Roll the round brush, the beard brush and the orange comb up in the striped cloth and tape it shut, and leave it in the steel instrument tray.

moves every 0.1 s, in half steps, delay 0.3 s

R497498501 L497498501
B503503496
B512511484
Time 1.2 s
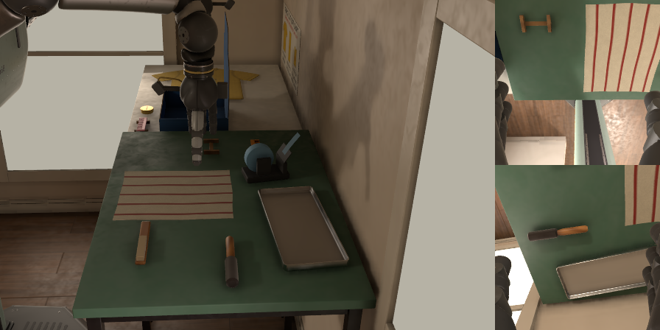C527 R481633534500600500499500600126t500425645i523574647m500574647r477574647e411549506 L472612636500600499501499400126t500576645i523426647m500426647r477426647e405534673

B524521469
B534529456
B540533449
B543535447
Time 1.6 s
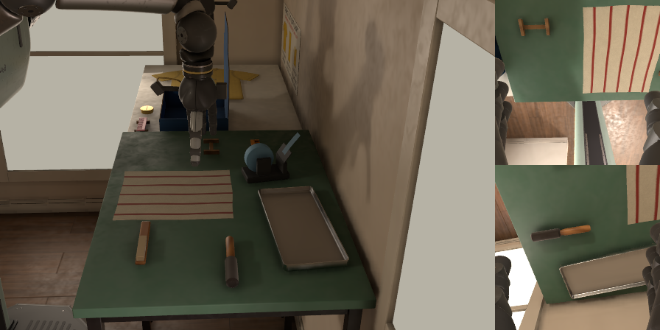C527 R481632532500600501501499600126t500425645i523574647m500574647r477574647e412549506 L474612634500600499499499400126t500576645i523426647m500426647r477426647e408534673

B541534448
B534529455
B526522465
B514512480
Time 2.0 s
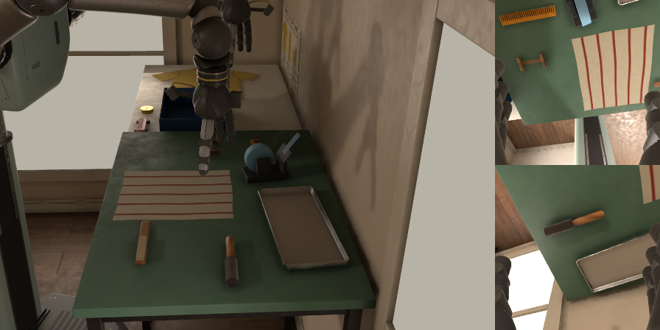C527 R489633523499600500518500598126t500425645i523574647m500574647r477574647e415550508 L500613625499600499482499402126t500576645i523426647m500426647r477426647e436534673

hold
hold
hold
hold
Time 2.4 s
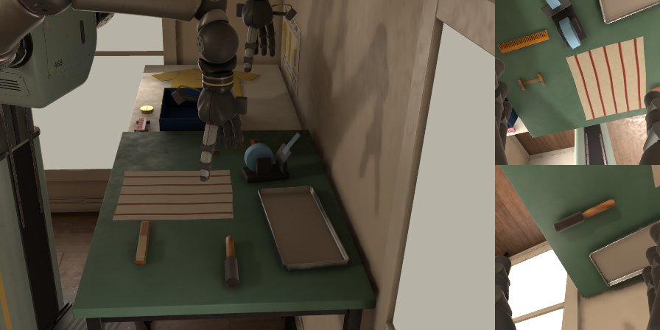C527 R491633517499600500526500596126t500425645i523574647m500574647r477574647e416549508 L511613618499600499473499404126t500576645i523426647m500426647r477426647e455533671

hold
hold
hold
L493498502
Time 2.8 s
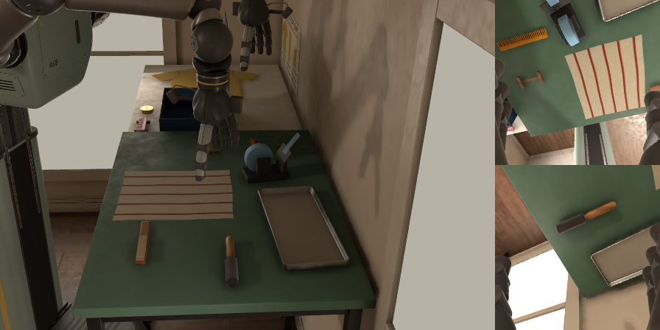C527 R489632516500600501526499596126t500425645i523574647m500574647r477574647e416549508 L508612617500600499473499404126t500576645i523426647m500426647r477426647e455534671

hold
hold
Li500499500r500499500
Li500492496r500492496
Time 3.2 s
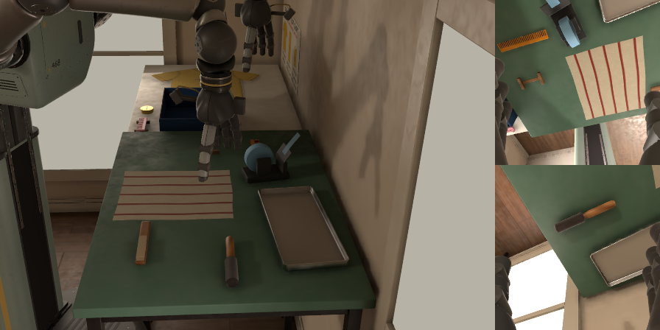C527 R491633517500600500526500596126t500425645i523574647m500574647r477574647e416549509 L510613617499600499473499404126t500576645i523426647m500426647r477426647e455534671

Li500484492r500484492
Li500481489r500481489
Li500483489r500483489
Li500487491r500487491
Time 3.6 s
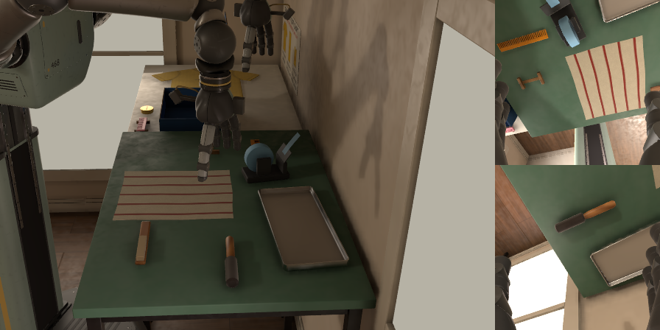C527 R490633516500600501526500596126t500425645i523574647m500574647r477574647e416549509 L510613617499600499473499404126t500576645i523422645m500426647r477422645e455534671

Li500491493r500491493
Li500495496r500495496
hold
R492504504500492500500t500503500i500497500m500497500r500497500 L498508508500492500500t500497500m500503500
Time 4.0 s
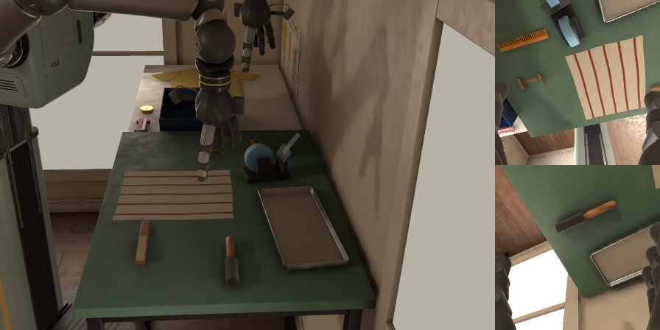C527 R490633517500600500526500596126t500425645i523574647m500574647r477574647e416549509 L509612617499600499473499404126t500576645i523402633m500426647r477402633e455534671

R481518508500478500500t500506500i500494500m500494500r500494500 L500526519500478500500t500493500m500507500
R466532514500462500500t500509500i500491500m500491500r500491500 L502548534500462500500t500491500m500509500
R457542518500448500500t500510500i500490500m500490500r500490500 L501566544500448500500t500490500m500510500
R452546520500442500500t500510500i500490500m500490500r500490500 L503574549501442498500t500490500m500510500
R447550521500438500500t500508499i500490499m500490499r500490499 L503578551501438498500t500492500m500510500
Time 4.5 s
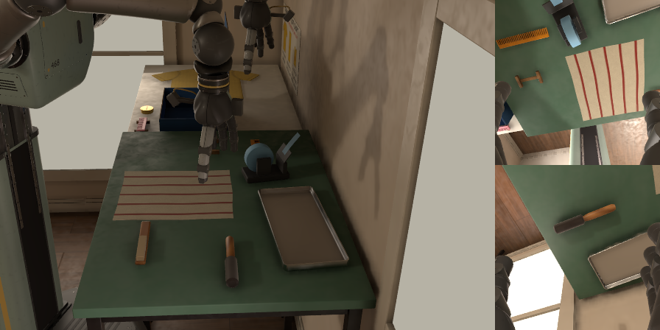C527 R490634517500600500522500598126t500426645i523572647m500572647r477572647e415550507 L510614618499600500478499402126t500574645i523398630m500428647r477398630e457535673

R447552521500436500500t500506499i500489499m500489499r500489499e483522469 L503578551501438498500t500494500m500511500
R448552519500436500500t500506500i500489500m500489500r500489500e484526470 L503578551501438498500t500494500m500511500
R450550520500438500500t500507500i500489500m500489500r500489500e488530471 L503578551498436499500t500494499m500511498
R450550520500438500500t500508499i500489500m500489500r500489500e490534472 L503576551498438499500t500493499m500511494
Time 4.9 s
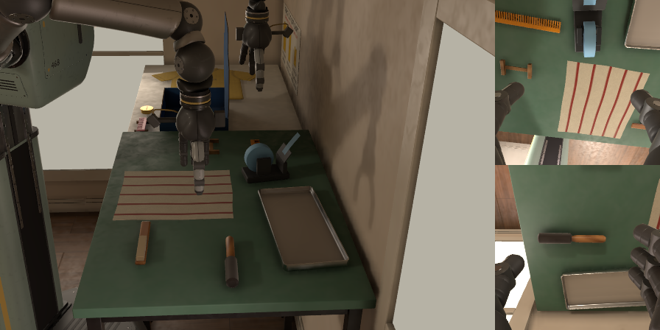C527 R479645521500600500477500597100t500439646i523557647m500557647r477557647e409551500 L511631629500600500523500403101t500561646i523398630m500442647r477398630e463545685

R448550519500438500500t500509500i500489500m500489500r500489500e491532476 L503578551501438498500t500492499m500511489
R448552519502438501500t500509500i500489500m500489500r500489500e490538474 L503578549501438498500t500491500m500510487
R448552519502438501500t500510500i500489500m500489500r500489500e494536479 L503578549500438500500t500491497m500510490
R450550518500438500500t500510500i500495500m500495500r500495500e498528487 L503576549500438500500t500491493m500504494
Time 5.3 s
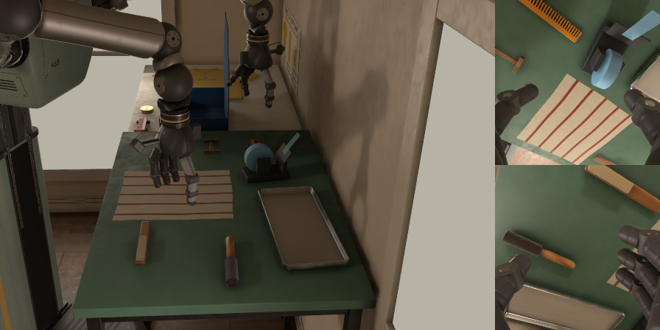C527 R468657525500600500434500575080t500446645i523544646m500544646r477544646e406557493 L511649640500600500565500424080t500554645i523398630m500457645r477398630e466556696

R450550518500438500500t500510500i500496500m500496500r500496500e498530487 L503578551500438500500t500491490m500504498
R448550519500438500500t500510500e495540482 L503578551499438497500t500491487m500503499
R455544517500446500500t500502500e500536487 L502568545499446497500t500491490
R464534514500458500500t500513498i500492499m500492499r500492499e502528492 L502552534500456500500t500492496m500503499
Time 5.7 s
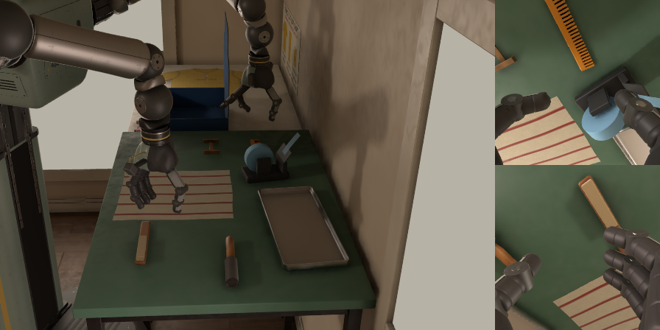C527 R457668529500600500407500537058t500456645i523532647m500532647r477532647e403564489 L512666651500600500593501462057t500544643i523398630m500469631r477398630e468567703

R474522509500472500500t500502500i500499500m500499500r500499500e503522497 L501534523500472500500t500494502i500502501m500514495r500502501
R489510503500488500500t500502500e501512496 L499514510500488500500t500504502i500500499m500500501r500500499
Rt500500501 Lt500501498m500497501
R498498499500500500500t500501500 Lt500499497
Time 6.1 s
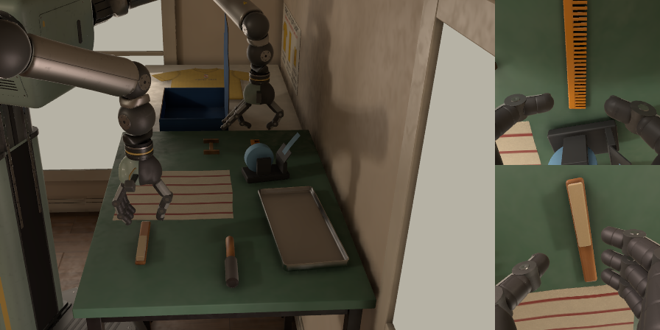C527 R449677532500600500400500500049t500463645i523530647m500530647r477530647e402571486 L513680660500600500600500499044t500533630i523398630m500472630r477398630e469577709

hold
hold
Li500498498r500498498
L496496499t500499500
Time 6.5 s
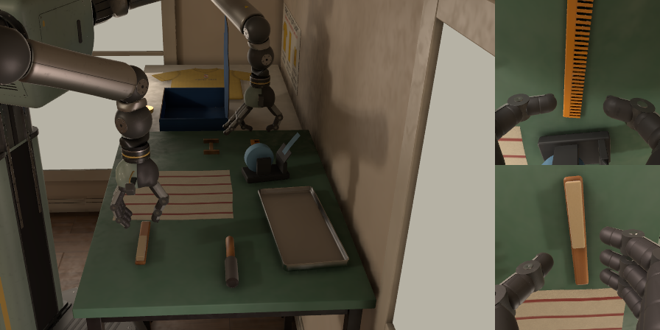C527 R447679533500600500400500491044t500467645i523529646m500529646r477529646e402573485 L513684662499600500600501508040t500531630i523402633m500474630r477402633e469578710

R498496499 Li500495496r500495496
hold
R497498501
hold
R497502501 Li500498498r500498498
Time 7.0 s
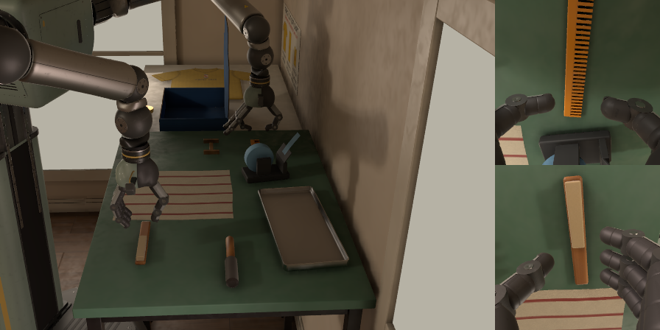C527 R447679533500600500400500491044t500468645i523529646m500529646r477529646e402573485 L513683662499600500600501508039t500530629i523403634m500473630r477403634e468578710

R496518501 L497516497
R494536500e508532496 L496536492501498498500
R494552500500498500500e510550495 L496552492i500498498r500498498
R496558499 L498558493
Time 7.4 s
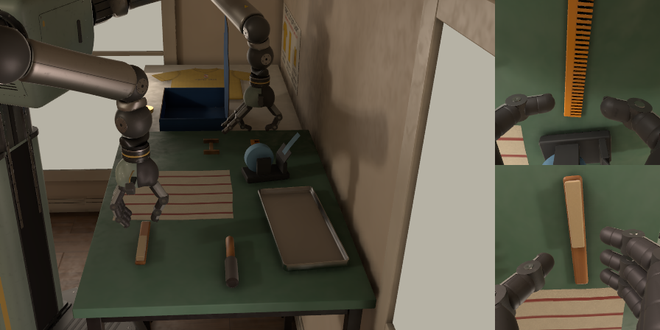C527 R447679533500600500400500491044t500468645i523529646m500529646r477529646e402573485 L513683662499600500600501508039t500529629i523399630m500473630r477399630e468578710

R496552499 L497552497i500497497r500497497e509544492
R496540501 L496540499e506542494
R497526501 L497526503
R497514501 L497514501498500499500
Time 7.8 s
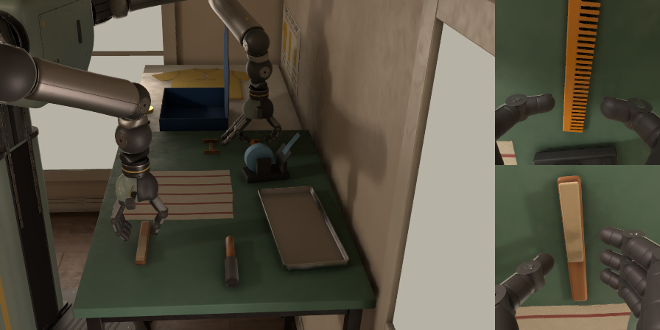C527 R446688533500600500400500490044t500468645i523529646m500529646r477529646e404581484 L513692660500600501600500509039t500529629i523399631m500473630r477399631e471583707

R497506501 L498508499
L498502499
Ri500501500m500501500
Rr500501500
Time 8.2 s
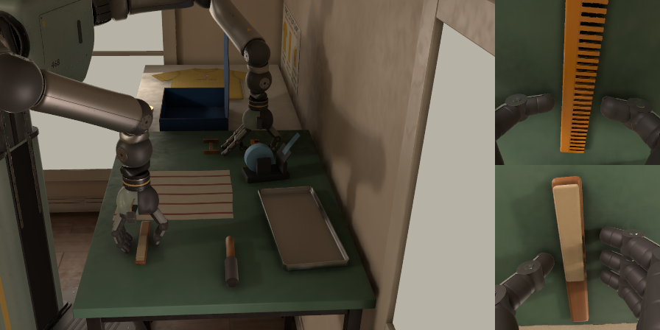C527 R446696533500600500401500490044t500468645i523529646m500529646r477529646e406585485 L513701660500600500600500509039t500529629i523399631m500473630r477399631e471589707

Rt500501500i500499500m500499500r500499500
R496500499t500505500i500495500m500495500r500496500 L498500499
R496496499t500508500i500492500m500492500r500492500 L498504499
Rt500511500i500489500m500490500r500489500 L498504499
R497496501t500512500i500489500m500489500r500489500 Li500498498r500498498
Rt500512500i500489500m500489500r500489500 Lm500500501
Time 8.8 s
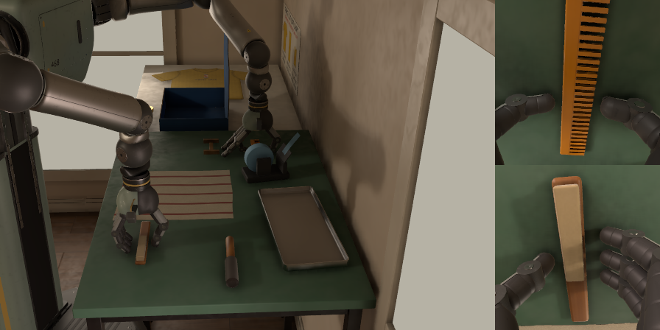C527 R446696533500600500401500490043t500468645i523529646m500529646r477529646e406585485 L513701660500600500600500509039t500529629i523399631m500473630r477399631e471589707

Rt500505498i500498499m500498499r500498499
Rt500510496i500496498m500497498r500497498 Li500497497r500497497
Rt500516493i500493497m500494497r500494497 Lm500499501
Ri500492497
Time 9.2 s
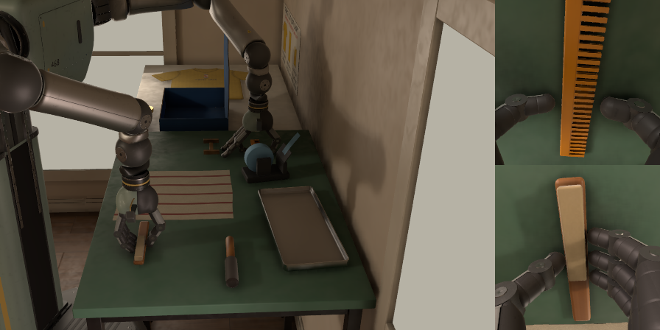C527 R446696533500600500400500490020t500480645i523517647m500517647r477517647e405585485 L513702660500600500600500509039t500529629i523399631m500473630r477399631e471590706

Rt500515494i500491497m500491498r500491498 Li500496496r500497496
Ri500490497m500491497 Lr500496496
R498498499r500491497 Li500496495
R498484499i500491497 Li500497496r500496495
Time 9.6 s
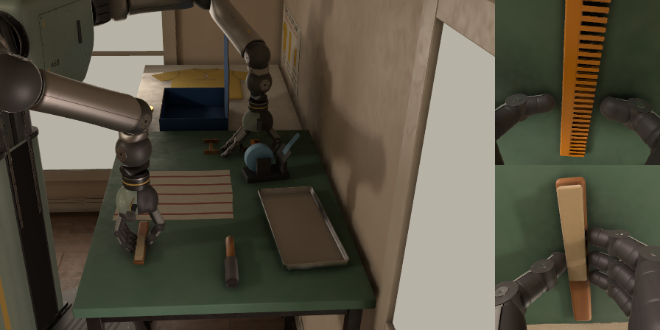C527 R446696533500600500400500490018t500482644i523517646m500518646r477518646e405585485 L513702660500600500600500509039t500529629i523399631m500473630r477399631e471590706

R499466502500502500500 Li500497497r500497497
R499456502500522500500 Lr500498498
R498458499500546500500 Lm500499502r500499499
R497466501500560500500
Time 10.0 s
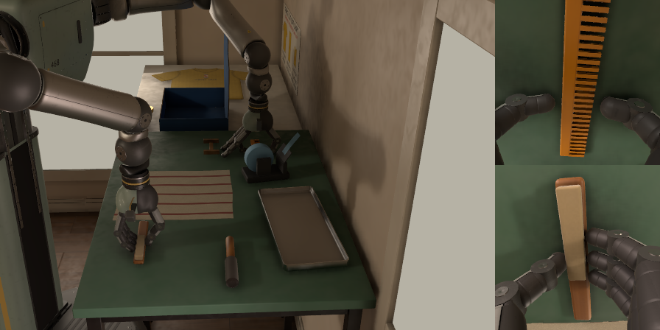C527 R446695533500600500400500490017t500482644i523517646m500517646r477517646e405584484 L513702660500600500600500509039t500529629i523399630m500473630r477399630e471590706

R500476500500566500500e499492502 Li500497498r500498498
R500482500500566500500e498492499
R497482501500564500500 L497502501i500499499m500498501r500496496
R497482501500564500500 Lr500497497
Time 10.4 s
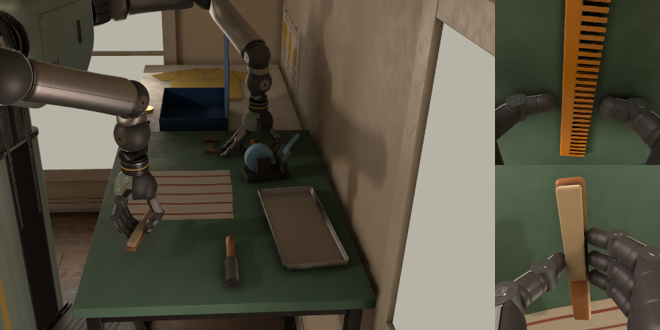C527 R446686533500600500402500519017t500482644i523517646m500517646r477517646e402581483 L513702660500600500600500509039t500529629i523399630m500473630r477399631e471590706

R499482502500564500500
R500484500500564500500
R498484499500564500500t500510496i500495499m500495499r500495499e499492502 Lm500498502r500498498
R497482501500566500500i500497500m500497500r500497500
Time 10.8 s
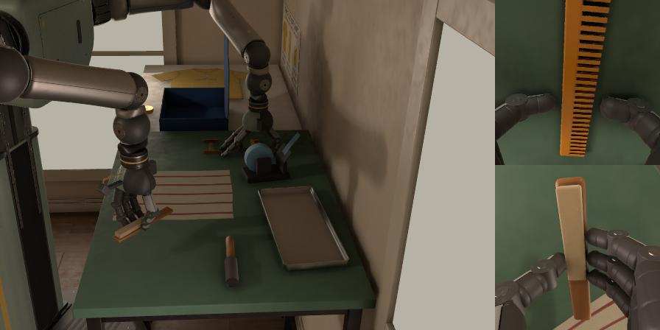C527 R446682533500600500423500564017t500482644i523517646m500517646r477517646e401580483 L513702660500600500600500509039t500529629i523397628m500473630r477399631e471590707

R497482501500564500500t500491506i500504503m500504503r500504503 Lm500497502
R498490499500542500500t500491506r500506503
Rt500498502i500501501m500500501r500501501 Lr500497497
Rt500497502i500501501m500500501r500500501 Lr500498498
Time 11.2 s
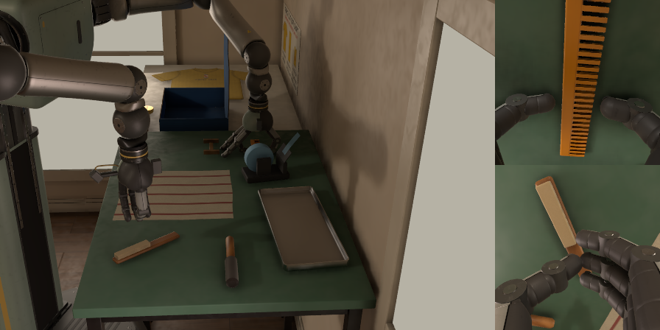C527 R446679533500600500457500590000t500495639i523508644m500510644r477508643e400579483 L513702660500600500600500509039t500529629i523397629m500473630r477399631e471590707

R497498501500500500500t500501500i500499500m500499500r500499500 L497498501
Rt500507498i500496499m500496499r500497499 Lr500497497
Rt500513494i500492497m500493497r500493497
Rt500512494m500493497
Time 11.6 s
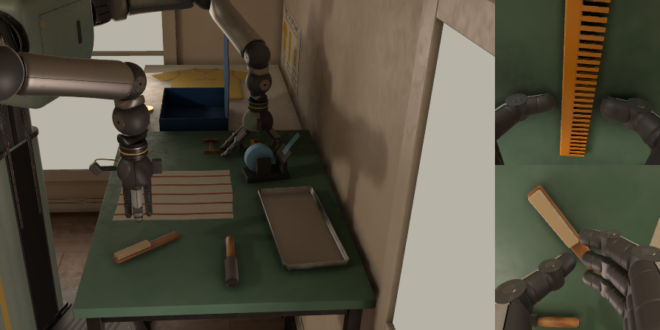C527 R446678533500600500481500598004t500490644i523511646m500512646r477511646e400579482 L513702660500600500600500509039t500529629i523397629m500473631r477399631e471590707

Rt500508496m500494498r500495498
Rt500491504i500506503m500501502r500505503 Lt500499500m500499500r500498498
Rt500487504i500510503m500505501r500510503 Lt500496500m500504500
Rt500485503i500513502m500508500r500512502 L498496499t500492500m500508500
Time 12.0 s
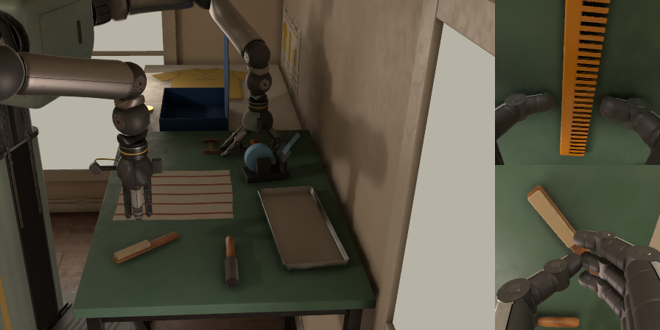C527 R446678533500600500481500598000t500496641i523505644m500509645r477506644e400579482 L513702660500600500600500509040t500529629i523397629m500472631r477399631e471590707

R498502499500494500500t500486502i500513501m500511500r500512501 Lt500490500m500511500
R501508498500486500500t500487500i500512500m500512500r500512500 L500496500t500490500m500512499
R502512494500478500500t500487500i500512500m500512500r500512500 Lt500492500m500506499
R502514492500472500500t500489500i500510500m500510500r500510500 Lt500504499m500502498
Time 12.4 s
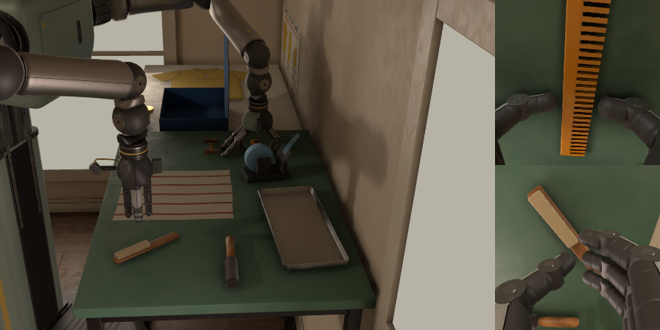C527 R446678533500600500481500598005t500489644i523511646m500512647r477511646e400579482 L513702660500600500600500509036t500527629i523397629m500474631r477400631e471589707

R501518492500468500500m500506500 Lt500503498i500503502m500505497r500499499
R500518494498468499500 Lt500501497i500506505m500508496r500502502
R502518494498468499500 Lt500498498i500506505m500507497r500505504
R502518494500468500500 Lt500494498i500506505m500508497r500507505
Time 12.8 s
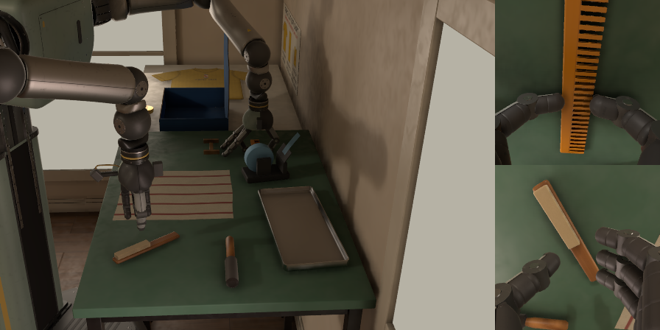C527 R446680532500600500466500594037t500472645i523527647m500527646r477527646e400581482 L513701660500600500600500509022t500520630i523397629m500481631r477400632e471589707

R500524494501470498500 L497488501i500506505r500507505
R500530494501472498500 L497470501i500506505m500508497
R499534496500482500500e513510506 L495456496500514500500i500507505r500507504
R499534497500492500500 L489448488500536500500i500506504m500509496r500507504
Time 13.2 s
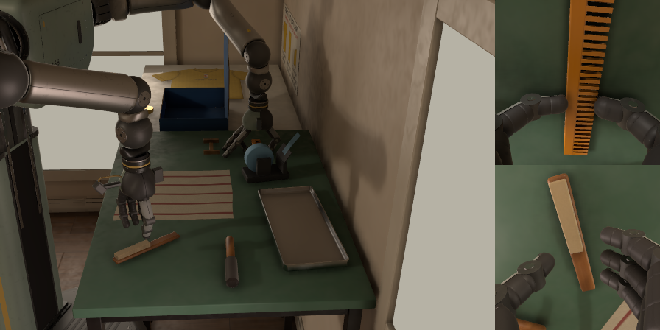C527 R447685530500600500444500583043t500469645i523530647m500530646r477530646e401583482 L513701660500600500600500509022t500524629i523403634m500484630r477403634e471589707

R498530499 L484454484500554500500i500503502r500507504
R498528499 L483464482500562500500i500503502r500507504
R498520499 L481472479502562501500i500503502r500507504
R497514501 L479476479502564501500e504474482
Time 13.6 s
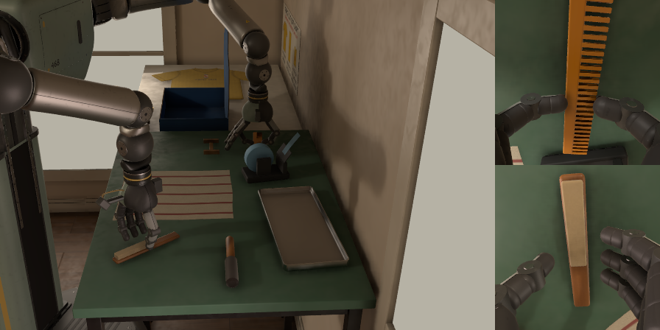C527 R448692529500600500432500574044t500468645i523530647m500530646r477530646e402585483 L512693659500600500600500496022t500523629i523411640m500484631r477412640e470585708

R497508501 L473476473500564500500e504476480
L467476460500562500500e505476478
L455484444500552500500e508480467
L443492429500538500500
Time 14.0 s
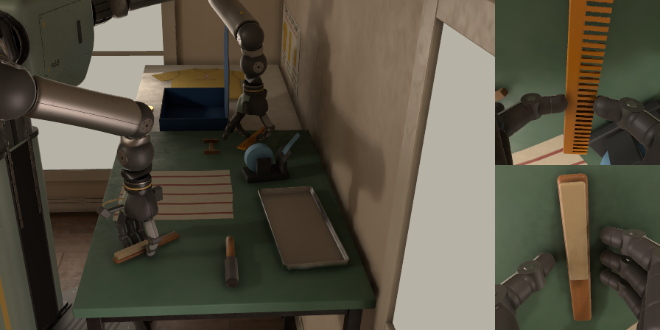C527 R448696529500600500432500574044t500468645i523530646m500530646r477530646e403588483 L509687655500600500590500456022t500523629i523413641m500484631r477419644e470579707

Rm500501501r500501501 L437494421500530500500
L435494421500526500500
Rr500501501 L432496417499526502500
L433496420499524502500
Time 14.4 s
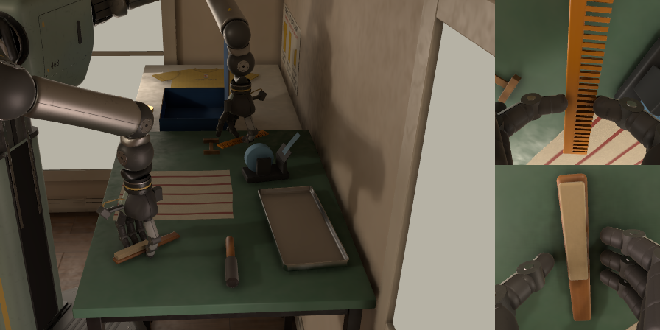C527 R448696529500600500432500574044t500468645i523530646m500530646r477529646e403588483 L498683642500600500561500421022t500523629i523414642m500484631r477421645e471574700

Ri500501501 L433496420500524500500
Rr500502501 L433496420500526500500e510492421
L433496420499526502500e505492418
Rm500501501 L432494417497526501500
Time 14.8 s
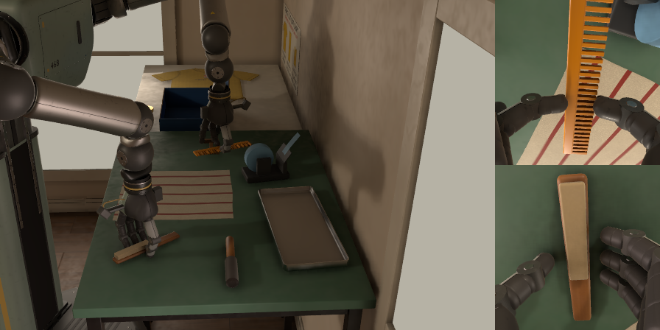C527 R448696529500600501432500573044t500468645i523530646m500530646r477529646e403588483 L484682625500600500544500410022t500523629i523414642m500484631r477421645e475574688

R497508501t500501500 L431496419498526499500
L434496422500526500500
L440496431500522500500
L456496448500516500500
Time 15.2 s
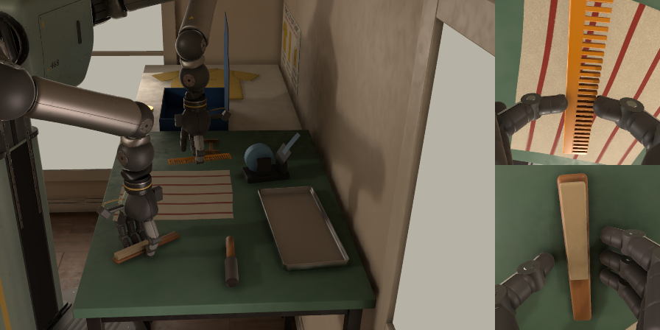C527 R448696529500600501432499573044t500468645i523530647m500530647r477530647e403588483 L470681607499600500526500403022t500523629i523414642m500484630r477421645e476572670

L474498471497510501500
Rm500501500 L490498491497504501500
hold
hold
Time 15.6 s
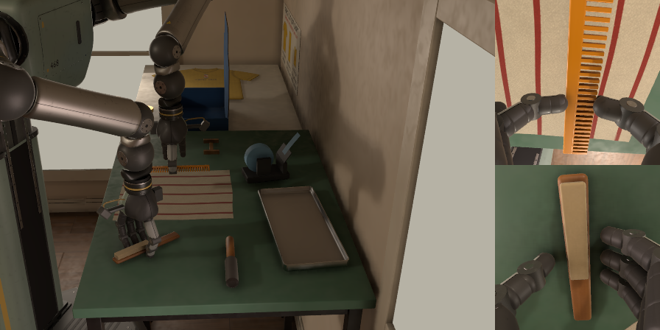C527 R448696529500600501432499573043t500469645i523530647m500530647r477530647e403588483 L457681592500600501509501400022t500523629i523414642m500484630r477421645e474573653

Rr500502500
Rt500500501
Rt500499500
L501500504
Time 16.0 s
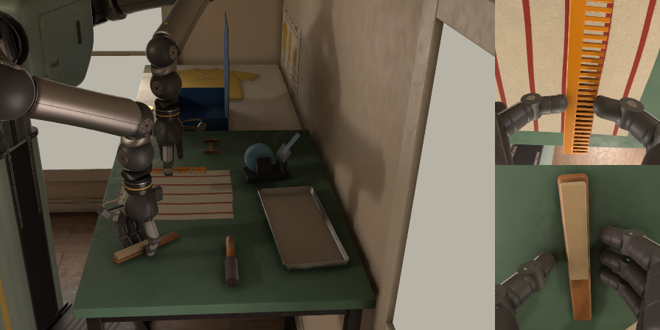C527 R448696529500600501432499573043t500469645i523530647m500530647r477530647e403588483 L456681590499600500508500400022t500523629i523414642m500484630r477421645e474573652

Rt500499500
Rr500502501
hold
hold
R497506501t500502500i500498500m500499500r500499500 L500518500506500500500t500493497i500499499m500511495
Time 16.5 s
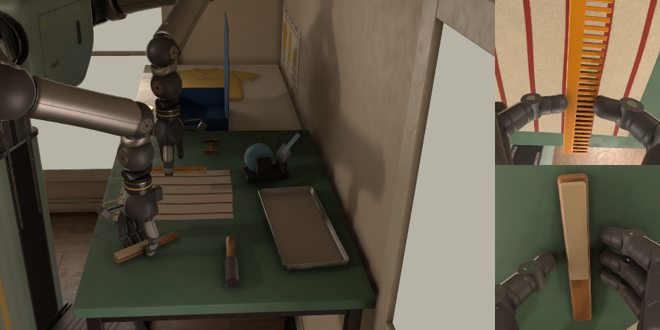C527 R448696529500600500432500574044t500469645i523530647m500530646r477530646e403588483 L456681590499600500508500400022t500523629i523414642m500484630r477421645e474573652

R497504501t500505500i500494500m500495500r500495500 L501540498513502500500t500490495m500516491r500499499
Rt500509500i500491500m500491500r500491500 L499556497516502501500t500489495r500500499
Rt500512500i500488500m500489500r500489500 L496560499518500502500t500488494i500502501m500517490r500501500
Rt500512500i500488500m500488500r500488500 L498554499513500500500i500503502
Rt500512500i500489500m500489500r500489500 L500542500i500504502
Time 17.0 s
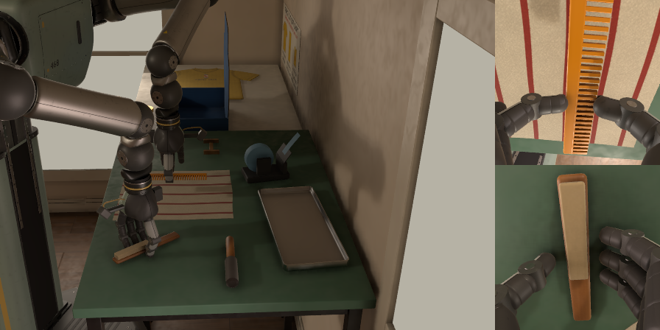C527 R448696529500600501432500574042t500469645i523529647m500529646r477529646e403588483 L457685590499600504507504400021t500523629i523414642m500484631r477421645e473576648

Rt500506498i500497499m500497499r500497499 L499528502
Rt500512495i500496498m500496498r500496498 L497518503500500500500e495508488
Rt500518492i500494497m500494497r500494497 L499508502i500502501e498502493
Rt500517493 L499500502
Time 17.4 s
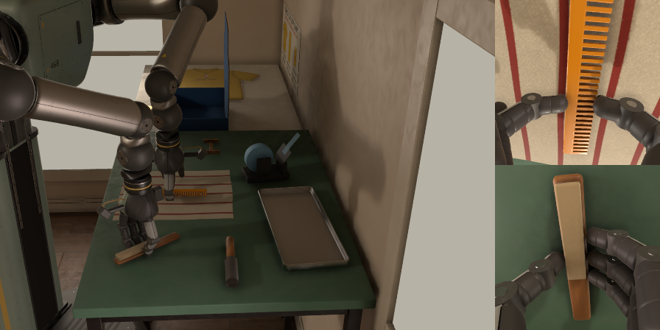C527 R448696529501600500432500574020t500479646i523517647m500517647r477517647e403588483 L457698590499599514507514401021t500523630i523417643m500484630r477422645e472584639

Ri500492498m500492498r500492498
R495500503
R497488503
R497470503500502500500
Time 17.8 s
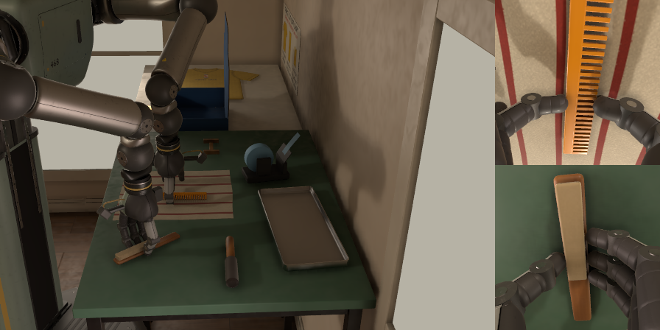C527 R448696529501600500432500574019t500480644i523517646m500517646r477517646e403587483 L457700590499599514507514401021t500523630i523419644m500484630r477422645e471585637

R499452504500514500500
R497444503500530500500
R499450502500544500500
R499460502500552500500
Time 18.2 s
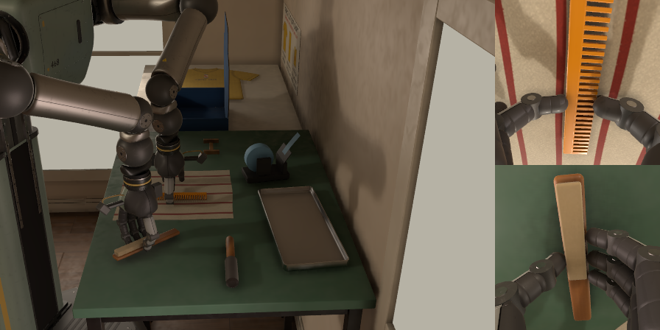C527 R448694529500600500433500574019t500480644i523517647m500517647r477517647e402586483 L457700590499599514507514401021t500523630i523420644m500484630r477422645e471585638

R499464502499556502500e497484501 L499500502
R499466502499556502500e501484504
R499470504498544499500
R499478504498530499500
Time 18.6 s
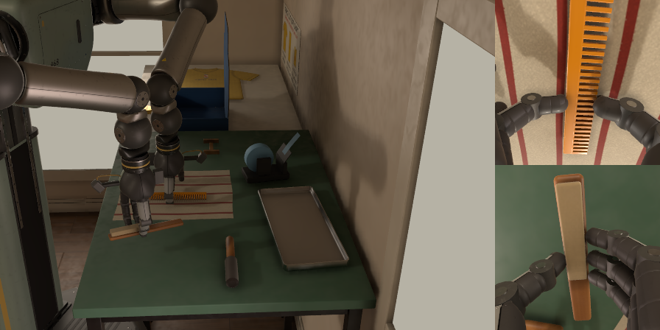C527 R447682529500600500463500593019t500480644i523517647m500517647r477517647e399583482 L457700590499599514507514401021t500523630i523420644m500484630r477422645e471585638

R497488501500518500500
hold
hold
R499500504
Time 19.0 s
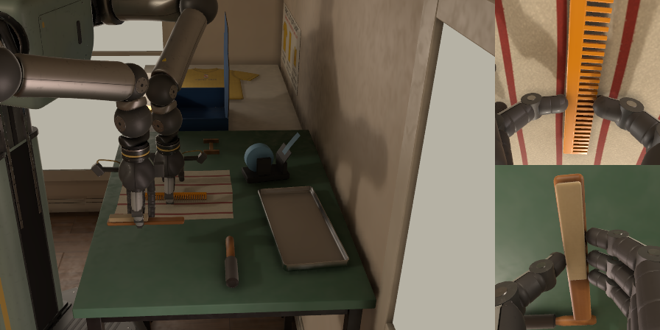C527 R448677529500600500492501600019t500480644i523517647m500517647r477517647e399580482 L457700590499599514507514401021t500523630i523420644m500484630r477422645e471585638

Lt500491495m500514493
Lt500497499m500505498
Lt500501500m500499500
hold
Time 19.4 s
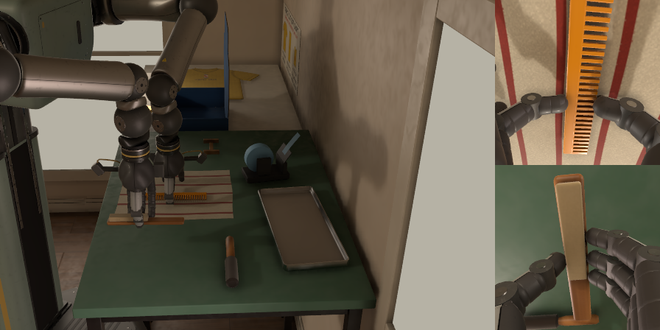C527 R448677529500600500494500600019t500480644i523517647m500517647r477517647e398580482 L457700590499599514507514401021t500523630i523420644m500484631r477422645e471585638

Lt500501500
Lt500502500i500495497m500496500r500494497
Lt500505500i500487492m500493500r500487493
Li500484489m500492500r500486492
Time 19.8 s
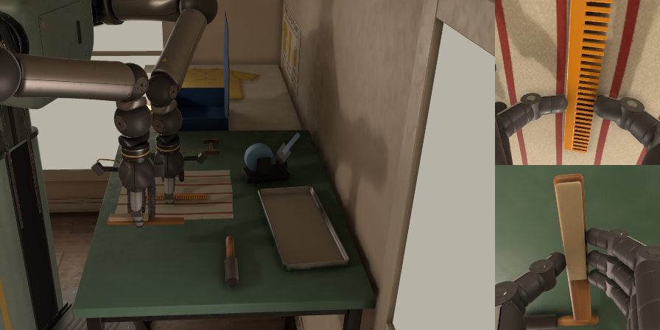C527 R448677529500600500493500600019t500480644i523517647m500517647r477517647e399580482 L457700590499599514507514401022t500523630i523420644m500484631r477422645e471585638

Lt500502499i500487491r500487491
Li500490492r500488492
Li500493495
Lr500494495
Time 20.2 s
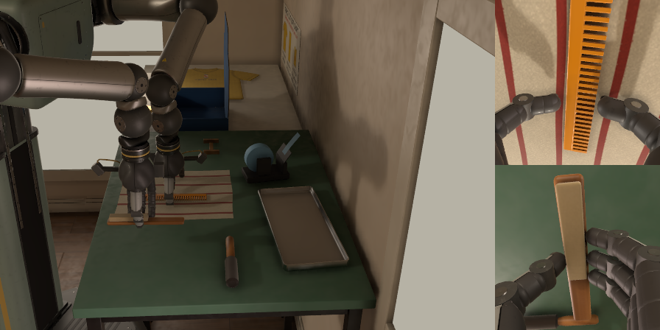C527 R448677529500600500493500600019t500480644i523517647m500517647r477517647e399580482 L457700590499599514507514401033t500527629i523407636m500477631r477409638e471585638

L499496502i500498498
L499478502r500498498
L497458503i500499499
L497454503494500500500i500498498
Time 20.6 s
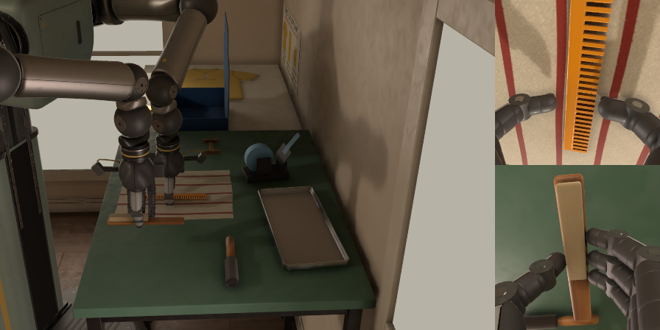C527 R448677529500600500493500600019t500480644i523517647m500517647r477517647e399580482 L457700590499599514507514401035t500527628i523398629m500475631r477399631e471585638

L499458504488500498500
L501460504482500498500i500496496
L500466506482500498500i500496496
L499478504487500500500i500497498
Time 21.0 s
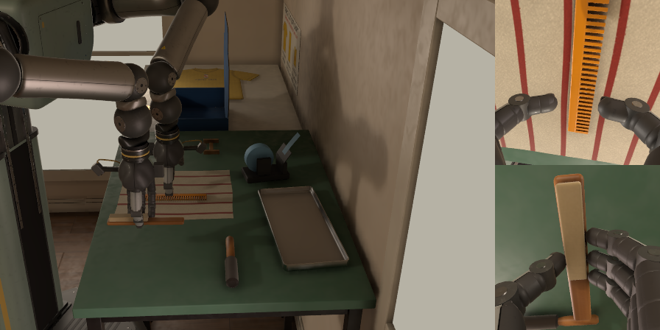C527 R448677529500600500493500600019t500480644i523517647m500517647r477517647e399580482 L456693590499599512506512401035t500527628i523400632m500475631r477398629e472580641

hold
Li500497497
Li500498498
hold
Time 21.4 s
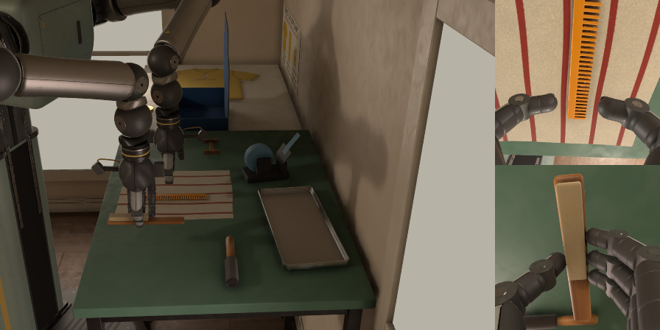C527 R448677530500600500493500600019t500480644i523517647m500517647r477517647e399580482 L456686590500600500507500400035t500527628i523400631m500475631r477398629e474576650

hold
hold
L498500506
hold
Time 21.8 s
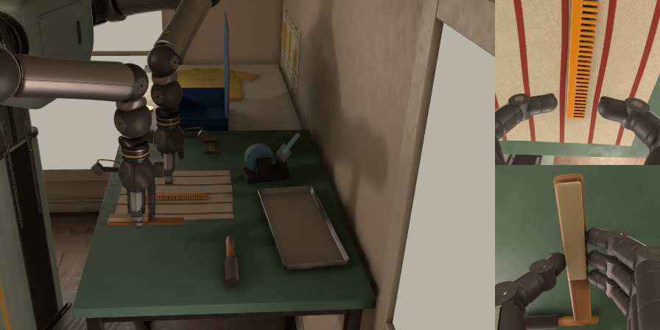C527 R448677529500600500493500600019t500480644i523517647m500517647r477517647e398580481 L456686590500600500507500400035t500527628i523398629m500475631r477398629e474576650

hold
Rt500515495i500491497m500491497r500492497
hold
Lt500501503i500501501m500498502r500501501
Lt500510510i500508506m500488510r500508506
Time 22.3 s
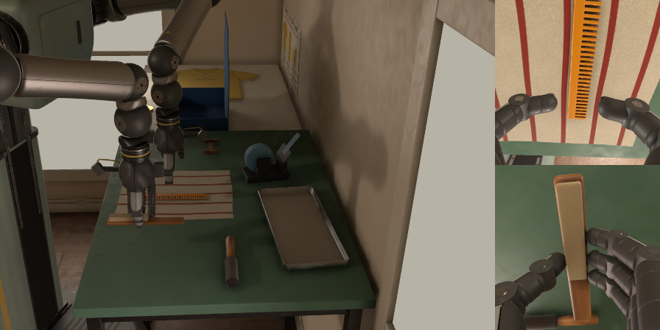C527 R448677529500600500493500600019t500480644i523517647m500517647r477517647e398580482 L456686590499600500507500400035t500527628i523397629m500475631r477398629e474576651

Lt500527517i500518512m500470516r500518512
Lt500542514i500524515m500463514r500524515
Lt500536507i500521511m500469506r500520511
Lt500523500
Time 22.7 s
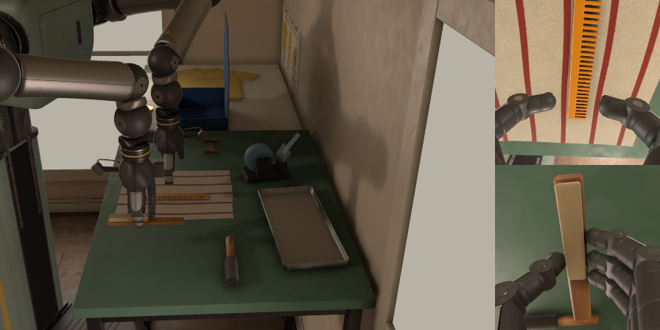C527 R448677529500600500493500600019t500480645i523516646m500517646r477517646e398580482 L456686590499600500507500400037t500528630i523398630m500473632r477398630e474576651

Lt500511498i500506503m500490499r500506503
hold
Lm500497499
R501498517 L504496514500490500500t500497499i500505500m500504499r500504500
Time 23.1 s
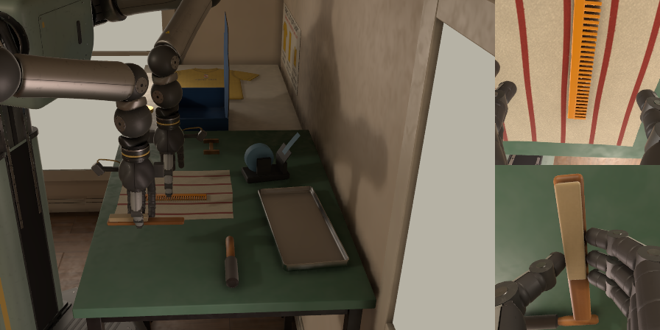C527 R448677529500600500493500600019t500480645i523516646m500517646r477517646e398580482 L456686590499600500507500400122t500571646i523424645m500431648r477424645e474576651

R505500544 L513494538498474499500t500493500i500508500m500508500r500508500
R512500575e561484540 L526492563498458499500t500491500i500510500m500510500r500510500e511494564
R516500600e580472559 L535490587500442500500t500490500i500510500m500510500r500510500
R518500609e583480569 L539488594500434500500t500491500i500510500m500510500r500510500
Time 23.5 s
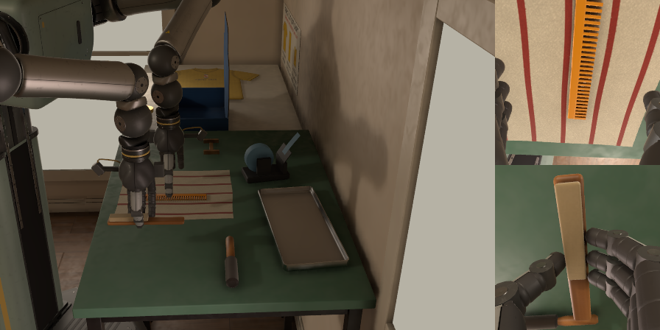C527 R448677530500600500493500600019t500480645i523516646m500517646r477517646e399580482 L457686591499600500510500400126t500574645i523427647m500428647r477427647e475576652

R517502610 L537488594500434500500t500493500i500510500m500510500r500510500
R516502608 L536488591500434500500t500494500i500511500m500511500r500511500
R516502608 L535486593500434500500t500494500i500511500m500511500r500511500
R513502599e560506576 L537486596500434500500t500493500i500511500m500511500r500511500
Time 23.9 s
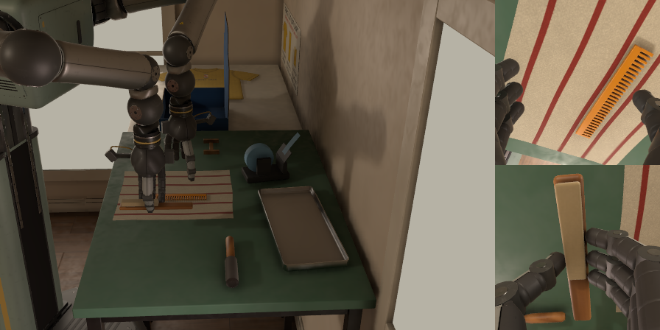C527 R451678550500600499493501600019t500480645i523516646m500517646r477517646e415576494 L464684608500600500549500413104t500563646i523440647m500441647r477440647e477575670

R510502575e541500561 L538488592501434498500t500492499i500511500m500511500r500511500
R504500545e523502534 L538488592503434499500t500491499i500511500m500511500r500511500
R501498517 L536486591502434501500t500491500i500511500m500511500r500511500
R498498499 L531488579500442500500t500490500i500512500m500512500r500512500e466504573
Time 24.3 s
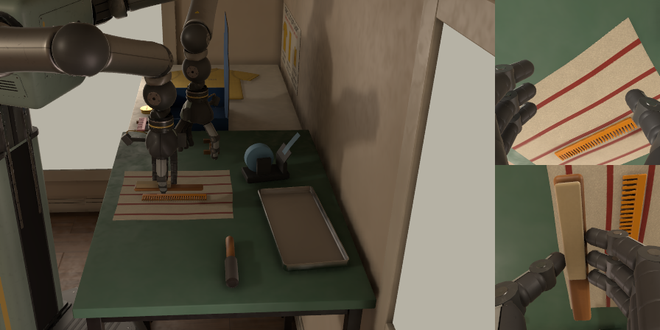C527 R455679573500600499493501600019t500480645i523516646m500517646r477517646e431577511 L472681628500600499585500447085t500556646i523454647m500454647r477453647e474576694

L524490562500454500500t500490500i500511500m500511500r500512500e472502554
L514494536500472500500t500490500i500505500m500505500r500505500e484498524
L506496514503488499500t500490500i500504500m500504500r500504500e496500507
Lt500489500e503502497
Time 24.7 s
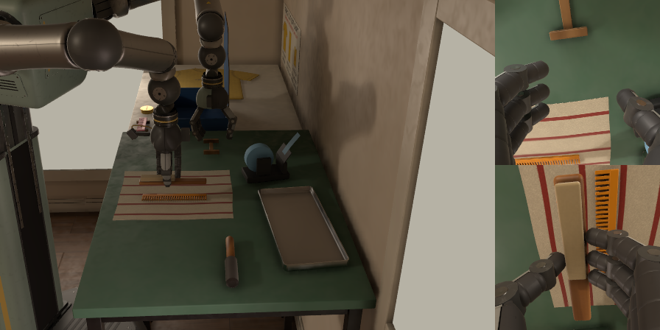C527 R456679579500600500493500600019t500480645i523516646m500517646r477517646e434577516 L481679648500600499600500494062t500546645i523467647m500467647r477466647e467577713

L497498497500500500500t500492500m500501500
Lt500496499i500504499m500503499r500504499
Li500501500m500501500r500501500
Lt500496500
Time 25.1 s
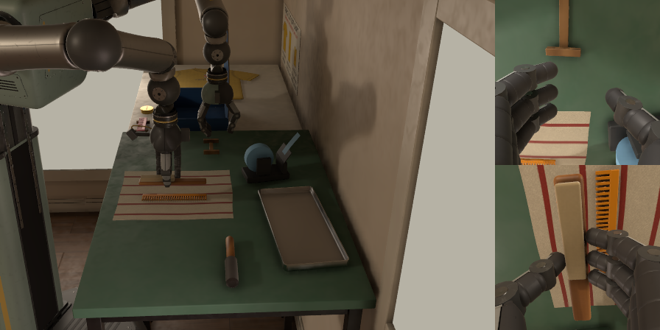C527 R456679579500600500493500600019t500480645i523516646m500517646r477517646e434577516 L483679653500600500600500507046t500537645i523473647m500473647r477473647e464577717

Lt500494499i500502499m500502499r500502499
L497496495t500499500i500499500m500499500r500499500
L498496493t500499500m500499500r500499500
hold
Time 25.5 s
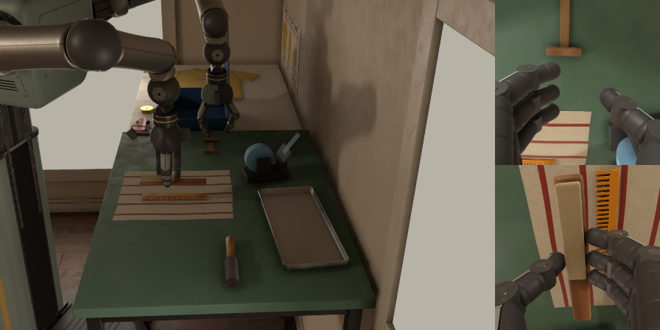C527 R456679579500600500493500600019t500480645i523516646m500517646r477517646e434577516 L483679653500600499600500507038t500530645i523475647m500475647r477475647e464577717

hold
R496512513 Lt500499500
R495528530500498500500
R495542542
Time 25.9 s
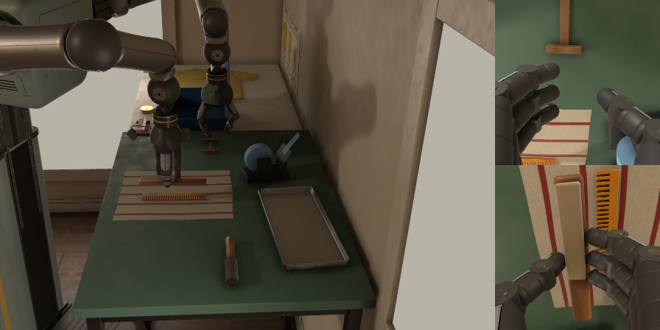C527 R456679579500600500493500600019t500480645i523516646m500517646r477517646e434577516 L483678652500600500600500507035t500528645i523475647m500475647r477475647e464577716

R496548547501498498500
R495546534
R497542516 L496498499
R497530503
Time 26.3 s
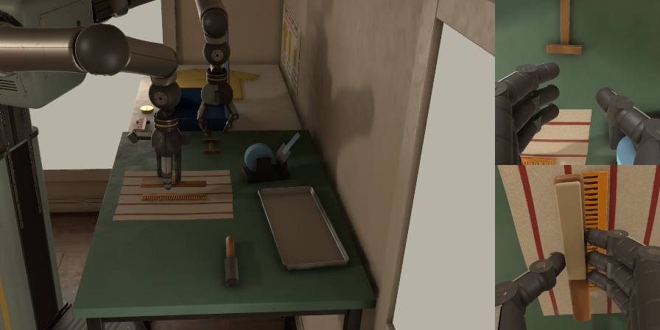C527 R455685585500600500492500600019t500480645i523516646m500517646r477517646e437582521 L483678652500600500600500507035t500527645i523475647m500475647r477475647e465577716

R496520499
hold
hold
hold
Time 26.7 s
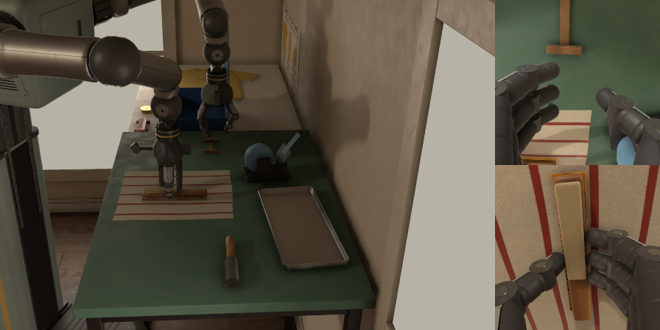C527 R455694590500600500492500600019t500480645i523516646m500517646r477517646e440588526 L483678652500600499600500507035t500527645i523475647m500475647r477475647e465577716

hold
Rt500512496i500494498m500494498r500494498
Rt500504498i500498499m500498499r500498499
R497500497t500499500i500501500m500501500r500501500
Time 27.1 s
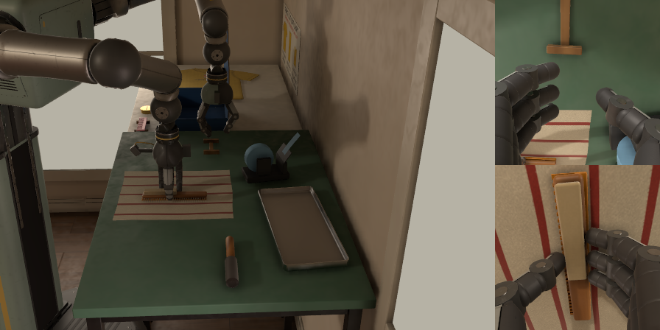C527 R455695590500600500492500600019t500480645i523516646m500517646r477517646e440589526 L483678652500600499600500507035t500527645i523475647m500475647r477475647e464577716

hold
Rt500499500i500501500m500501500r500501500
Rt500499500i500501500m500501500r500501500
R498500499t500497500i500503500m500503500r500503500
Rt500494500i500506500m500506500r500506500
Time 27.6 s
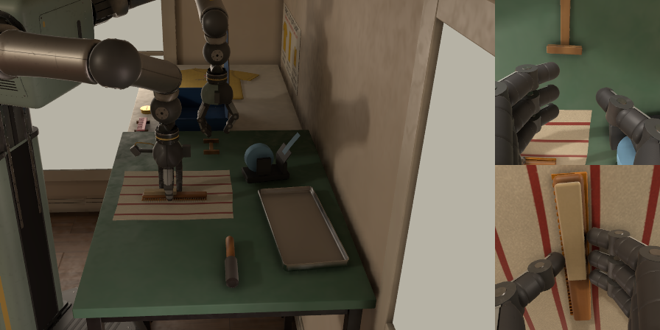C527 R455695590500600500492500600021t500479645i523518647m500518647r477518646e440589526 L483678652500600499600500507035t500527645i523475647m500475647r477475647e465577716

Rt500495500
Rt500498500i500504500
Rm500502500
hold
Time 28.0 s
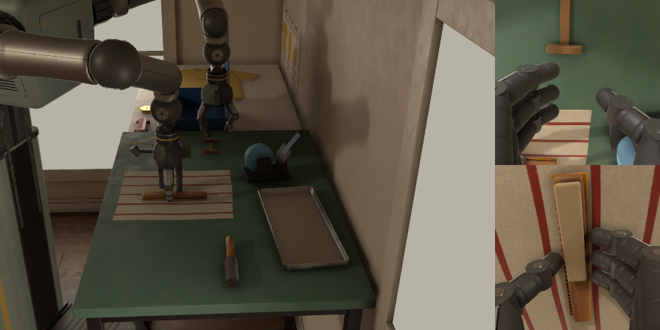C527 R455695590500600500492500600027t500476645i523521647m500521647r477521646e440589526 L483678652500600500600500507035t500527645i523475647m500475647r477475647e464577716

R498496499
R498482499
R499464496500498500500e497468497
R509450480500488500500e490456486
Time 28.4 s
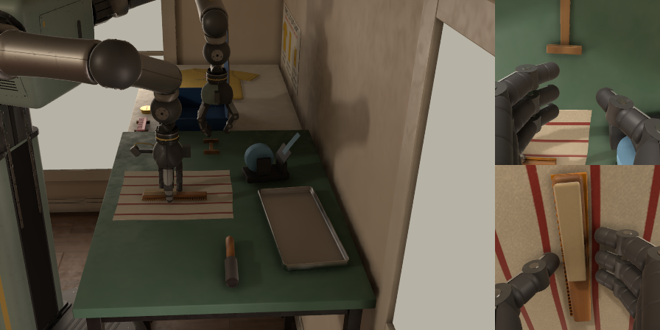C527 R455695590500600500492500600034t500473645i523525647m500525647r477525647e440589526 L483678652500600499600500507035t500527645i523475647m500475647r477475647e464577716

R519442460500476500500
R531454436500462500500
R542472421500454500500
R548486410500450500500
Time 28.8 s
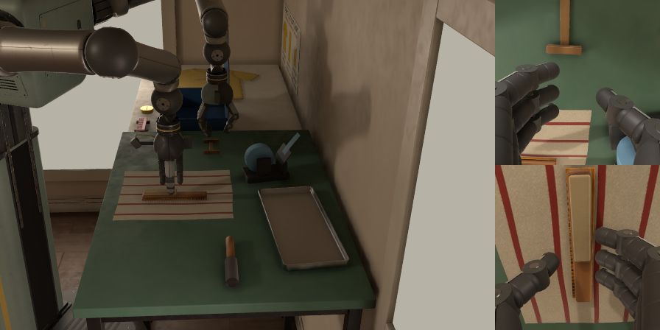C527 R457687587500600500485500599034t500473645i523525647m500525647r477525647e439583525 L483679652500600499600500507035t500527645i523475647m500475647r477475647e465577716

R548492410500448500500
R548494410500448500500
R548494410498448499500
R547494412498448499500e485482487
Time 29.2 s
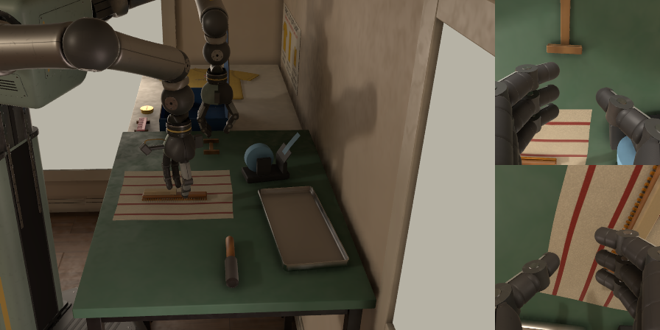C527 R466682570500600500453500588034t500473645i523525647m500525647r477525647e433577514 L483678652500600500600500507035t500527645i523475647m500475647r477475647e465577716

R548494410500448500500e490482493
R547494412500450500500e492494491
R548494410498448499500e495508490
R547496412498448499500e501524492
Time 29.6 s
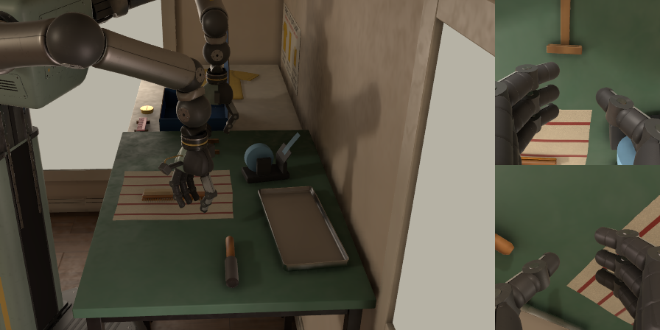C527 R477681550500600500422500563034t500473645i523525647m500525647r477525647e428573508 L483678652500600500600500507035t500527645i523475647m500475647r477475647e464577716

R548496410500448500500e504526495
R548494410500448500500e506526500
R543494417498450499500e515520513
R536494432499458497500e516518516
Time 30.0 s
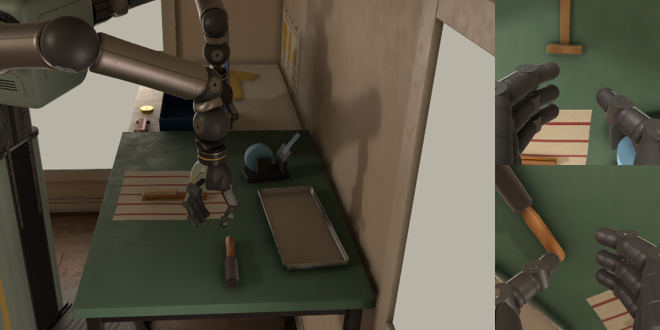C527 R487680533500600500406500534034t500473645i523525647m500525647r477525647e426574505 L483678652500600500600500507035t500527645i523475647m500475647r477475647e464577716

R525496453499470497500e516518516
R512498476498484499500e511512512
Re508508509
R498498499500500500500
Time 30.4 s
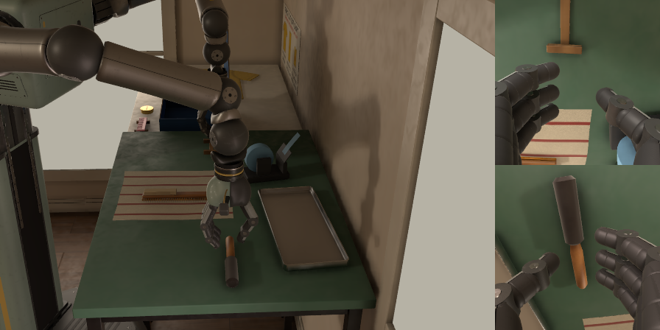C527 R498679514500600500400500496034t500473645i523525647m500525647r477525647e428578506 L483678652500600500600500507035t500527645i523475647m500475647r477475647e464577716

R496498501
R496502501t500499500i500502500m500501500r500502500
R496518501t500495500i500505500m500505500r500505500
R496536501t500493500i500507500m500507500r500507500
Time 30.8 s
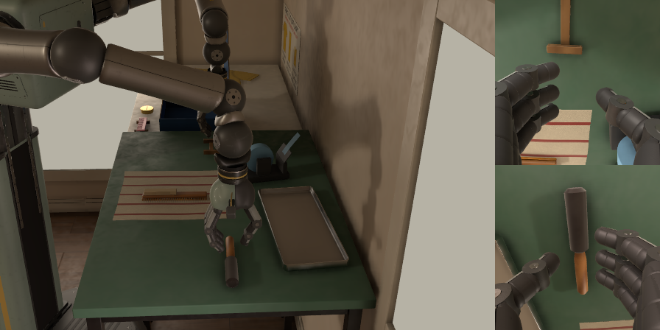C527 R499679512500600500400500492034t500473645i523525647m500525647r477525647e429580507 L483678652500600500600500507035t500527645i523475647m500475647r477475647e464577716

R496550501
R496554499
R496550499
R497540501e508542507
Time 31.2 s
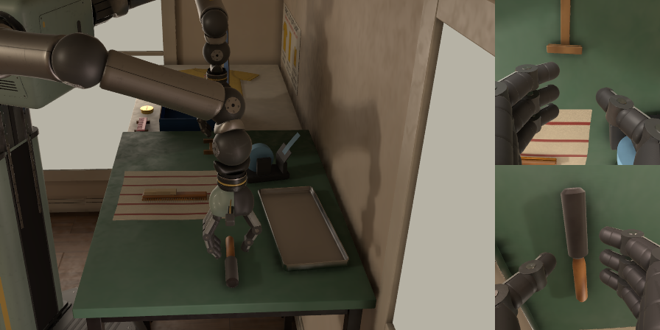C527 R499684512500600500400500492043t500469645i523530647m500530647r477530647e429582507 L483678652500600500600500507035t500527645i523475647m500475647r477475647e464577716

R497524501
R496514501
hold
hold
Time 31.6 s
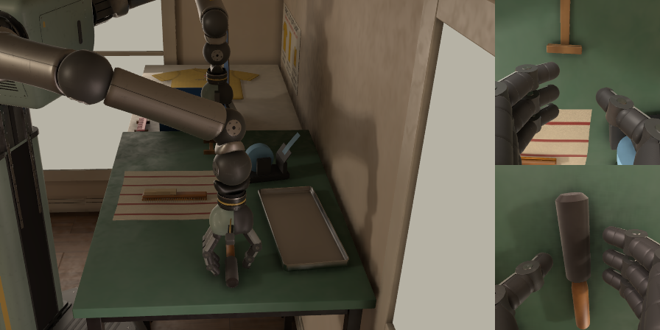C527 R499694512500600500400500492047t500467645i523532647m500532647r477532647e431590508 L483678652500600500600500507035t500527645i523475647m500475647r477475647e464577716

hold
R498498499
Rt500502500i500498500m500498500r500498500
Rt500506500i500495500m500494500r500495500
Rt500509500i500491500m500491500r500491500
Rt500511500i500489500m500489500r500489500
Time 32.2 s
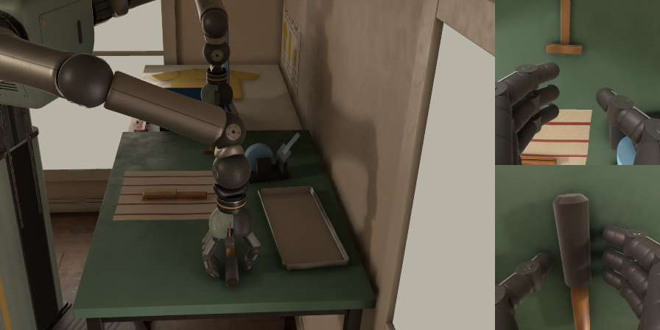C527 R499696512500600500400500492048t500467645i523532647m500532647r477532647e431591508 L483678652500600500600500507035t500527645i523475647m500475647r477475647e464577716

Rt500512500i500488500m500489500r500489500
Rt500503500i500499500m500499500r500499500
Rt500505498i500498499m500497499r500498499
Rt500511496i500495498m500494498r500495498
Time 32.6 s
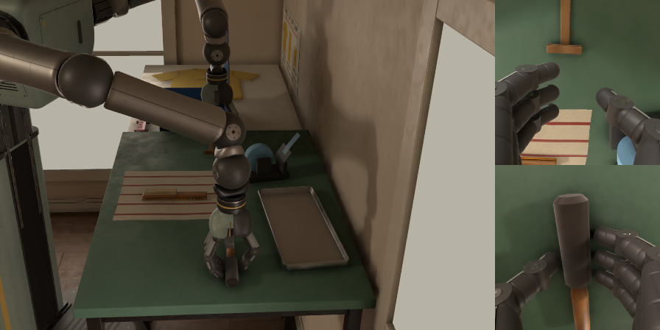C527 R499696512500600500400500492029t500476645i523522647m500522647r477522647e431591508 L483678652500600500600500507035t500527645i523475647m500475647r477475647e464577716

Rt500517493i500490497m500490497r500491497
hold
Rt500516494m500490497r500491497
Ri500491497
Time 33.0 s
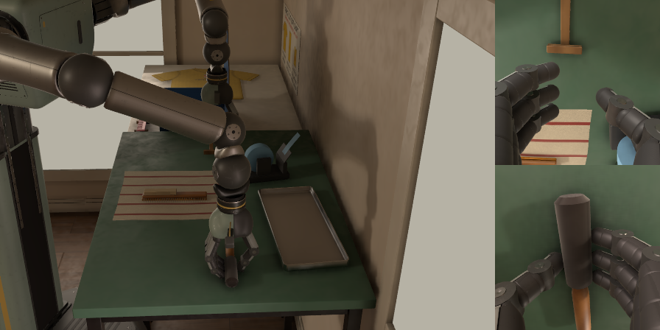C527 R499696512500600500400500492023t500479645i523520646m500520647r477520646e431591508 L483678652500600500600500507035t500527645i523475647m500475647r477475647e464577716

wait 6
R497496501
R497480501
R495462503
R486446519500510500500
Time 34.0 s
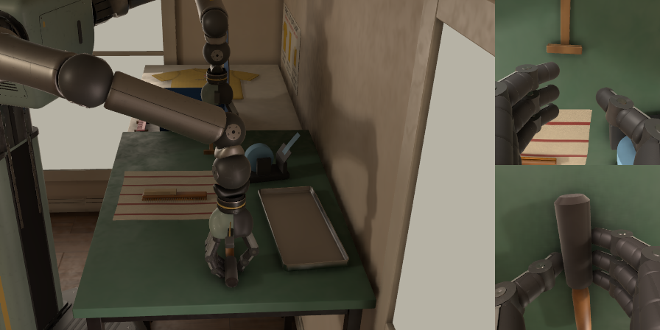C527 R499696512500600500400500492022t500480644i523520646m500520647r477520646e431591508 L483678652500600500600500507035t500527645i523475647m500475647r477475647e464577716

R474440542500522500500
R464452566500534500500
R455470582500542500500
R452486592500546500500
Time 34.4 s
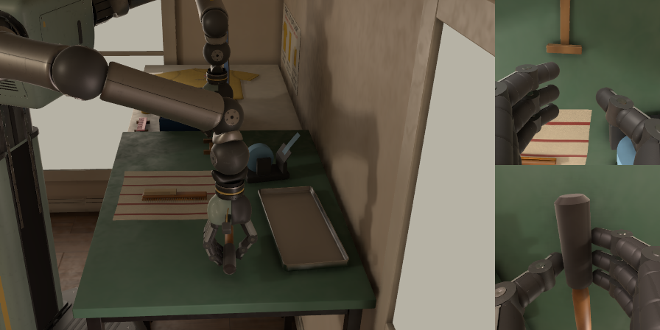C527 R497687515500600500400500497022t500480644i523520646m500520647r477520646e429587506 L483678652500600500600500507035t500527645i523475647m500475647r477475647e464577716

R451494594502546501500e503490505
R449496593502546501500e508486513
R449494593500546500500e513486519
R451496594502546501500e517488524
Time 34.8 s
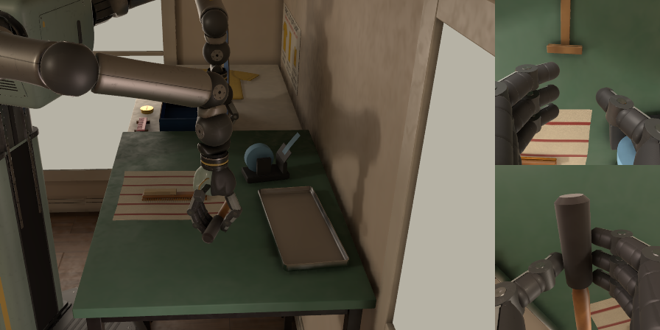C527 R489682531501600499403501524022t500480644i523520646m500520647r477520646e425584502 L483678652500600500600500507035t500527645i523475647m500475647r477475647e464577716

R452496592502546501500
R452496592502544501500e524498535
R450496591500544500500e526490542
R450494591500546500500e528498545
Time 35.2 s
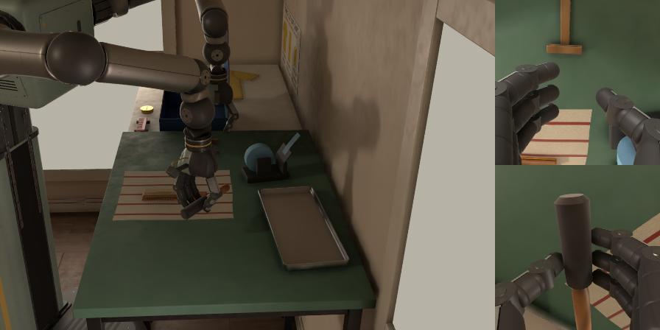C527 R477681554501600500419501559022t500480644i523520646m500520647r477520646e428580506 L483678652500600500600500507035t500527645i523475647m500475647r477475647e464577716

R452494592502546501500e529496553
R452496592502546501500e529488560
R452496590500546500500e529498560
R449494593500546500500e529496568
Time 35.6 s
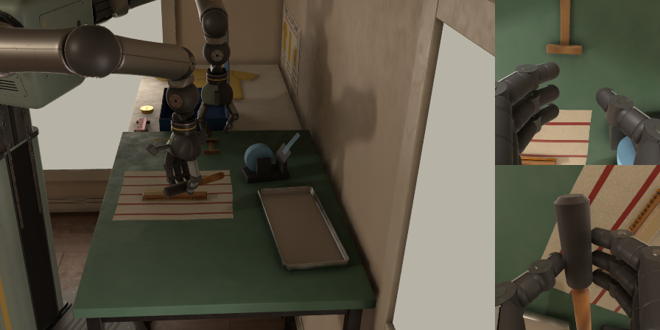C527 R467680575500600500444501583022t500480644i523520646m500520647r477520646e433580514 L483678652500600500600500507035t500527645i523475647m500475647r477475647e464577716

R451494589502544501500e524490575
R461496569502536501500e517494558
R472498550502526501500
R484498524500514500500
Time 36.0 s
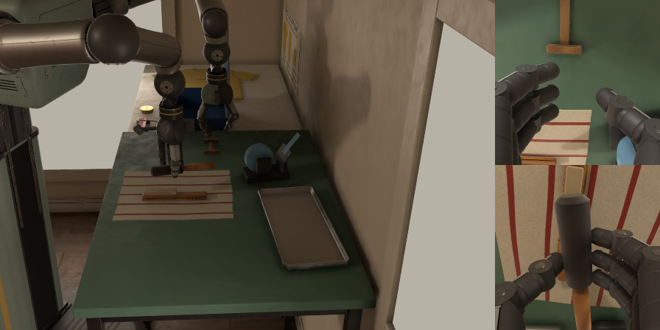C527 R456680595500600499475501597022t500480644i523520646m500520647r477520646e440578528 L483678652500600500600500507035t500527645i523475647m500475647r477475647e464577716

R494498505
R499498497503502499500
hold
R497498497500500500500
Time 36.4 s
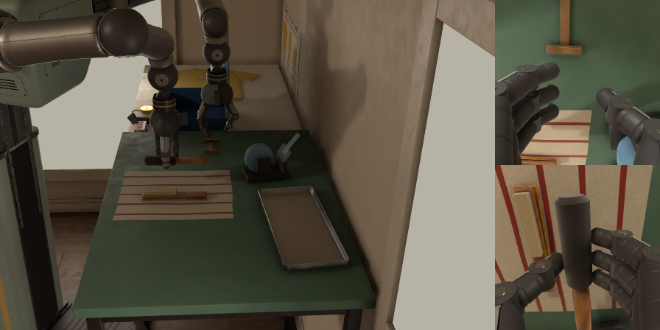C527 R451679604500600499491501600022t500480644i523520646m500520647r477520646e443577538 L483679652500600499600500507035t500527645i523475647m500475647r477475647e465577716

hold
R498500499
R498516499
R499534497
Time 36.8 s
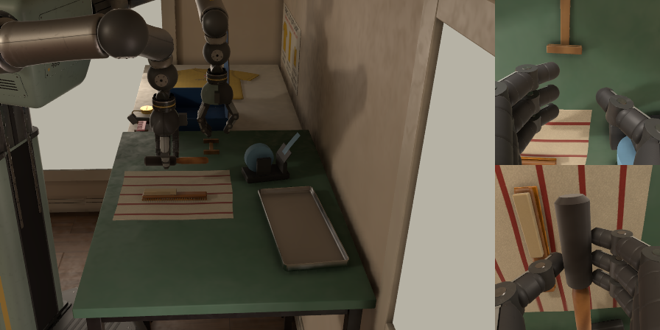C527 R451679604500600500492500600022t500480644i523520646m500520647r477520646e443577538 L483678652500600500600500507035t500527645i523475647m500475647r477475647e465577716

R497546495
R497552497
R497544497
R496534499
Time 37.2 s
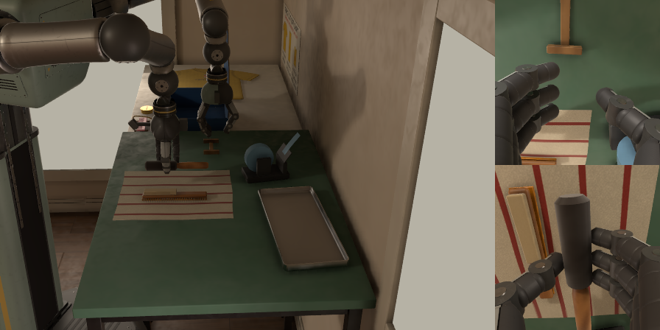C527 R452685604500600500492500600022t500480644i523520646m500520647r477520646e443580538 L483678652500600499600500507035t500527645i523475647m500475647r477475647e465577716

R496524499
R498516499
Rt500515495m500489496r500491498
hold
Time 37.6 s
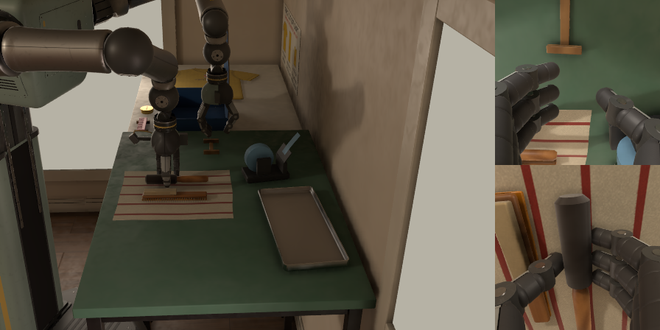C527 R452694604500600500492500600022t500480644i523520646m500520647r477520646e444587539 L483678652500600500600500507035t500527645i523475647m500475647r477475647e465577716

hold
Rt500508498i500495499m500495499r500496499
Rt500501500i500501500m500501500r500501500
Rt500500499
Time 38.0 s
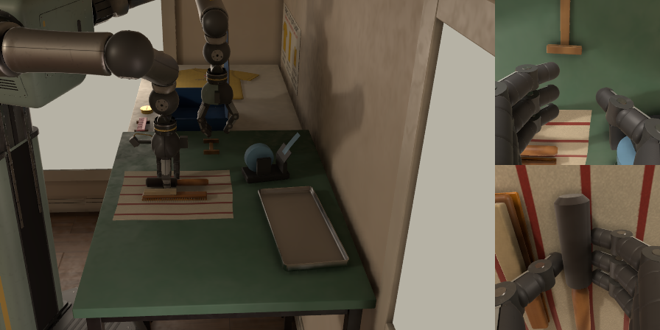C527 R452696604500600500492500600022t500479645i523519646m500519646r477519646e444589539 L483678652500600499600500507035t500527645i523475647m500475647r477475647e465577716

Ri500501500m500501500r500501500
R498500499t500500499i500501500m500501500r500501500
Rt500499500i500501500m500501500
Rt500496500i500504500m500503500r500503500
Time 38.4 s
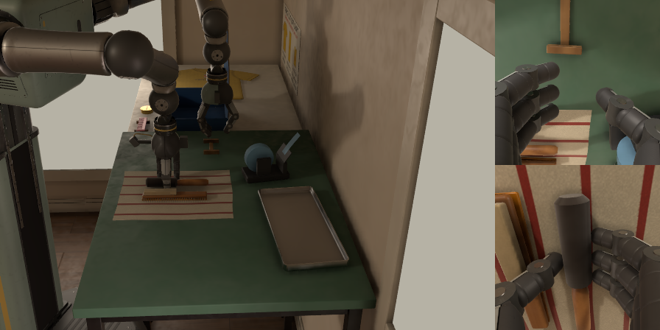C527 R452695604500600500492500600026t500478645i523521646m500521647r477521647e444589539 L483678652500600499600500507035t500527645i523475647m500475647r477475647e465577716

Ri500503500
hold
Rm500502500
R497486497
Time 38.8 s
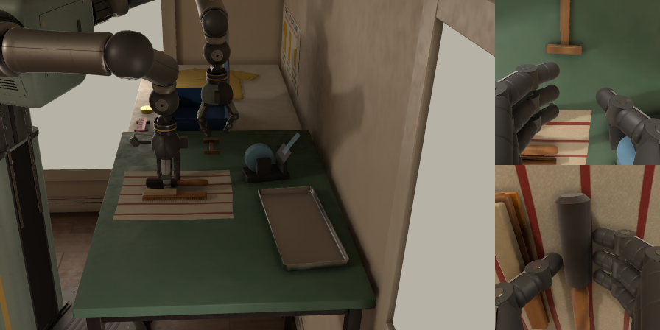C527 R452696604500600500492500600029t500476644i523523647m500523647r477523647e444589539 L483678652500600499600500507035t500527645i523475647m500475647r477475647e465577716

R497464497r500501500
R498444499e495458496
R497434501
R498444499
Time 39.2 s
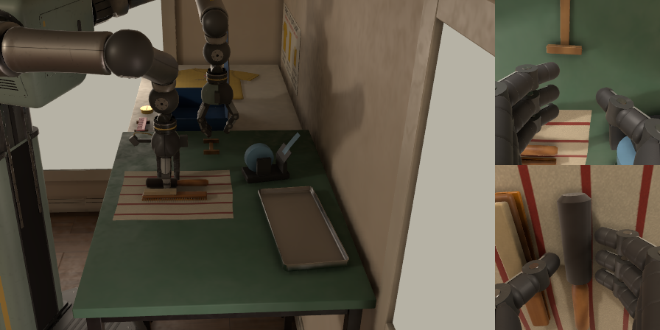C527 R452694604500600500492500600034t500474644i523525647m500525647r477524647e444588539 L483679652500600499600500507035t500527645i523475647m500475647r477475647e465577716

R498472499
hold
hold
hold
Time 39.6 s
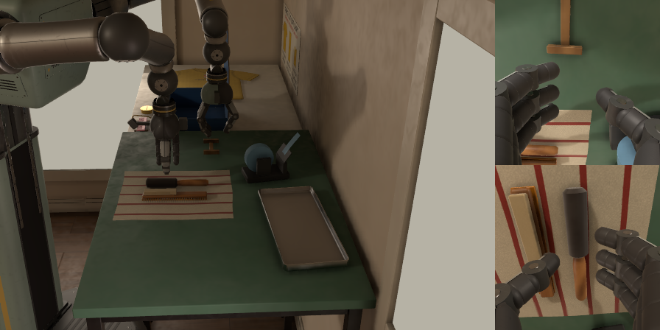C527 R452682604500600500492500600034t500474644i523525647m500525647r477525647e443579538 L483678652500600499600500507035t500527645i523475647m500475647r477475647e465577716

R486500506500514500500 L499504464
R474500515500530500500 L501512431
R464500522501542498500e505498525 L504516415500498500500
R460500525501550498500e504486533 L503514417
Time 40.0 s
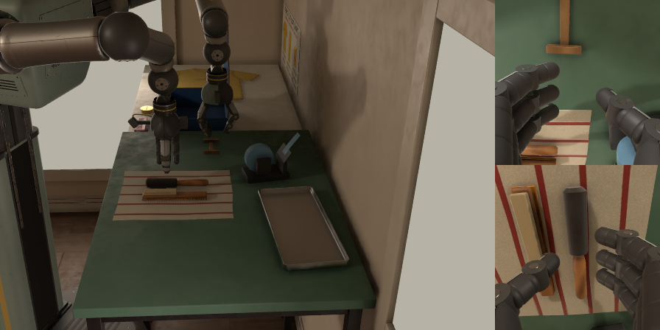C527 R452682604500600500493500600034t500474644i523525647m500525647r477525647e443579538 L483679652500600500600500507035t500527645i523475647m500475647r477475647e465577716

R457500530500554500500e506498535 L502514421
R454500533500556500500 L503512425
R454500532500556500500e505500531 L499508456
R455500530500556500500e503488537 L499502483
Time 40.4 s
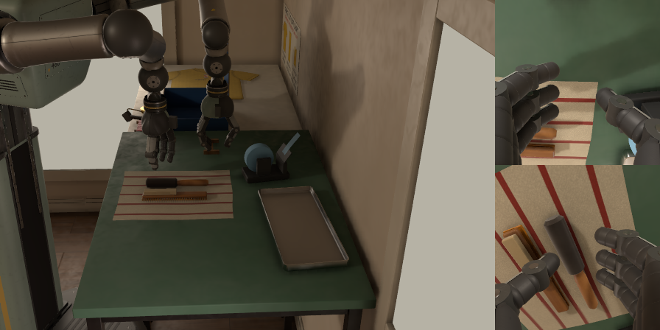C527 R444682609500600500527500596034t500474644i523525647m500525647r477525647e444579542 L484682634500600500600500508035t500527645i523475647m500475647r477475647e472578701

R455500530500554500500e504500535
R457500530500552500500e505516531
R463500524500544500500e505518523
R474500515502532501500e501512515
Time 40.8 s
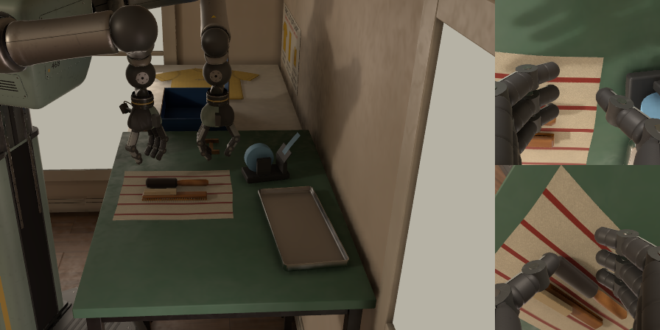C527 R434682616500600499564501577034t500474644i523525647m500525647r477525647e445578551 L485684626500600500600500508035t500527645i523475647m500475647r477475647e475580691

R486500506503518499500 L497498497
hold
R498498499500500500500
hold
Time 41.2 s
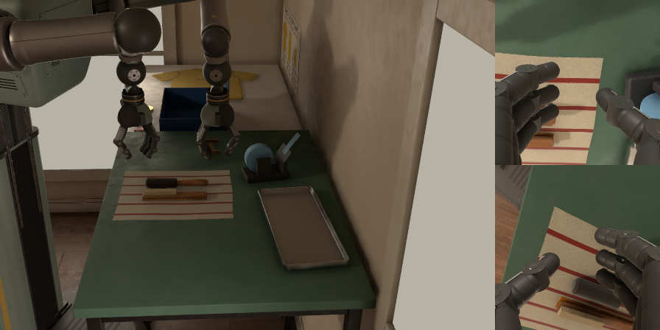C527 R428683621500600500583500555034t500474644i523525647m500525647r477525647e446581557 L485684626500600500600500508035t500527645i523475647m500475647r477475647e476579691

R498500499 L498500499
R497514497 L498512499
R494528494500502500500 L496528499
R494540492 L496540499
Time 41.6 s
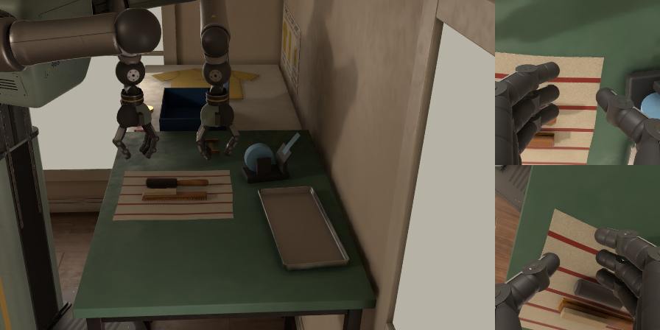C527 R428683621500600500584500554034t500474644i523525647m500525647r477525647e446581557 L485684626500600500600500508035t500527645i523475647m500475647r477475647e476579691

R495546490500502500500 L496546499500502500500
R494544492 L496542499e504520487
R497532497 L496530499
R496520499 L499518497
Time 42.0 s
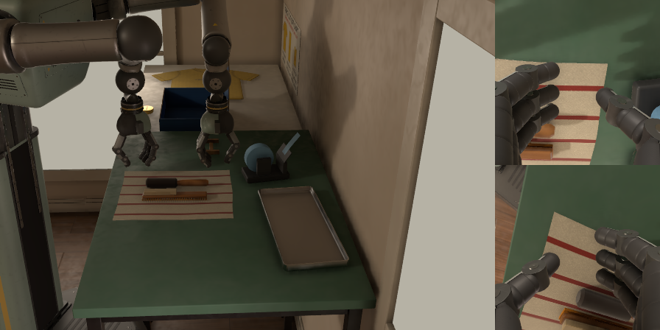C527 R427688620500600500585500553034t500474644i523525647m500525647r477525647e446585557 L485690626500600500600500508035t500527645i523475647m500475647r477475647e476583690

R496512499 L496512499
R496506499
L498504499
hold
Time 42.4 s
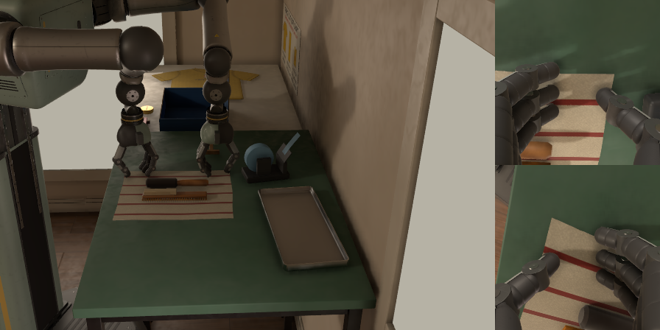C527 R427696620500600500585500553034t500474644i523525647m500525647r477525647e447591558 L484697626500600500600500507035t500527645i523475647m500475646r477475646e477587688

Rt500499501i500501500
R498504499t500500501i500499500m500499500r500499500 Lt500499500i500502500m500501500r500501500
Rt500504500i500495500m500495500r500495500 L496502499t500496500i500505500m500504500r500504500
R500504500 L494502498
R502504501t500505500i500495500r500495500 L492502499t500496500i500505500m500504500r500504500
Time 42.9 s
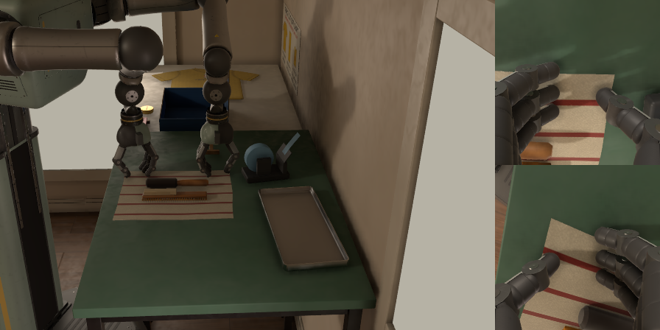C527 R427696620500600500585500553034t500474644i523525646m500525646r477525646e447591558 L484697626499600499600501507035t500527645i523475647m500475646r477475646e477587688

R502504501t500504500i500495500m500495500r500495500 L492502499t500496500i500505500m500504500r500504500
R502504501t500504500i500495500r500495500 L492502499t500496500i500505500m500504500r500504500
R502504501t500504500i500495500m500496500 L492502499t500496500i500505500m500504500r500504500
R502504501t500504500i500495500m500496500r500495500 L492502499t500496500i500505500m500504500r500504500
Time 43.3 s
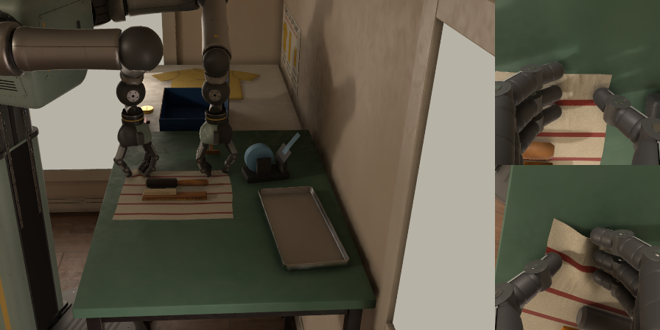C527 R427696620500600500585500553028t500476645i523521646m500522646r477522646e447591558 L484697626500600499600501507029t500524645i523479647m500478646r477478646e477587688

R501504503t500504500i500495500m500496500 L492502499t500496500i500505500m500504500r500504500
R502504501t500504500i500495500m500496500r500496500 L492502499t500496500i500505500m500504500r500504500
R502504501i500495500m500496500r500496500 L492502499t500496500i500505500r500504500
R502504501t500503500i500495500m500496500r500496500 L492502499t500496500i500505500m500504500r500504500
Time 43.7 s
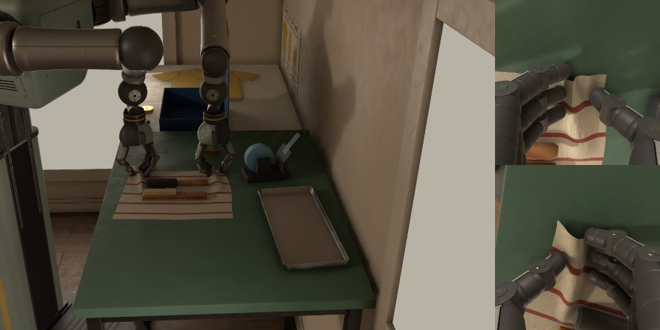C527 R428696621500600500585500553020t500480644i523515646m500518646r477517646e447591558 L483697626500600499600500507021t500520644i523484646m500482646r477482646e477587688

R502504501t500503500i500495500m500496500r500496500 L492502499t500496500i500505500r500504500
R502504501i500495500m500496500r500496500 L492502499t500496501i500505501m500503501r500504501
R502504501t500503501i500495500m500496501r500496501 Li500505501m500503501r500504501
Rt500503501i500495500m500496501r500496501 L494502500t500496500i500505500m500504500r500504500
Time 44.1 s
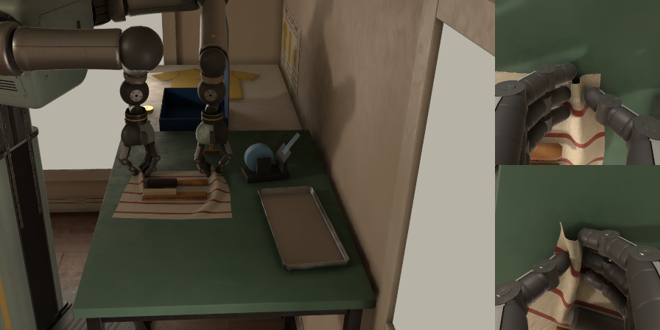C527 R430696621500600500585500553010t500484644i523509646m500512646r477512646e447591559 L481697626500600499600500507011t500515644i523490646m500487646r477487646e477587688

Rt500503501i500495500m500496500r500496500 Lt500495500i500506500m500505500r500505500
Rt500504500m500495500r500495500 Lt500495500m500505500r500505500
Rt500504500m500495500r500495500 Lt500495500m500505500r500505500
Rt500499500m500499500r500495500 L500504500t500499500m500501500r500506500
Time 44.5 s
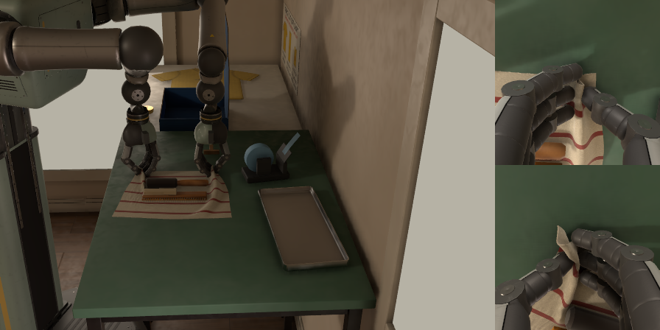C527 R430696622500600500585500553003t500487644i523504646m500508646r477508646e447591559 L480697626500600500600500507004t500512645i523495647m500490647r477491647e477587688

Rt500504499i500498500m500497499r500498499 Lt500495498i500502499m500504499r500503499
Rt500510496i500495498m500493497r500496498 Lt500489495i500505497m500508497r500505497
Rt500516493i500493496m500490496r500494496 Lt500484492i500507496m500511496r500506496
Rt500516492i500493496 Lt500483491i500507496m500512495r500506496
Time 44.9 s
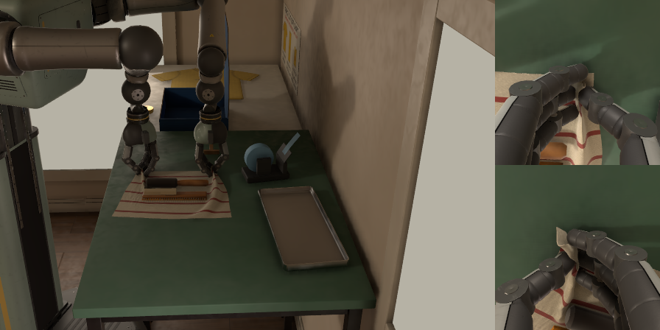C527 R430696622500600500585500553000t500489645i523500646m500506647r477503647e447591559 L480697626500600499600500507000t500509646i523500647m500491648r477496647e477587688

Ri500496498 Li500504498r500504498
hold
hold
R499504497 L496502499
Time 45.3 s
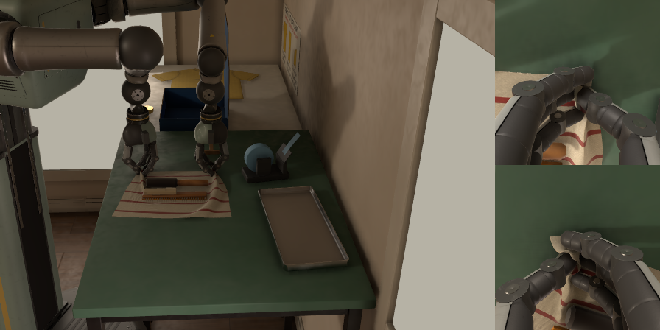C527 R430696622500600500585500553000t500490645i523494643m500507647r477499644e447591559 L480697626500600499600500507000t500508645i523506644m500490647r477502644e477587688

R498498493 L497494497
R498488487498500499500e499482497 L497484495498502499500
R498474480494500500500e499472497 L499470483492502498500
R497464476490500499500t500512494 L498458472488500498500
R497458470485502500500 L499456464484498499500t500487493
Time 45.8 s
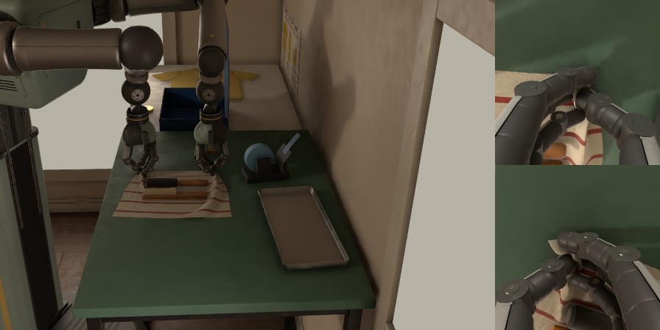C527 R430696621500600500585500553000t500492644i523492643m500508648r477498644e447591558 L480697625500600500600500507000t500506644i523508643m500489648r477503644e477587688

R500458466482500498500m500486494e494448519 L499462456482500498500
R501464458480500498500e490438524 L501470450482500498500
R503472453482500498500e490450512 L500476448482500498500
R502482448484500499500e491468501 L501486446484500499500
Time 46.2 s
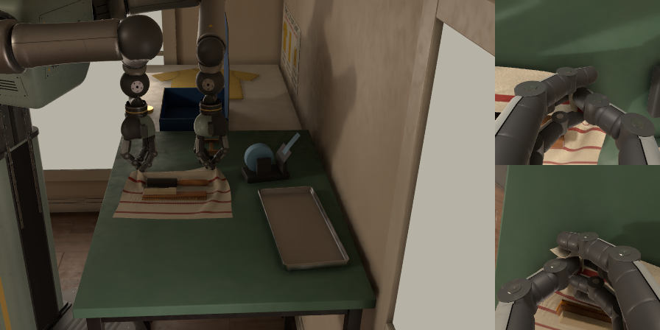C527 R431689616500600493585504552000t500494643i523492643m500510649r477497643e446584559 L481689620501600491600500506000t500505644i523508643m500488648r477503643e476584691

R501490446484500499500e492468504 L502492442484500499500
R501502446485500500500e493474508 L499506443487500500500
R502512448487500500500e496484501 L501514446490500499500
R500516460 L499514456
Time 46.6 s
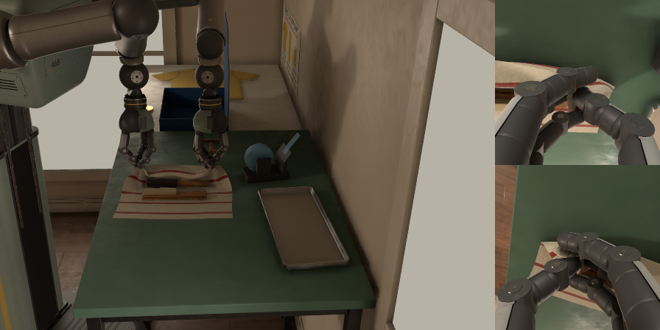C527 R431683607501598480585509552000t500495643i523492643m500510649r477497643e444573561 L481684610502598479600500506000t500504644i523508643m500488648r477504643e476584691

R499514470 L500510468498500499500
R499508485 L500504481
R497502495
hold
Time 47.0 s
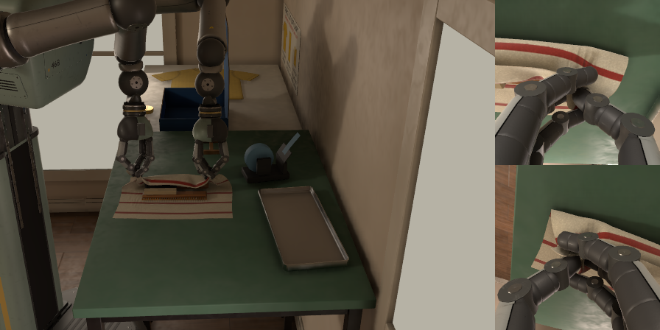C527 R432685595501595470585514551000t500495643i523492643m500510649r477496643e443570561 L482687597502596471600500506000t500504643i523508643m500488648r477504643e477588685

hold
hold
hold
Rt500507496i500503501m500488495r500502501 L498500499t500491495i500497501m500512495r500498501
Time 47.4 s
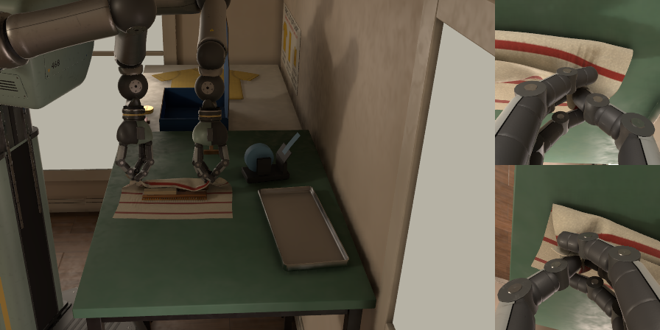C527 R432686593501596470585514551000t500495643i523492643m500510649r477496643e443570560 L482687595502596470600500506000t500504643i523508643m500488648r477504643e478588683

R498500499t500496500i500515503m500499497r500513503 Lt500503499i500485503m500502497r500487503
Rt500483502i500525504m500511498r500520503 Lt500518501i500475503m500491498r500476503
Rt500478503i500527503m500515499r500524503 Lt500522502i500473503m500487499r500480502
Rt500481502i500520501m500515500r500519501 L496500499t500520502i500479502m500487500r500482501
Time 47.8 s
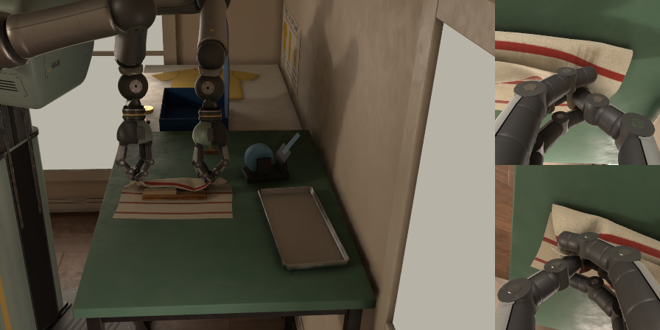C527 R432686593501596470585514551000t500495643i523494643m500510649r477497643e443570560 L482687595502595470600500506000t500504643i523506643m500488648r477503643e478588683

Rt500489501i500512500m500508500 Lr500489501
Rt500495500i500506500 Lt500505500i500494500m500497500
Lr500497500
hold
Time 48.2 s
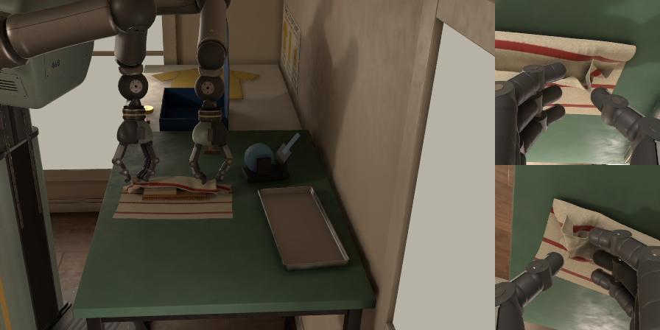C527 R432686593501596470585514551031t500476645i523521646m500524647r477522646e443570560 L482688595502595470600500506030t500524645i523478647m500476647r477479646e478589683

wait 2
R497500497 L499498497
R497502495 L497500495
R498502493 L498500493
R499500489 L499500489
R499498485 L499498485
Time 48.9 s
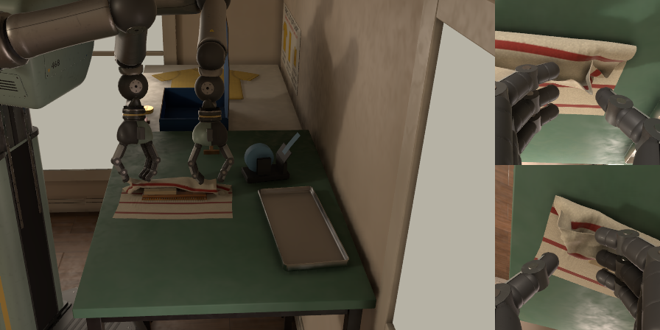C527 R432686593501595470585514551035t500473645i523525647m500526647r477525646e443570560 L482688595502595470600500506035t500527645i523475647m500475647r477475647e478589683

R498498480 L498498480
R498500474 L498498474
R499500470 L499498470
R501498465 L499498464
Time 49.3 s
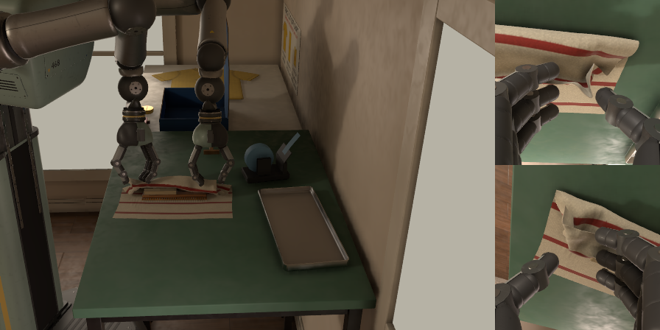C527 R432687591501596470585514551035t500473645i523525647m500526647r477525646e443570558 L482688593502595470600500507035t500527645i523475647m500475647r477475647e478589681

R500498462 L500498462500500500500
R498496460 L500496460e501496458
R500494462504506499500 L501494465504500499500
R497494470515514499500 L502494475510500501500
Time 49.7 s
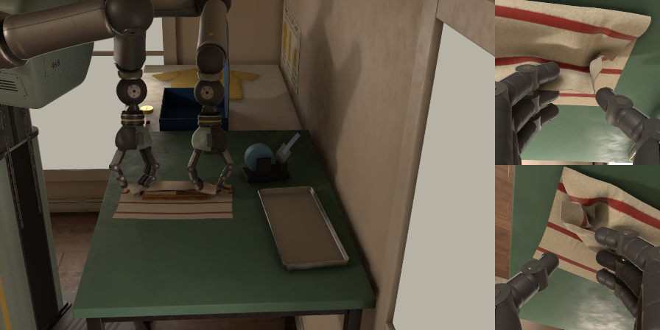C527 R433687585502596471585514551035t500473645i523525647m500526647r477525646e443570552 L483688586502596470600500506035t500527645i523475647m500475647r477475647e479590675

R494494473524522497500 L502494482518500502500
R493492468532528498500 L504492480525500502500
R491490462532536498500 L504492474529500501500
R487488454524544497500e432528359 L507490466531500501500
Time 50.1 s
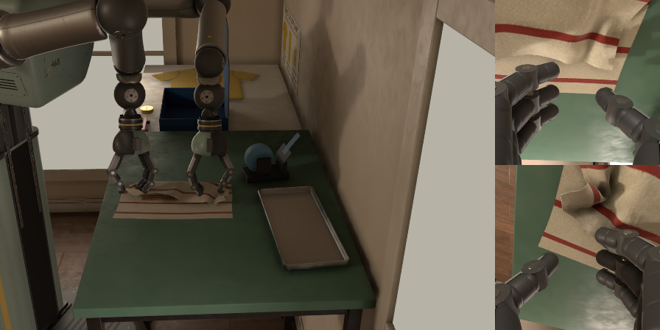C527 R433686578501596473587513548035t500473645i523525647m500526647r477525646e441568540 L483687580502596473600500506035t500527645i523475647m500475647r477475647e478588665

R488488458513540498500 L507488464523500501500
R491490470507532498500e454540427 L509486465513500500500
R497492484501520498500e472554449 L510488476
R498498493497510501500e489538475
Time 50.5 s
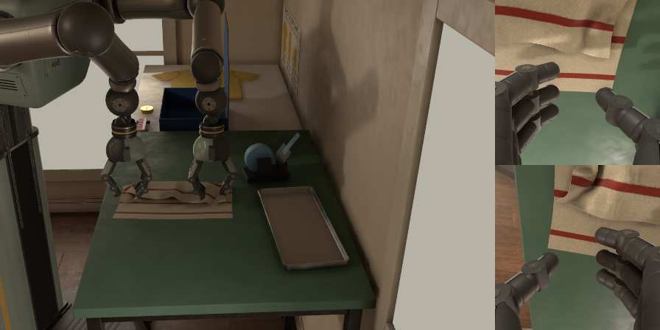C527 R432684571499600495596502527035t500473645i523525647m500526647r477525646e429571511 L485686575500600492600500506035t500527645i523475647m500475647r477475647e474585645

hold
R499498504500500500500
hold
hold
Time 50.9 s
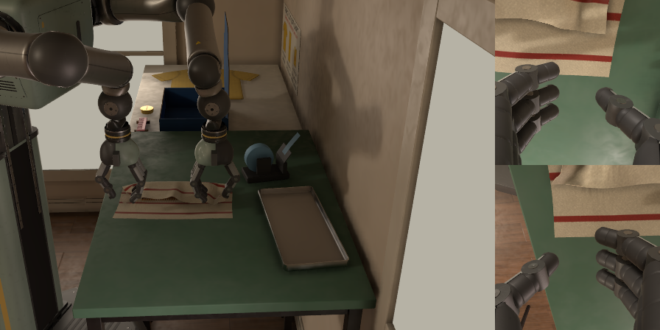C527 R430683564500600500600500506035t500473645i523525647m500526647r477525646e422579500 L487684568500600500600500506035t500527645i523475647m500475647r477475647e470584634

hold
hold
R499500504e499518496 L501498504
Re499522496
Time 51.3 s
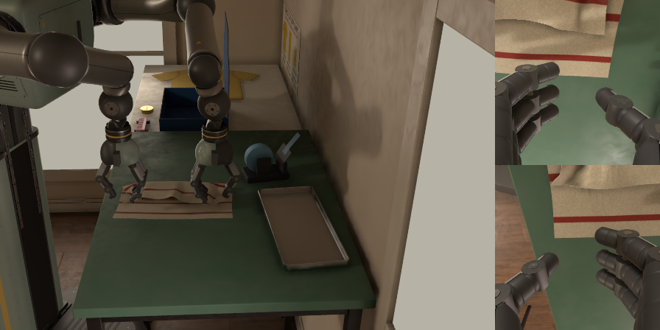C527 R430683564500600500600500506035t500473645i523525647m500526647r477525646e422579499 L487684568500600500600500506035t500527645i523475647m500475647r477475647e470584634

R499498504
hold
hold
R498514506 L500514506
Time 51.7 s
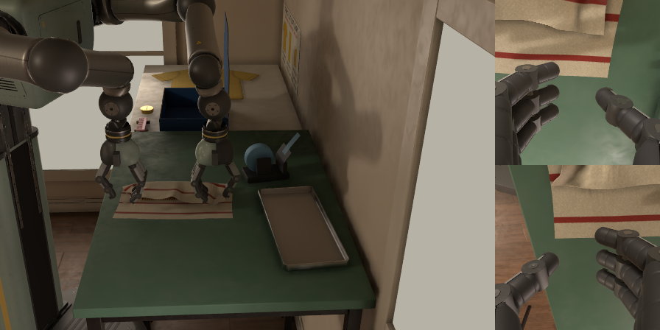C527 R430683564500600500600500506035t500473645i523525647m500526647r477525646e422581499 L488684568500600500600500506035t500527645i523475647m500475647r477475647e470584634

R501530511498502499500 L504530508
R503542511 L508542507500502500500
R505546512500502500500 L508546507
R501542509 L503540505
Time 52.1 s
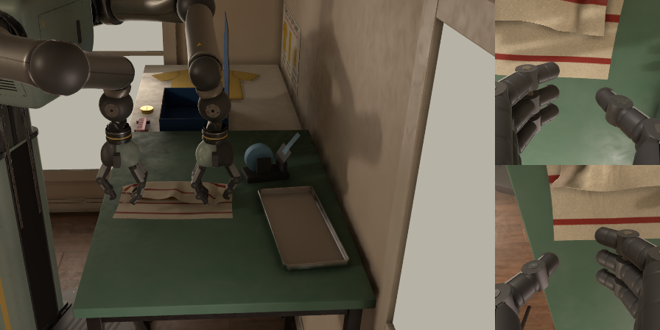C527 R430685565500600500600500506035t500473645i523525647m500526647r477525646e422582499 L488686569500600500600500506035t500527645i523475647m500475647r477475647e470585634

R499532504 L499530504500502500500
R497520501 L497520501
R497512503 L497510501
L499506502
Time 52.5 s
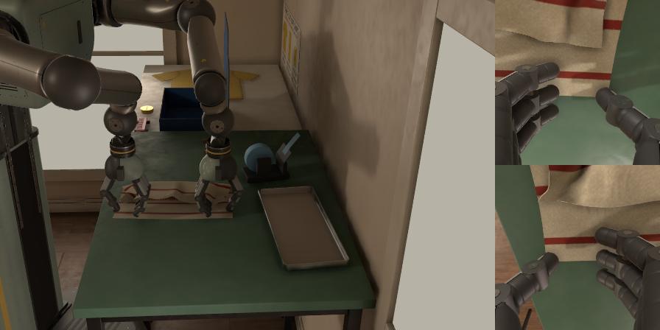C527 R431694567499600500600501505035t500473645i523525647m500526647r477525646e426590502 L490695570500600500600500505035t500527645i523475647m500475647r477475647e470591633

hold
hold
R502506501t500501500i500499500m500499500r500499500 L497504503t500499500i500501500m500501500r500502500
R504504501t500505500i500496500m500496500r500496500 L495504503t500495500i500504500m500504500r500505500
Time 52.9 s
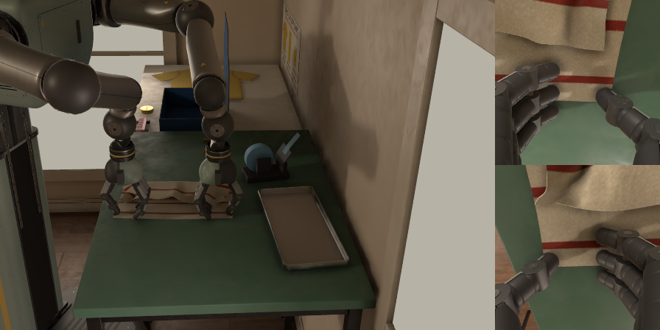C527 R431696567500600500600500505035t500473645i523525646m500525646r477525646e426592502 L490697569500600500600500504035t500527645i523475646m500475646r477475647e469593633

R504504501 L493504502i500504500
R504504501i500496500m500496500r500496500 L492504504i500504500m500504500r500505500
R504504501t500504501i500497501m500496501r500496501 L492504504t500496500i500504500m500504500r500505500
R504504501t500504501i500497501r500496501 L493504502t500496500i500504500m500504500r500505500
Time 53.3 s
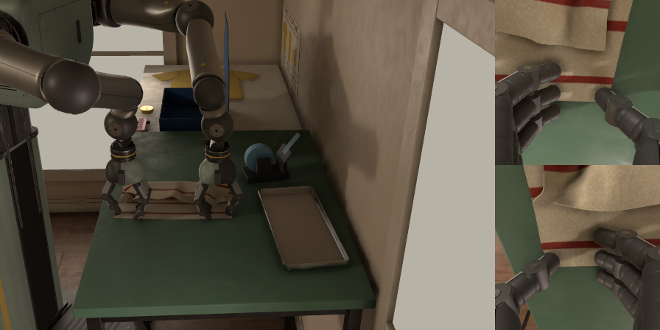C527 R432696567500600500600500505031t500474645i523522646m500523646r477523646e426592502 L489697569500600500600500504031t500525645i523477646m500477646r477477646e469593633

R504504501t500504500i500497500m500496500r500495500 L491504501t500496500i500504500r500505500
R506504502t500505500i500496500m500495500r500494500 L491504503t500496500i500504500m500504500r500505500
R506506502t500505500i500496500r500494500 L492504504t500496501i500504501r500504501
R504504501t500505500i500496501m500496501r500495500 L493504502i500503501m500503501r500504501
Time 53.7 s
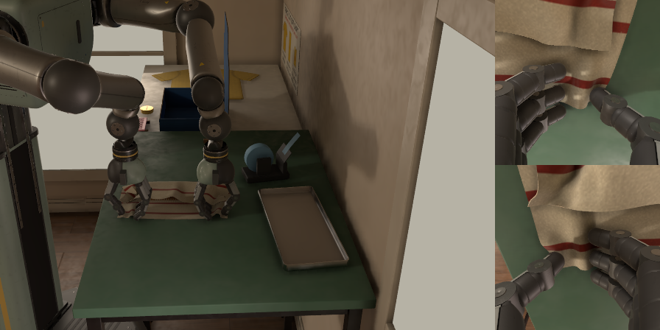C527 R433696567500600500600500505023t500478645i523519646m500519646r477519647e426592502 L488697569500600500600500504023t500521644i523481646m500481646r477482646e470593633

R504504501t500505500i500496501m500496501r500495500 L493504502t500496501i500504501m500503501r500505500
R504504501t500505500i500496500m500496500r500494500 L493504502t500495500i500505500m500504500r500506499
R504504501t500505500i500495500m500495500r500494500 L491504503t500495500i500505500m500505500r500506500
R504504501t500504500i500496500m500495500r500494499 Lt500495500i500505500m500505500r500505500
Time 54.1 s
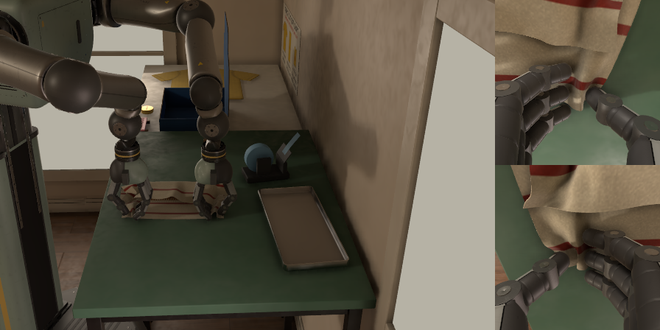C527 R434696567500600500600500505013t500483645i523514646m500514646r477513647e426592502 L487697569500600500600500504015t500517645i523485646m500484646r477487647e470593633

Rt500504500i500496500r500494499 L495504503t500495500i500505500m500504500r500505500
Rt500504500i500496500m500496500r500495500 Lt500496500i500505500m500505500r500506500
Rt500504500i500496500m500496500r500496500 Lt500496500i500505500m500505500
Rt500504500i500496500m500498500r500496500 Lt500496500i500505500m500505500
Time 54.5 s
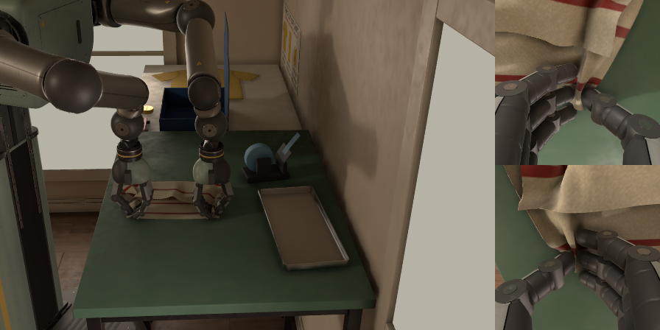C527 R436696567500600500600500505001t500489644i523508646m500508646r477506646e426592502 L486697569500600500600500504003t500511645i523491647m500490646r477494647e470593633

Rt500499500i500495500m500500499 Lt500499500i500506500m500501500
Ri500494500 Lt500496499i500503499m500503499r500502499
Rt500505498i500497499m500496499 Lt500490495i500506497m500507497r500505498
R496506501t500511495i500496497m500493498r500497498 Lt500484492i500509495m500510496r500508496
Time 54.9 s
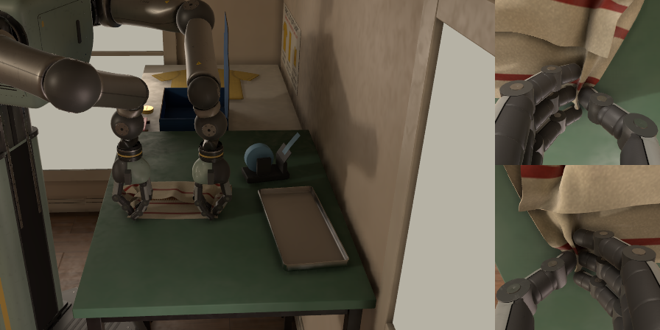C527 R436696567500600500600500505000t500491645i523506647m500508647r477501646e426592502 L485697569500600500600500504000t500509646i523494648m500492647r477499647e470593633

Rt500516493i500494496m500491497r500494497 L499506504498500499500t500483491m500511495r500507496
Rt500516492m500490496
Rr500496498 Lm500512496r500502499
hold
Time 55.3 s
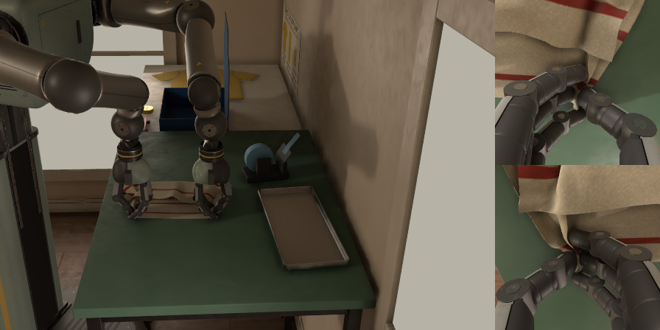C527 R436696567500600500600500505000t500491645i523502646m500508647r477498645e426592502 L485697569500600500600500504000t500508645i523500645m500491647r477505644e470593633

hold
R497498501 L499500504
R497490503 L498490506502500501500
R497476510504500499500e494484494 L496476511506500500500
R497462516511500499500e485474482 L497460516511500499500e490468484
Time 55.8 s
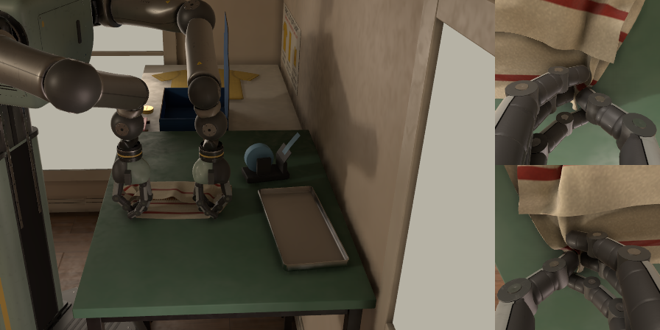C527 R436696567500600500600500505000t500493644i523499644m500510646r477494643e426592502 L485697569500600500600500504000t500507645i523501644m500490647r477508642e470593634

R497454522516500501500 L495454523515500500500t500487493e488466479
R497454530520500502500 L497454530519500500500e483464474
R496466539520502502500 L496468539521500500500e483466476
R497478547518500502500 L497478547521500500500e486472483
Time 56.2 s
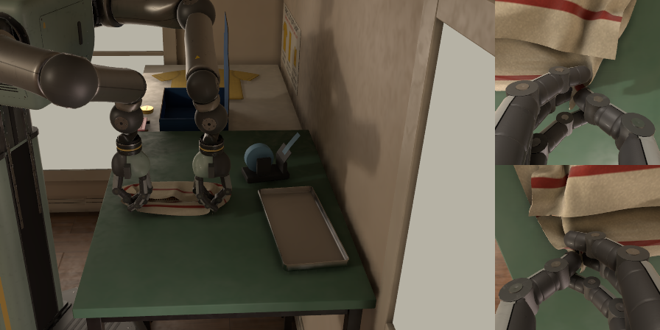C527 R436690569500600505600500505000t500494644i523498643m500511647r477494643e425589501 L485691572500600506600500504000t500505644i523502644m500489648r477508642e470589633

R498492554516500501500 L498492554518500502500e494482494
R499504556516500501500 L497504556516500501500e495490494
R497510547515500500500 L497510547513500500500e495492494
R497512537511500499500 L497510535510500501500
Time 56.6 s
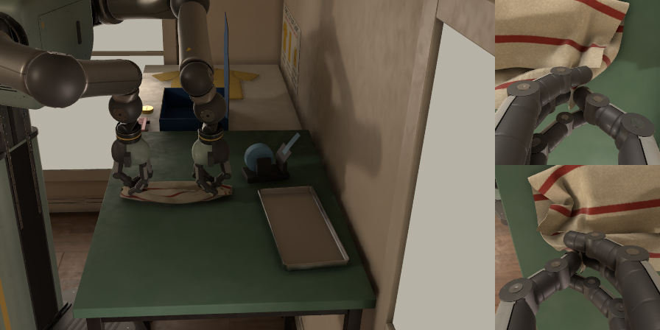C527 R435684578499598520600500505000t500495644i523497643m500511647r477494643e421587497 L485685581499598520600500504000t500505644i523504643m500489648r477508642e467581629

R497508522 L495506522
L497504510
hold
hold
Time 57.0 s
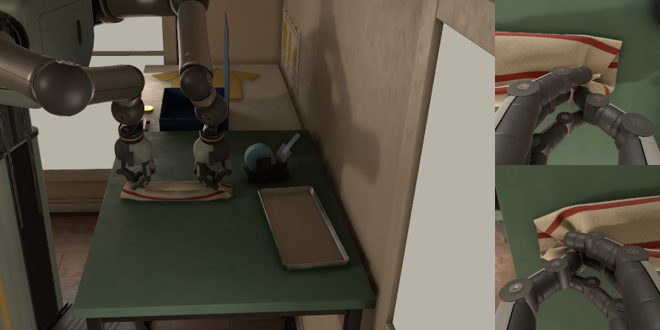C527 R435686588498596529600500505000t500495644i523497643m500511647r477494643e423592498 L485687590499596529600500504000t500505644i523504643m500489648r477508642e466579629

R497498501
hold
Rt500506496i500506502m500493497r500507502 Lt500491495i500497501m500511495r500496501
Rt500481503i500528506m500515501r500524506 Lt500505499i500486503m500500498r500483504
R499500504t500461504i500545506m500537501r500547506 Lt500519501i500476503m500489498r500471504
Rt500455503i500546502m500536501r500549503 Lt500523501i500480502m500486499r500477502
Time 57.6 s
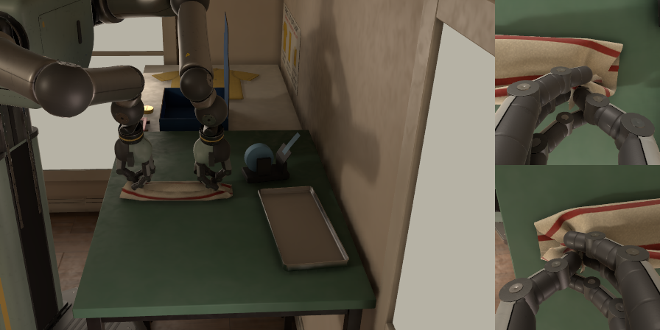C527 R435686588499596529600500505000t500495644i523498643m500511647r477494643e423592499 L484687590498596529600500504000t500505644i523504643m500489648r477508643e467579629

Rt500462499m500528499r500534499 Li500482501m500487500r500480501
Ri500519497m500517497r500523497 Lt500511501
R497500501i500510498
Lt500502500
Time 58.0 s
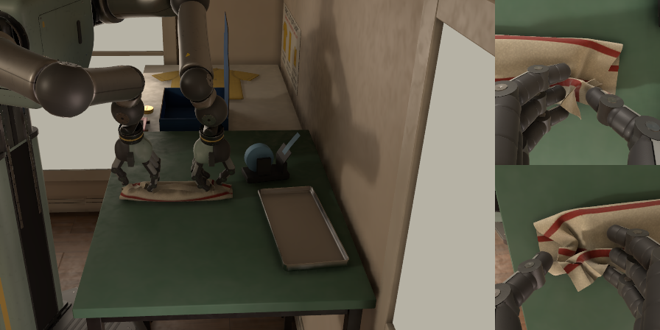C527 R435686588499596529600500505065t500460648i523542649m500543649r477539650e423592499 L485687590498596529600500504024t500521644i523482646m500479646r477483646e467579629

Rt500497499
hold
hold
hold
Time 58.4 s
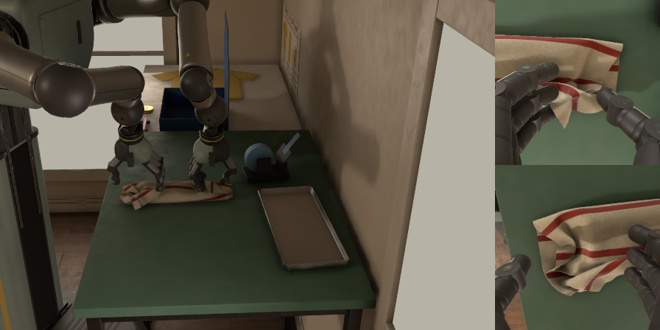C527 R435686588499596529600500505093t500444645i523555647m500555647r477555647e423593499 L484687590498596529600500504036t500528645i523474646m500474647r477474647e467579629

L499500504
hold
R496500505 L500500506
R493500508 L503500509
R493500515500498500500 L504500514
R492500518501496498500 L503500518
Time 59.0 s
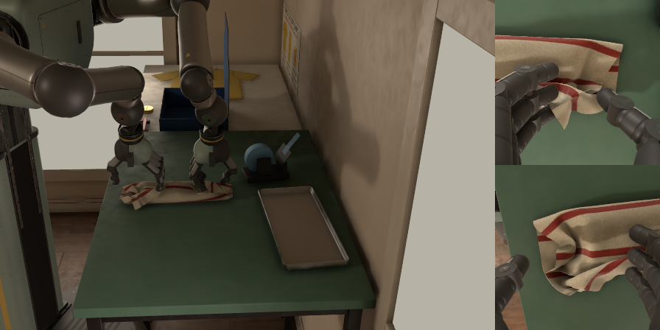C527 R435687588499596529600500505095t500443645i523555647m500556646r477556647e423593499 L485688590498596529600500504036t500528645i523474646m500474647r477474647e467579629

R491500520501492496500 L503498522
R490498526501486496500 L504498527
R492498531499482496500 L505498531
R493498536500480494500 L505498537
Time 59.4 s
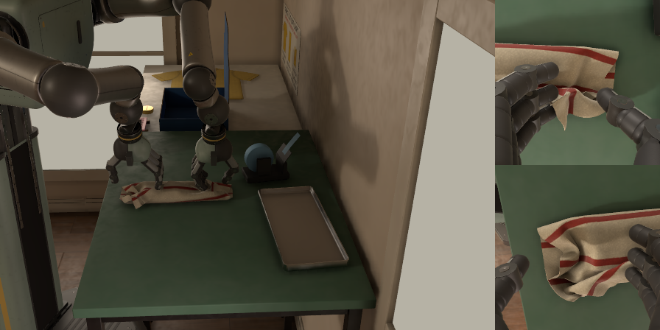C527 R433687591499596529600499507095t500443645i523555647m500556646r477556647e425593501 L486688593498596529600500504036t500528645i523474646m500474647r477474647e468579631

R491498541501476492500 L504496541501500498500
R490496543501474492500 L503494543
R493488529496470492500 L502488534496490499500
R496480507490466493500e521462534 L503478518490476497500
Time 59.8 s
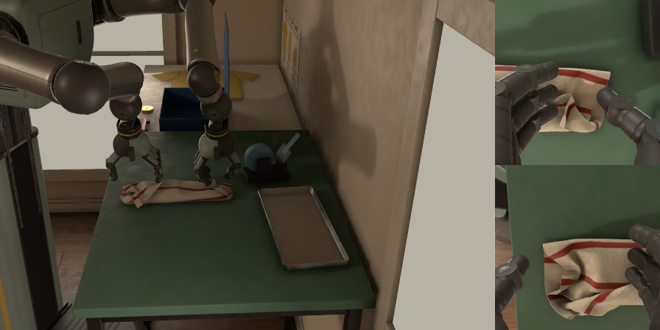C527 R432687596498596530598496519095t500443645i523555647m500556646r477556647e429594506 L487688599498596529600500504036t500528645i523474646m500474647r477474647e470578637

R497470491483460493500 L504468508487462494500
R495460482478450491500 L505460506482450490500
R494456479476444490500 L506456508480442490500
R494460479478442491500 L508456509480442491500
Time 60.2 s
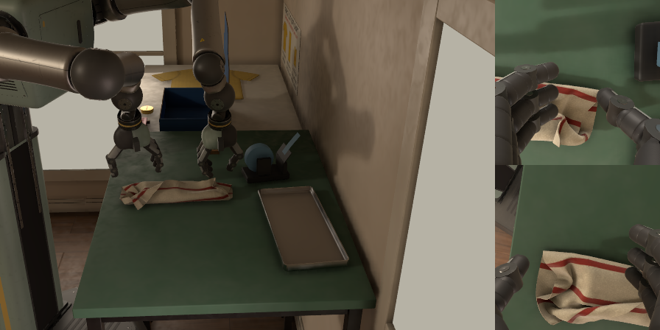C527 R431684602497597524589491544095t500443645i523555647m500556646r477556647e435590514 L488685606497597524599498517036t500528645i523474646m500474647r477474647e473575646

R495466471482440492500 L512460508482440492500e504490566
R494474465485440493500 L516466509485440493500
R492480458491438495500e485464489 L520470509490438493500
R492486453494438498500 L525476512491438495500
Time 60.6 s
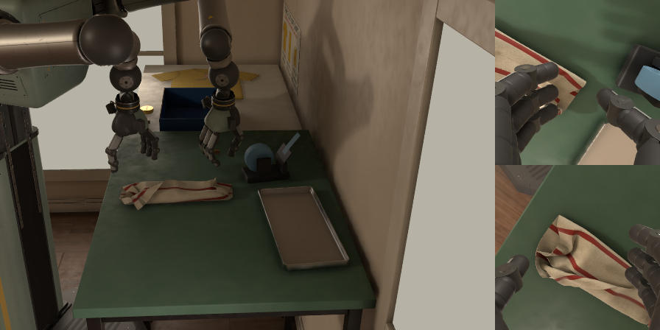C527 R430675596498600507562496579095t500443645i523555647m500556646r477556647e438577524 L490676607497600509582497557036t500528645i523474646m500474647r477474647e476573663

R491490449498436499500 L531480516495436496500e496486520
R490494446498436499500 L538486520499436497500e496486507
R490496446500436500500 L539486517500438500500e500502506
R492494447500436500500 L540490519500436500500e503510505
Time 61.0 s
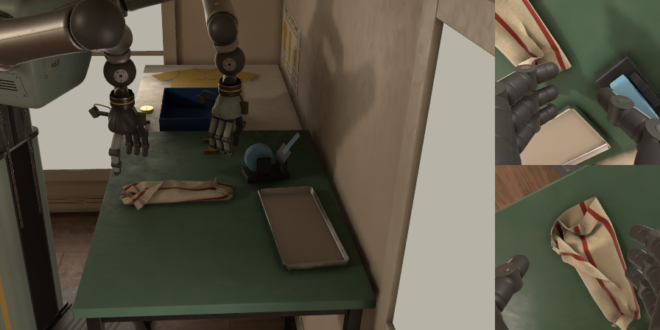C527 R429672588500600500525500597095t500443645i523555647m500556646r477556647e435569522 L494670609499600501553500585036t500528645i523474646m500474647r477474647e476572674

R491494449500436500500 L540490519500436500500e499498502
R491496451498436499500 L540490519500436500500e497490495
R491496457498444499500 L540488519501438498500
R494496467500456500500 L540488519501438498500
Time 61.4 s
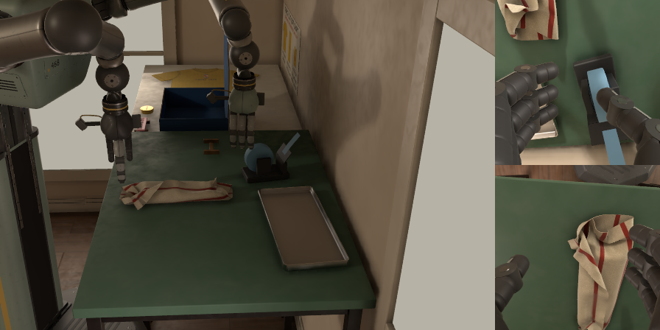C527 R427670575500600500471500596095t500443645i523555647m500556646r477556647e427567510 L504668613500600500500500600036t500528645i523474646m500474647r477474647e476571676

R496498480499474502500e481512475 L538490520500438500500e501496492
R498498493e495512490 L539490521500436500500e499494489
L540488519498436499500e503508490
L540490519498438499500e504510489
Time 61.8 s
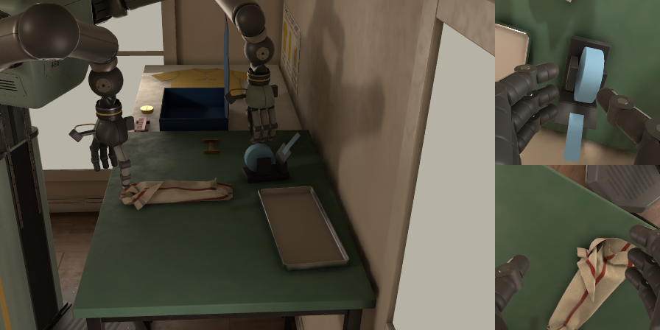C527 R426670566500600500438500578095t500443645i523555647m500556646r477556647e419567500 L514666617500600500454500589036t500528645i523474646m500474647r477474647e476570676

L539490521500438500500e500498481
L538488518501438498500e501500477
L538488518501438498500
L538490518500438500500
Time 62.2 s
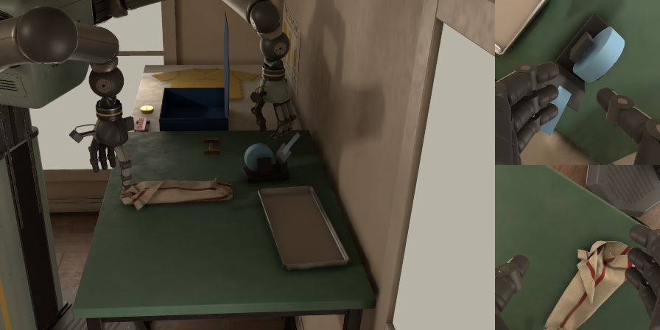C527 R426670566500600500436500577095t500443645i523555647m500556646r477556647e419569499 L523664621499600500418500557036t500528645i523474646m500474647r477474647e476570674

L538490518500438500500
L538490518500438500500
L531490516500446500500
L521492513501460498500
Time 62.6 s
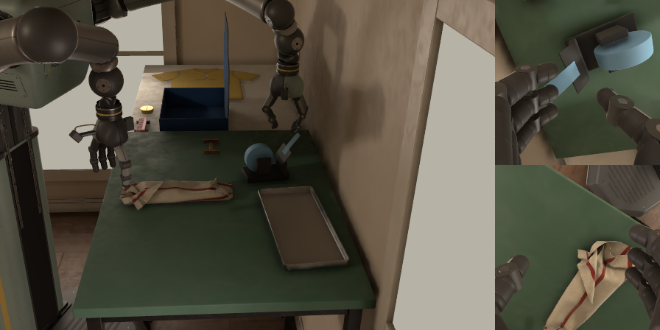C527 R426670566500600500436500577095t500443645i523555647m500556646r477556647e419568499 L531662625500600500402500518036t500528645i523474646m500474647r477474647e476572671

L514494509501476498500
L503498505500490500500
L497500501500498500500
hold
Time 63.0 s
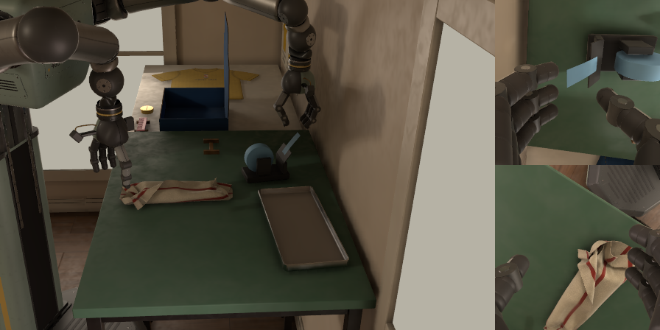C527 R426670566500600500436500577095t500443645i523555647m500556646r477556647e419568499 L539660628500600500403500477036t500528645i523474646m500474647r477474647e477575666

L496498501
hold
R503502499 L495500503
R520510496501506498500 L496512505
R543520491501514498500 L496524507500498500500
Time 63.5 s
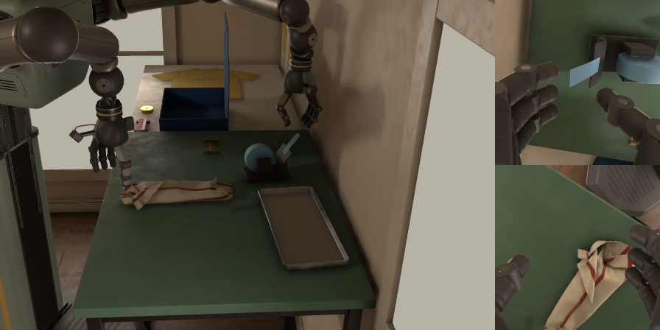C527 R426670566500600500436500577095t500443645i523555647m500556646r477556647e419568499 L540660629500600500404500474036t500528645i523474646m500474647r477474647e477576665

R565532487500522500500 L496534507500496500500
R576538484500524500500 L496536507
R581540484498526499500e518528508 L496534505
R576542486498524499500e522524516 L497526503
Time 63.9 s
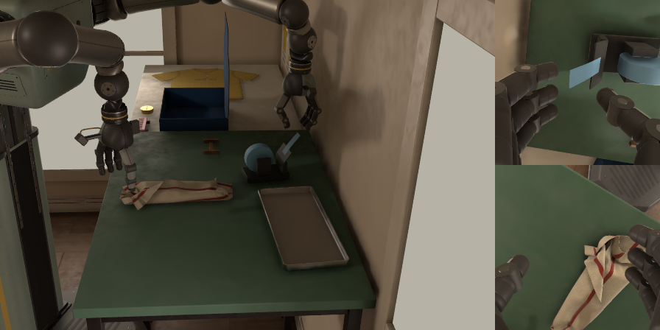C527 R431672564501600500440500580095t500443645i523555647m500556646r477556647e419571499 L540662630500600500404500473036t500528645i523474646m500474647r477474647e477577666

R557546499501518498500 L496520501
R529544515501512498500 L496514501
R505528529 Le500502487
R492512539
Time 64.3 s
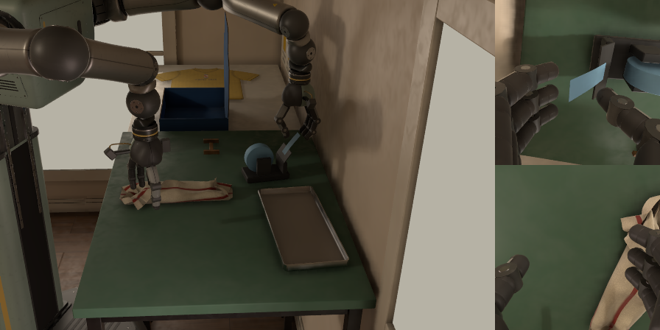C527 R449681561499600500457500590095t500443645i523555647m500556646r477556647e423577501 L540670630500600500404500472036t500528645i523474646m500474647r477474647e478581667

R484504545
R482500545
R485498541
R485498539
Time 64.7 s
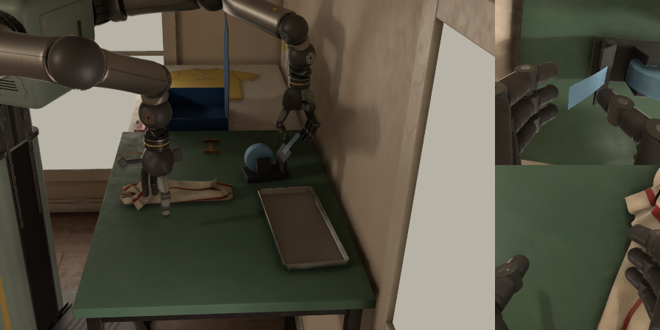C527 R452688567500600500462500592095t500443645i523555647m500556646r477556647e428582506 L540672630500600500404500472036t500528645i523474646m500474647r477474647e478582667

R485498541
R485500541
R485500541e519500533
R485498541
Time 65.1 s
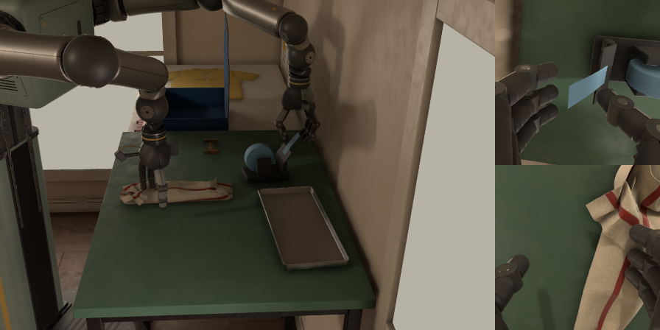C527 R449689576500600500461500592095t500443645i523555647m500556646r477556647e433584512 L540672630500600500404500472036t500528645i523474646m500474647r477474647e478582667

R482496543
R483488541
R488462532
R488440519e498444514
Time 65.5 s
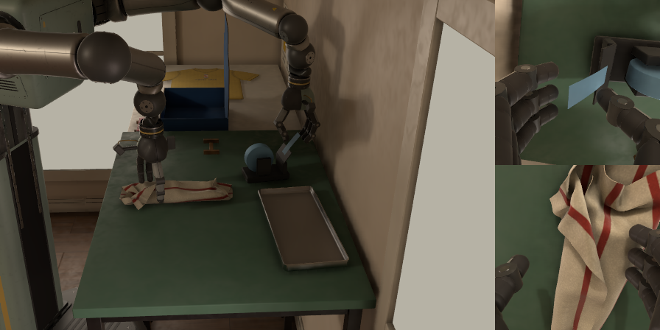C527 R446689584500600500461500592095t500443645i523555647m500556646r477556647e437584520 L540672630500600500404500472036t500528645i523474646m500474647r477474647e478582667

R484428499500496500500e485420501
R474434477500490500500e473434473
R460458447500482500500e464466442
R450480421500476500500e453484422
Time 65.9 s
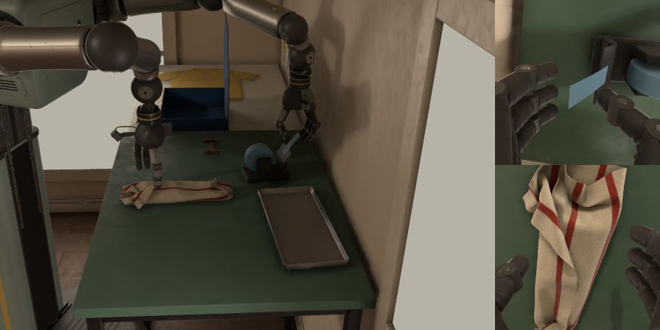C527 R443681592500600500461500592095t500443645i523555647m500556646r477556647e439578526 L540672630500600500404500472036t500528645i523474646m500474647r477474647e478582667

R445488409499474502500e443488408
R447490416499474502500e441494416
R455492431500478500500
R468494454500486500500
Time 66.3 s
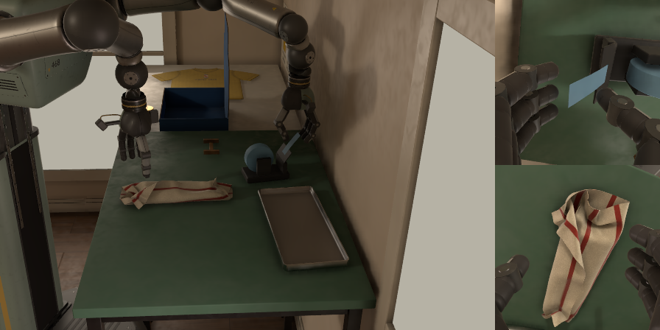C527 R436671582501600500450501587095t500443645i523555647m500556646r477556647e431568515 L540672631500600500404500472036t500528645i523474646m500474647r477474647e478582667

R484496478
R495498496497498501500
R499500502
R499500502500500500500
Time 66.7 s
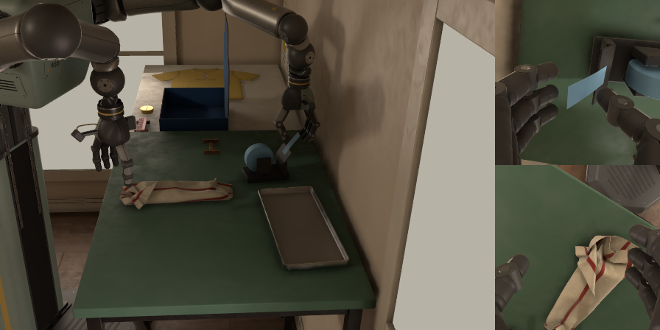C527 R427670567501600501438500578095t500443645i523555647m500556646r477556647e419567500 L540672630500600500404500472036t500528645i523474646m500474647r477474647e478582667

L496498501
hold
hold
hold
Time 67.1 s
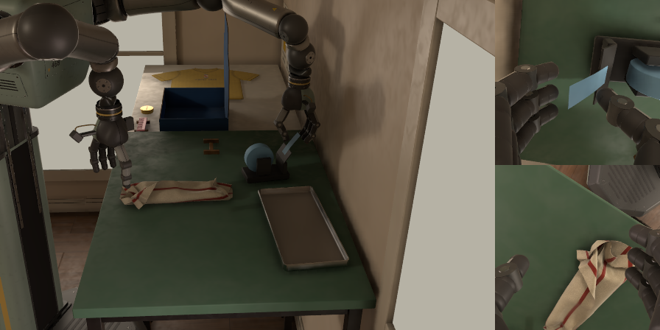C527 R426670566500600500436500577095t500443645i523555647m500556646r477556647e418567500 L540672630500600500404500472036t500528645i523474646m500474647r477474647e478582667

hold
L496498501
hold
hold
Lr500501500
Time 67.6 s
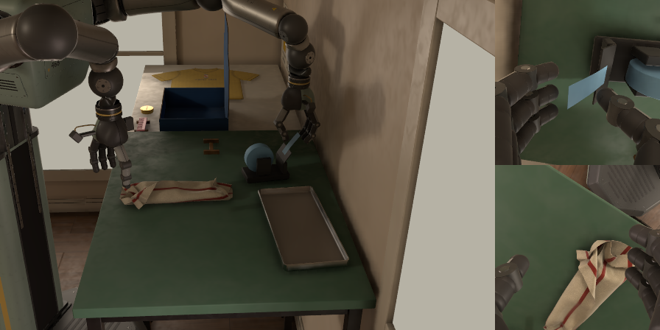C527 R426670566500600500436500577095t500443645i523555647m500556646r477556647e418567500 L540672630500600500404500472036t500528645i523474646m500474647r477474647e478582667

Lt500497500i500503500m500504500r500504500
Lt500496500i500504500m500505500r500505500
Lt500496500i500504500m500505500r500505500
Lt500496500i500504500m500505500r500505500
Lt500496500i500504500m500505500r500505500
Lt500496500i500504500m500505500r500505500
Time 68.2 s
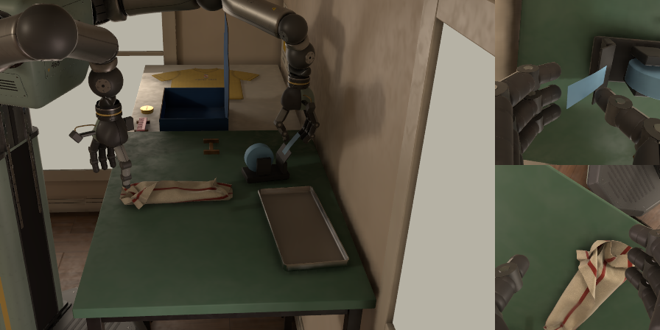C527 R426670566500600500436500577095t500443645i523555647m500556646r477556647e418567500 L540672630500600500404500472030t500525645i523477646m500477647r477478647e478582667

Lt500496500i500504500m500505500r500505500
Lt500496500i500504500m500505500r500505500
Lt500496500i500504500m500505500r500505500
Lt500496500i500504500m500505500r500505500
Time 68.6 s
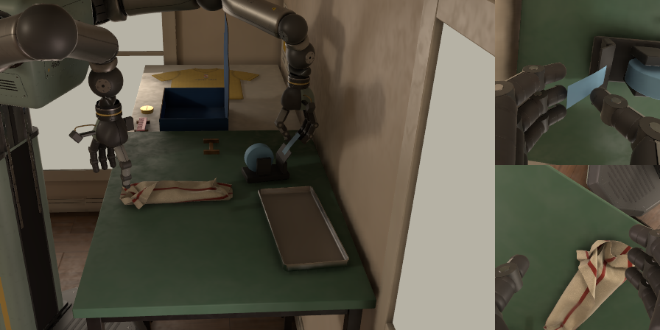C527 R426670566500600500436500577095t500443645i523555647m500556646r477556647e418567500 L540672630500600500404500472020t500521645i523481646m500483647r477483647e478582667

Lt500496500i500504500m500505500r500505500
Lt500496500i500504500m500505500r500505500
Lt500496500i500504500m500505500r500506500
Lt500496500i500504500m500505500
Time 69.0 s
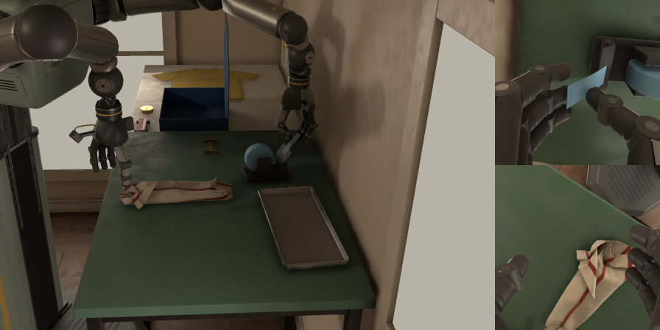C527 R426670566500600500436500577095t500443645i523555647m500556646r477556647e418567500 L540672630500600500404500472010t500517645i523486646m500489647r477489647e478582667

Lt500496500i500505500m500506499r500506499
Lt500496500i500505500m500506499r500506499
Lt500496500i500505500m500505500r500504500
Lt500495500i500505500
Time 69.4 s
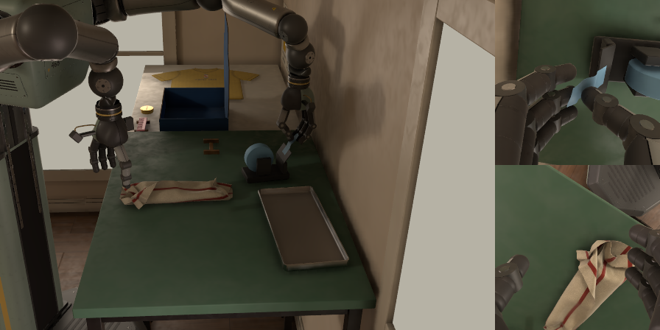C527 R426670566500600500436500577095t500443645i523555647m500556646r477556647e418567500 L540672630500600500404500472002t500513645i523490646m500494647r477494647e478582667

Lt500494499i500505500
Lt500497499i500501500
Lt500493497i500501499m500507497r500502499
Lt500490495i500503498m500509496r500504498
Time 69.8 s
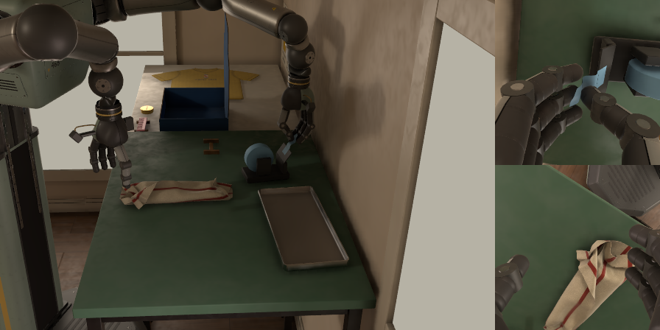C527 R426670566500600500436500577095t500443645i523555647m500556646r477556647e418567500 L540672630500600500404500472000t500512646i523496647m500495648r477499647e478582667

Lt500488495m500510496r500505498
Li500503499
hold
hold
L496492501
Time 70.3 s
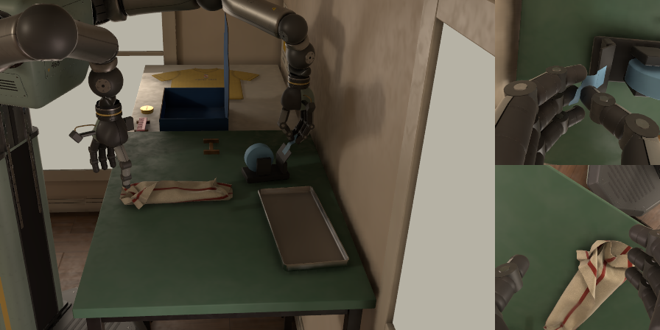C527 R426670566500600500436500577095t500443645i523555647m500556646r477556647e418567500 L540672630500600500404500472000t500511646i523499645m500495648r477502646e478582667

L494484500
L491474501
L491464501
L492454499
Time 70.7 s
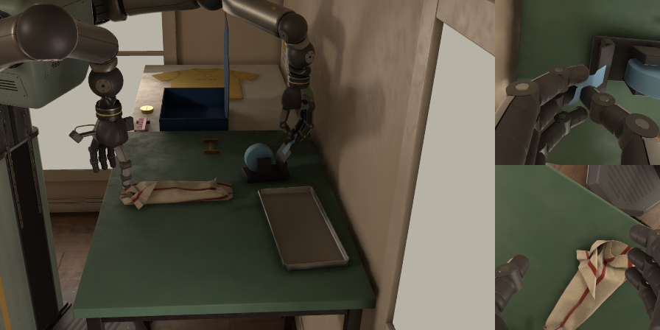C527 R426670566500600500436500577095t500443645i523555647m500556646r477556647e418567500 L540671630500600500404500472000t500511646i523501645m500495648r477505645e478581667

R497498501 L490450499
L475456494501512498500e494466506
L453466489500528500500e489456522
L433480485500542500500e490462530
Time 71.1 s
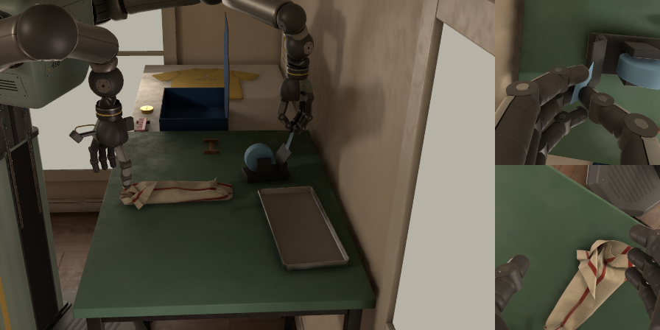C527 R426670565500600500436500577095t500443645i523555647m500556646r477556647e418567500 L538666630500600500404500472000t500510646i523501645m500494649r477505645e477578669

L423492479500552500500e492474533
L417496478500558500500
L415498477502558501500
L417498478502558501500
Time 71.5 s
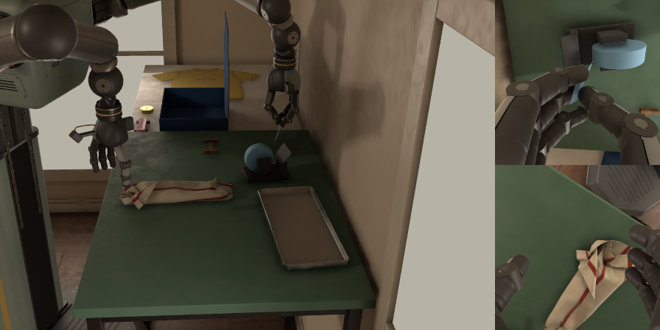C527 R426670566500600500436500577095t500443645i523555647m500556646r477556647e418567500 L527658627500600500400500495000t500510646i523501645m500494649r477505645e475569675

L417498478499558502500
L417500478499556502500e494486506
L415502477500558500500e494484500
L417506478500556500500e495488494
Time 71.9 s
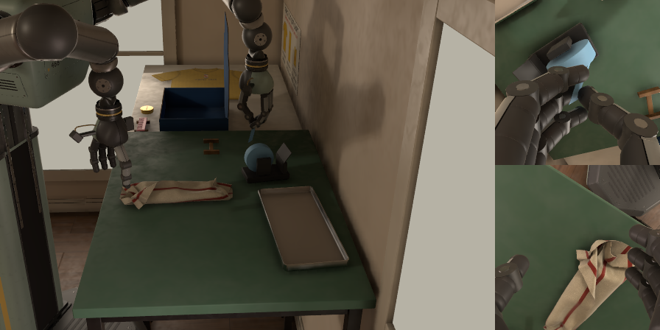C527 R426670566500600500436500577095t500443645i523555647m500556646r477556647e418567500 L511658622501600501406500534000t500509646i523501645m500494649r477505645e473565681

L417510476499554502500
L419518478499550502500
L423526479500546500500
L423530479502544501500
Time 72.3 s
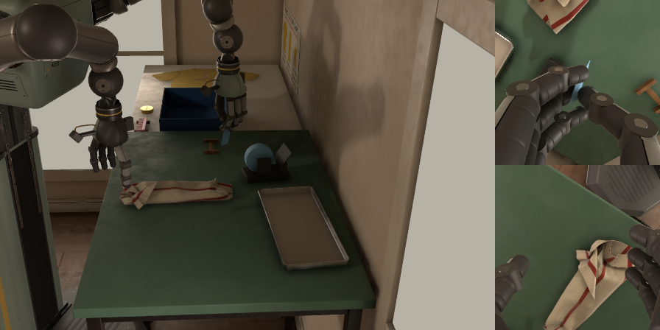C527 R426670566500600500436500577095t500443645i523555647m500556646r477556647e418567500 L491659616501600500433500574000t500509645i523501645m500494649r477505645e472561683

L425532478500542500500e506506468
L429532479500540500500
L424534480499542502500
L435528481499536502500
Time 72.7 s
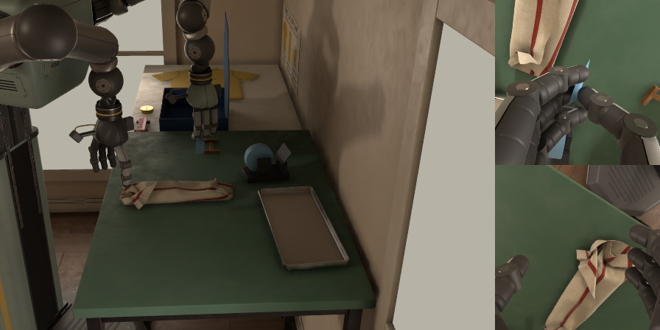C527 R426670566500600500436500577095t500443645i523555647m500556646r477556647e418567500 L476665612500600501460500591000t500509645i523501645m500494649r477505645e473562678

L450520486500528500500
L469512492500516500500
hold
hold
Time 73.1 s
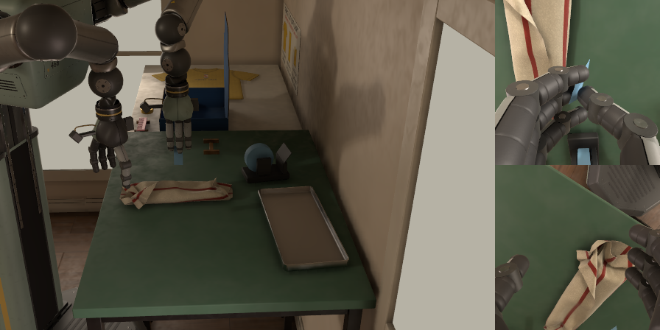C527 R426670565500600500436500577095t500443645i523555647m500556646r477556647e418567500 L461672608500600500488500599000t500509645i523501645m500494649r477505645e474564670

hold
hold
hold
hold
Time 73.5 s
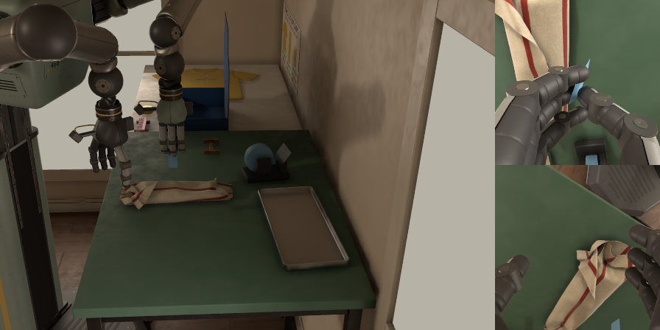C527 R426670565500600500436500577095t500443645i523555647m500556646r477556647e418567500 L457673606500600500495500600000t500509645i523501645m500494649r477505645e474565668

L500500500
hold
L499498502500502500500
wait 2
Le505514504
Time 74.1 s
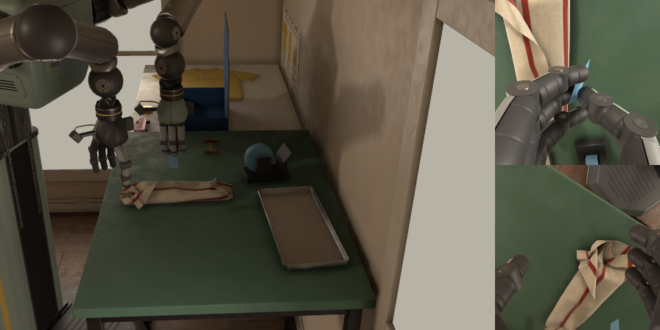C527 R426670565500600500436500577095t500443645i523555647m500556646r477556647e418567500 L457673606500600500495500600000t500509645i523501645m500494649r477505645e474566668

Le510530509
L497500501e512536510
L498504493506500500500e503512478
L497508482516500501500e492486434
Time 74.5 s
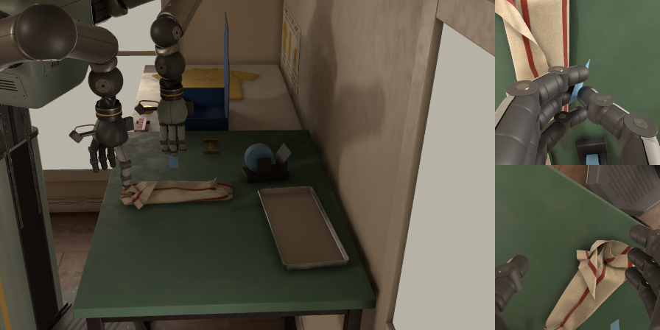C527 R426670565500600500436500577095t500443645i523555647m500556646r477556647e418567500 L457673606500600500496500600000t500509645i523501645m500494649r477505645e474566668

L498512472525500500500e480476397
L498516466532500500500e472488378
L498518461535500501500e462498368
L498520461535500503500e455512372
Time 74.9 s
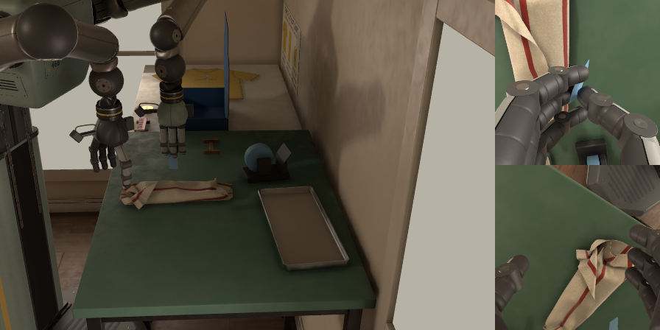C527 R426670566500600500436500577095t500443645i523555647m500556646r477556647e418567500 L457674606500600504496496600000t500509645i523501645m500494649r477505645e475569662

L498518466525500500500e464532402
L497520470519500500500e474544429
L498522479e484542453
L500524481e489532469
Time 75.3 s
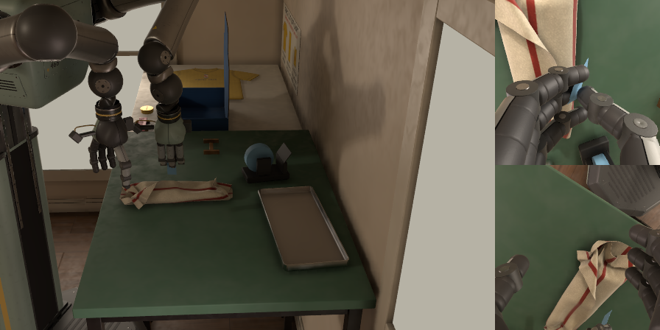C527 R426670565500600500436500577095t500443645i523555647m500556646r477556647e419567500 L458678597499595531496469595000t500509645i523501645m500493649r477505645e467568635

L500526481500500500500e484518470
L498528480e484516472
L498524487492500499500e501510498
L499520496482500498500
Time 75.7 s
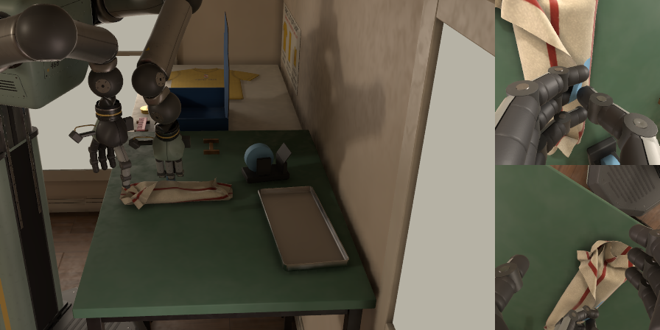C527 R426670565500600500436500577095t500443645i523555647m500556646r477556647e419567500 L458683591498592539496461592000t500509645i523501645m500493649r477505645e462576624

L503512505473500498500
L501506509467500498500
L499502508465500499500e545506588
L498502506465500499500e541516589
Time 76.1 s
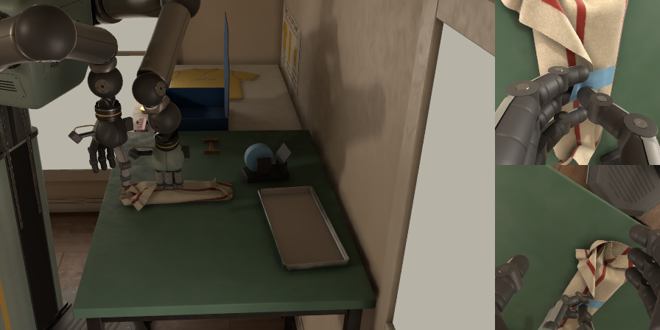C527 R426670565500600500436500577095t500443645i523555647m500556646r477556647e418567500 L458688588499593536496464593000t500509645i523501645m500493649r477505645e463578623

L500504506465500499500
L500504506465500499500
L498502506471500499500
L498504506477500499500
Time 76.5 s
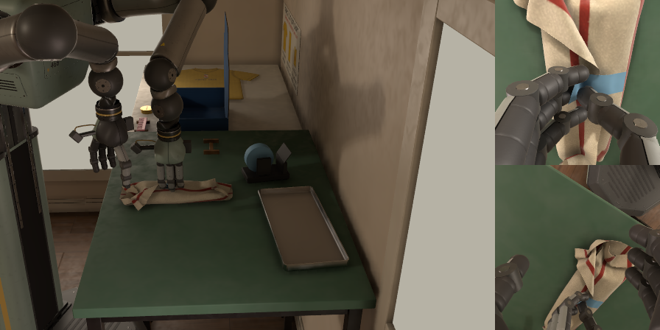C527 R426670566500600500436500577095t500443645i523555647m500556646r477556647e418567500 L458690588500600509496491600000t500509645i523501645m500493649r477505645e472579642

hold
L499506502496500501500
L498506499
hold
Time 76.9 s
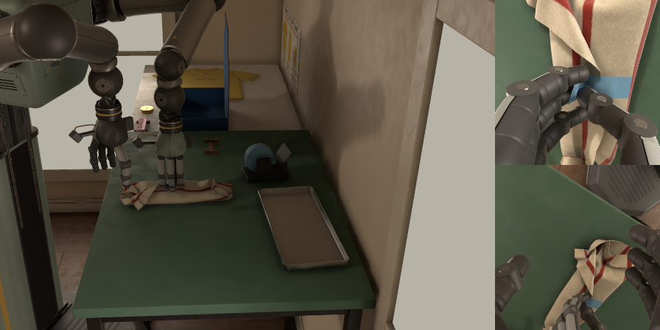C527 R426670566500600500436500577095t500443645i523555647m500556646r477556647e418567500 L458690589501599487496513599000t500508645i523501645m500493649r477505645e477581658

hold
hold
hold
hold
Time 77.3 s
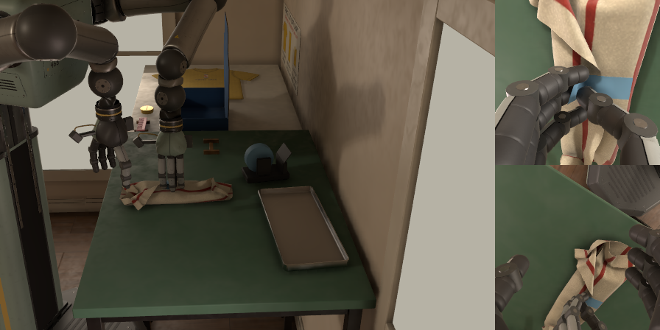C527 R426670565500600500436500577095t500443645i523555647m500556646r477556647e419567500 L458690588500599485495515599000t500508645i523501645m500493649r477505645e477582659

hold
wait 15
L499502497t500493497i500499500m500510495r500498500
L500500494t500502499i500491502m500501497r500489502
L500500494t500513500i500481502m500488498r500478502
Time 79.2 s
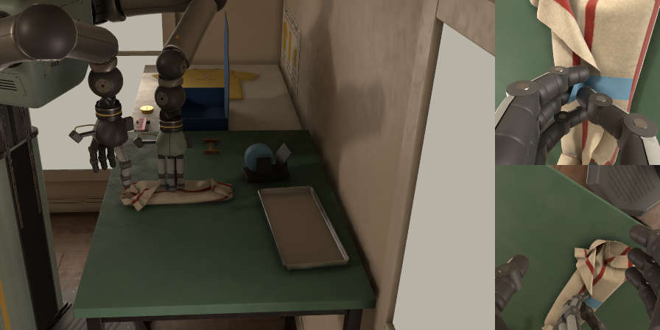C527 R426670565500600500436500577095t500443645i523555647m500556646r477556647e418567500 L458690588500599485495515599000t500508645i523501645m500493649r477505645e477582659

L498500493t500519500i500478501m500485497r500477501
L497498495t500520501i500479500m500481498r500481500
L499500497t500518501i500488500m500487499r500487500
L499500497t500515501i500495500m500494500
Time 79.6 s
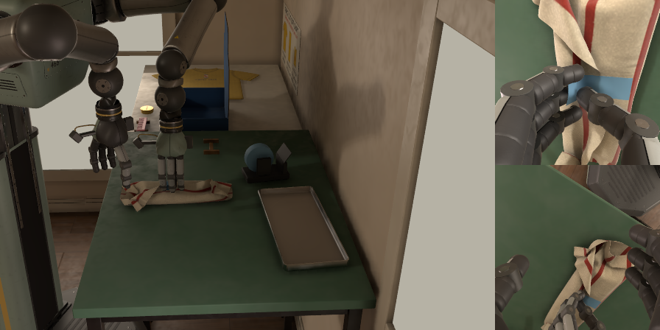C527 R426670565500600500436500577095t500443645i523555647m500556646r477556647e418567500 L458690587500599485495515599001t500510644i523493646m500491648r477495646e477582658

L499502497t500512501m500499501
L499502497
L499502497
L499502497m500501500
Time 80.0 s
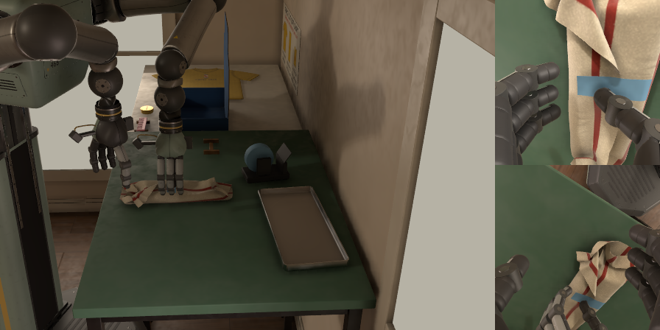C527 R426670565500600500436500577095t500443645i523555647m500556646r477556647e418567500 L458690585500599485495515599036t500527644i523474646m500474646r477476646e477582657

L499502497t500503501
L498496493t500501501e497492491
L497492489t500499501
L499500489t500497501
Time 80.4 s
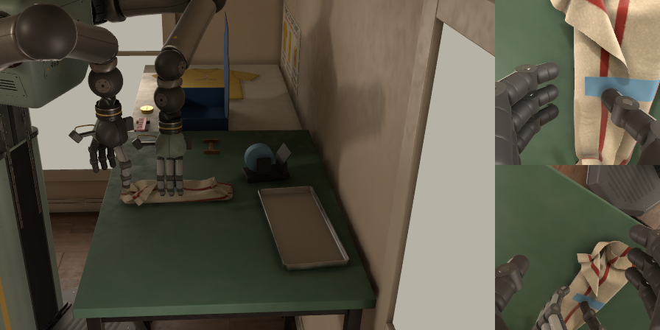C527 R426670565500600500436500577095t500443645i523555647m500556646r477556647e419567500 L458690584500599485495515599041t500532644i523474646m500474647r477475646e477582656

L498508493t500495500
L499508497t500495500
Lt500495500
Lt500496500
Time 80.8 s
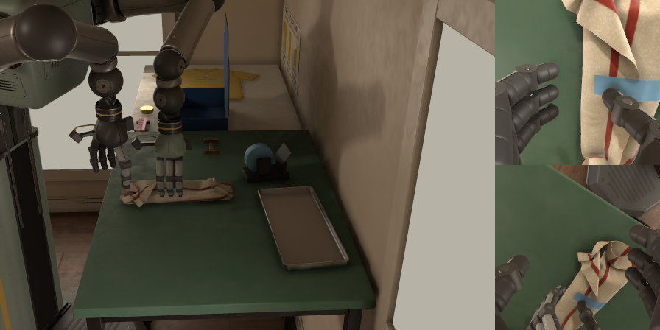C527 R426670565500600500436500577095t500443645i523555647m500556646r477556647e418567500 L458689582500599485495515599041t500533645i523474646m500474647r477475646e476581653

Lt500498500
hold
hold
Re502516494
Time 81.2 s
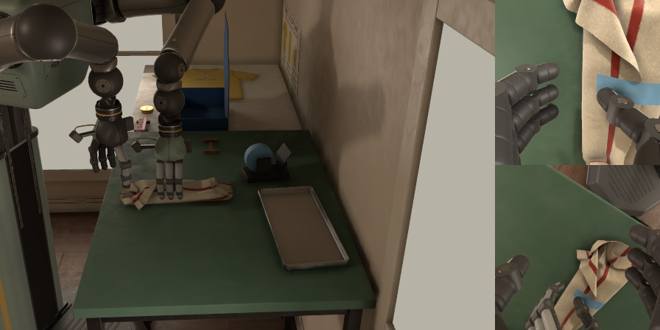C527 R426670565500600500436500577095t500443645i523555647m500556646r477556647e418567500 L458690581500599485495515599036t500527645i523474646m500474647r477475646e476581653

R496498499500498500500e500574473 L499494504
R497498491500500500500e494614460 L498490506
R497500489e493578477 L499488504
Re498526493 L497486503
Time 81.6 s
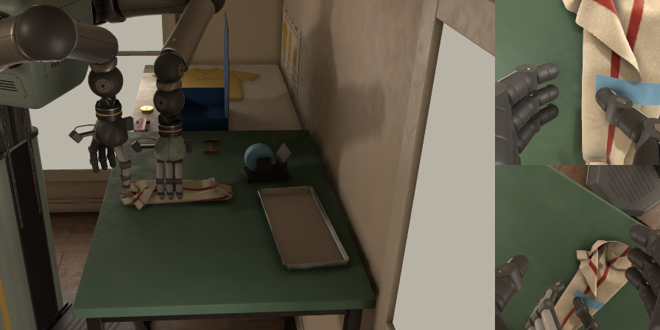C527 R426670565500600500436500577095t500443645i523555647m500556646r477556647e418569499 L458690581500599485496515599035t500527645i523474646m500474647r477475646e476581653

L496486507
hold
L499496504
hold
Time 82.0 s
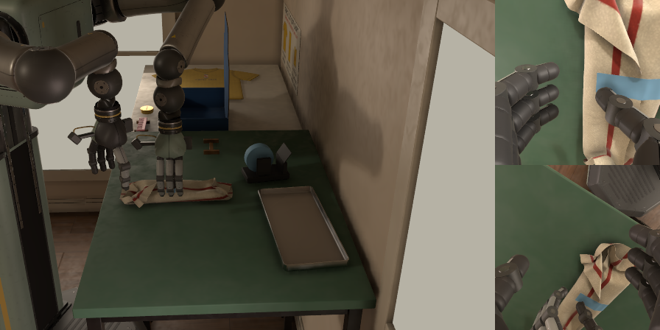C527 R426670563500600501436500577095t500443645i523555647m500556646r477556647e417584494 L458688582500599485495515599035t500527645i523474646m500474647r477475646e476580654

hold
R506498481e480490485 L498498514
R513498458e457476470 L495498528
R519498439e439464460 L494496538
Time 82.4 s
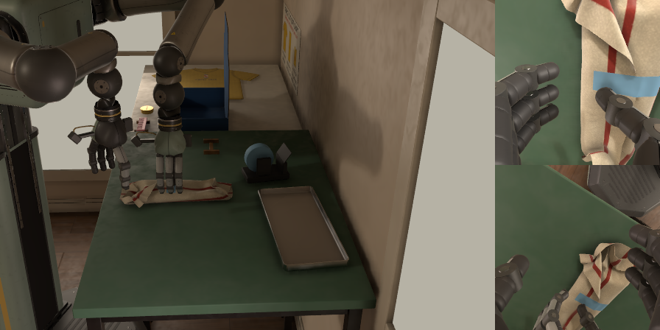C527 R426670564500600500436500577095t500443645i523555647m500556646r477556647e418584494 L458687583500599485495515599035t500527645i523474646m500474647r477475646e476579654

R524498424e429452460 L492496544
R519498416e425454466 L495506534
R510498411e421462466 L497514522
R500498408e415486463 L499514510
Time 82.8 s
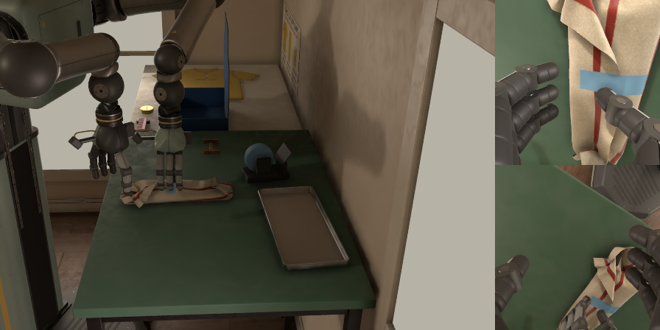C527 R429670555500600500436500577095t500443645i523555647m500556646r477556647e409579488 L457687587500599485495515599035t500527645i523474646m500474647r477474646e476578659

R493498410e417512463 L499510504
R490500425e433516472 L497506501
R492500447e457514484 Lt500501500
R497498476
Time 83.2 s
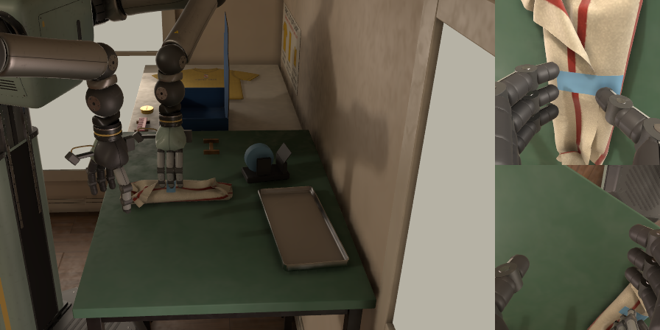C527 R432670536500600500436500577095t500443645i523555647m500556646r477556647e391572480 L457689593500599485495515599035t500527645i523474646m500474647r477474646e477580663

hold
Lt500502500
hold
Lt500503501
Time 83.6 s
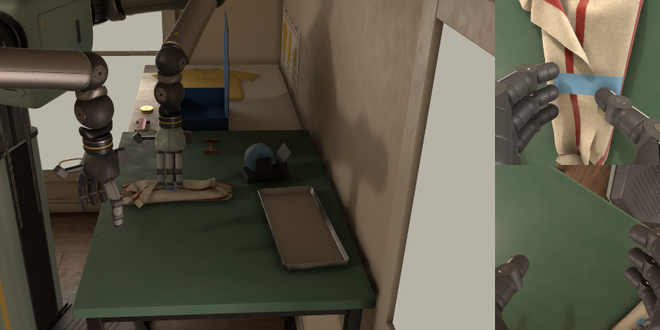C527 R430670523500600501436500577095t500443645i523555647m500556646r477556647e380575475 L457689592500599485496515599034t500526645i523474646m500474647r477474646e477580663

hold
Lt500504501i500499500m500499500r500499500
L499494504t500507501i500496500m500496500r500496500
L499480504t500512500i500492500m500492499r500492500
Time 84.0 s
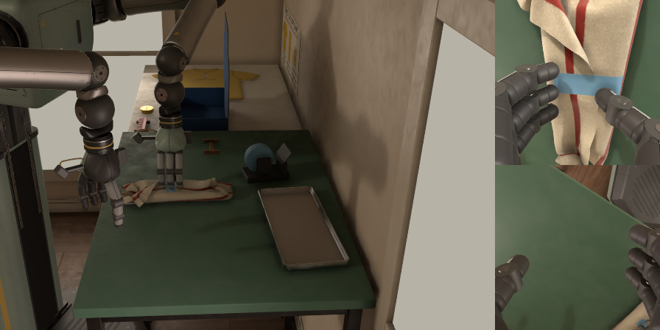C527 R430670523500600500436500577095t500443645i523555647m500556646r477556647e380575476 L457689592500599486495514599034t500526644i523474646m500474647r477474646e477580662

L497464501t500513500i500490500m500490500r500490500
L497452501t500511500i500489500m500489500r500489500
L497460501507500498500t500510500i500489500m500489500r500488500
L501480498517500499500t500510500i500488500m500488500r500488500
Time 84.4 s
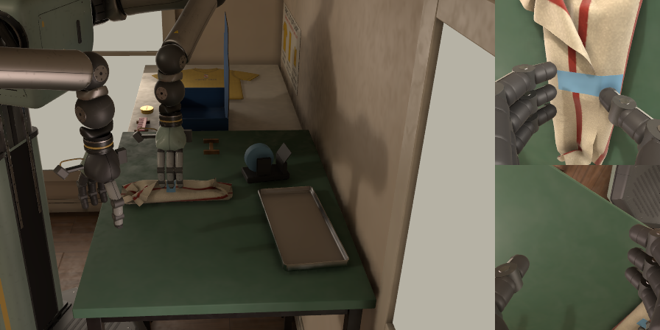C527 R430670523500600500436500577095t500443645i523555647m500556646r477556647e380575476 L457688593500599485495515599044t500532645i523471647m500471647r477471646e477579663

L502496494521500500500t500511500i500488500m500488500r500488500
L502502494516500501500t500512500i500488500m500488500r500489500
L501502496510500501500t500512500i500488500m500488500r500489500
Lt500511500i500490500m500490500r500490500
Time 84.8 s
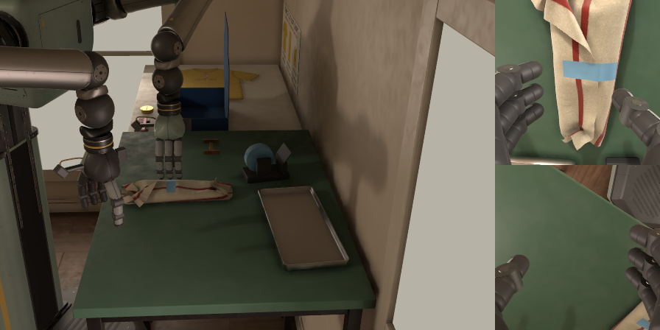C527 R430670523500600500436500577095t500443645i523555647m500556646r477556647e380575476 L457680592501600491496509600069t500544645i523458647m500458647r477457646e476573660

hold
hold
hold
L499502502t500500499i500502500m500502500r500502500
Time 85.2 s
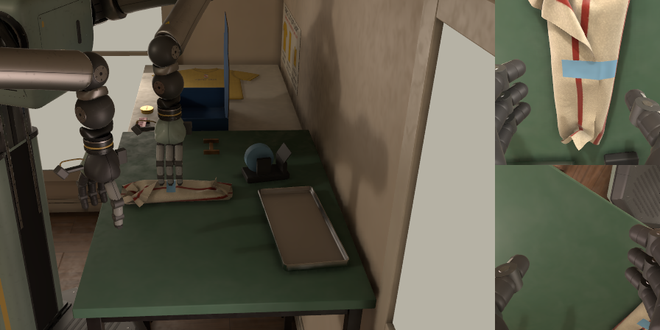C527 R430670523500600500436500577095t500443645i523555647m500556646r477556647e380575476 L458681591500600500496500600097t500557645i523443647m500443647r477444647e474573653

L498516508t500498500
L498530514t500498500e503516499
L498542512
L499548508
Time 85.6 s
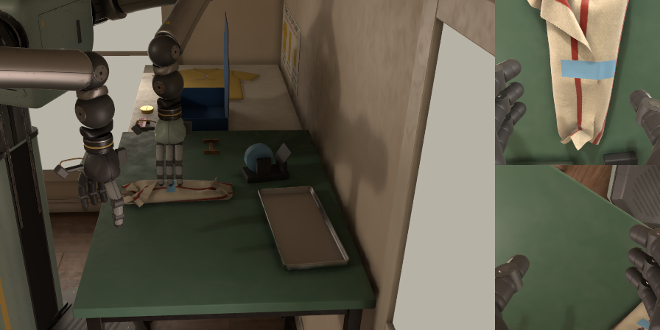C527 R430670523500600500436500577095t500443645i523555647m500556646r477556647e380575476 L458681591500600500496500600103t500561645i523441647m500441647r477441647e474573653

L498548506
L499544504
L497532501
L497518501
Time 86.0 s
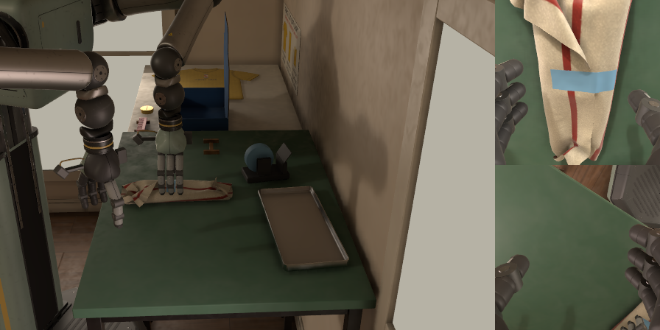C527 R430670523500600500436500577095t500443645i523555647m500556646r477556647e380575476 L458688593500600500496500600099t500559645i523442647m500442647r477442647e475578653

hold
hold
hold
Lt500498500i500503500m500503500r500504500
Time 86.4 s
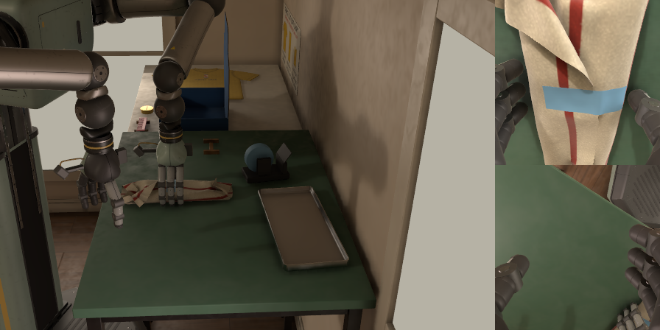C527 R430670523500600500436500577095t500443645i523555647m500556646r477556647e380575476 L458697593500600500496500600099t500559645i523442647m500442647r477442647e476584651

Lt500494500i500506500m500506500r500507500
Lt500491500i500509500m500509500r500510500
Lt500490500i500511500m500511500r500511500
Lt500492500i500511500m500511500r500511500
Lt500494500i500511500m500511500r500511500
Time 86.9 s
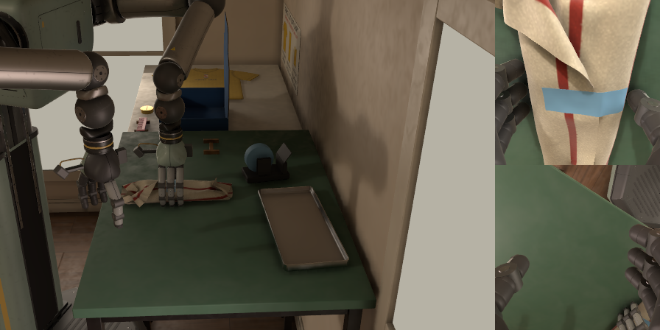C527 R430670523500600500436500577095t500443645i523555647m500556646r477556647e380575476 L458697593500600500496500600095t500557645i523445647m500445647r477446647e476584651

Lt500494500i500512500m500511500r500511500
Lt500493500i500512500m500512500r500512500
Lt500491500i500512500m500512500r500512500
Lt500491500i500512500m500512500r500512500
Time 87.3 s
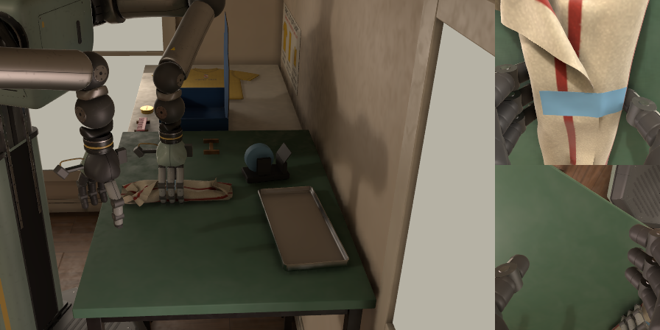C527 R430670523500600500436500577095t500443645i523555647m500556646r477556647e380575476 L458697593500600500496500600073t500549645i523458647m500458647r477459647e476584651

Lt500489500i500512500m500512500r500512500
Lt500492500i500511500m500511500r500507500
Lt500492499i500504499m500503499r500503499
L499502504t500485497i500507497m500506497r500506497
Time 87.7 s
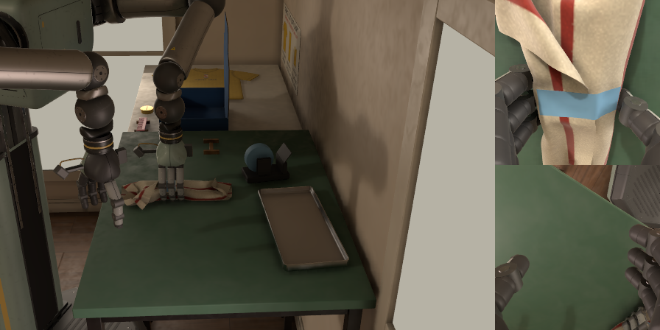C527 R430670523500600500436500577095t500443645i523555647m500556646r477556647e380575476 L458697593500600500496500600053t500542645i523471647m500471647r477472647e476584651

Lt500479496i500509496m500509496r500509497
Li500510497
hold
hold
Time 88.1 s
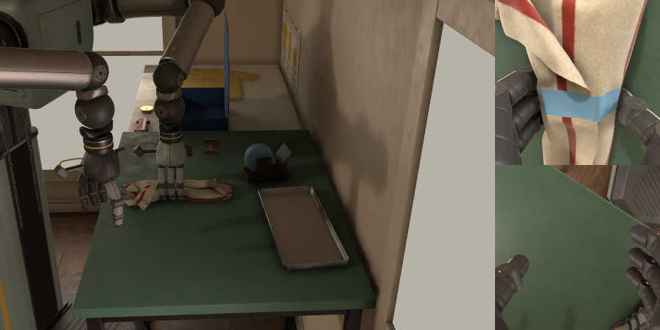C527 R430670523500600500436500577095t500443645i523555647m500556646r477556647e380575476 L458697593500600500496500600051t500542645i523473647m500473647r477474647e476584652

hold
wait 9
L499492502
L499478502
L499464502e497472503
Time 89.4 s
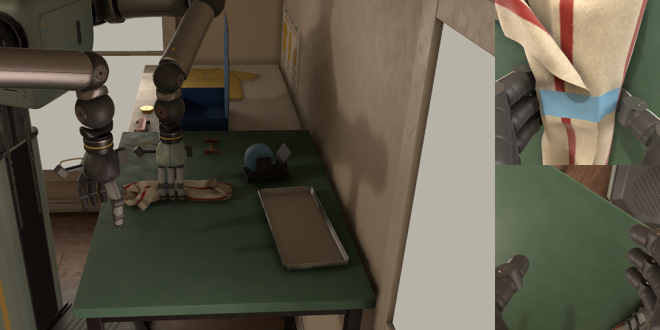C527 R430670523500600500436500577095t500443645i523555647m500556646r477556647e380575476 L458697593500600500496500600051t500542645i523473647m500473647r477474646e476584651

L497452503e494462505
L497440503
L497434503
L499434504
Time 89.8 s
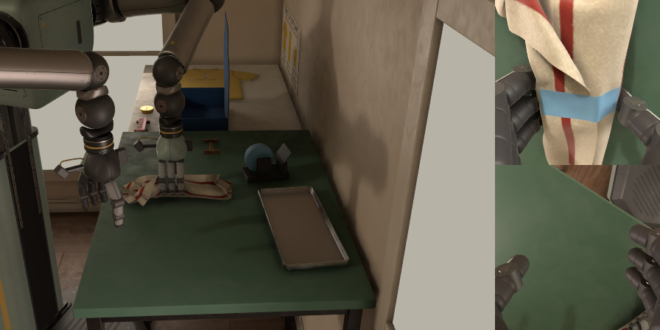C527 R430670523500600500436500577095t500443645i523555647m500556646r477556647e380575476 L458692593500600500496500600051t500542645i523473647m500473647r477474646e476581652

L499448502
L499466502
L499484502
hold
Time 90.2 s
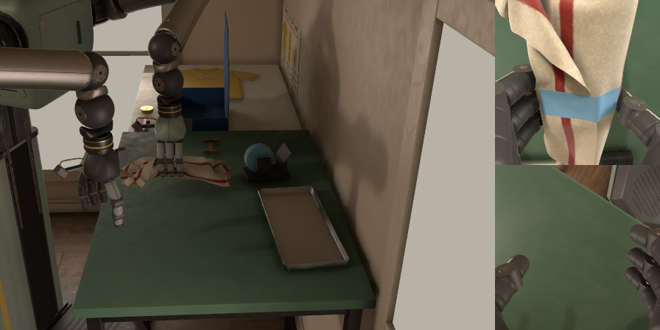C527 R430670523500600500436500577095t500443645i523555647m500556646r477556647e380575476 L457678594500600500496500600051t500542645i523473647m500473647r477474646e474571655

hold
hold
hold
hold
L499500504
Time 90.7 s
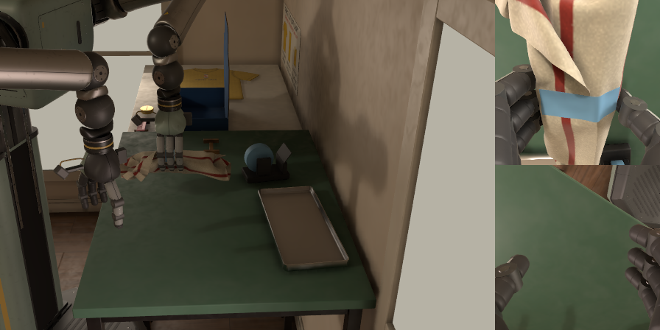C527 R430670523500600500436500577095t500443645i523555647m500556646r477556647e380575476 L458675593500600500496500600051t500542645i523473647m500473647r477474646e474569656

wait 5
B501499499
B502497499
L497498501 B503496498
B503495498
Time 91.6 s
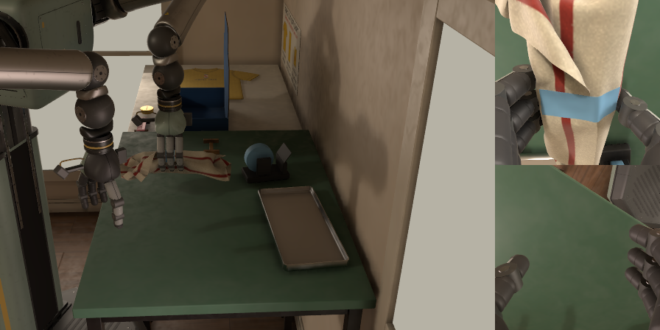C527 R430670523500600500436500577095t500443645i523555647m500556646r477556647e380575476 L458676594500600500496500600051t500542645i523473647m500473647r477474646e474569656

B504494497
B504493497
B505492497
B505491497
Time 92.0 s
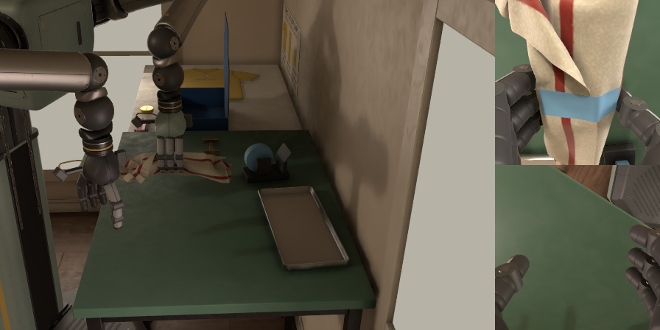C527 R431670520500600500437500577095t500443645i523555647m500556646r477556647e380575474 L458676591500600500496500600051t500542645i523473647m500473647r477474646e475569654

B506491496
B506492496
B505492496
B504492496
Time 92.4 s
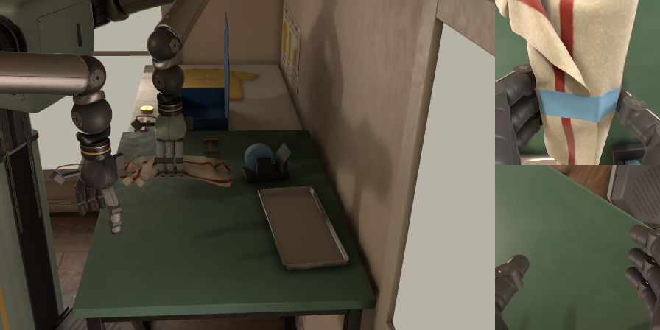C527 R431670516500600500437500578095t500443645i523555647m500556646r477556647e379575470 L459676586500600500497500600051t500542645i523473647m500473647r477474646e476569649

B504493497
B504494498
B504495498
B503496498
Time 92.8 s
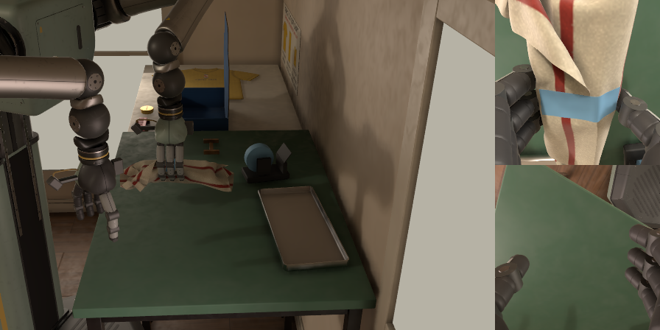C527 R431670511500600500438500579095t500443645i523555647m500556646r477556647e379575465 L460676581500600500498500600051t500542645i523473647m500473647r477474646e478569643

B502497498
hold
hold
B501499500
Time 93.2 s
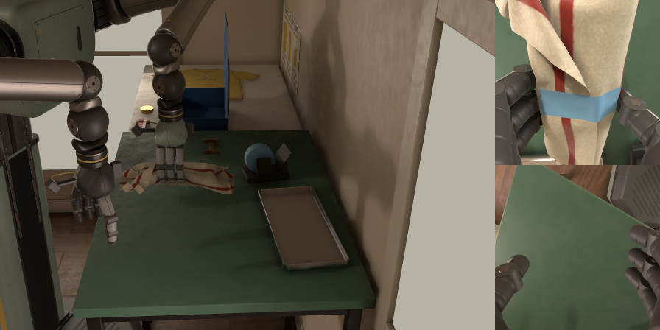C527 R431670508500600500439500579095t500443645i523555647m500556646r477556647e379575462 L460676577500600500499500600051t500542645i523473647m500473647r477474646e479569640

B502497499
B503496498
B503495498
B504494497
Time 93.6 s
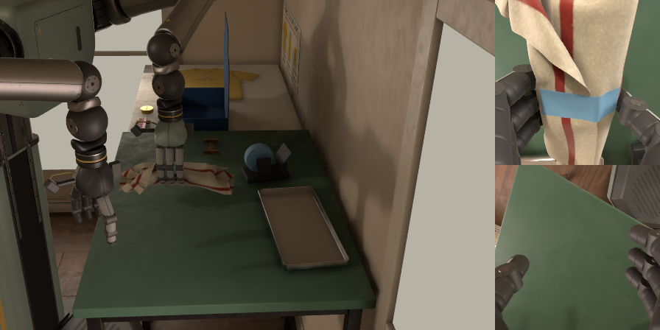C527 R430670508500600500439500579095t500443645i523555647m500556646r477556647e378575462 L460676577500600500499500600051t500542645i523473647m500473647r477474646e479569639

B505493497
B505492497
B505492497
B505491496
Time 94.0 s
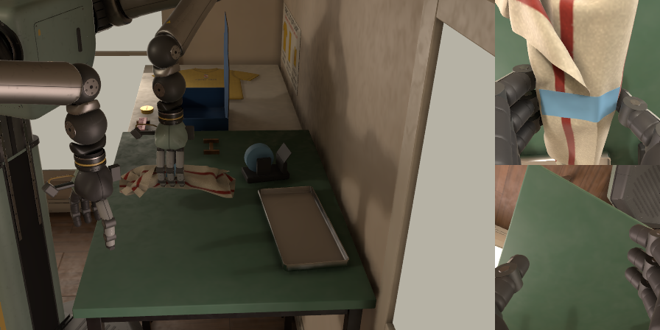C527 R431670504500600500440500580095t500443645i523555647m500556646r477556647e378575459 L461676573500600500500500600051t500542645i523473647m500473647r477474646e480569636

B505491496
B505492496
B505493496
B505493497
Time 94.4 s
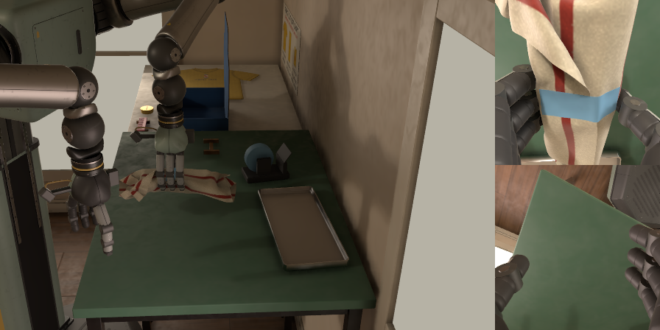C527 R431670499500600500440500580095t500443645i523555647m500556646r477556647e378575455 L462676568500600500501500600051t500542645i523473647m500473647r477474646e481569630

B504493497
B504494497
B503496498
B502497499
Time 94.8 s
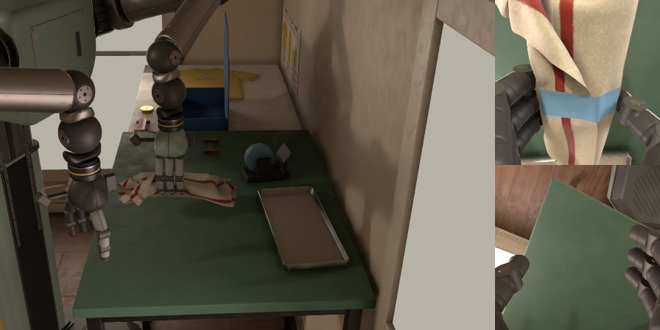C527 R431670495500600500441500581095t500443645i523555647m500556646r477556647e377575451 L462676563500600500502500600051t500542645i523473647m500473647r477474646e482569625

B501498499
hold
B501499500
B501498499
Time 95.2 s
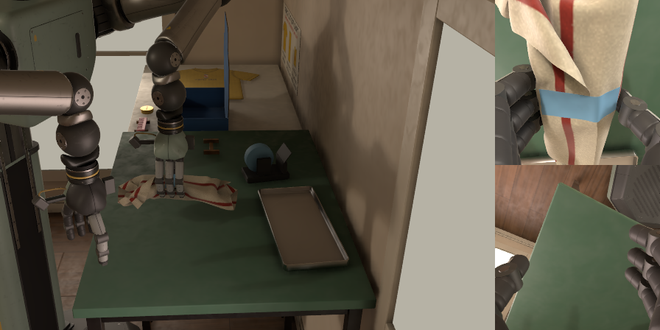C527 R430670492500600500442500581095t500443645i523555647m500556646r477556647e377575448 L462676560500600500503500600051t500542645i523473647m500473647r477474646e483569622

B502496499
B503495498
B504494497
B505493497
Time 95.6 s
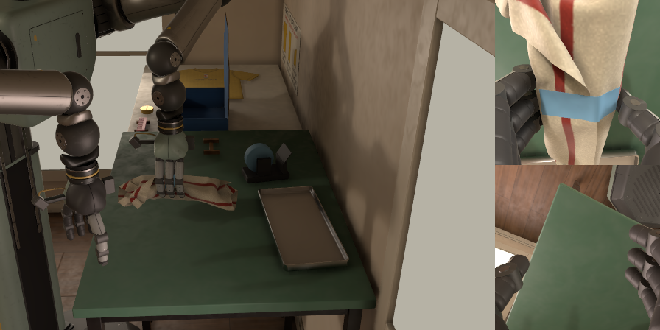C527 R430670491500600500442500581095t500443645i523555647m500556646r477556647e377575448 L463676560500600500503500600051t500542645i523473647m500473647r477474646e483569621

B505493497
B505492497
B505492496
B505492496
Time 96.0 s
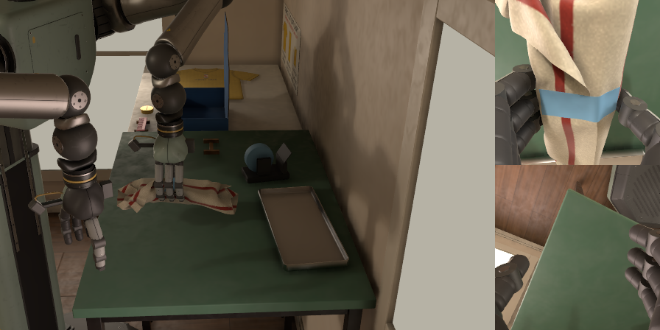C527 R430670488500600500442500582095t500443645i523555647m500556646r477556647e376575444 L463676556500600500504500600051t500542645i523473647m500473647r477474646e484569617

B505492496
B505492497
B505492497
B505493497
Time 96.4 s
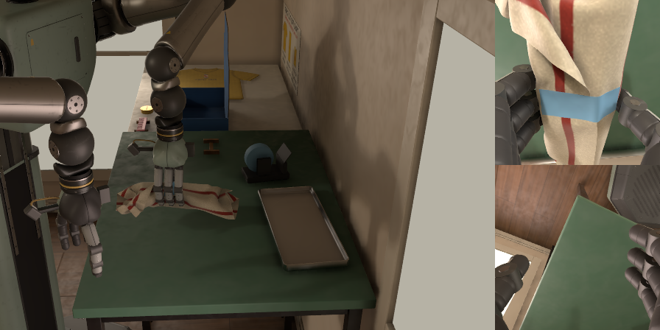C527 R430670483500600500443500582095t500443645i523555647m500556646r477556647e375575440 L463676551500600500505500600051t500542645i523473647m500473647r477474646e485569612

B504495497
B503496498
B502497499
hold
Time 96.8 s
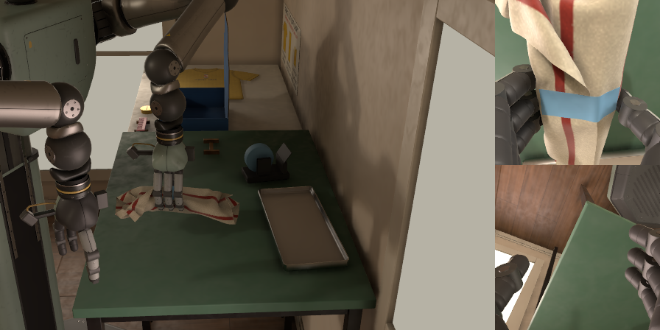C527 R430670478500600500444500583095t500443645i523555647m500556646r477556647e375575436 L464676545500600500506500600051t500542645i523473647m500473647r477474646e486569607

B500499499
B501498499
B502497499
B503495498
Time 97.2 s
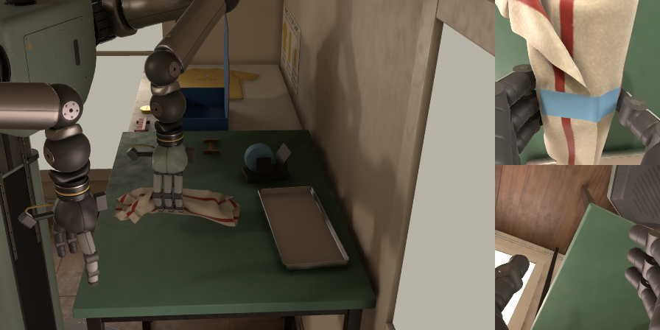C527 R430670477500600500445500583095t500443645i523555647m500556646r477556647e375575435 L464676544500600500506500600051t500542645i523473647m500473647r477474646e487569605

B504494497
B505493497
B505492496
B505492496
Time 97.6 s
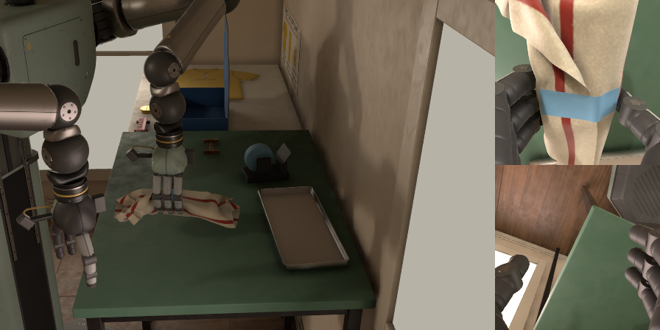C527 R429670475500600500445500584095t500443645i523555647m500556646r477556647e374575433 L464676542500600500507500600051t500542645i523473647m500473647r477474646e487569603

B505492497
B504493497
B504494497
B503496498
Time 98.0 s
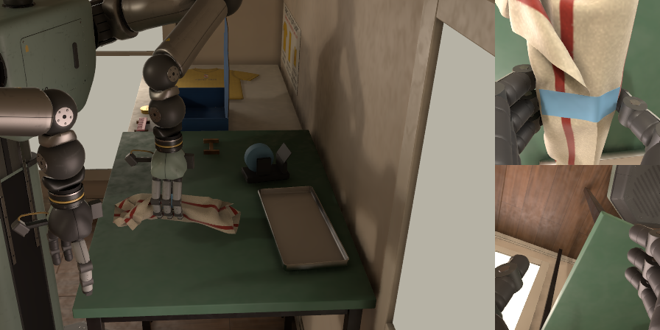C527 R429670470500600500446500584095t500443645i523555647m500556646r477556647e373575429 L464676536500600500508500600051t500542645i523473647m500473647r477474646e488569597

B502497499
hold
hold
hold
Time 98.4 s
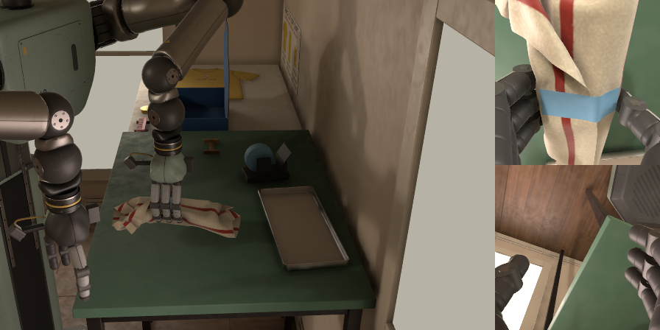C527 R429670466500600500446500584095t500443645i523555647m500556646r477556647e373575426 L465676533500600500509500600051t500542645i523473647m500473647r477474646e489569593

L524498512500512500500
L550498520500526500500
L574496530500536500500
L589496537500546500500
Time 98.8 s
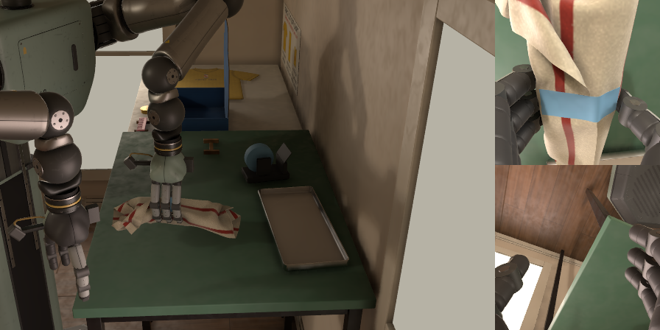C527 R429670466500600500447500584095t500443645i523555647m500556646r477556647e373575426 L465676533500600500510500599051t500542645i523473647m500473647r477474646e489569593

L592498536500548500500e504486541
L592498536501548498500e500486532
L592496536501548498500e500488527
L593498536502548501500
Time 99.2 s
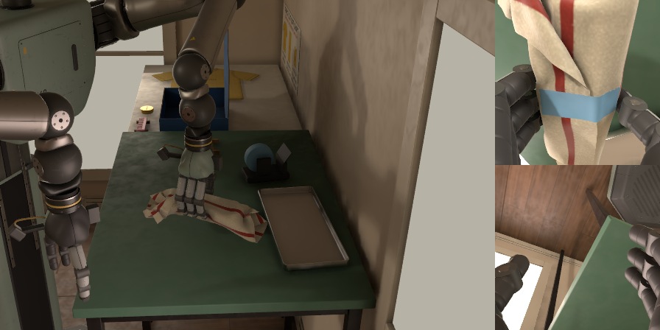C527 R429670466500600500447500585095t500443645i523555647m500556646r477556647e373575426 L483675539500600499539501592051t500541645i523473647m500473647r477474647e491568602

L597498537500548500500e505508523
L593498536501548498500e508518521
L591498537501550498500e509526518
L593496538500550500500e510528509
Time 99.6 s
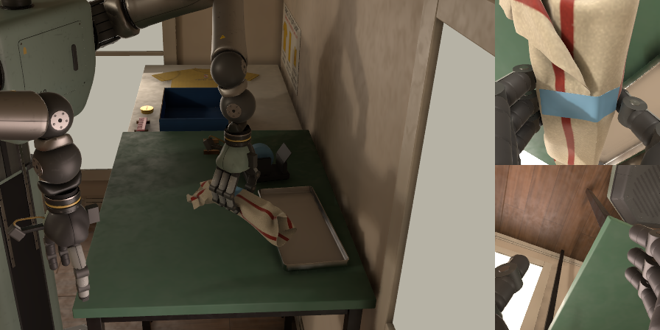C527 R429670466500600500447500585095t500443645i523555647m500556646r477556647e372575426 L504675547499600500569500572051t500541645i523473647m500473647r477474647e491565609

L592498536500548500500e508526502
L588498534501548498500e508530494
L571498529501540498500e506526487
L552498521500528500500e502512482
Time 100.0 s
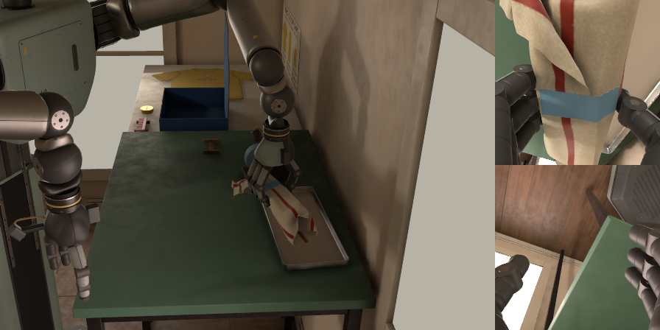C527 R429670466500600500447500585095t500443645i523555647m500556646r477556647e372575426 L525675554499600500591501542050t500541645i523473647m500473647r477474647e493570614

L524498512501514498500
L505496504
hold
hold
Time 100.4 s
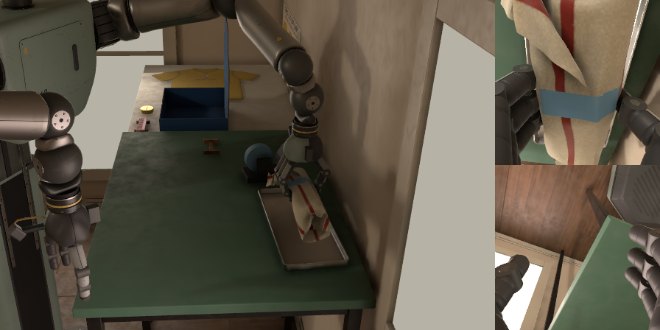C527 R429670466500600500447500585095t500443645i523555647m500556646r477556647e372575426 L539676559499600500598501519050t500541645i523473647m500473647r477474647e494574612

hold
hold
L497498501
L496498501
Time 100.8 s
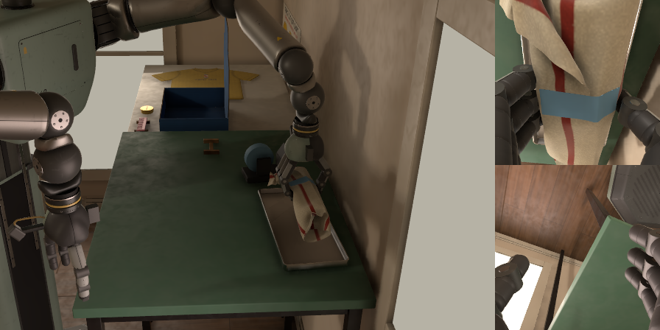C527 R429670466500600500447500585095t500443645i523555647m500556646r477556647e372575426 L540675560500600500599500517050t500541645i523473647m500473647r477474647e494574612

hold
hold
L499498502499502502500
hold
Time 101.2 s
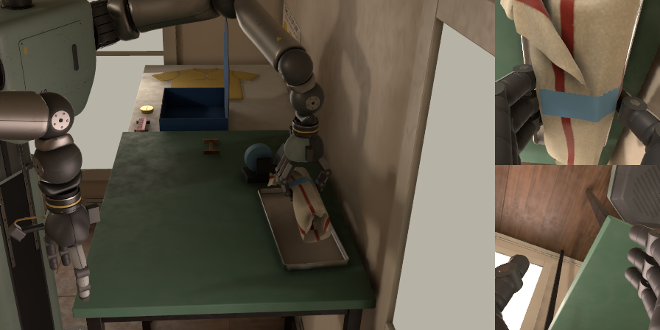C527 R429670466500600500447500585095t500443645i523555647m500556646r477556647e372575426 L539675559500600500599500517050t500541645i523473647m500473647r477474647e494574612

L499506502500500500500
L499518502e506528495
L501532503e508540496
L503542505e506536489
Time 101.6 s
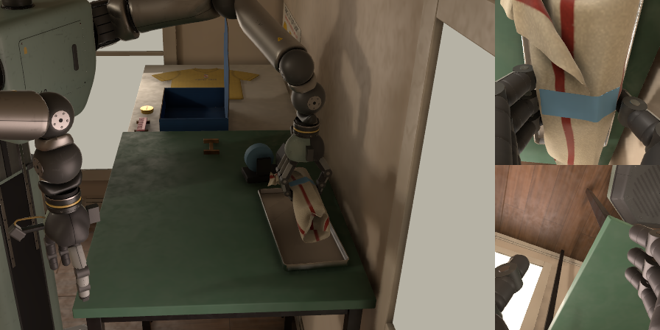C527 R429670466500600500447500585095t500443645i523555647m500556646r477556647e372575426 L540676559499600500599501516050t500541645i523473647m500473647r477474647e494574612

L503546503
L501544503
L500536500
L499532502
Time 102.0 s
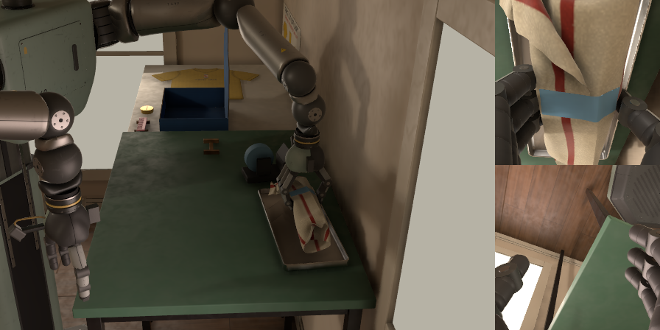C527 R429670466500600500447500585095t500443645i523555647m500556646r477556647e372575426 L540684560499600500599500517050t500541645i523473647m500473647r477474647e495580611

L499524502
L497520503
L499510504
hold
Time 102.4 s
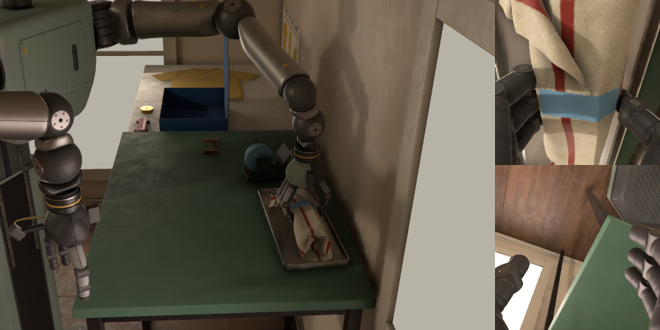C527 R429670466500600500447500585095t500443645i523555647m500556646r477556647e372575426 L541692560500600500599500517050t500541645i523473647m500473647r477474647e496585609

L497498501
hold
hold
hold
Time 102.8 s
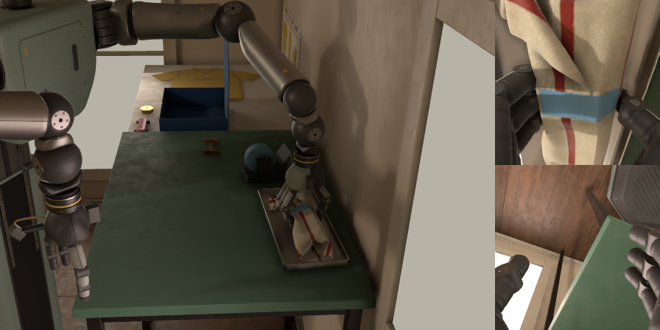C527 R429670466500600500447500585095t500443645i523555647m500556646r477556647e372575426 L541694560500600500599500517050t500541645i523473647m500473647r477474647e496587609

Lt500483497i500507498m500507498r500507498
Lt500493499i500497500m500496500r500496500
Lt500504500i500485500m500484500r500484500
Lt500508500i500482500m500481500r500481500
Lt500510501i500484500m500484500r500484500
Lt500506500i500492500m500492500r500492500
hold
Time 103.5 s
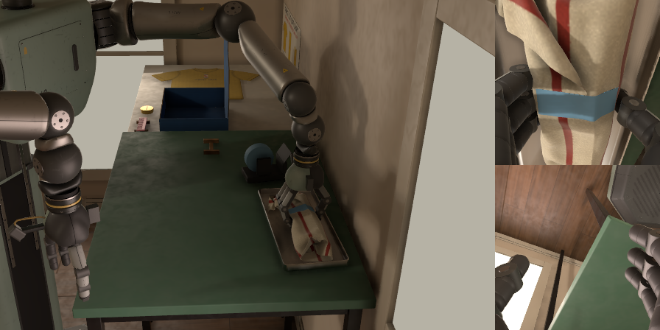C527 R429670466500600500447500585095t500443645i523555647m500556646r477556647e372575426 L541694560500600500599500517055t500540645i523467647m500468647r477468647e496587609

hold
hold
L499496504
hold
L497496501
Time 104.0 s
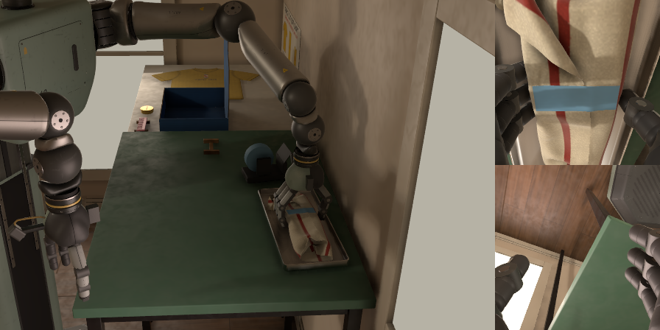C527 R429670466500600500447500585095t500443645i523555647m500556646r477556647e372575426 L541694560500600500599500517078t500548645i523453647m500453647r477453647e496587609

hold
hold
L499496502
hold
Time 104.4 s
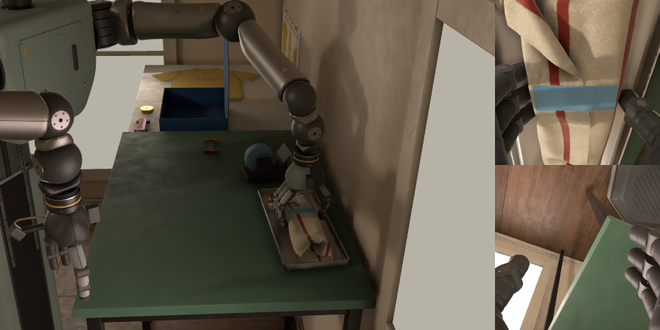C527 R429670466500600500447500585095t500443645i523555647m500556646r477556647e372575426 L541694560500600500599500517078t500549645i523453647m500453647r477453647e496587609

hold
L497498503
L497496503
hold
hold
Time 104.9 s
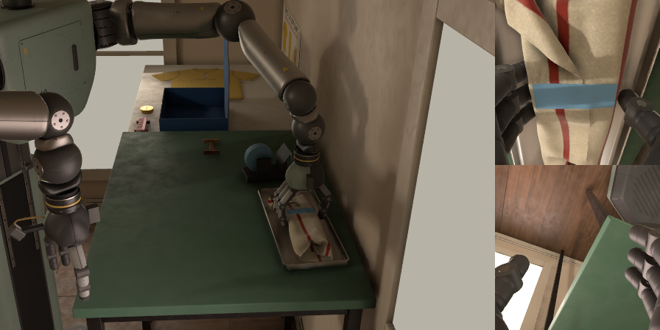C527 R429670466500600500447500585095t500443645i523555647m500556646r477556647e372575426 L541693560500600500599500517078t500549645i523453647m500453647r477453647e496587609

L497496501
hold
hold
hold
L499496502
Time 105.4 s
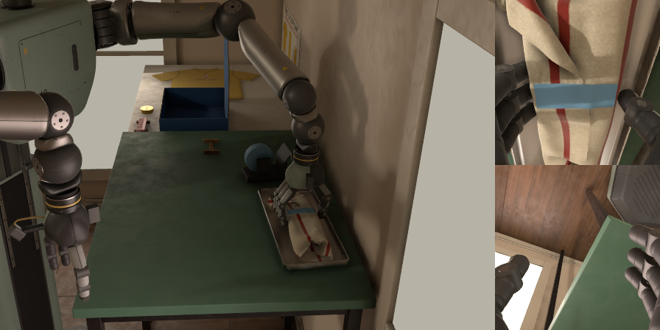C527 R429670466500600500447500585095t500443645i523555647m500556646r477556647e372575426 L541693560500600500599500517078t500549645i523453647m500453647r477453647e496587609

L499486502
L499472502
L497454503
L497440503
L492430504
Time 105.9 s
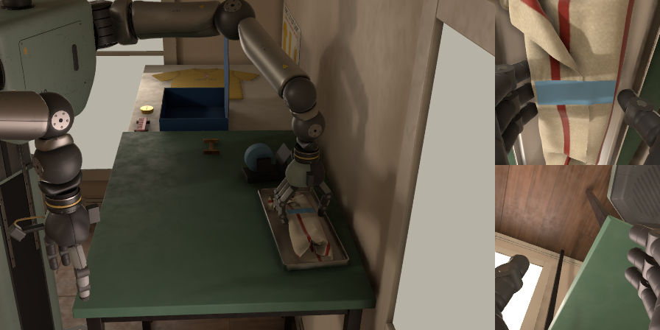C527 R429670466500600500447500585095t500443645i523555647m500556646r477556647e372575426 L541691560500600500599500517078t500549645i523453647m500453647r477453647e496586609

L484426503
L469428505
L452428506e489450528
L441434508
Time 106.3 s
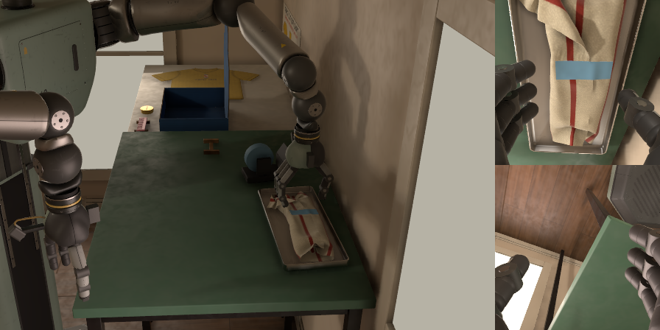C527 R429670466500600500447500585095t500443645i523555647m500556646r477556647e372575426 L540678560500600500599500517078t500549645i523453647m500453647r477453647e495579612

L435432507
L441442506
L456456505500500500500e486462512
L472472504e487464502
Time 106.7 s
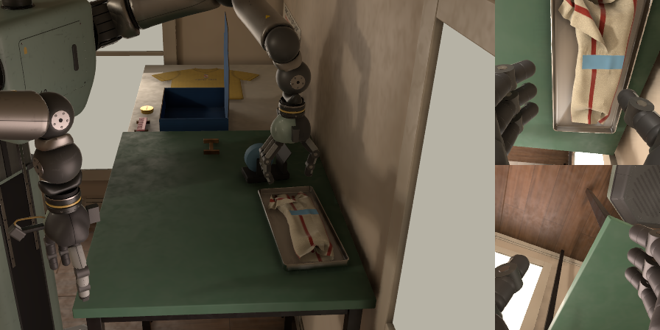C527 R429670466500600500447500585095t500443645i523555647m500556646r477556647e372575426 L529662561500600500599500517078t500549645i523453647m500453647r477453647e493568620

hold
L497498503
hold
hold
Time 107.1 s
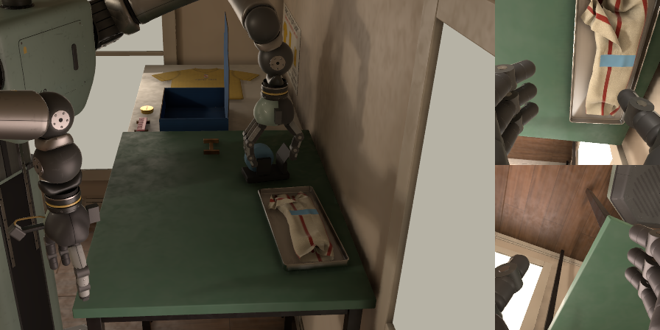C527 R429670466500600500447500585095t500443645i523555647m500556646r477556647e372575426 L521654561500600500599500517078t500549645i523453647m500453647r477453647e490560625

hold
L497498501
hold
hold
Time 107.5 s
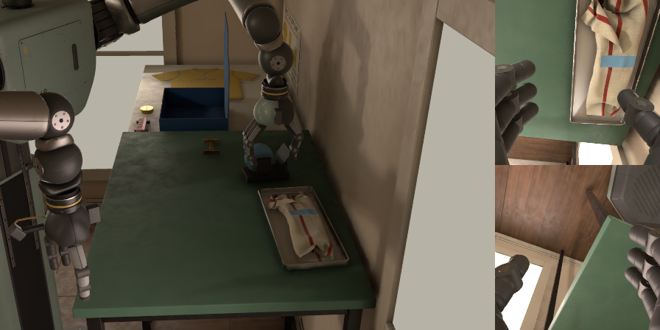C527 R429670466500600500447500585095t500443645i523555647m500556646r477556647e372575426 L521654561500600500599500517078t500549645i523453647m500453647r477453647e490560625

hold
hold
hold
hold
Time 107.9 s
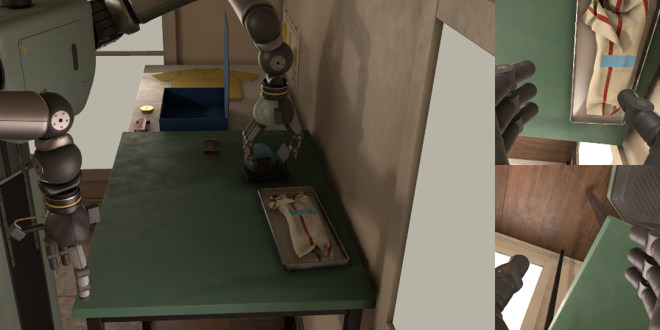C527 R429670466500600500447500585095t500443645i523555647m500556646r477556647e372575426 L521654561500600500599500517078t500549645i523453647m500453647r477453647e490560625

hold
hold
hold
hold
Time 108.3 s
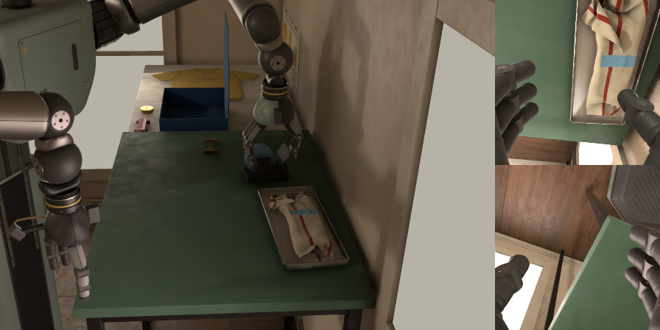C527 R429670466500600500447500585095t500443645i523555647m500556646r477556647e372575426 L521654561500600500599500517078t500549645i523453647m500453647r477453647e490560625

done
